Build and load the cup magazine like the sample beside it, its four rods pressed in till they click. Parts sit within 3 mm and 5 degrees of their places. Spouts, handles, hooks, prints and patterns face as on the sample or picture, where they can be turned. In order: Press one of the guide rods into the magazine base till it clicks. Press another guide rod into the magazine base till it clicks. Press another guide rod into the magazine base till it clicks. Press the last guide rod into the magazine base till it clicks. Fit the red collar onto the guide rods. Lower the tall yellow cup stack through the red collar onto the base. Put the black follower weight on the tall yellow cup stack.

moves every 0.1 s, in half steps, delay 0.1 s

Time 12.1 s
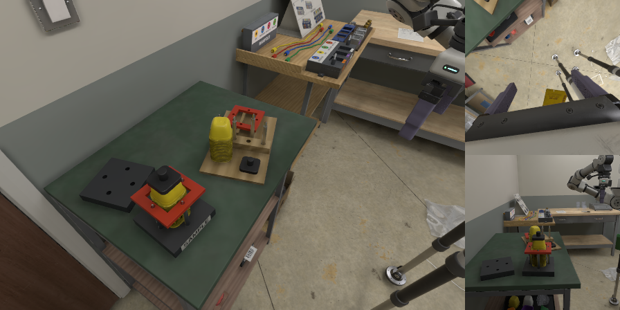C546 R587567335499600500580500560110e611538418

hold
B500501500
B501503500
B501507500
B502511500
B502515500
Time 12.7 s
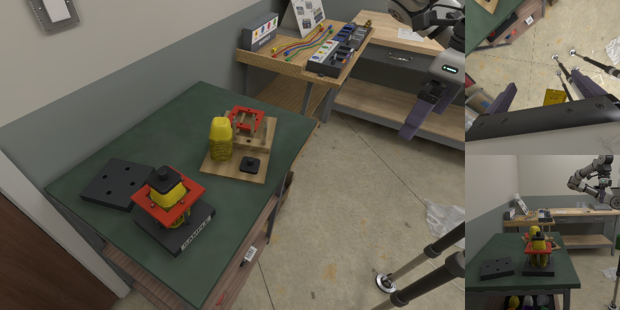C546 R586567335499600500580500560110e609538417

B503519500
B503522500
B504525500
B504528501
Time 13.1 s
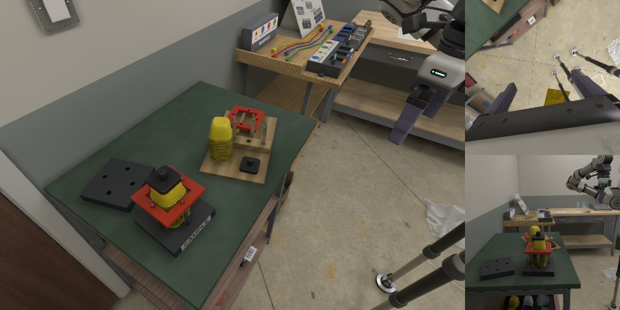C546 R580567332499600500580500560110e604538414

B505532501
B505535501
B506537500
B506539500
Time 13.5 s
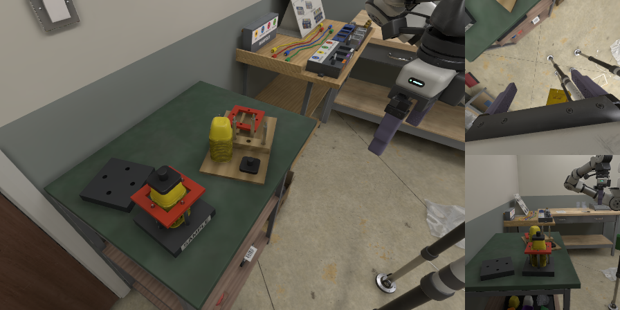C546 R569567325499600500580500561110e593538408

B507541500
B507544500
B507545501
B507547501
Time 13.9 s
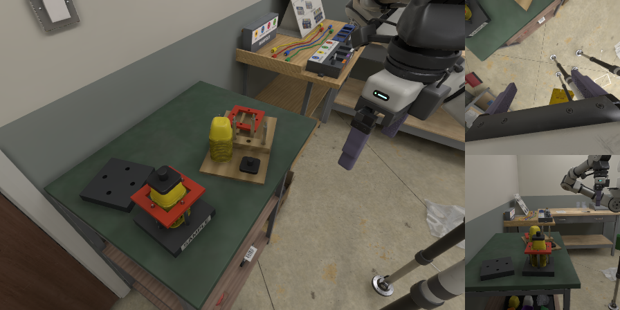C546 R554567318499600500580500561110e578538400

B507548501
B508549500
B508549500
B508549500
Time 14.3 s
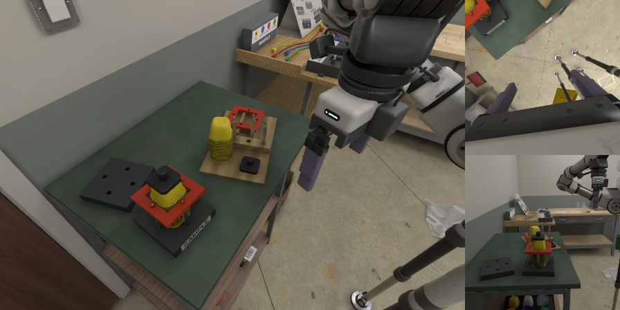C546 R537567308499600501579500561110e561538391

B507549501
B507548501
B508548501
B508547500
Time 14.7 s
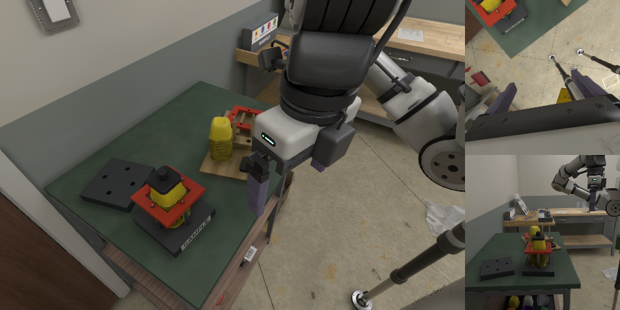C546 R520567299499600501579500561110e543538381

B507546500
B507544500
B507542500
B506540501
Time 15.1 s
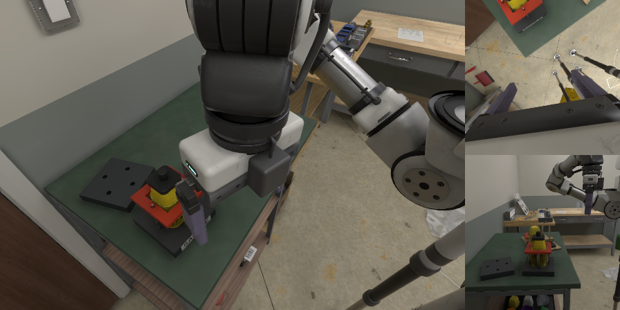C546 R503567290499600501579500561110e527538372

B505538501
B505536501
B505533500
B505529500
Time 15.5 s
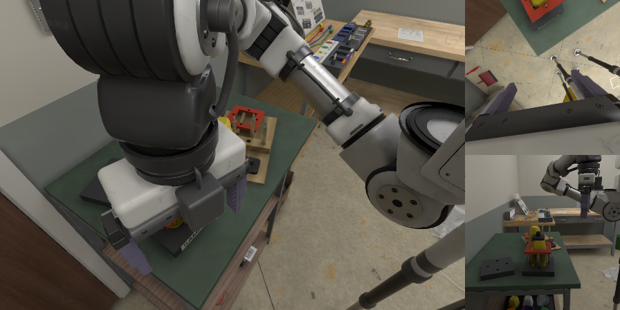C546 R488567281499600501579500561110e510538363

B505526500
B504523500
B503520500
B502516500
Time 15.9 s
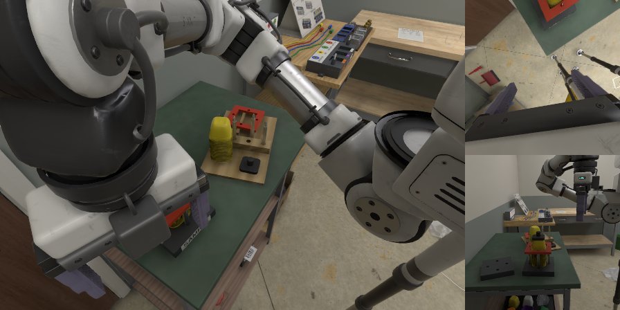C546 R480567277499600501579500561110e503538359

B502513500
B501509500
B501505500
hold
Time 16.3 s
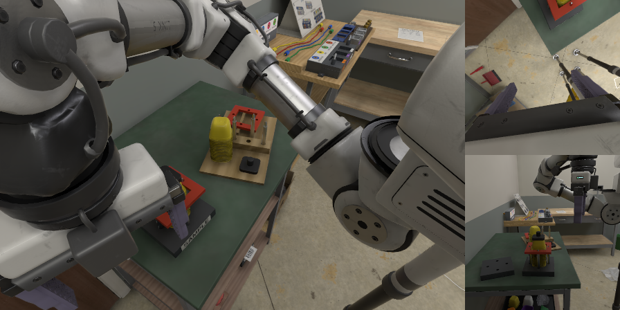C546 R475567274500600501579500561110e498538357

hold
hold
hold
R504506524500502500460
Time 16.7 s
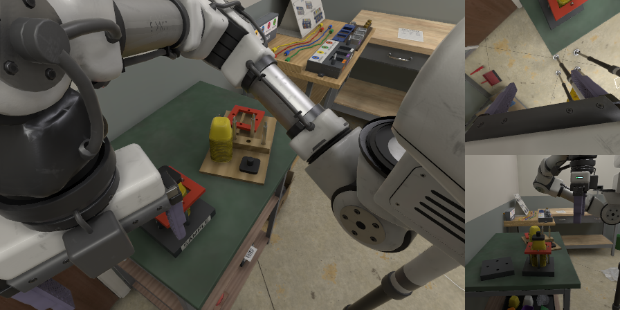C546 R475567274499600501579500561110e498538357

R509510554500506500460
R514516585500508500460e567518567
R517520602500510500500e592512575
R518522612500510500460e612506576
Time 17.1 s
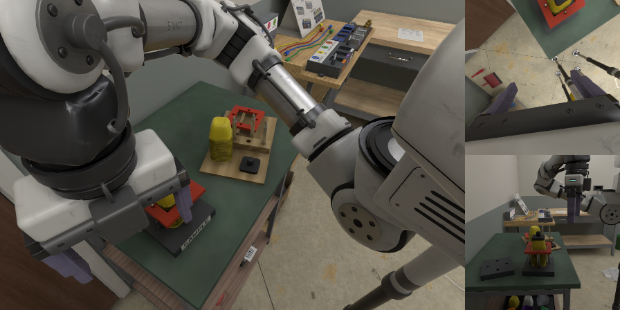C546 R476569286499600500581500558093e510541368

R518522612500512500460e616510568
R518522612500512500463e622506556
R518524612500512500500e618512545
R517522614500510500500e621510535
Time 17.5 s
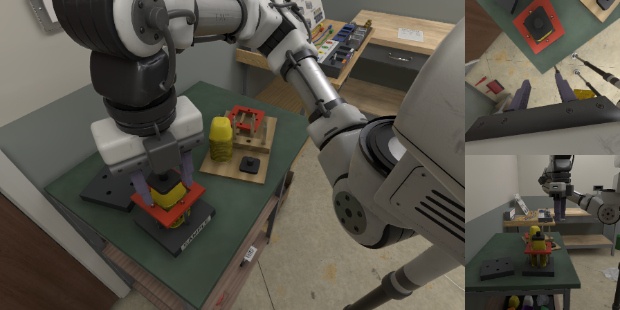C546 R480574308499600500586501551036e534543380

R518522612500510500500e615512525
R517522611501510498500e614500514
R517522611501512498500e604502507
R516522613502512501500e592510503
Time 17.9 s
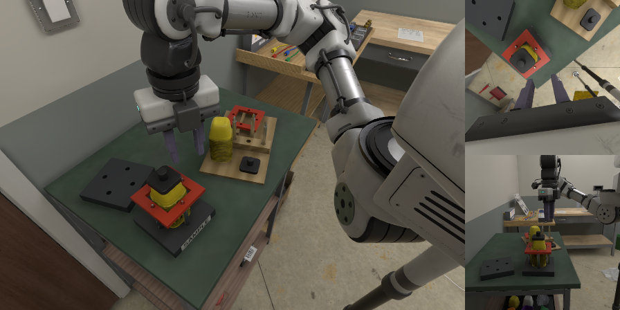C546 R483578328500600500589501546034e551545384

R517522614502512501500e589504497
R517522614500510500500e579504494
R517522614500510500500
R517524611500510500500e553510493
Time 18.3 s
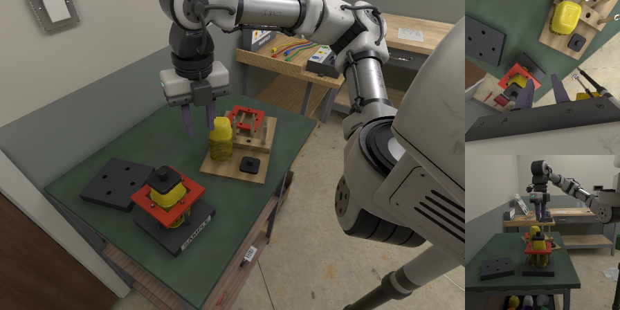C546 R487583354500600499593500538034e572547383

R516524613502512501500e549494486
R516522613503512499500e541498489
R517522611502512501500e526514497
R515530601500510500500
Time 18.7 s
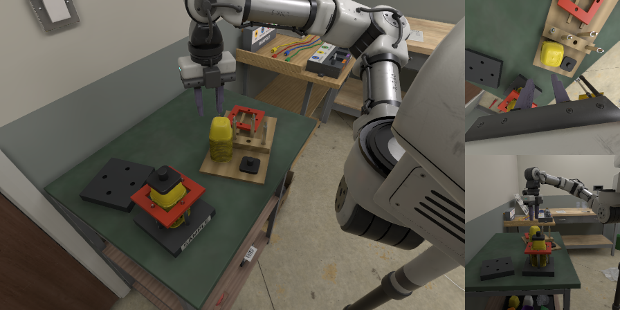C546 R491587376500600500595500531034e580548382

R513534587500508500500
R508542555
R505544527502502501500
R501530507
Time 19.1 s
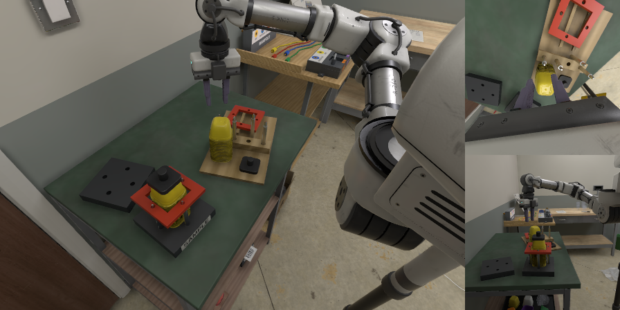C546 R493595391500600499597500526034e582554383

R499512502
R498500499
hold
hold
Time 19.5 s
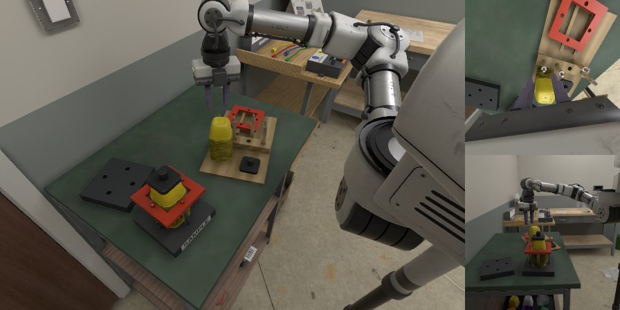C546 R493597392500600500597500526034e582554383

R502514505
R504534511
R505556512
R505566509
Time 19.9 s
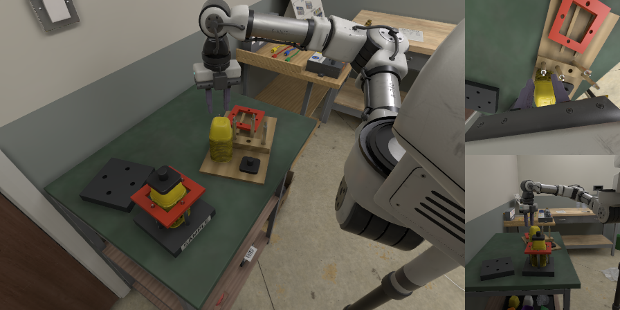C546 R494603393500600500597500526034e583557383

R503564504
R502554501
R500540500
R500526500
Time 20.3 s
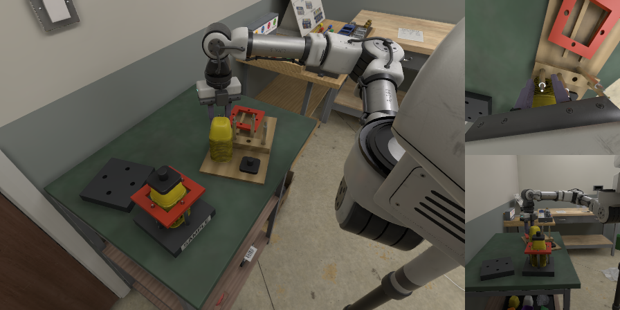C546 R494613394500600500597500526034e584562384

R500514500
hold
hold
R500500500500500500466
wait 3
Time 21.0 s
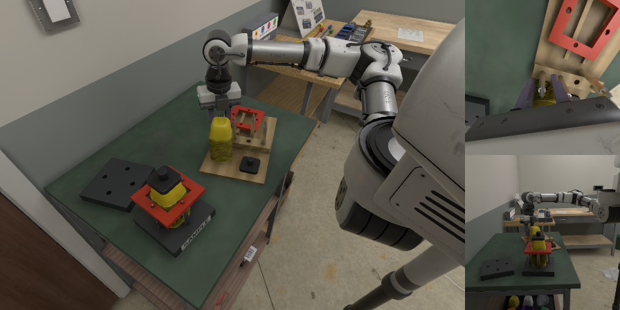C546 R494616394500600500597500526034e584564384

hold
hold
hold
hold
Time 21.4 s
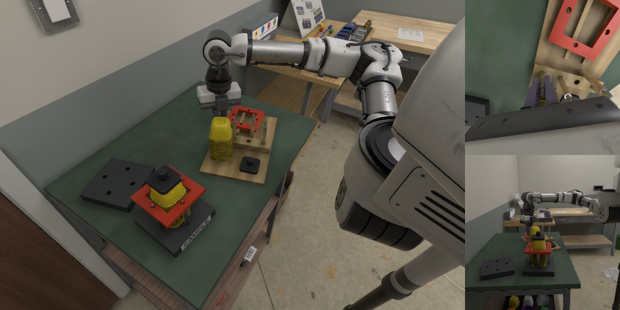C546 R494616394500600500597500526010e584564384

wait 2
R500474500
R500444500
R500410500
R497396501
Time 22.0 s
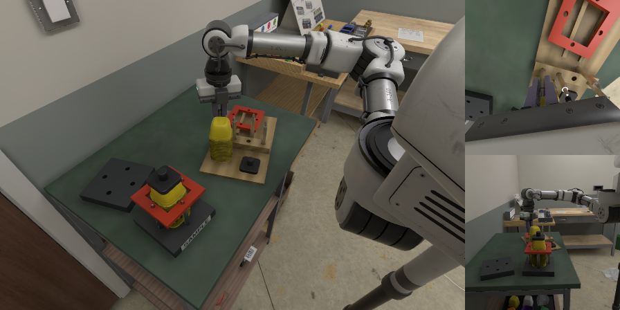C546 R494609394500600500597500526010e584561384

R485390499
R467402495
R433444487
R405488480
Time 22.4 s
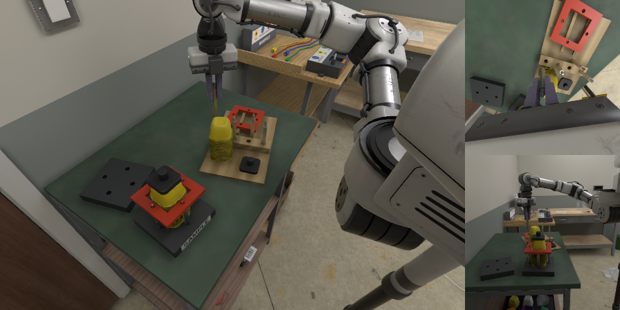C546 R490589393500600500597500526010e579551383

R389518472
R388524469
R391526464
R393526458
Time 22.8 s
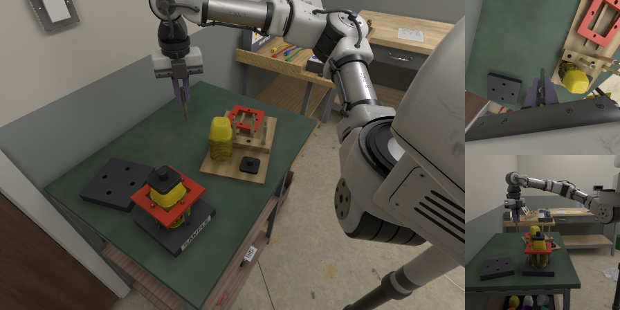C546 R468591388500600500597500526010e560549385

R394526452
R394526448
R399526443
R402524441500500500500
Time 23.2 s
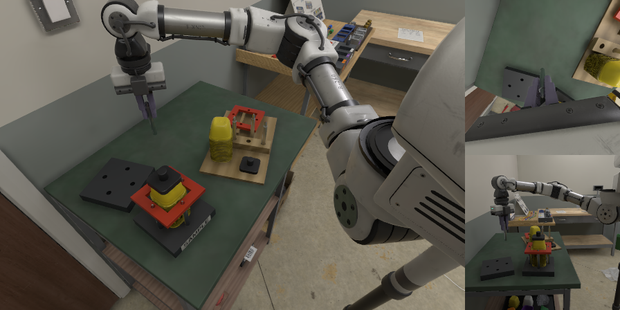C546 R447596378500600500597500526010e539551384

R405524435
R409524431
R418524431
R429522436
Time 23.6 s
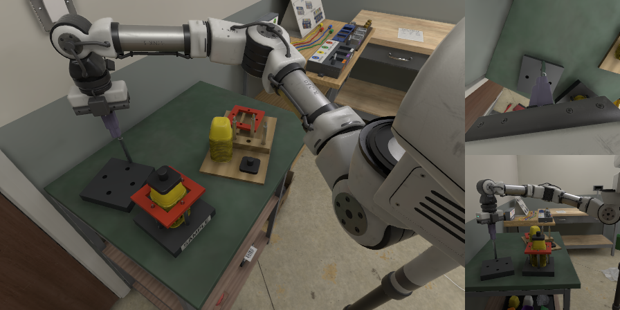C546 R426601363500600500597500526000e515553376

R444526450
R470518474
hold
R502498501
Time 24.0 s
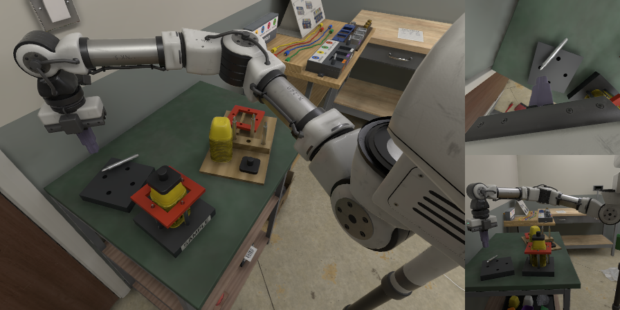C546 R419604356500600500597500526000e508555372

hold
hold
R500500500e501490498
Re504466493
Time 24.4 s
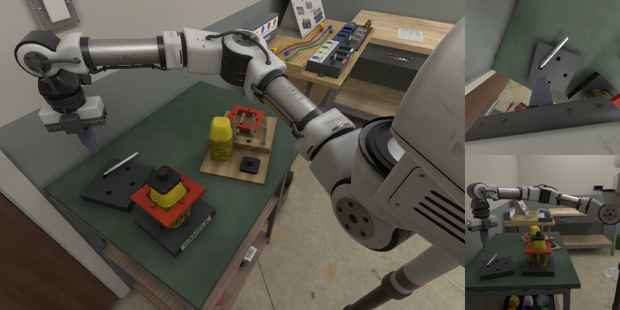C546 R419604356500600500597500526000e508555372

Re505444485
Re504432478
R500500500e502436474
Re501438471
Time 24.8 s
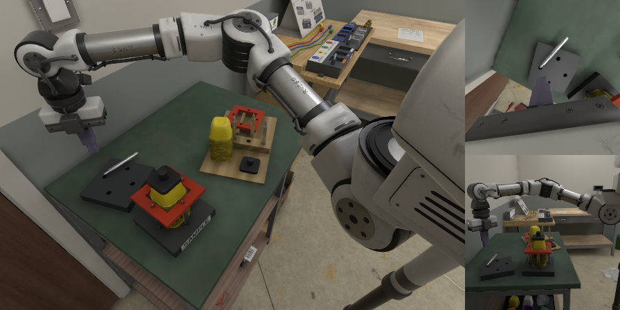C546 R419604356500600500597500526000e509542368

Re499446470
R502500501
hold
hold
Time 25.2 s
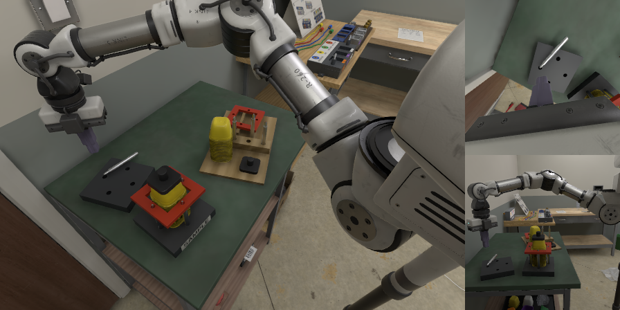C546 R419604356500600500597500526000e509535364

hold
R500500500500502500532
R499502502504508500500
R500506504508516502500e502506505
R500512504513524502500e500514509
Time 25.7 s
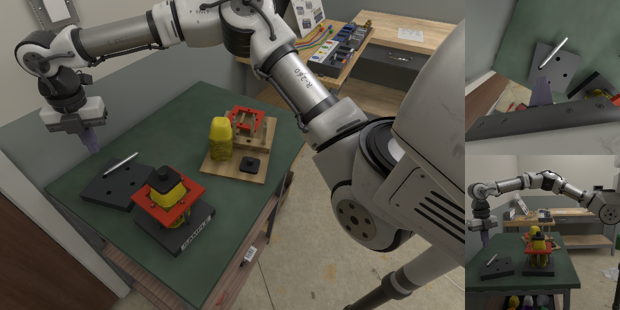C546 R419604356500600501597500524000e509535364

R503516508517530502500e497518510
R502516510520534501500e494516504
R503514508520534501500e490516502
R503514508518534500500e487520500
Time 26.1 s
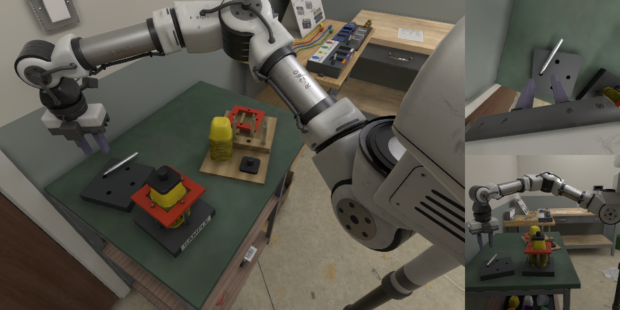C546 R419607358500599512600500505032e509538366

R503516508517534497500e483522498
R505516509518534495500e478526496
R505514509520534496500e476526495
R505514507520534496500
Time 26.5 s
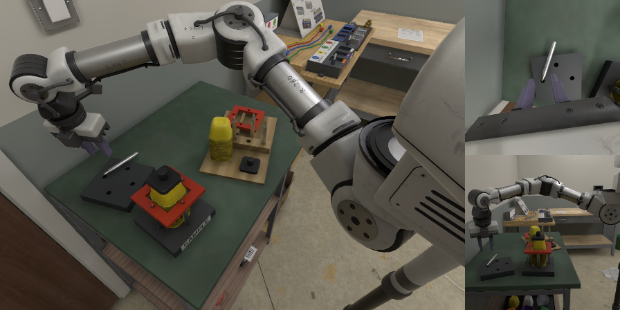C546 R420610359505597523598500481032e505542366

R505514507519534494500
R507514508517534493500
R507514508515534492500
R508514506515532492500
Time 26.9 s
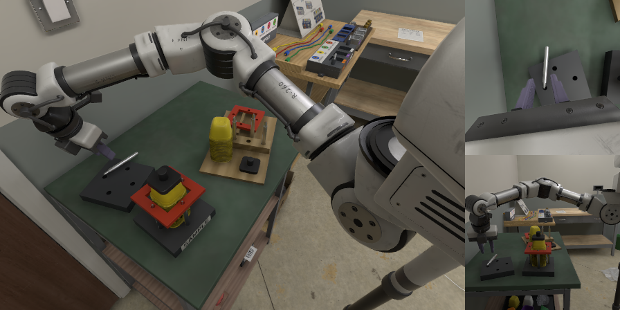C546 R421613361516593534590500456032e498545361

R504512504513530491500
R504510502511524492500
R504508502508518493500
R504504502
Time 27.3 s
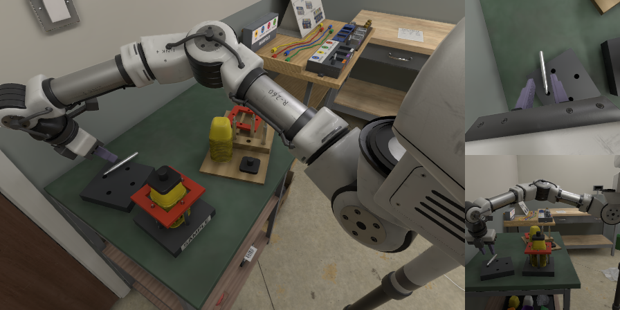C546 R422615362527589537580500440032e494548358

hold
hold
hold
R501518498
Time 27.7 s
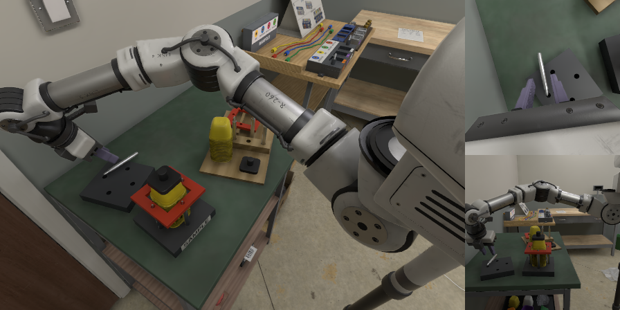C546 R423615362530588537578500437032e493548357

R501534498
R501548498
R501544498
R501530498
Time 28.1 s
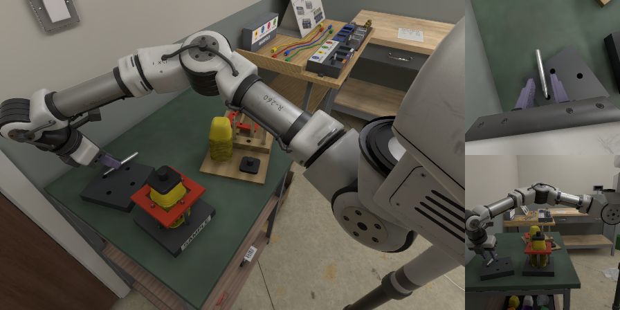C546 R423622362530588537578500437032e492551357

hold
hold
hold
R500502500
R500508500500502500500
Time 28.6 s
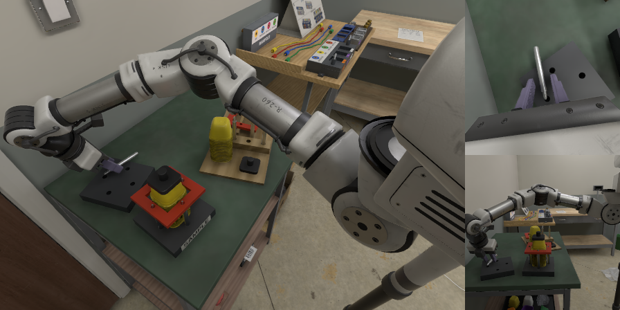C546 R423625362530588537578500437032e492553358

R500512500
R500512500
R500500500
hold
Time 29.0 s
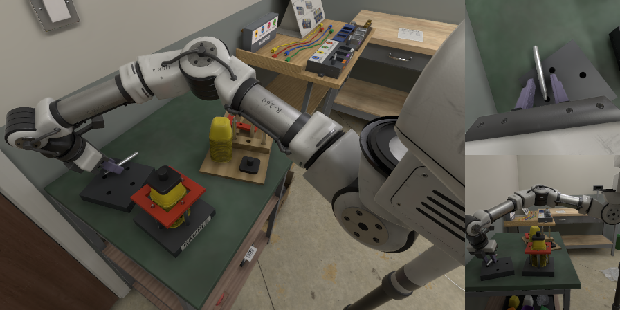C546 R423626362530588537577500437032e491554358

hold
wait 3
R499500502500500500468
hold
R501500503
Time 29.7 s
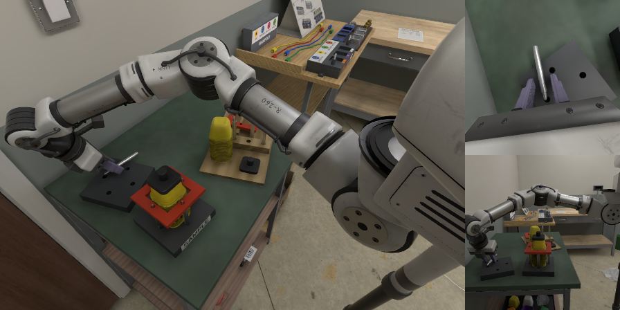C546 R423626362530588537577500437032e492553358

hold
hold
hold
hold
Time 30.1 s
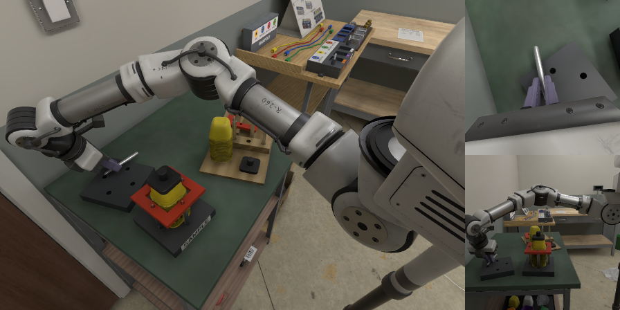C546 R423626362530588537577500437010e492553358

hold
R498474499499500502500
R499452497496502504500
R498450495488510512500
R500468491478516518500
R498478490472518524500
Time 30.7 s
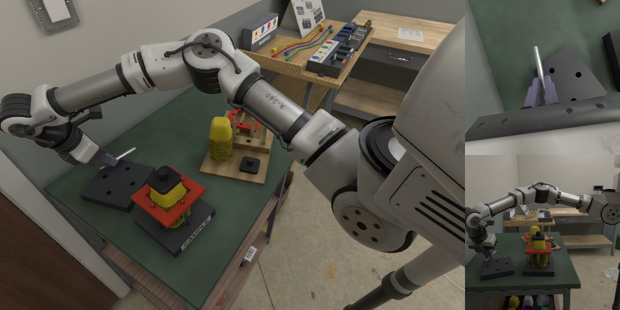C546 R423619362528590533576501435010e494550359

R496480489473518527500
R496480489475520528500
R496480489476520526500
R495482491476520526500
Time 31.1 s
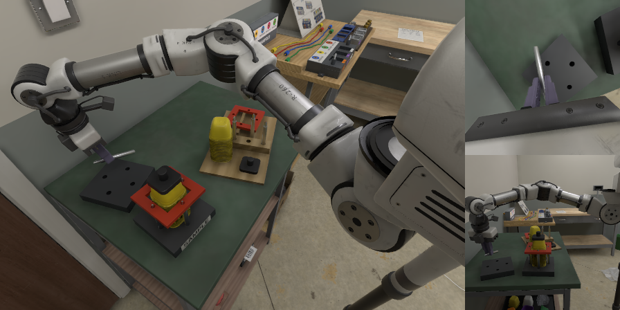C546 R422614359512599512566501425010e505548368

R494482490477520529500
R494482490479520530500
R495480493480518530500
R495482493480518530500
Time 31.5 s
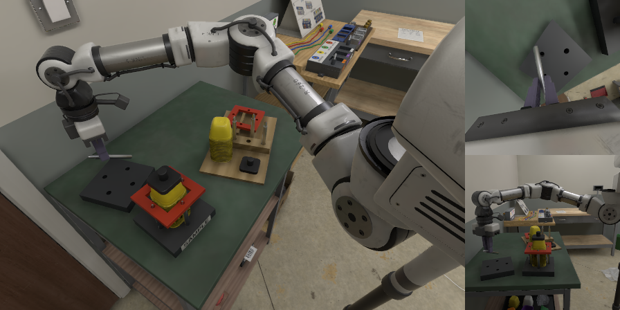C546 R421611358493600496555500416010e516549375

R495484493480518532500
R493484492481520533500
R494484495484520532500
R494486495486518533500
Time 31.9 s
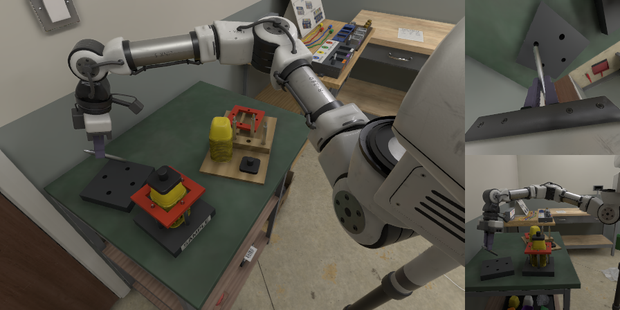C546 R420607356470594486543500410010e528552381

R494488495486518533500
R494488495485518535500
R495488497488520534500
R495490497489520535500
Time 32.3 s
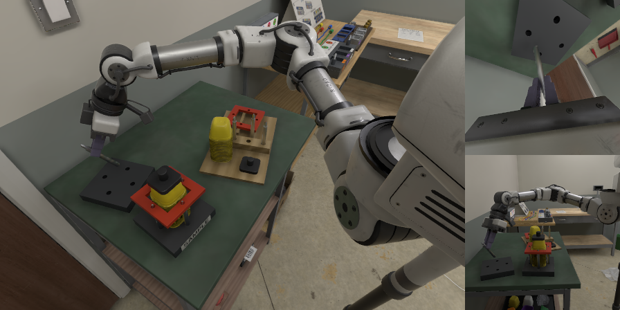C546 R419605355450585483533500406010e537555384

R495492497491518536500
R495492497491518536500
R496494500492518534500
R496494498493518532500
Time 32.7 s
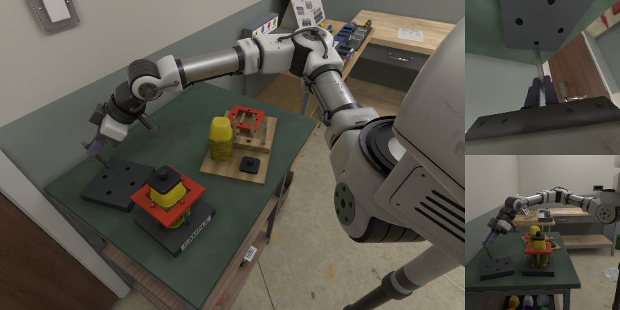C546 R418603355429569486520501402010e547558387

R498496499496516531500
R498496499497512525500
R498496499497510519500
R497498501499506511500
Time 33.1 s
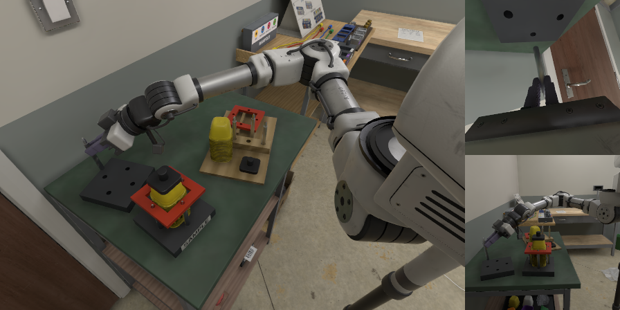C546 R417602355414551492509500400010e554569389

R499500502
hold
hold
hold
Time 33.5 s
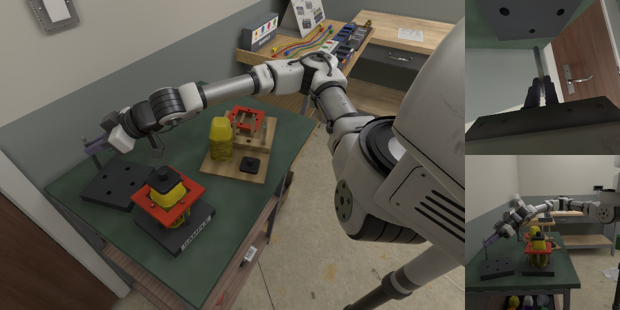C546 R417602355412548494507500400010e554571389

R502516501e498504499
R504530502
R502534501
R500524500
R500512500
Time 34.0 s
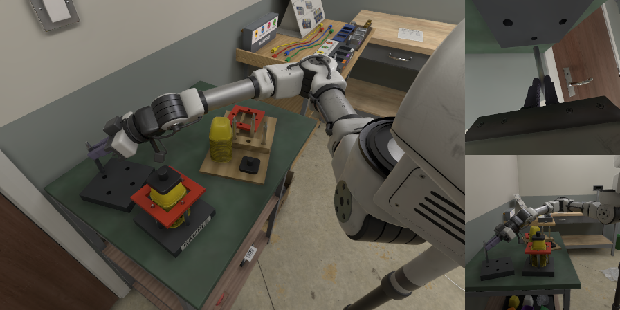C546 R417607355412548494507500400010e554575389

hold
hold
hold
R501504498
R501508498
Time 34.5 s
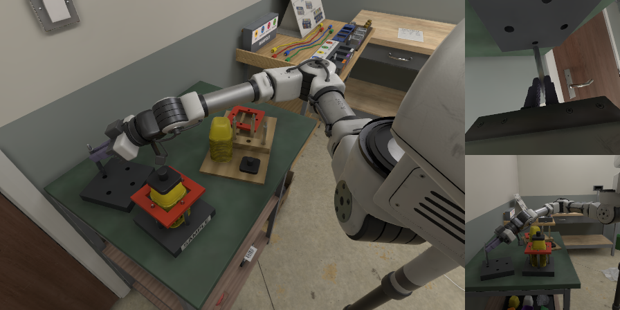C546 R417609355412548494507500400010e554576389

R500512500
R499512502
R500512500
R500512500
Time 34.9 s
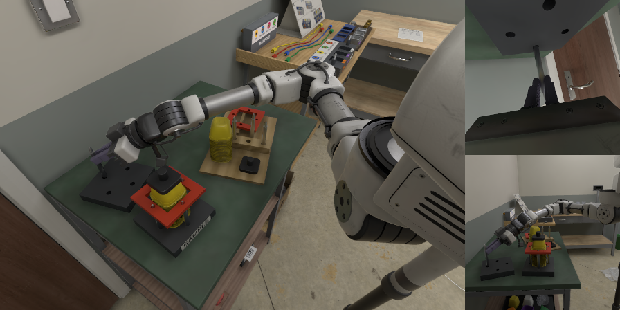C546 R417611355412548494507500400010e554577389

R500512500
R500512500
R500512500
R500512500
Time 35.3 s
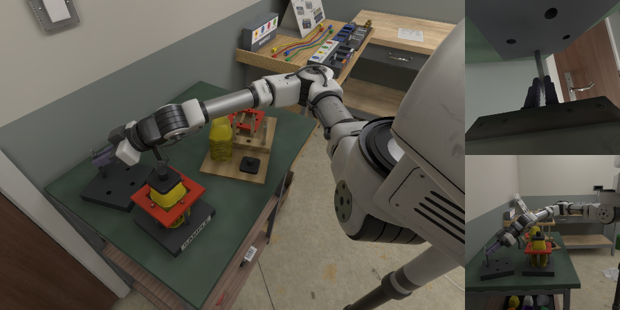C546 R417613355412548494507500400010e554580389

R500512500
R500508500
R500504500
hold
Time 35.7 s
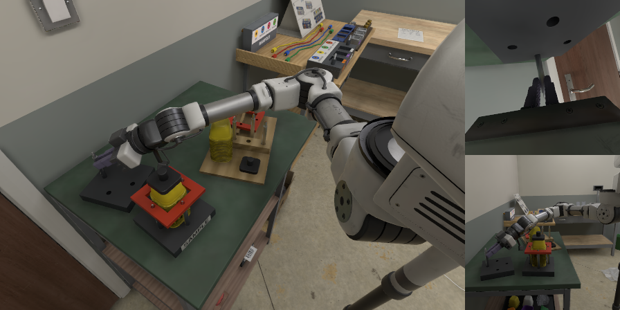C546 R417615355412548494507500400010e554582389

hold
R500504500500500500524
hold
hold
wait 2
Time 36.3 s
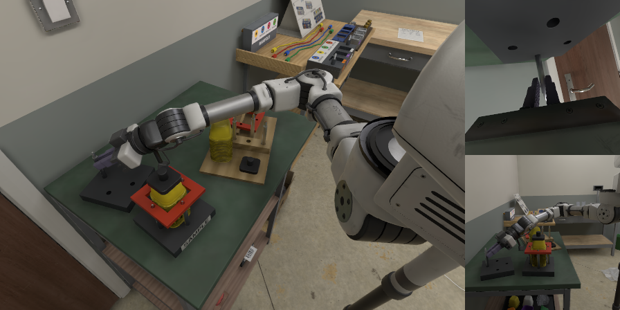C546 R417615355412548494507500400020e555583388

hold
R500496500500498496500
R500486500502496487500
R498474499502492479500e472378497
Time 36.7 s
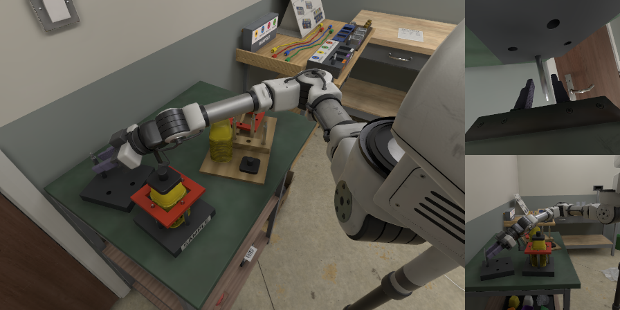C546 R417615355413548494507500400034e554581389

R498464499503490470500e462344486
R498458499504488464500e456356476
R498458499506486461500
R499462497506484461500
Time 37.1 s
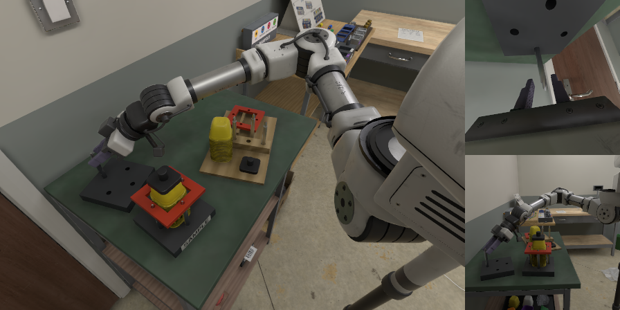C546 R417609355424564490514501401034e548555386

R500468496508484462500
R500476496508484462500
R501482498511486461500
R500490500511486461500
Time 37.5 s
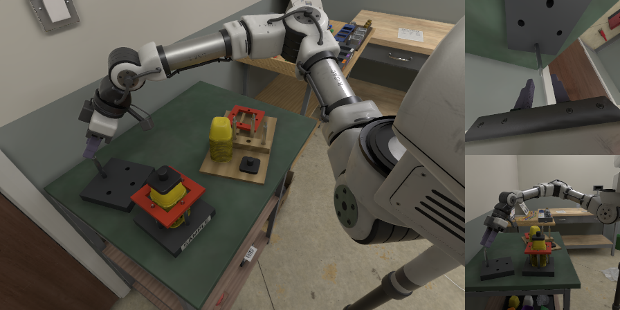C546 R417602354445582487524501403034e538546382

R500496500512486461500
R500502500512484461500e430504474
R501504503514486462500e428512473
R501506503515486465500
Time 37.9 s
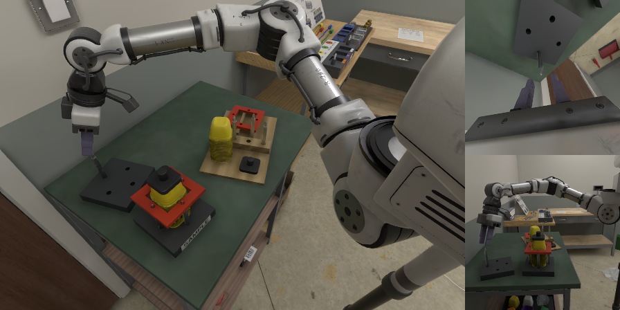C546 R417600354470595489534500406034e524543377

R501504503514488467500
R501502503514488471500
R501502503512490477500
R501502503508494484500
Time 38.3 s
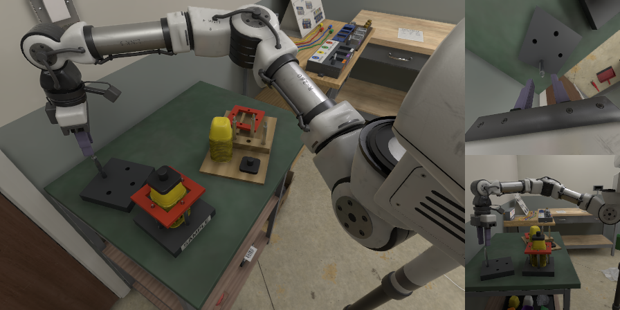C546 R417601355495600498543500410034e509544369

hold
hold
R502522501
R503544499
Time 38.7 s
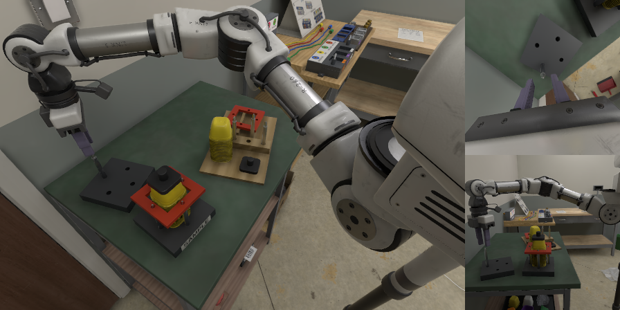C546 R417601355500600500545500411034e507544368

R501562498
R498562499
R500552500
R500536500
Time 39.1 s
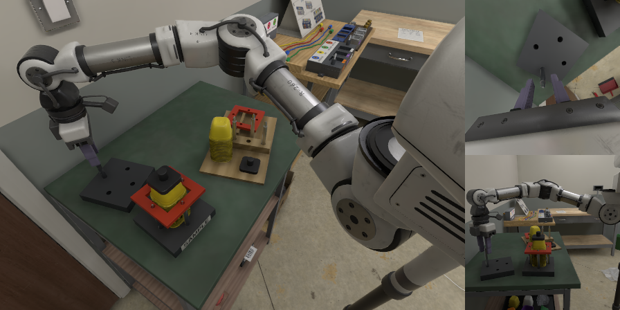C546 R417611355500600500545500411034e507548369

R501518498
R500506500
hold
R501500503500500500466
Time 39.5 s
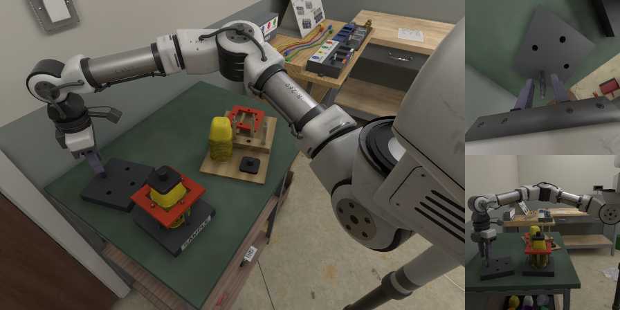C546 R417616354500600500545500411034e507550370

R500500500
hold
hold
hold
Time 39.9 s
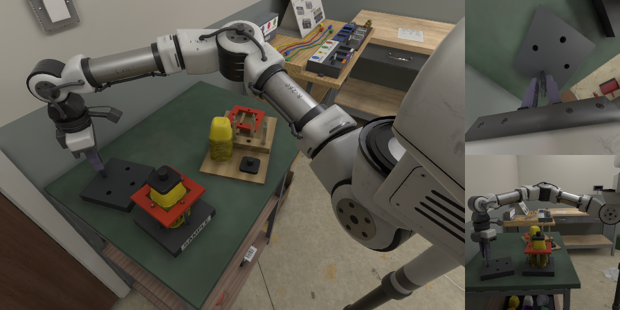C546 R417616355500600500545500411011e507550370

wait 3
R500514500
R500526500
R500538500
R502544501
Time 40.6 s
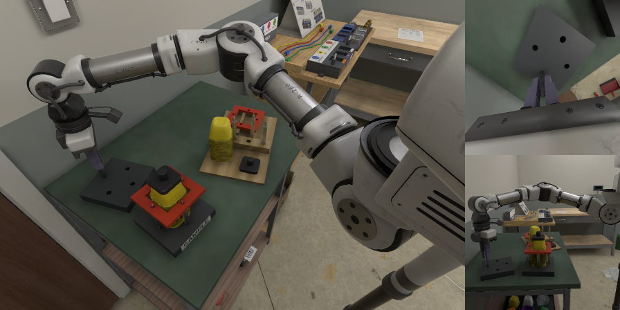C546 R417617354499600500545501411011e507551370

R502544501
hold
hold
hold
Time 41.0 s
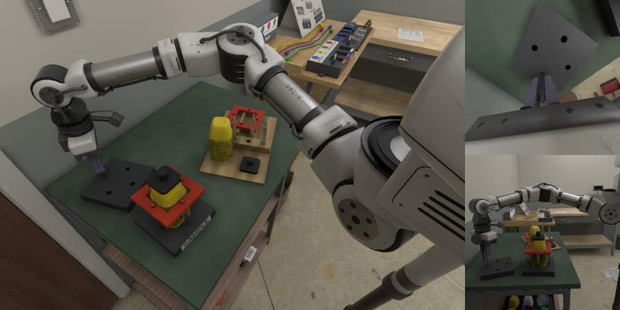C546 R417619354499600500545501411011e507552370

R501514503
R501500503
R502496501
hold
hold
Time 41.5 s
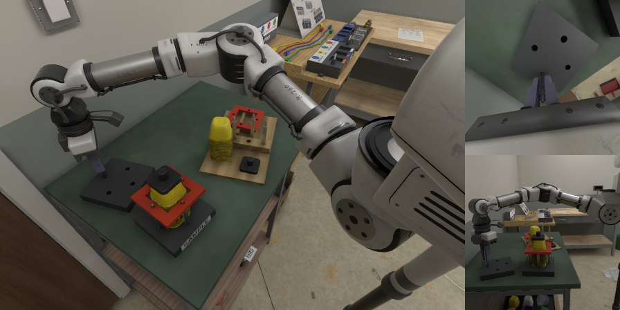C546 R417619354499600500545500411010e507552370

R502496501501500498510
R502496501501500498509
hold
hold
hold
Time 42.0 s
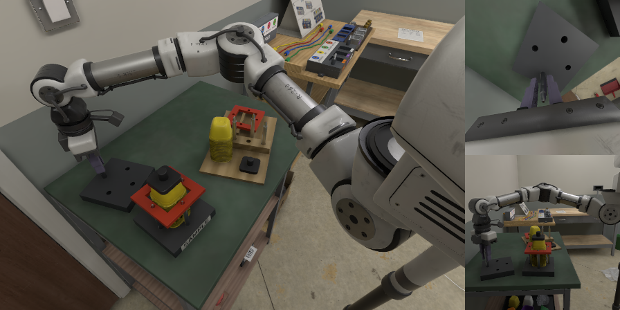C546 R418618355499600500545501411019e507551370

hold
R500488500500500500514
R500462500
R504432504
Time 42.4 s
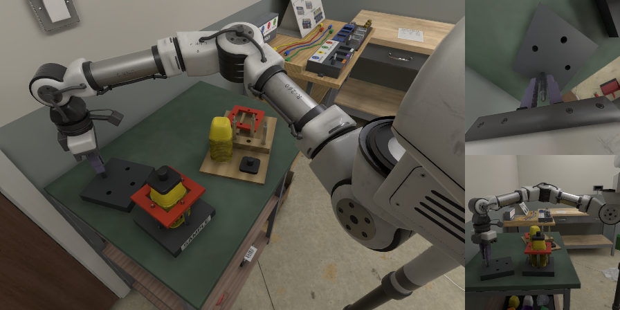C546 R418618355500600500545500411019e507551370

R514406507500498500500
R539412517500494500500e537466511
R571440528500490500500e565486535
R598472542501488498500e592496548
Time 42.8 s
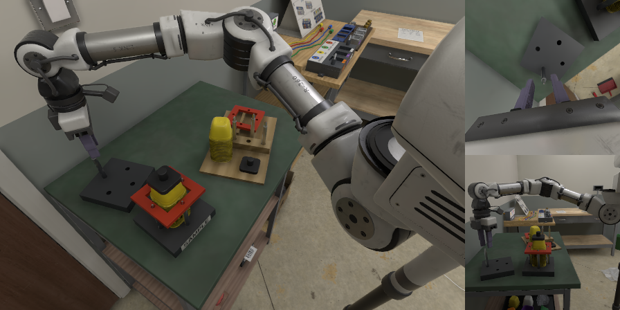C546 R423600357499600501547501412033e515544372

R607484546500486500500e605492545
R609488545498486499500
R609488545498486499500
R609488545501484498500
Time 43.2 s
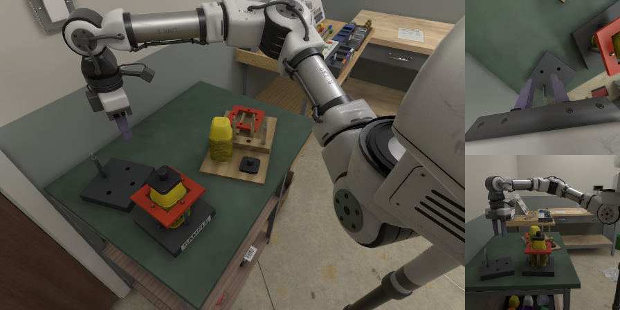C546 R441597365499600501554501416033e531542379

R608490544501484498500
R608490544499486497500
R607490546498486499500
R607490546500486500500
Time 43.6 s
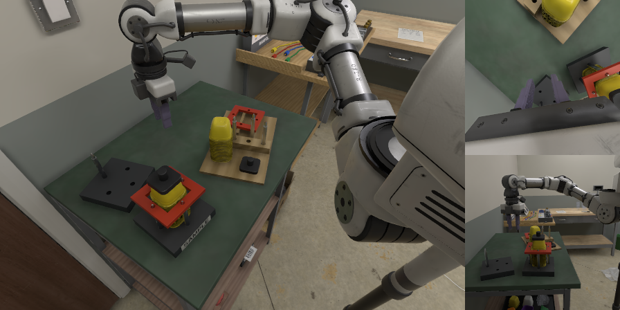C546 R462595374500600501563501422033e553541383

R608494544500486500500
R608496544501486498500
R608500544501486498500
R601504543500486500500
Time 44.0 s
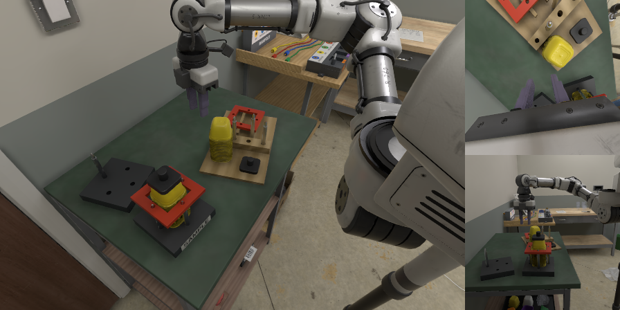C546 R484593383500600501570501428033e575543381

R594514540498488499500
R572526531498490499500
R542540519
R517536506
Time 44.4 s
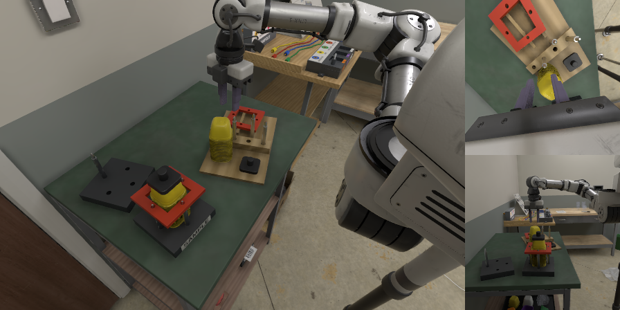C546 R503596391500600500576500435033e592548377

R505522503501500498500
hold
hold
hold
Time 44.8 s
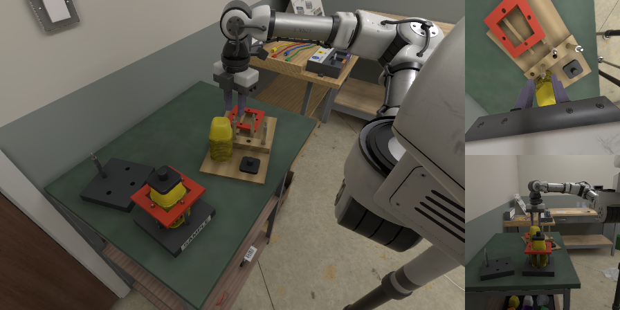C546 R505601392500600501576500435033e594551377

R501522498
R501544498
R501562498
R498562499
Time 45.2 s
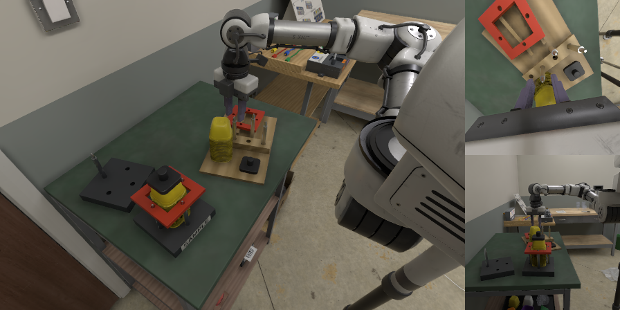C546 R505606392501600501576500435033e594552378

R500552500
R500536500
R500518500
hold
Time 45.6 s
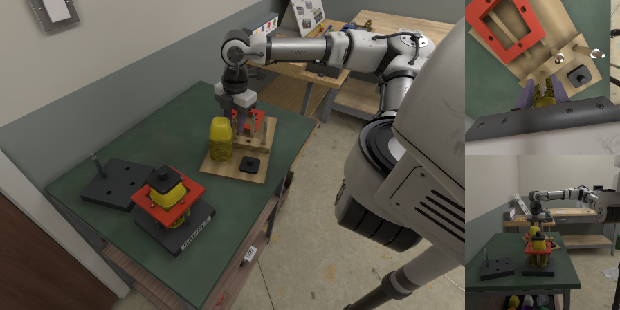C546 R505616392501600501576500435033e595557379

hold
R500500500500500500466
hold
hold
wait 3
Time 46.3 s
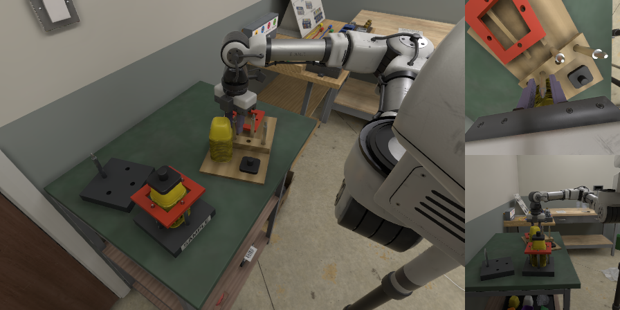C546 R505616392501600501576500435021e595558379

hold
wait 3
R500474500
R500444500
R501410503
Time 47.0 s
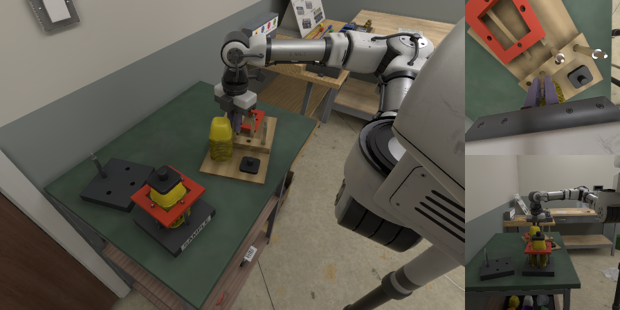C546 R505613392501600501576500435010e595555378

R500392500
R498382499
R489384495500500500500
R462406477
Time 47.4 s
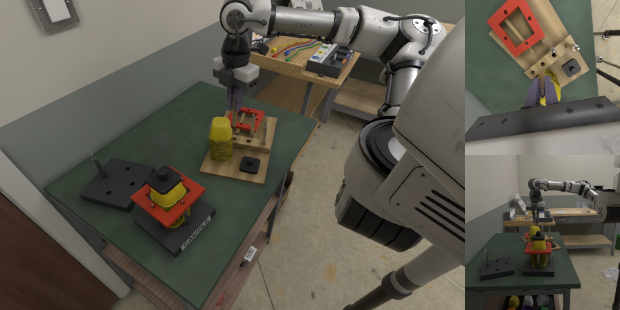C546 R505595391500600501576500435010e594548377

R432434457
R408466443
R400490440
R399510439
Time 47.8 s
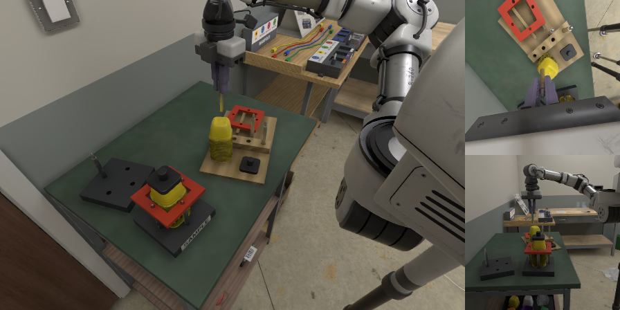C546 R493580384500600501576500436010e582539377

R401522438e401514525
R401532438e399526524
R402538441
R404540441
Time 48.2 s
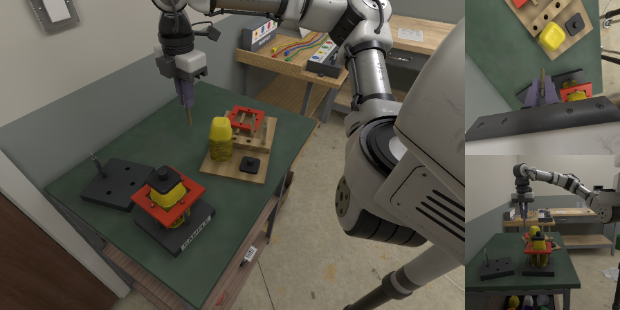C546 R471584370500600501576500435010e557540382

R405540440
R405542440
R404542441
R406542442
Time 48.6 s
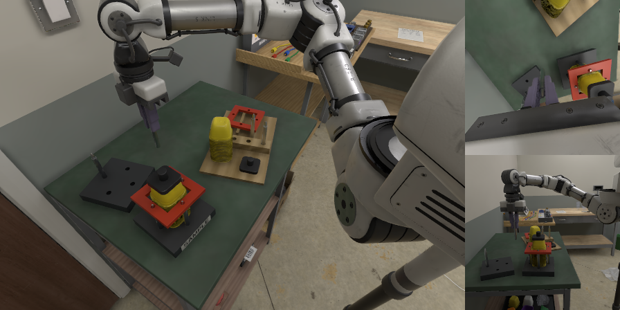C546 R452593358501600501576500435010e536542380

R406540442
R411538445
R419534451
R435528459
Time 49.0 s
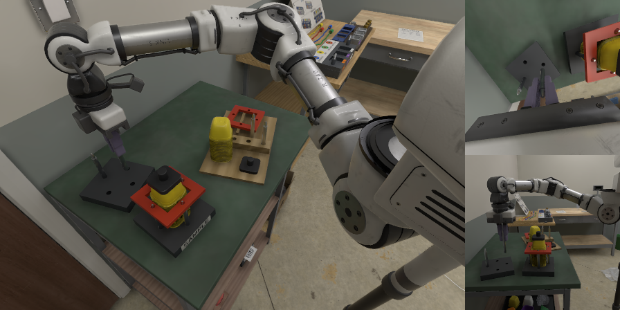C546 R433600347500600501576500435010e517546375

R452520470
R473512482
R489504495
hold
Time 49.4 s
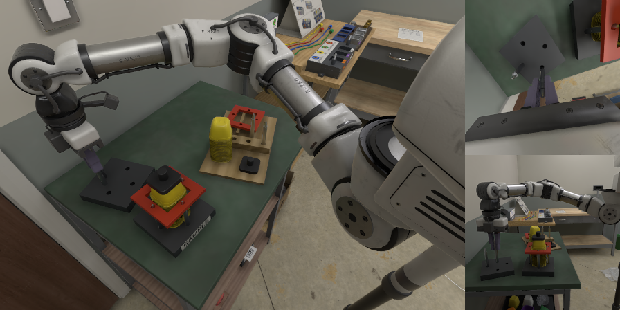C546 R425604341500600501576500435010e511548372

hold
hold
R500520500
R498538499
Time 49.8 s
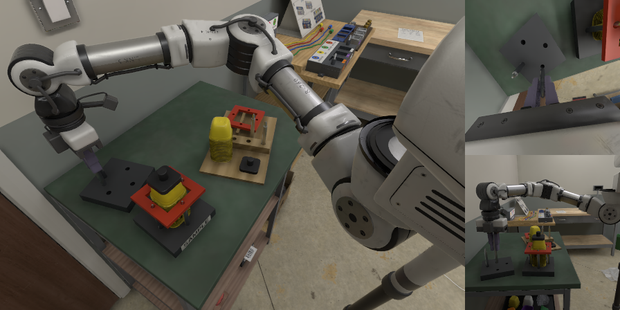C546 R425605342500600501576501435010e510548372

R498546499
R498540499498500499500
R500536500
R500534500
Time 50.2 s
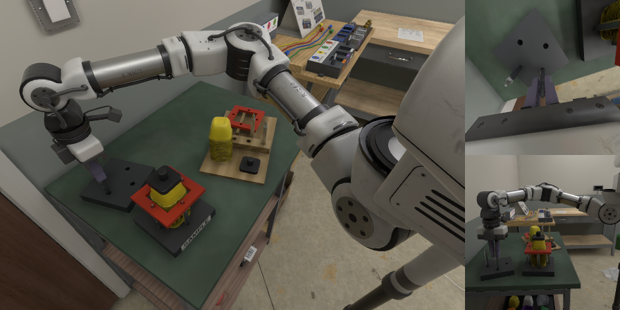C546 R424614342500600500576500435010e510553373

R500534500
R502532501
R500532500
R500540500
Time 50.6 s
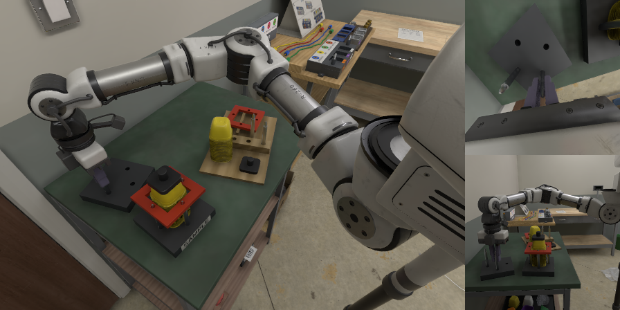C546 R425617342499600501576501435011e509554373

R502540501
R502532501
hold
hold
R502512501
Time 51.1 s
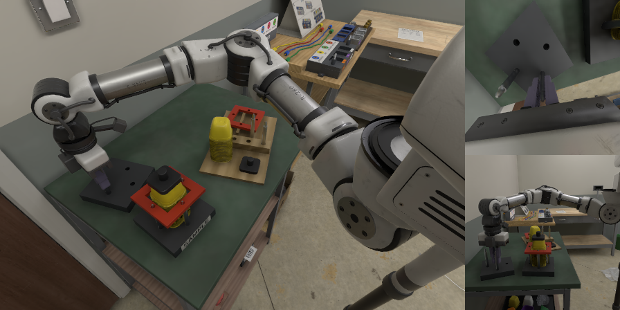C546 R424619341499600500576501435010e509555373

R502500501
R502498501
hold
hold
R502498501501500498510
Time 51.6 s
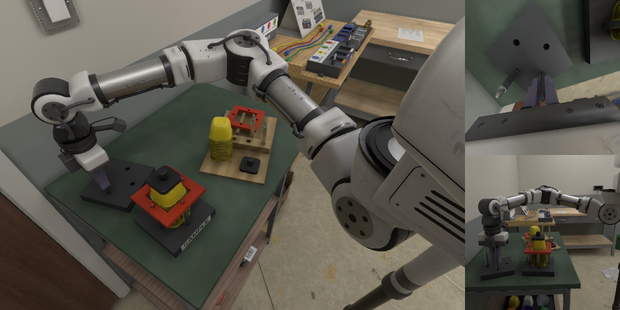C546 R424619341499600500576501435010e510555373

R502498501501500498509
hold
R500498500
R498486499500500500513
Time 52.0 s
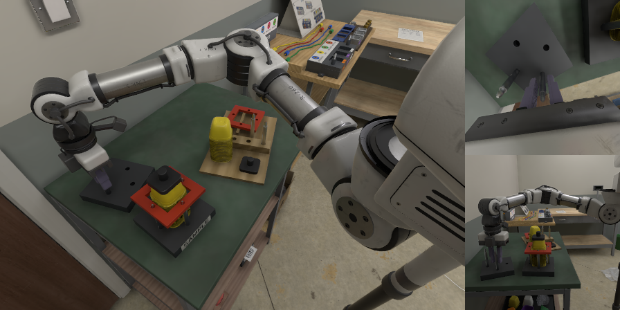C546 R425618342500600500576500435019e510555373

R500460500
R504430504
R513406509500496500500
R536412522500490500500
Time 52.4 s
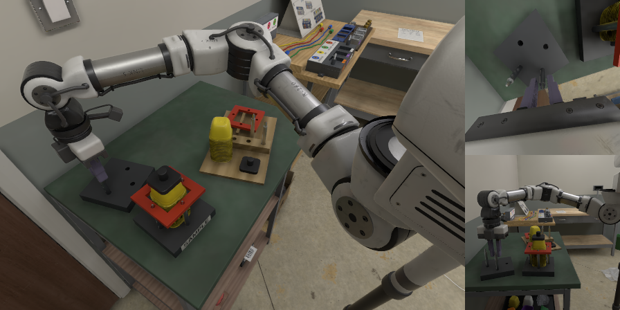C546 R425609342500600500576500436025e510551373

R568440538500484500500
R594470553501478498500
R603484558500476500500
R603486558500474500500
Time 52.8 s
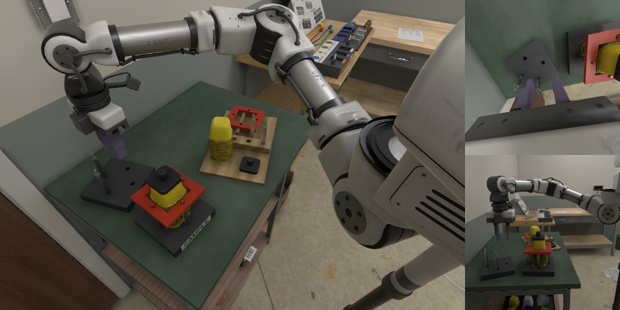C546 R439598350500600501584501445033e523545377

R601488557498474499500
R601488557499474497500
R603490558501476498500
R603490558501476498500
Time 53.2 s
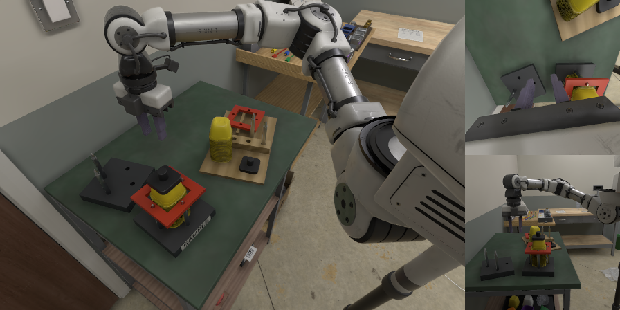C546 R459595361500600500592500461033e545545383

R603490558500476500500
R601492557500474500500
R601494557501474498500
R601498557501476498500
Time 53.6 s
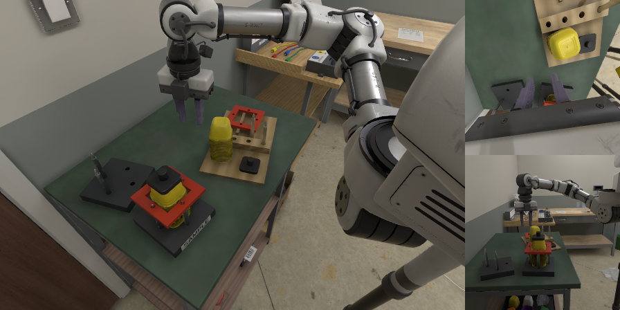C546 R480593373499600501597501477033e567548384

R601500557501476498500
R603502558500476500500e597510470
R602500559500474500500e596494460
R598504555501476498500e587500460
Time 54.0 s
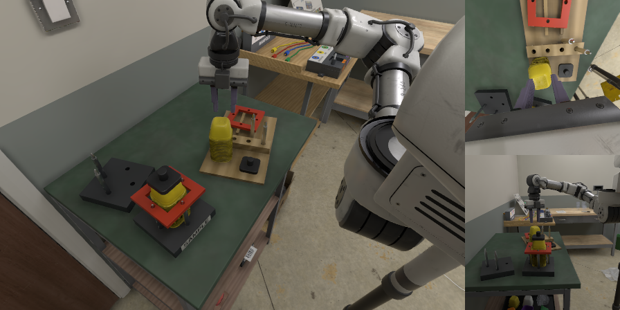C546 R501593385500600501600500494033e587552381

R589514551501478498500e573512465
R568528538500482500500e559504467
R545538527500488500500e539496475
R522534511e520498487
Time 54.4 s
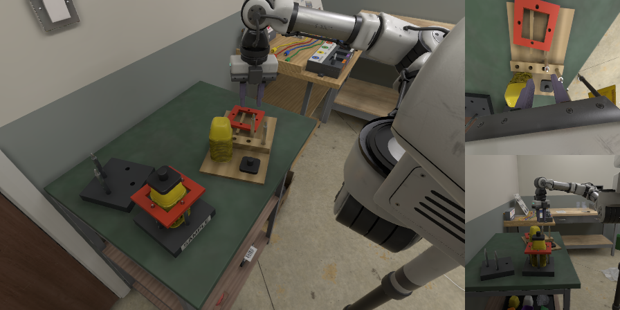C546 R517597394500600501600500509033e603553373

R507520504
hold
hold
hold
R500522500
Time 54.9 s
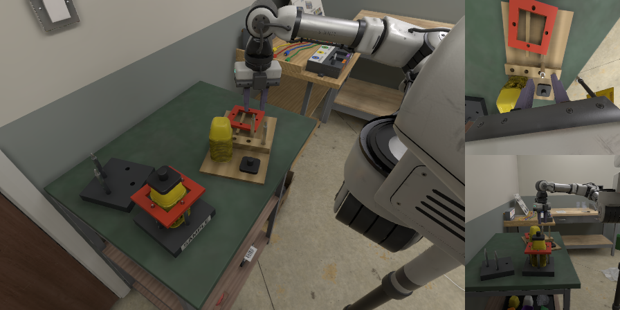C546 R519601395500600501600500510033e606553371

R499546502
R500562500
R500562500
R500552500
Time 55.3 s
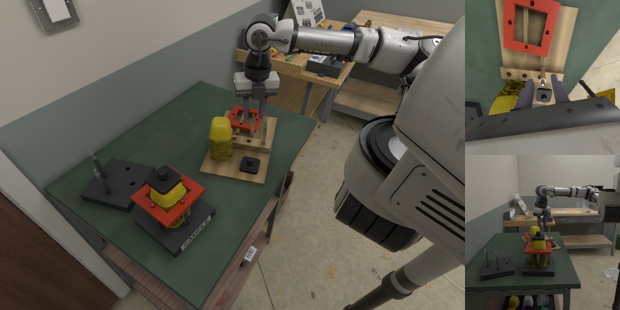C546 R519611395500600501600500510033e606558372

R500536500
R500518500
hold
R500500500
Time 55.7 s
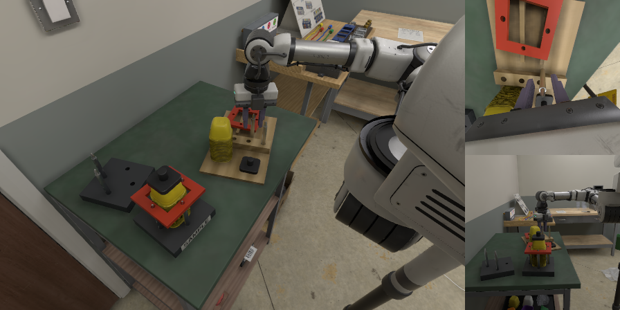C546 R519616395500600501600500510033e607560373

R500500500500500500466
hold
hold
hold
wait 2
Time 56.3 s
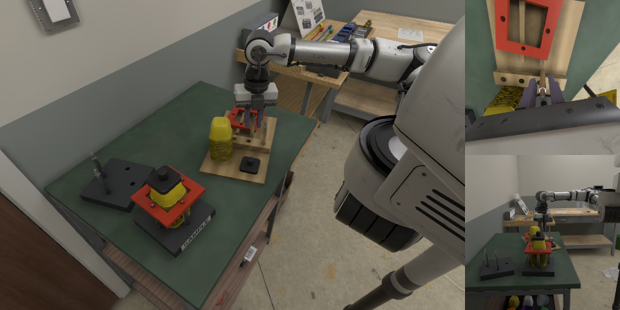C546 R519616395500600501600500510016e607561373

hold
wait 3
R500476500
R495450502
R468432506
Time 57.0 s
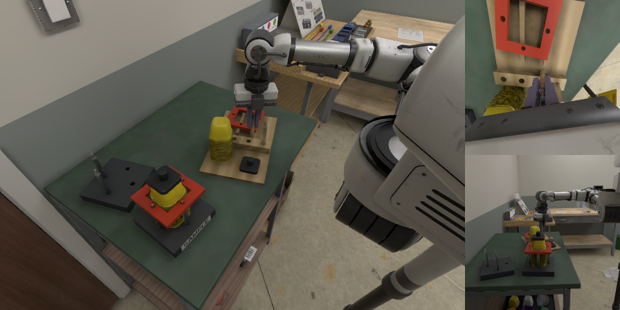C546 R519615395500600501600500510010e607560372

R437436509
R410460511
R397486509
R390500506
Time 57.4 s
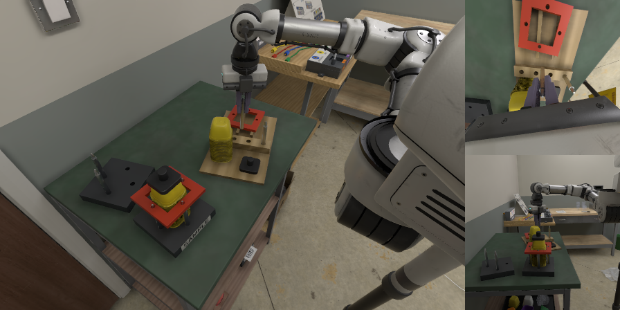C546 R508603396500600501600500510010e596553377

R388502500500500500500
R388502492
R390502483
R392502475
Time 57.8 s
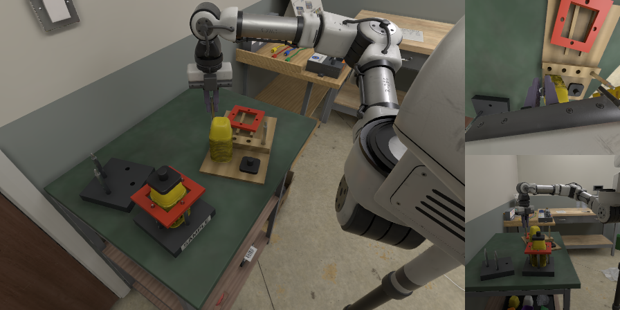C546 R486603396501600500600499510010e575552384

R395502468
R397502460
R401502453
R404502446
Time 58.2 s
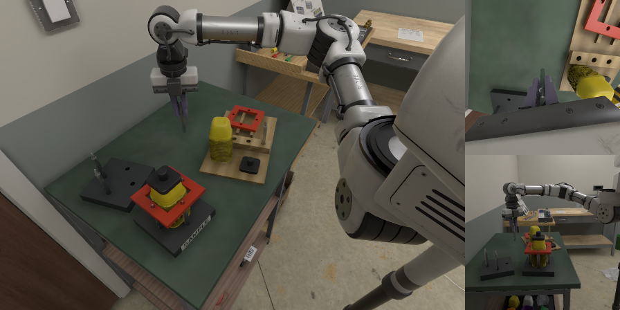C546 R465603390501600501600499510010e555552386

R408500439
R413502432
R417502428
R425502430
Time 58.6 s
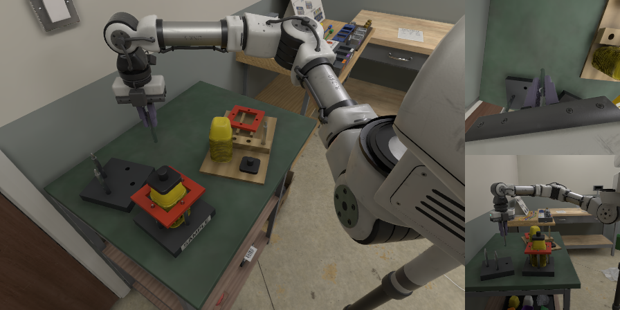C546 R446604378501600501600499510010e536552384

R435500432
R450500444
R463500457
R480500477
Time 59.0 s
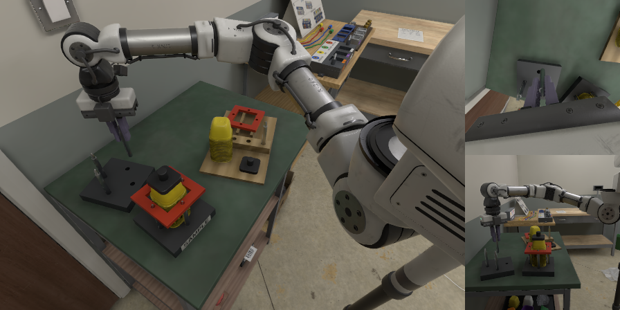C546 R433604365500600501600500510010e522552379

hold
R500500500
hold
hold
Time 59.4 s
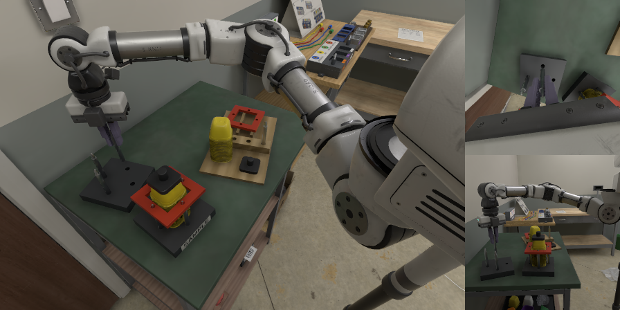C546 R430604362500600501600500510010e519552378

R500522500
R500540500
R502548501
R500538500
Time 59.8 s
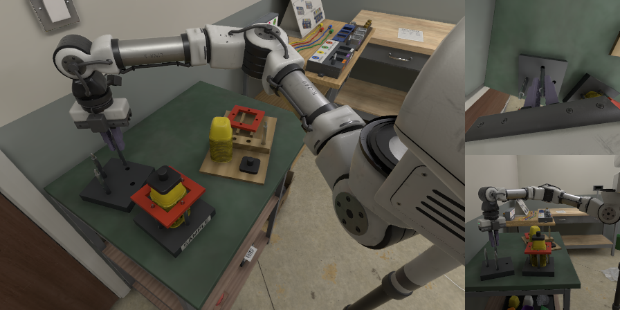C546 R430609362500600501600500510010e519554378

R501536498
R501534498
R500534500
R500532500
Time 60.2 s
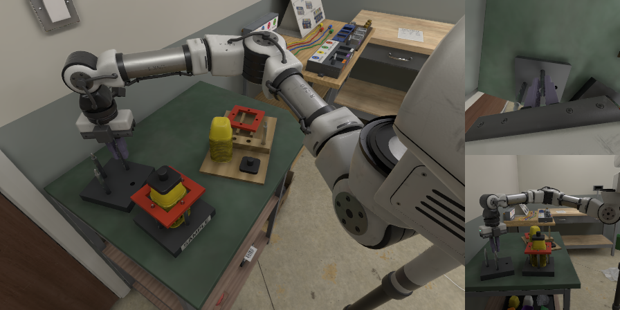C546 R430616362500600501600500510010e519558379

R500534500
R500542500498500499500
R500542500
hold
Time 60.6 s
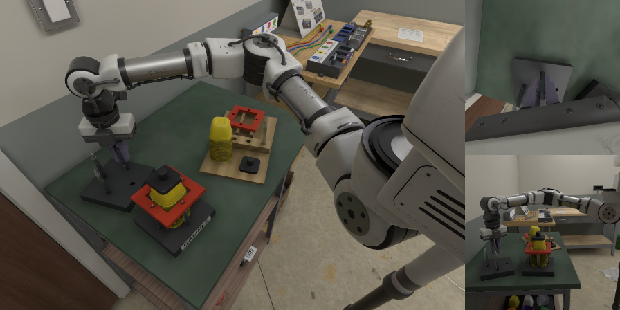C546 R430619362500600501600500510012e519559379

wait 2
R500512500
R500500500
R500498500
hold
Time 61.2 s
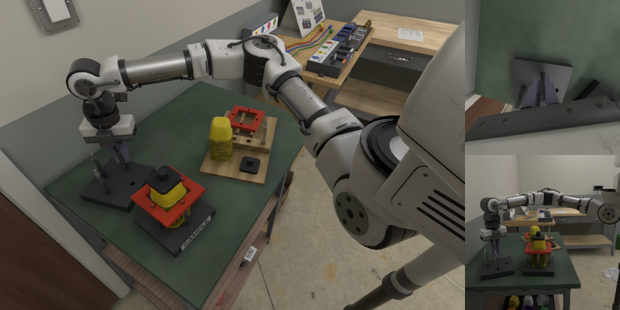C546 R430619362500600500600500510010e519559379

hold
hold
hold
R500496500
hold
hold
R500500500
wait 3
R500500500500500500510
R500500500500500500509
hold
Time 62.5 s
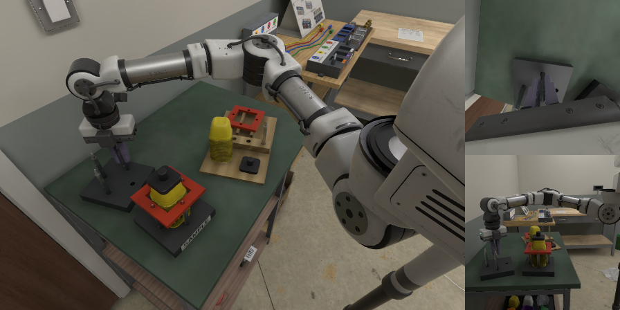C546 R430619362500600501600500510010e519559379

hold
hold
hold
R500490500500500500514
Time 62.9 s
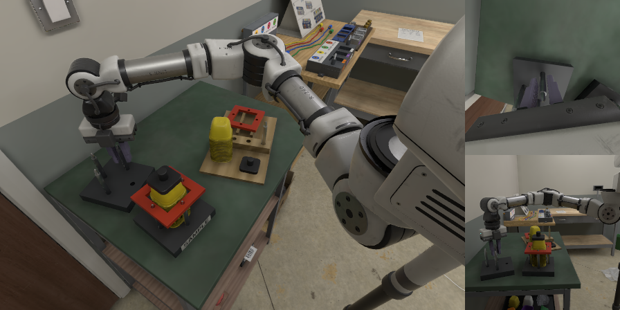C546 R430619362500600501600500510019e519559379

R500464500
R504432502
R515406505
R537404511
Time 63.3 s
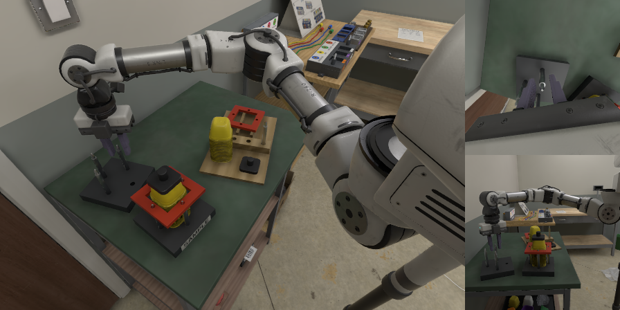C546 R431610362500600501600500510033e520556379

R573430520
R601462525
R617478529
R618482527
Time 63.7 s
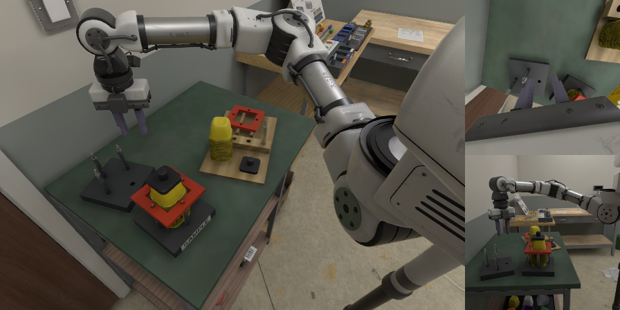C546 R446597366500600501600500510033e532548381

R617484529
R617486529
R619488530
R618492527
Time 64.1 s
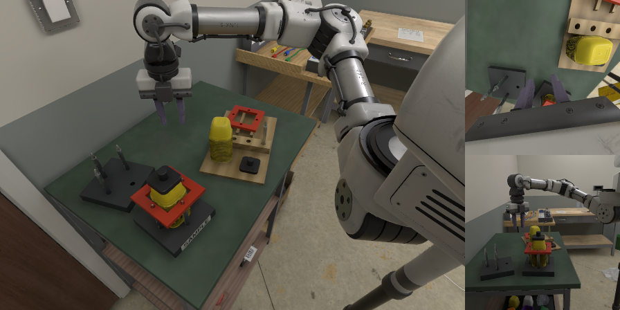C546 R472594373500600501600500510033e562547384

R618496527
R617500529
R619502530
R617500529
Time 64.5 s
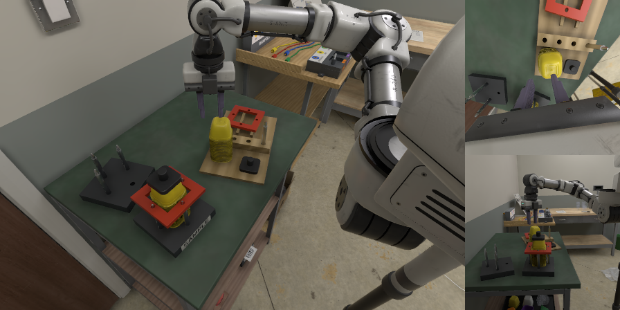C546 R493593378500600501600500510033e580549382

R617500529
R613504529e604508447
R605514527e596488436
R588524521e579496443
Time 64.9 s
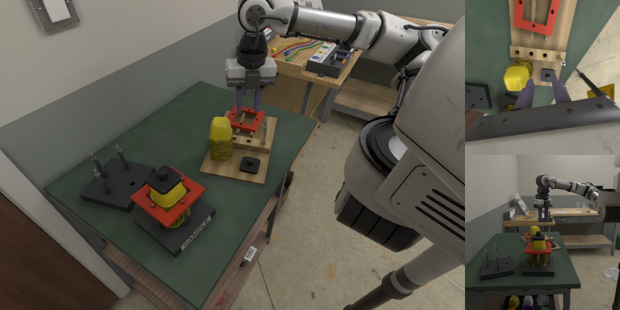C546 R518594384500600500600500510033e607551370

R558536513e551514465
R530536506
R512524504
hold
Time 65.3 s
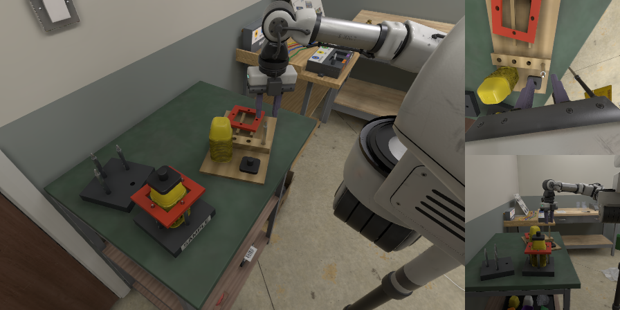C546 R527600386500600500599500510033e614554365

hold
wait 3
R500502500
hold
hold
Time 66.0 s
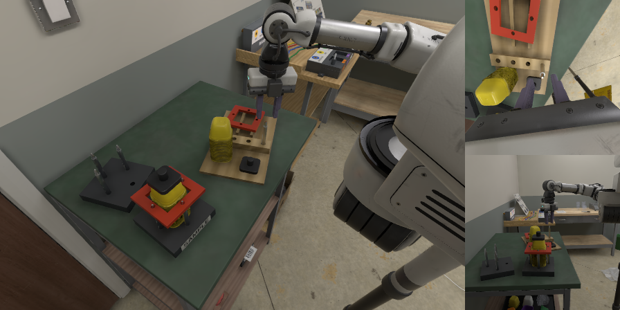C546 R527601386501600500600499510033e614554365

hold
R500522500
R498546499
R498562499
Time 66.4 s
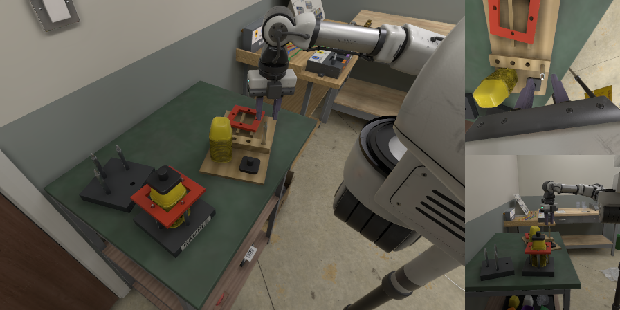C546 R527603386501600500600499510033e614555365

R500562500
R500552500
R500536500
R498518499
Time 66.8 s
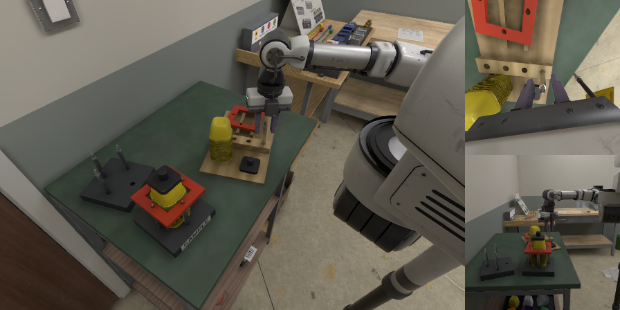C546 R527615386501600500600499510033e615561366

hold
hold
R502500501502500501466
hold
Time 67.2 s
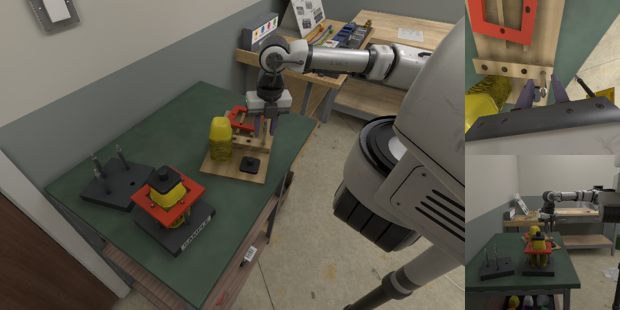C546 R527616386501600501600499510033e615562366

R500500500500500500500
hold
hold
hold
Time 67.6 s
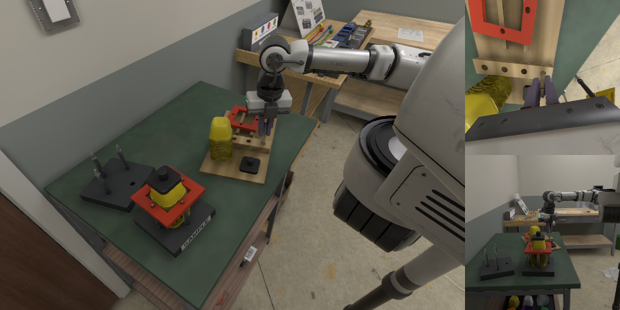C546 R527616386501600501600499510011e615562366

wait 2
R500476500
R498448499
R488416496
R474402489
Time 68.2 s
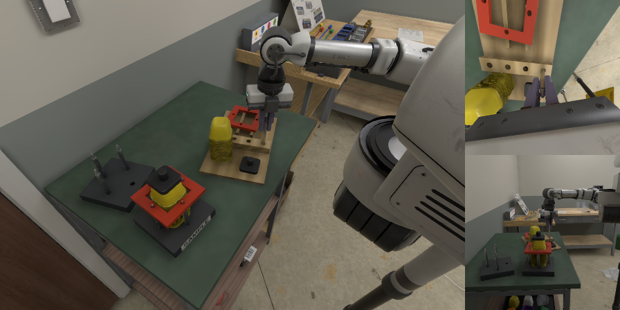C546 R526607386501600501600499510010e614557366

R455400482
R443408476
R431414473
R426422470
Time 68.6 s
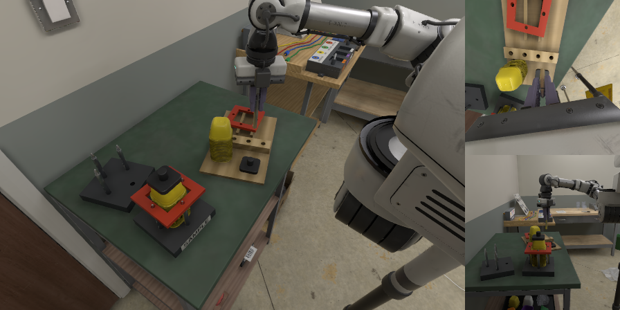C546 R517590382501600501600499510010e607549369

R415442465
R406466460
R398488458e404462524
R394502457e397486532
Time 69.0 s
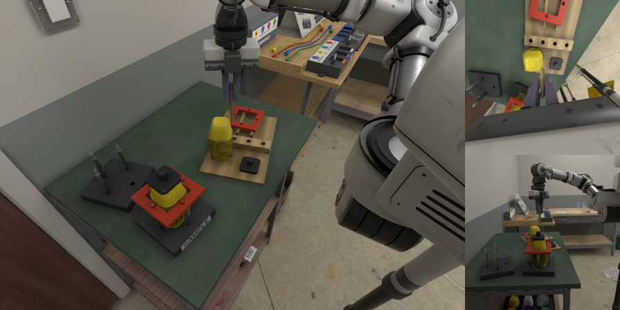C546 R500580375501600501600499510010e591539374

R396516458e392514538
R398528458
R401540460
R404544459
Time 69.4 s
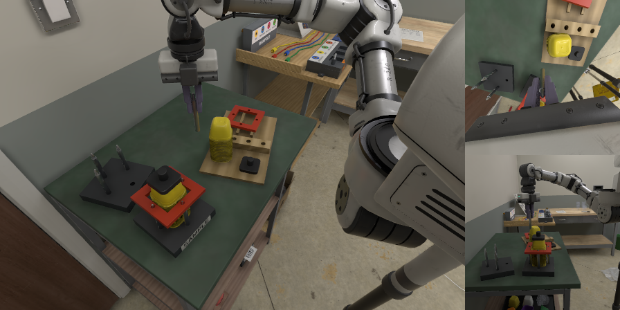C546 R479583366501600501600499510010e570539381

R404548459
R404550459
R403550461
R406548460499500502500
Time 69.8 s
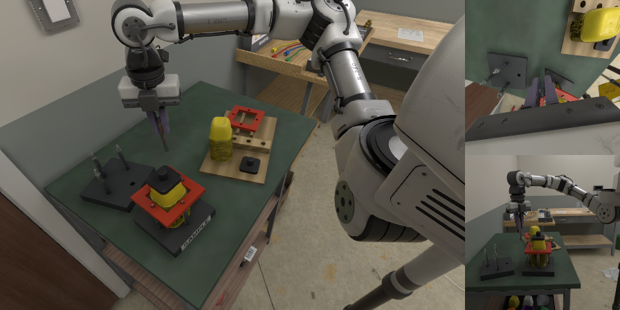C546 R457594357501600501600499510010e544541382

R413544464
R420540467
R435534474
R452524481
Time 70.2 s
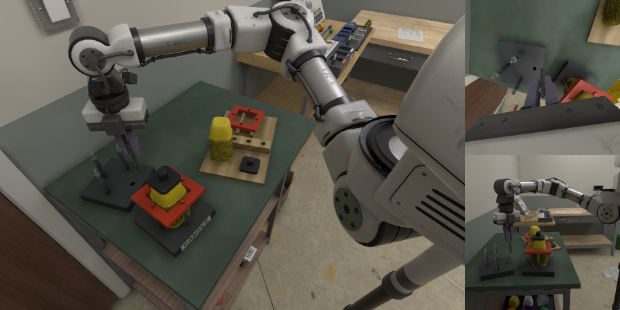C546 R441602350500600500600500510010e527545379

R474512489
R490504497
hold
R500500500
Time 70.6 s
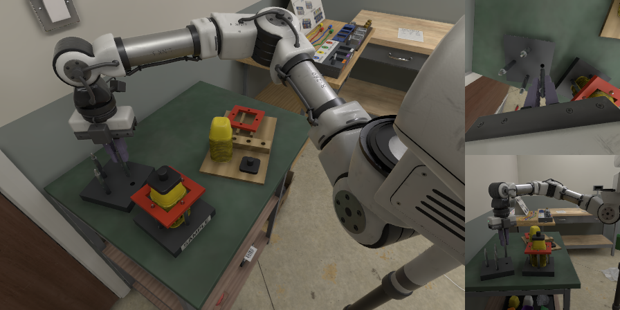C546 R438604349500600501600500510010e524546378

hold
R500510500
R500530500
R500544500
R500542500
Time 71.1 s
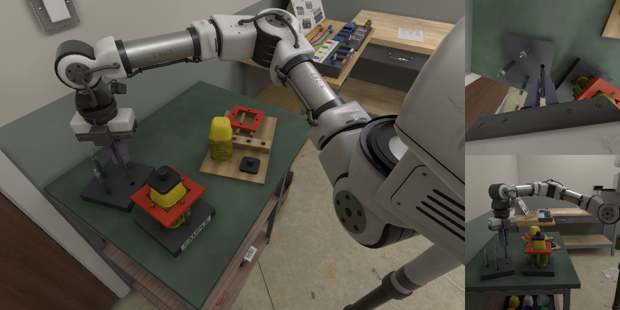C546 R438606349500600500600500510010e523548378

R500536500
R500534500
R500534500
R500534500
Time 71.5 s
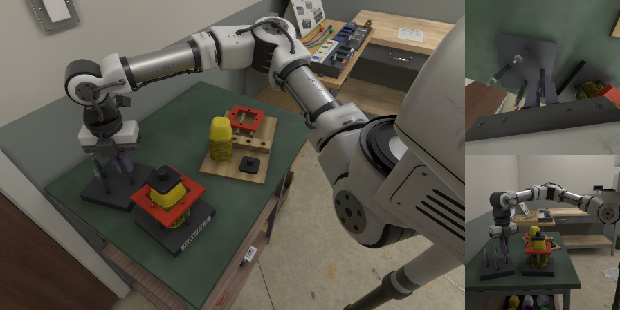C546 R437614349500600501600500510010e523551379

R500530500
R500534500
R500540500
hold
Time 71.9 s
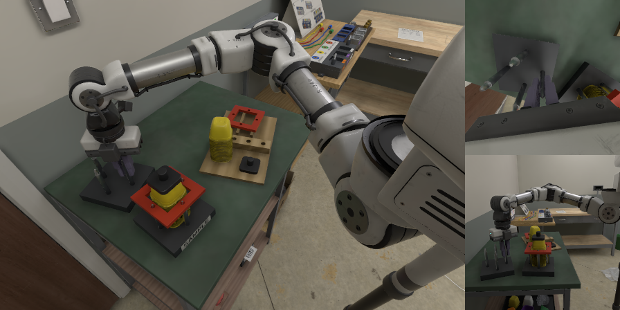C546 R437617349499600501600501510011e523553379

hold
hold
R500510500
R500500500
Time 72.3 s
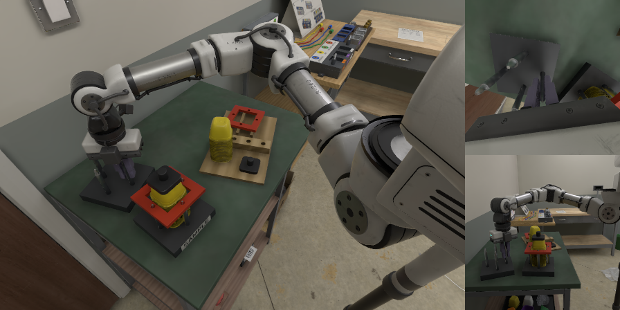C546 R437619349500600501600500510010e522554380

R500498500
R500496500
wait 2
R500496500500500500510
R500496500500500500509
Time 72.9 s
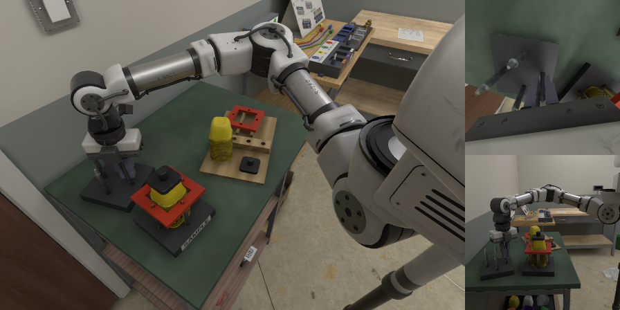C546 R437619349500600501600500510010e523554380

hold
hold
R500488500500500500514
R500464500
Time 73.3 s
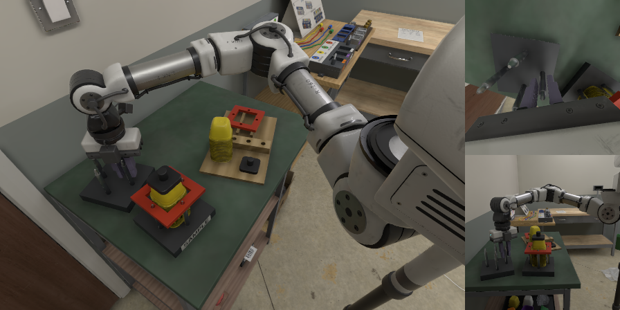C546 R437618349500600501600500510019e523553380

R503432504
R510408507500502500500
R529412523500504500520
R557436544500508500500
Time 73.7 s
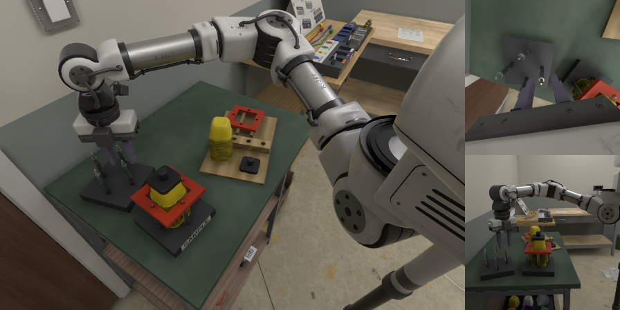C546 R440602350499600501600500509042e526546379

R579464561498512499500
R591478569500514500500
R591484569501514498500
R591486569501514498500
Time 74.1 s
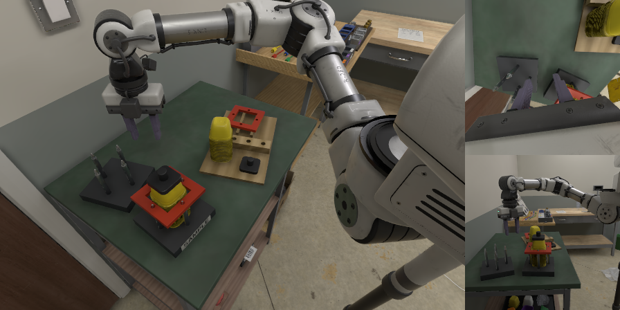C546 R454597362499600501600501501042e540543382

R589486568498514499500e597490501
R591488569500514500500e597494497
R589490568500512500500e595498493
R589494568501512498500e590506493
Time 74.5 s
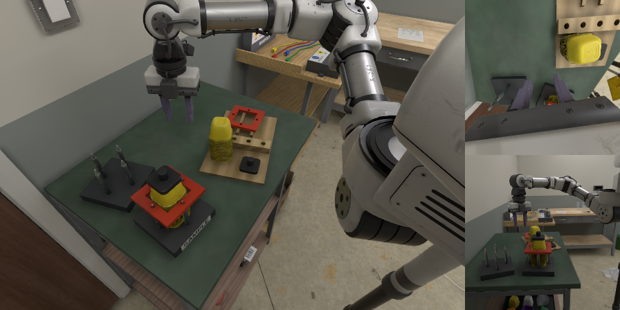C546 R474594377499600501600501491042e565542382

R591498569501514498500e586508489
R591500569501514498500e583510485
R589510568500514500500e580512482
R587520568500512500500
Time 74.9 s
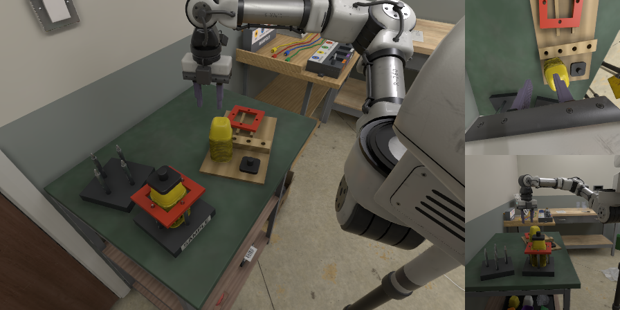C546 R490593389500600501598500483042e578543381

R585536567500512500500
R582546565500512500500
R579554561500512500500
R578556559501512498500
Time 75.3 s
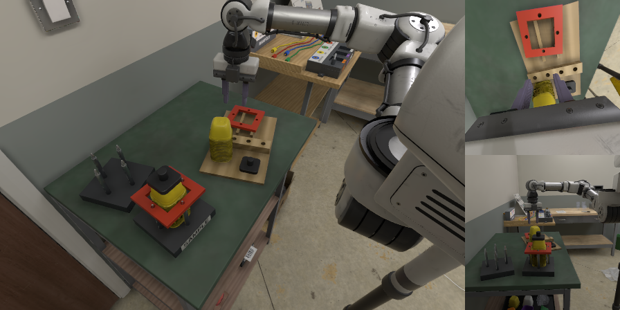C546 R509602404500600500596500473042e596550376

R574554557501512498500
R568554552500510500500
R551554541500508500500
R532552525
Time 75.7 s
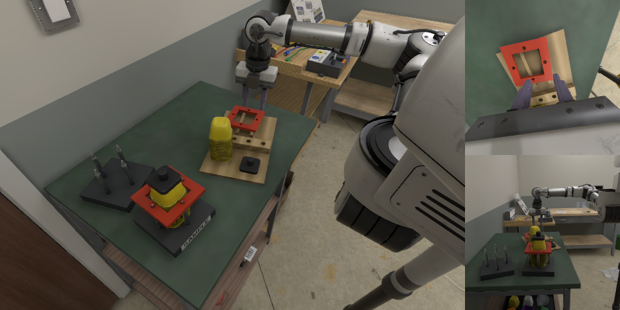C546 R522612414500600500594500467042e602555374

R514538512
R505518503
R500504500
R500500500
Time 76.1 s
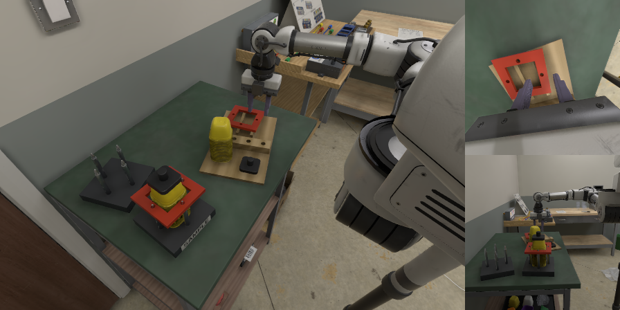C546 R525618416500600500594500466042e605559373

hold
R500504500500502500500
R500524500
R500546500
R500550500
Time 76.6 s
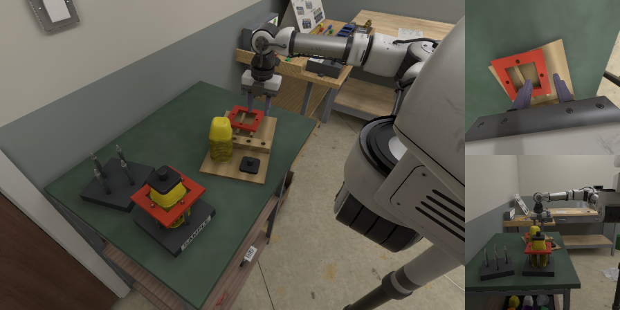C546 R525620416501600501594500465042e605559374

R500540500
R501520498
hold
R500500500
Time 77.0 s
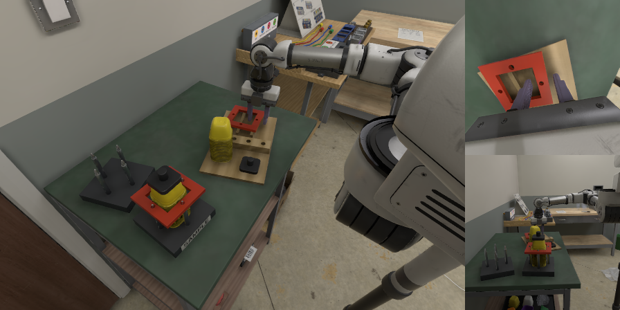C546 R525628416501600500594500465042e605563374

R499500502500500500460
R499500502500500500460
R500500500500500500460
hold
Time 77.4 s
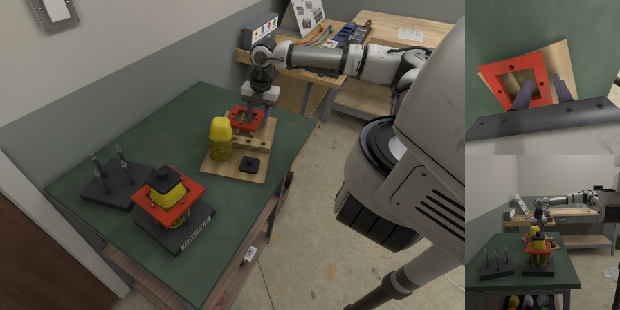C546 R525628416501600500594500465042e605563374

hold
R500500500500500500471
hold
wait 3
R496474498
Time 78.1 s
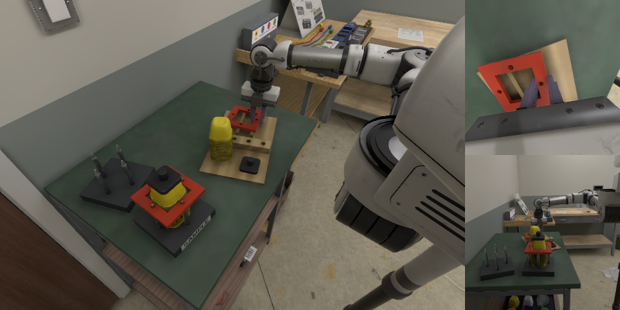C546 R525628416501600500594500465020e605563374

R492446494
R476418481
R460406469
R448402461500498500500
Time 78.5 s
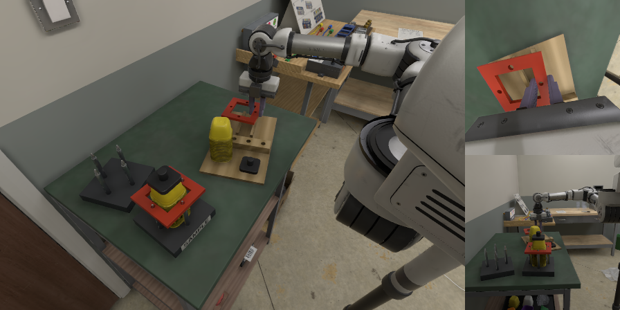C546 R520614413501600501594500465020e603556374

R445406457
R437416451500498500500
R429428445500498500500
R419454438
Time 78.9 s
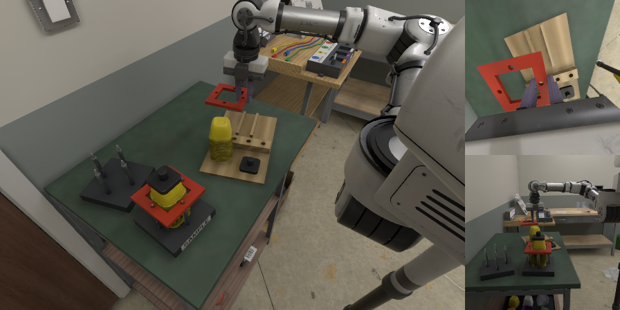C546 R510599405501600501594500466020e597549375

R411480432500498500500
R407496427499496502500
R407500427
R408500428499498502500
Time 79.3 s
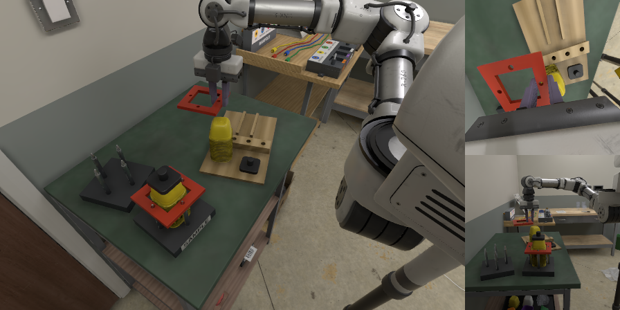C546 R490595389500600501595500468020e580543380

R407500427500498500500
R406502429500496500500e405514520
R406504429e402522518
R408506430499498502500
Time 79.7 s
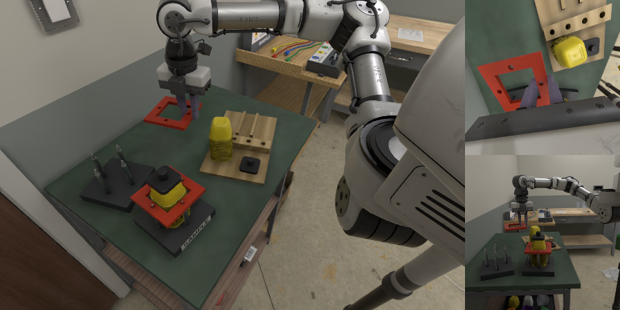C546 R471595374501600501595500470020e561544384

R408506430499498502500
R407506427
R408506428500496500500
R413504432
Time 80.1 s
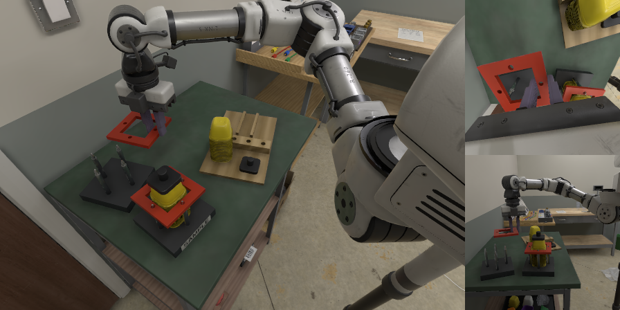C546 R455596362500600500596500471020e546544383

R422504441
R436504453501498503500
R453504464
R474500480
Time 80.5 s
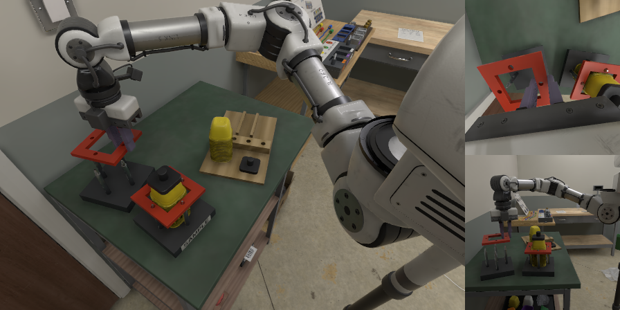C546 R439597350500600501596500473020e525544378

hold
hold
R500500500
hold
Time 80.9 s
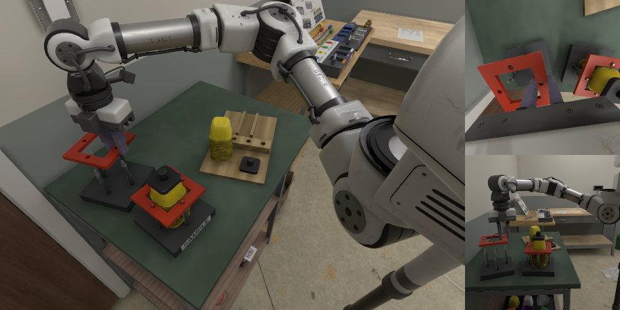C546 R438597349500600501596500473020e524544377

R498488495
R497468487
R489466463
R481488430500502500500
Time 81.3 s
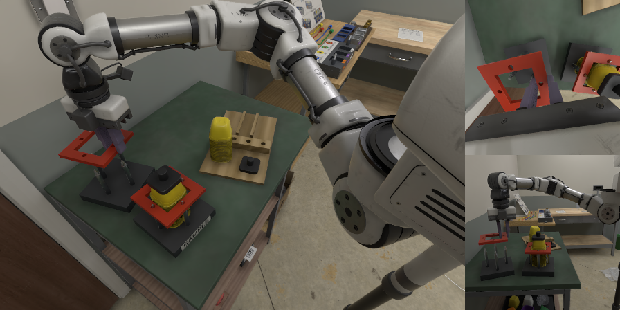C546 R438594347500600501596500473020e524543377

R475512412
R475522410500502500500
R479518425
R483516440
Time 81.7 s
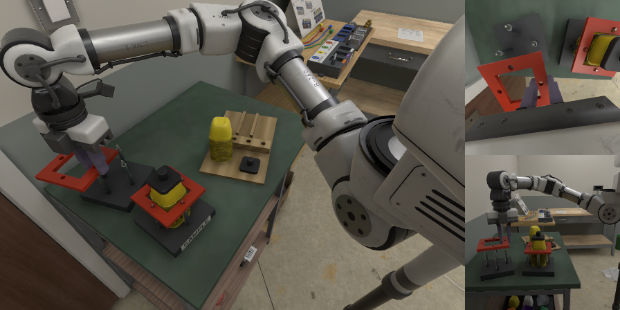C546 R433596330500600501596500472020e515542372

R488510461
hold
hold
hold
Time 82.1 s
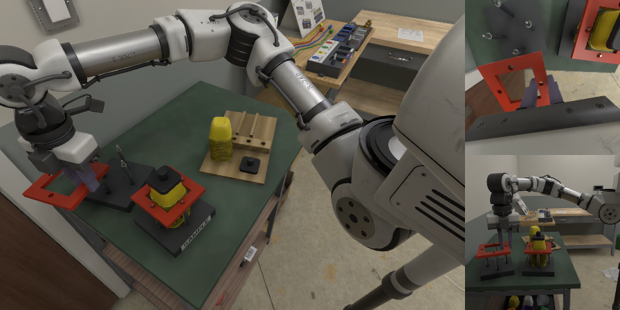C546 R431598324500600501596500472020e510542369

R500500500
R501500503
R506500519
R512500539
R519500565
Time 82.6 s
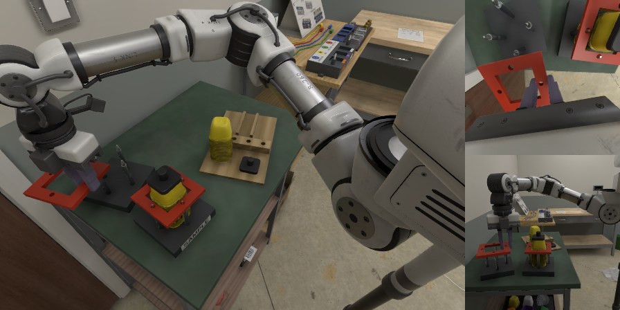C546 R432598326500600501596500472020e512543370

R522500578500498500500
R525502581
R522502573500498500500
R518502558
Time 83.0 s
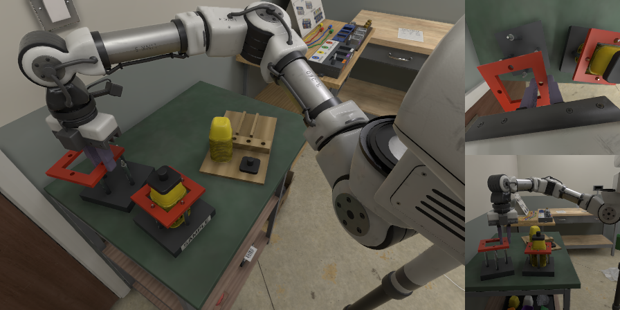C546 R436598341500600500596500473020e521544376

R512500544
R508500524502498501500
R502498510
hold
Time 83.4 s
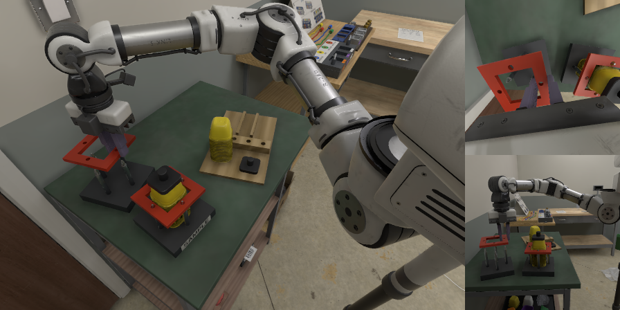C546 R438598349500600501596500473020e524545377

hold
R500500500
R500510500
R500530500
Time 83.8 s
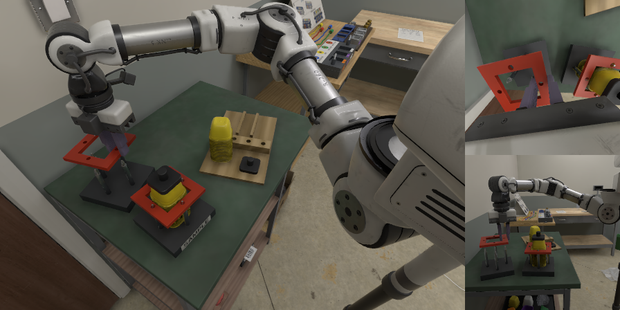C546 R438598349500600501596500474020e524544377

R500540500
R500538500
R501528498
R500524500
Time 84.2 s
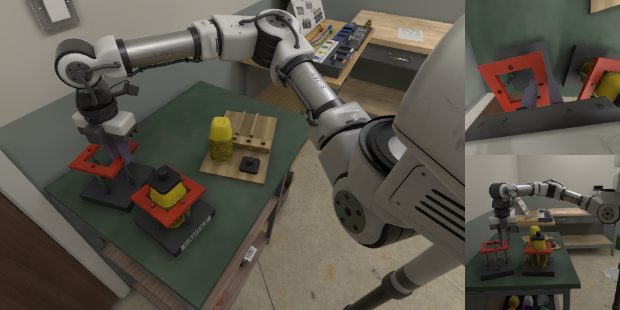C546 R438606349500600501596500474020e524548379

R500518500
R500514500
R500508500
hold
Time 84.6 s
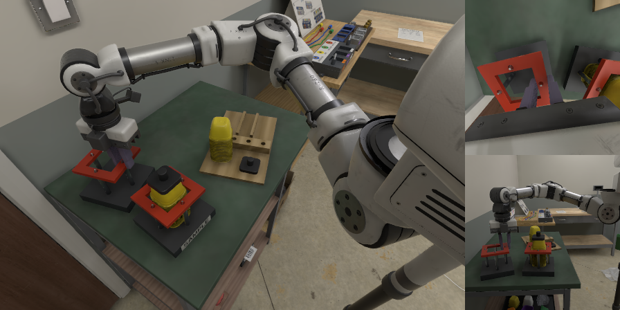C546 R438609349500600501596501474020e524549379

hold
R500500500
hold
hold
hold
R500500500500500500510
R500500500500500500509
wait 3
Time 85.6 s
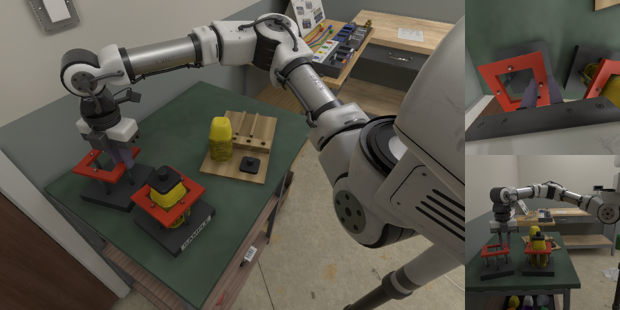C546 R438609349500600501596500474027e524549379

hold
R500500500500500500510
R502482501
R505460503500500500540
R528446516500498500540
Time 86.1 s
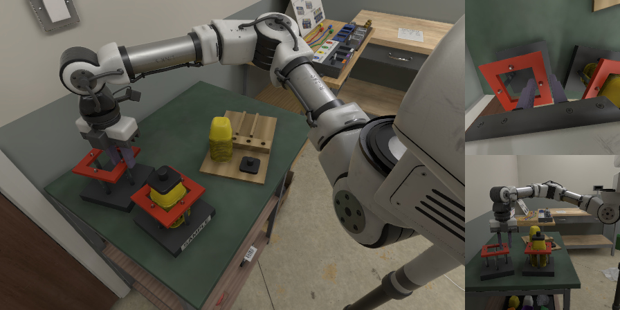C546 R439605349500600501596500474042e524548379

R558450531500494500530
R582462545500490500500
R593474551498490499500
R595482551498490499500
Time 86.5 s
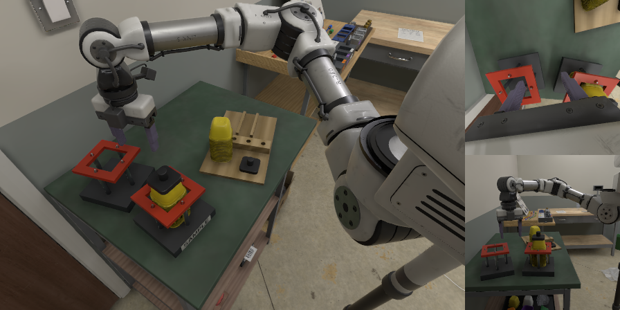C546 R453597357499600501598501479072e540544382

R596484550501488498500
R596484550501488498500
R596484550501490498500
R597484552500490500500
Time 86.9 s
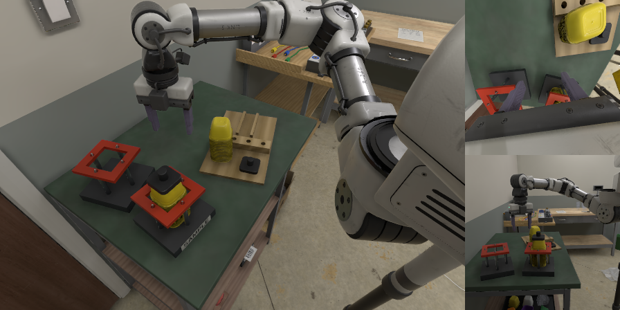C546 R472594367500600501599500486072e561545384

R596484550500488500500
R591486547500490500500
R583492543499492497500
R562510533499494497500
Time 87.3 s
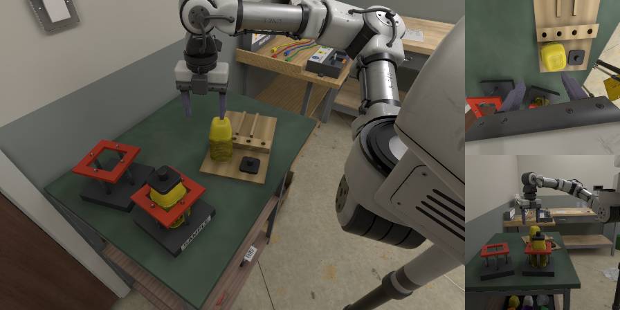C546 R490591376500600501600500493072e580548382

R539526521501496498500
R515526510
R505512503500498500500
hold
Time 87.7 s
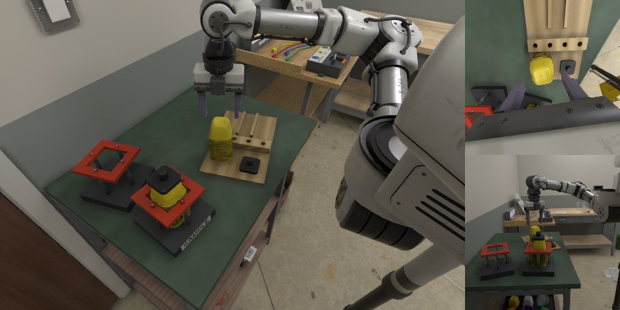C546 R495595379500600501600500495072e585551381

hold
hold
R499518502500500500497
R498538504
R499552502
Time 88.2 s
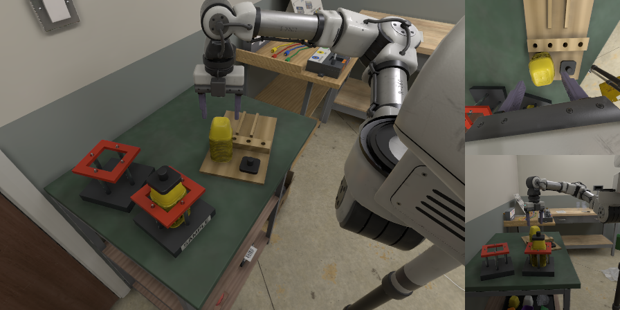C546 R496597379500600501600500496072e585551381

R498552499
R500542500
R500530500500500500497
R500514500
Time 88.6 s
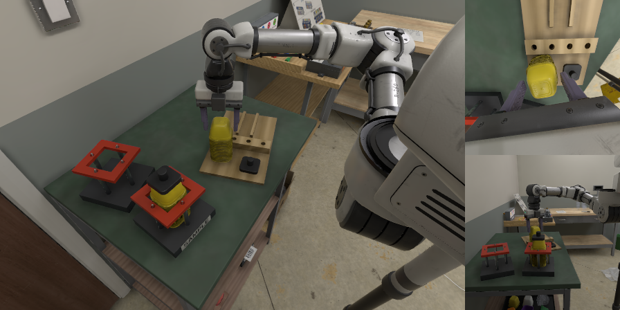C546 R495607380500600501600500496066e586556382

hold
hold
R500500500500500500497
R500500500500500500496
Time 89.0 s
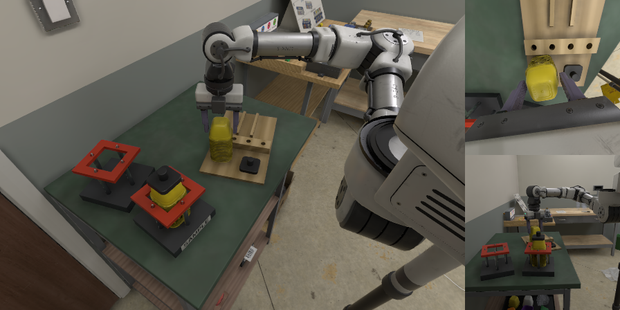C546 R495608380500600501600500496063e586557382

R500502500500500500497
hold
R500500500500500500497
hold
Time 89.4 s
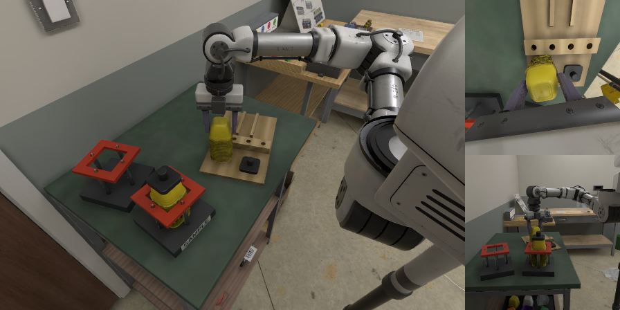C546 R495608380500600501600500496057e586557382

R500500500500500500497
R500500500
R500500500500500500497
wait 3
R500476500
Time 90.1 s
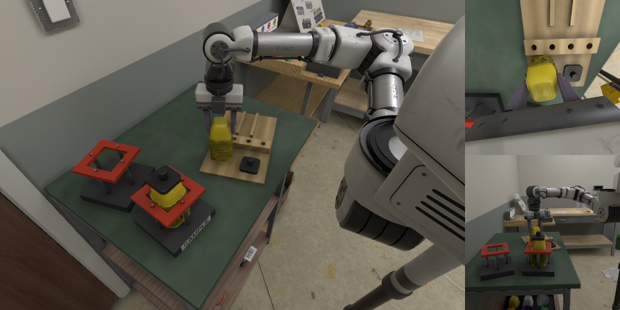C546 R495608380500600501600500496054e586557382

R494450499
R476426490500502500500
R452422481500506500500
R427430471500508500500
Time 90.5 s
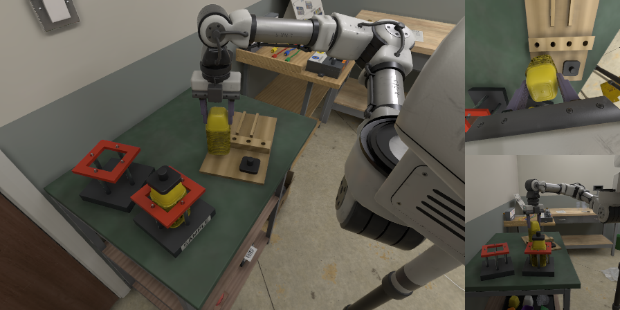C546 R491596378500600501600500494054e580550382

R412442466500508500500
R407448463500508500500
R407450463500510500500
R407452463500510500500
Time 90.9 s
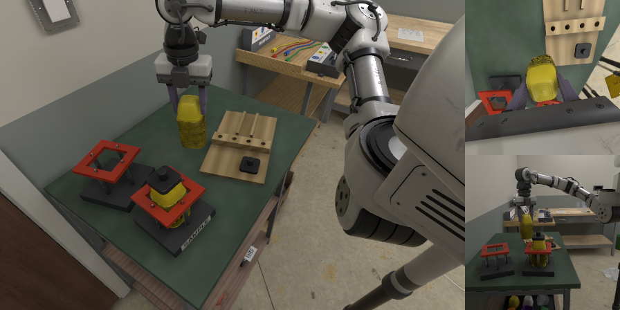C546 R475585371500600501599500489054e566544383

R405454462500508500500
R401464460500508500500
R400478459500510500500
R396490458500510500500
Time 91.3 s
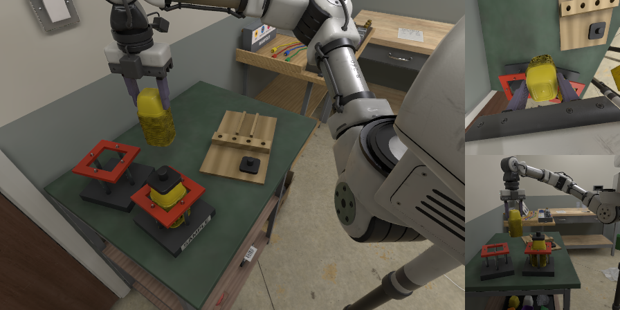C546 R456577363501600500599499483054e546537380

R395498459501510503500
R401502460501510503500
R412504466501510503500
R431508473
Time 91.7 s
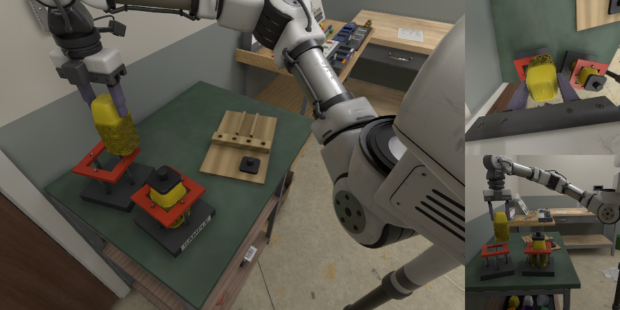C546 R436577355500600500597500476054e525536374

R449512481500504500500
R473510491
R490504497
R500502500
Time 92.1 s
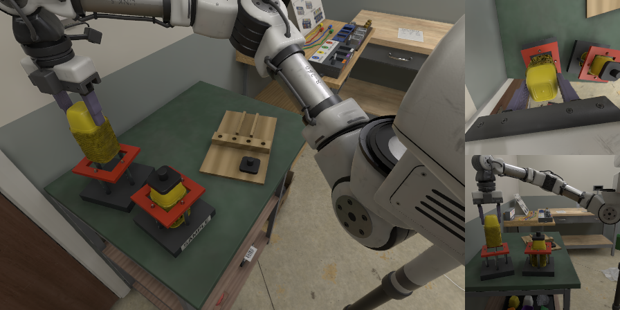C546 R427578352501600500596499473054e514537369

hold
hold
R500502500
R500506500
R500510500500502500500
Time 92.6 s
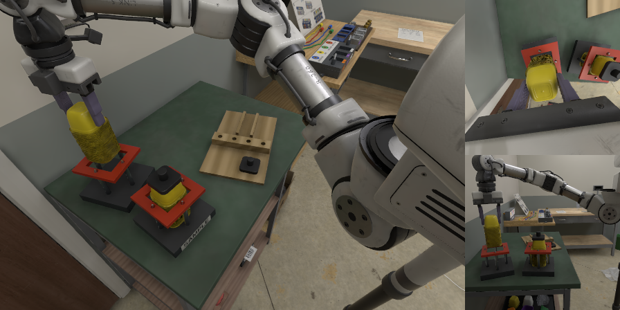C546 R427578352500600500596500473054e514538369

R501514498
R503514499
R503512499
R500510500
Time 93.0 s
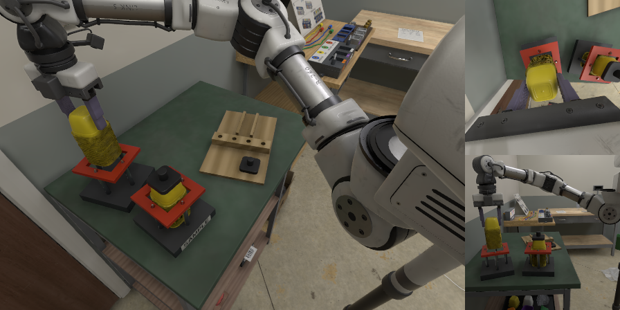C546 R427581351500600500596500473054e515539370

R500512500
R500512500
R500512500
hold
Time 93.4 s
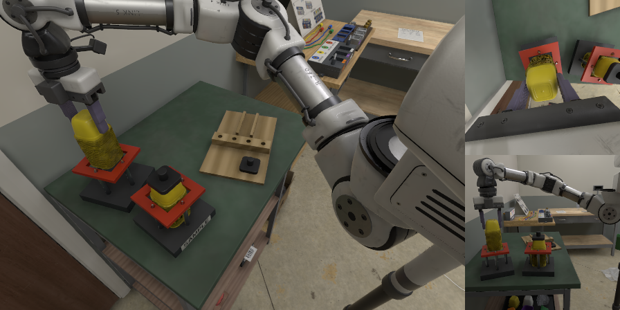C546 R427584351500600500596500473054e515540371

hold
hold
R500520500
R500542500
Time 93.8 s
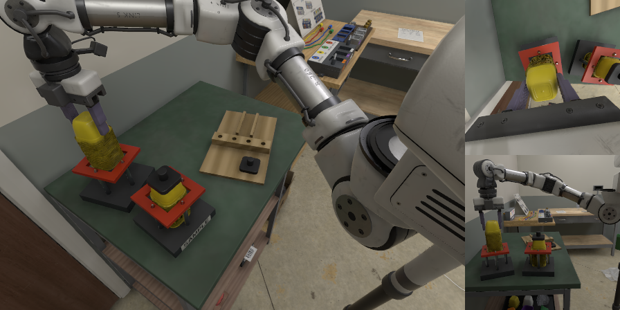C546 R427585351500600500596500473054e515540371

R500566500
R500574500
R500570500e504524511
R502556501
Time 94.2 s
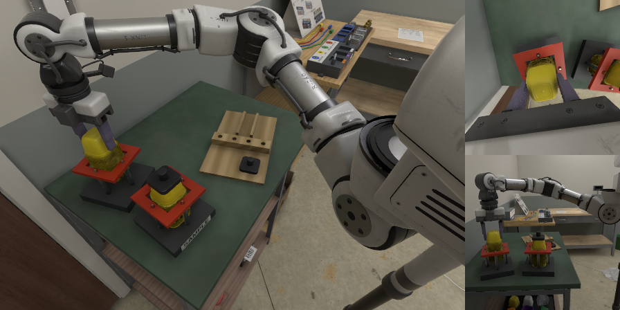C546 R427599351500600500596500473054e515546374

R500536500
R500522500
hold
R500502500
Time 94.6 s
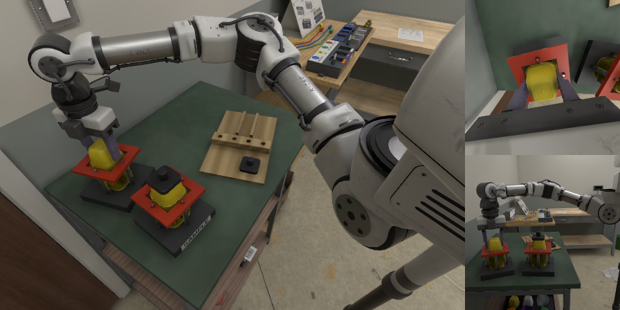C546 R427604352500600500596500473054e515548374

hold
hold
R500502500500500500509
hold
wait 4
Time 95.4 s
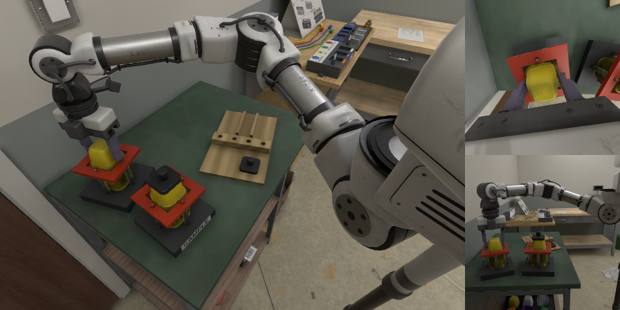C546 R427604352500600500596500472063e515548374

R500486500
R500462500
R512440504
R533428505
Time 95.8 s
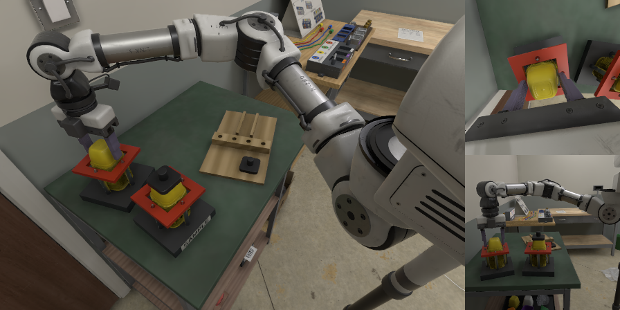C546 R427600352500600500596500473063e516545374

R561440512500500500497
R588466517
R607494519
R611508519
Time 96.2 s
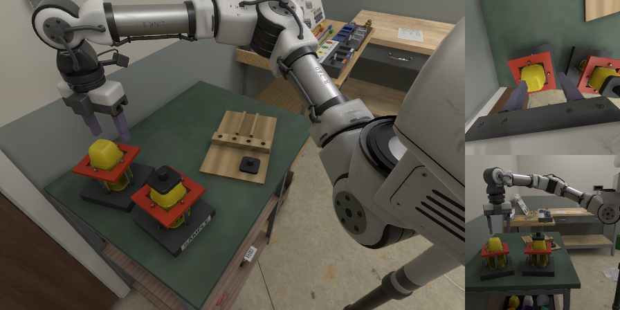C546 R438590354500600501596501473063e526540376

R609518518
R605528518501500498497
R605536518
R605538518498500499497
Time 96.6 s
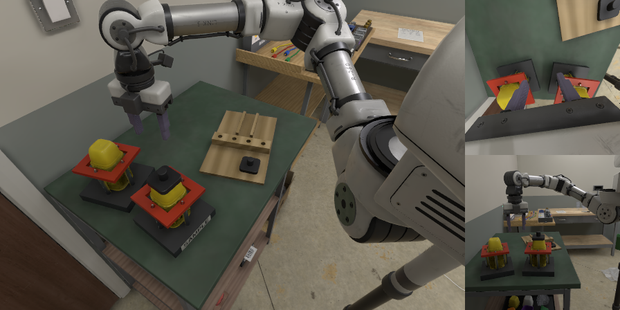C546 R462594358500600501596501473057e552541383

R605538518
R603538517498500499497
R603540517
R603538517501502498497
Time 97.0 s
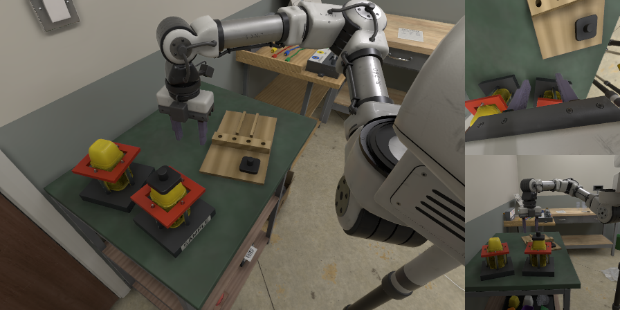C546 R483602362500600501596500473051e574546383

R603538517
R603538517500500500497
R597540517
R588540517500500500497
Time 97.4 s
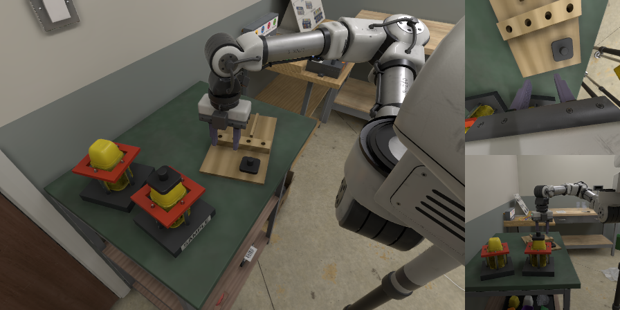C546 R501609365500600501596500472045e591551379

R568542511501500498500
R543544508
R519536503
R506518501
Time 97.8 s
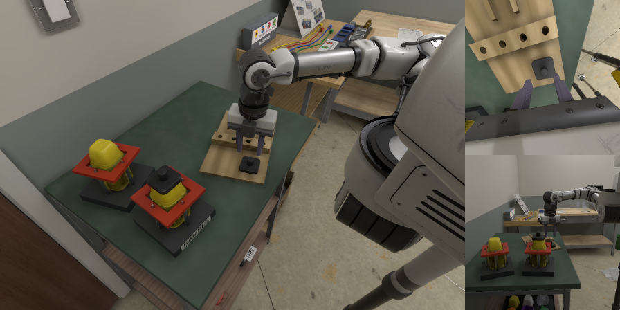C546 R516618368500600501596500472042e607558372

hold
R500498500500500500497
R500500500500500500497
hold
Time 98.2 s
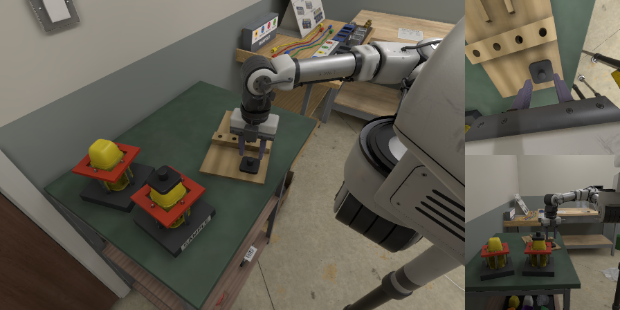C546 R516619368500600501596500472042e607558372

R500500500500500500497
hold
hold
R499522502500500500493
R498540504
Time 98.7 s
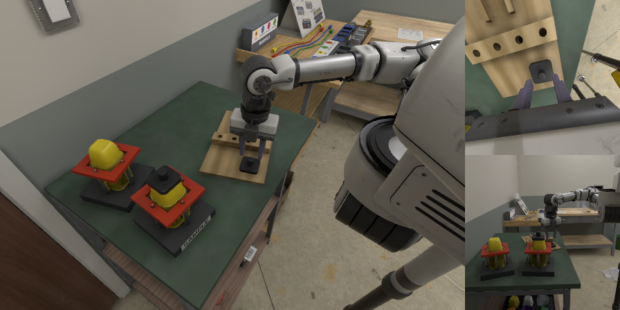C546 R516619368500600501596500472039e607558372

R499544502
R500532500
R500518500
hold
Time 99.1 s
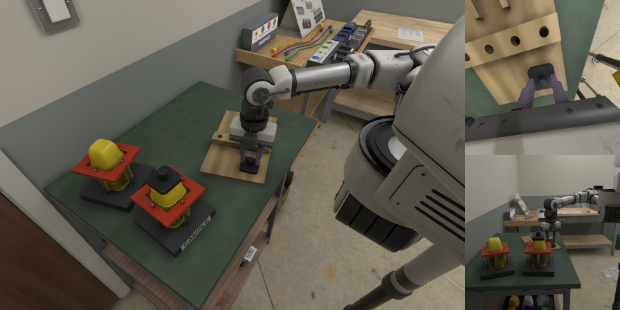C546 R516627368500600501596500472032e606561373

hold
R500500500500500500468
hold
hold
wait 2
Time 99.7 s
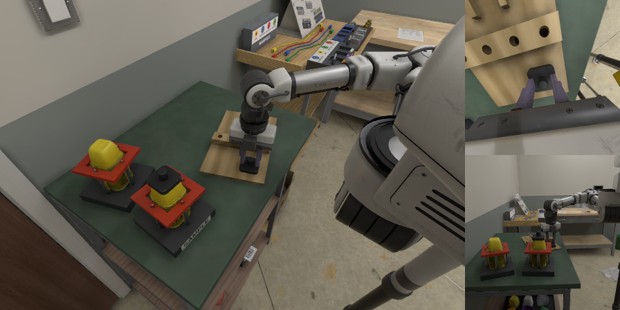C546 R516628368500600501596500472020e606562373

hold
hold
hold
R494476499
R484452496
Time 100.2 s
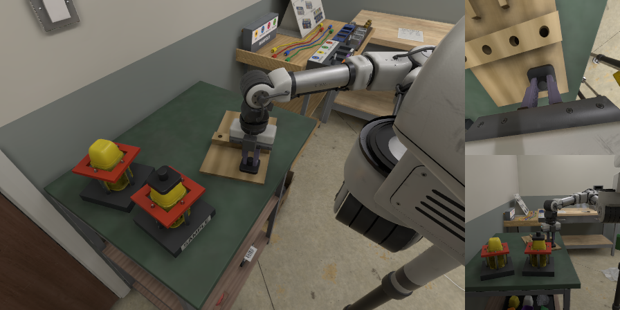C546 R516628368500600501596500472018e606562373

R453436492
R422438486
R403444483
R397448483
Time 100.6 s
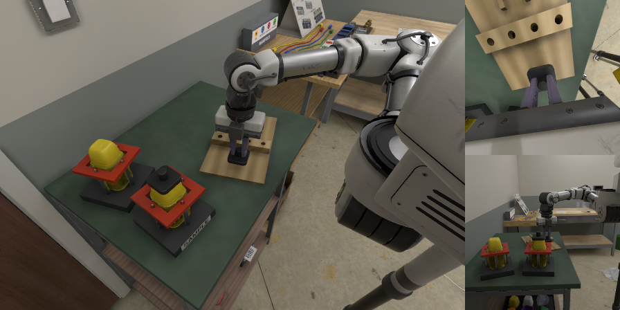C546 R503614366501600501596500472018e592554379

R397450483
R398450481
R398452481
R395450482
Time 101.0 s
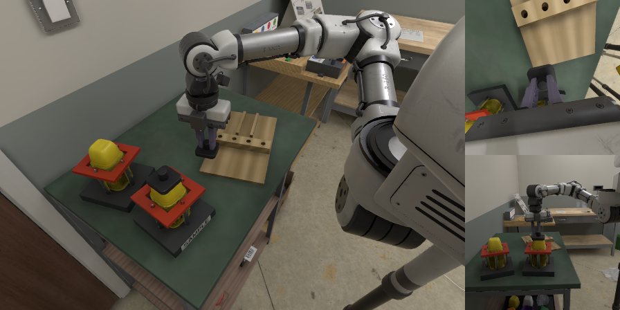C546 R485605362500600501596500472018e575549383

R395450482
R397450483500500500500
R397452483
R395452482
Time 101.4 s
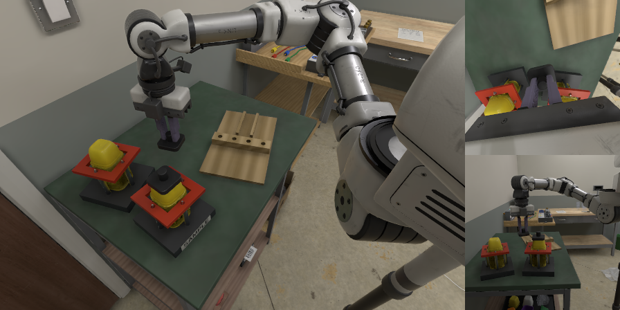C546 R461594358501600501596500472018e548542383

R393460481
R392468480
R397480483
R403488483
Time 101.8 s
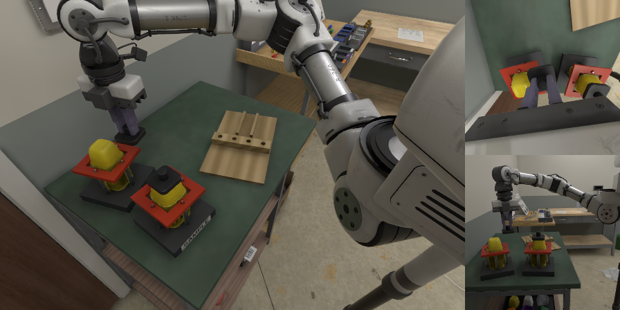C546 R442587354501600501596500472018e532540378

R424494487
R443496490
R469500496
R487500498
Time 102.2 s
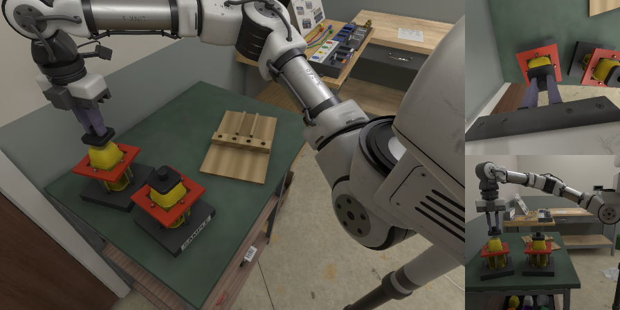C546 R428586351500600501596500472018e515541371

hold
hold
R500516500
R500530500
R499534502
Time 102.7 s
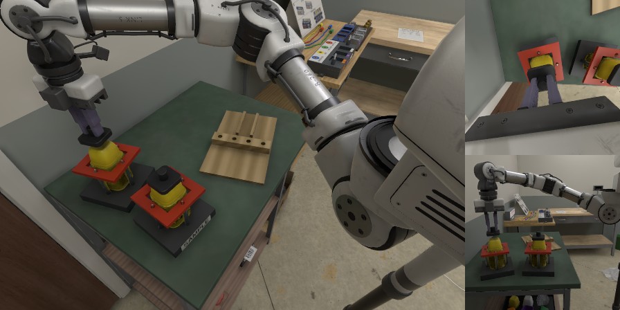C546 R427587351500600501596500472018e515541372

R500524500
R500516500
R500510500
R500506500
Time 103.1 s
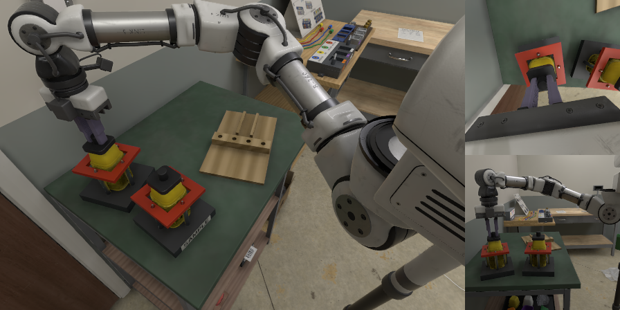C546 R427593352500600501596500472018e515544373

hold
hold
R500502500500500500510
R500502500500500500509
hold
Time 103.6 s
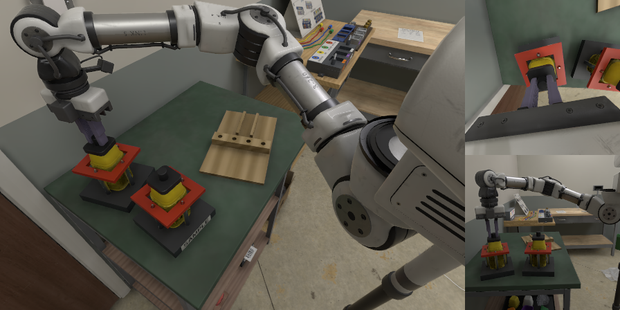C546 R427593352500600501596501472018e515544373

hold
R500500500
hold
R500486500500500500540
R500466500500500500540
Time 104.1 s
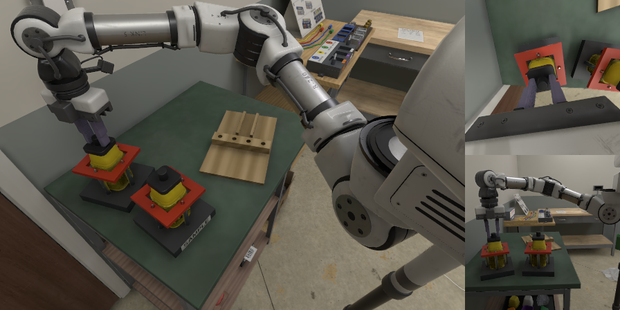C546 R427593352500600501596500472027e515544373

R500442500500500500540
R500428500500500500540
R499426502500500500538
R499438502
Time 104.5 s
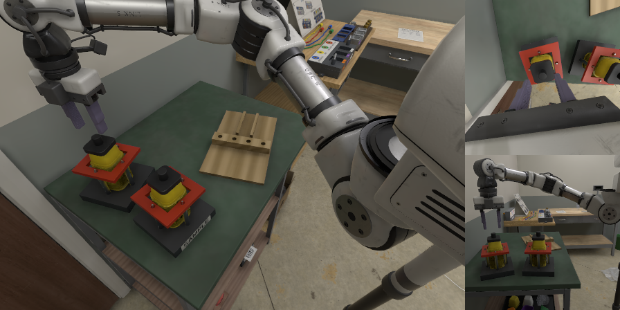C546 R427580352500600501596500472061e515538370

R500460500
R500482500
hold
R500500500
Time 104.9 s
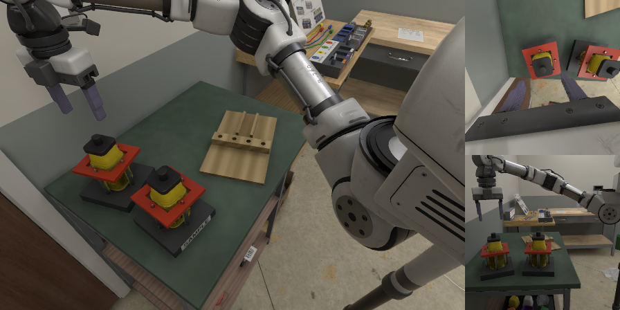C546 R427574352500600501596500472070e514536369

hold
hold
hold
hold
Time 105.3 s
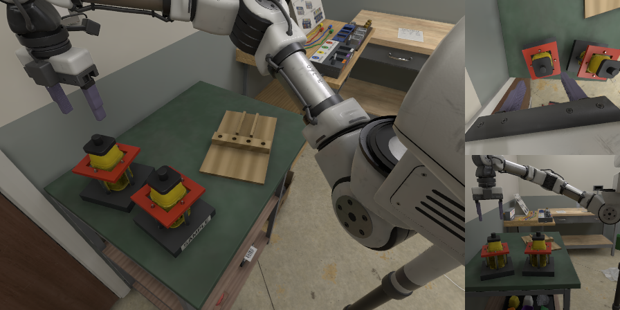C546 R427574352500600501596500472070e514536369

hold
hold
hold
hold
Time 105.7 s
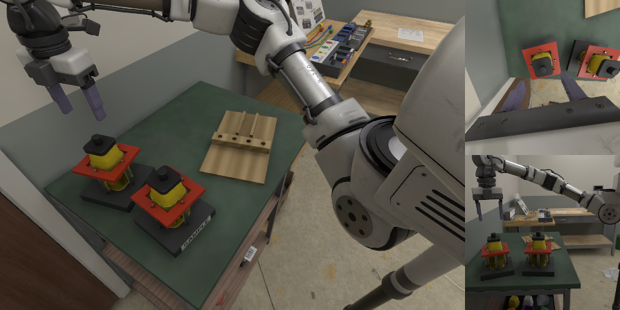C546 R427574352500600501596500472070e514536369

done
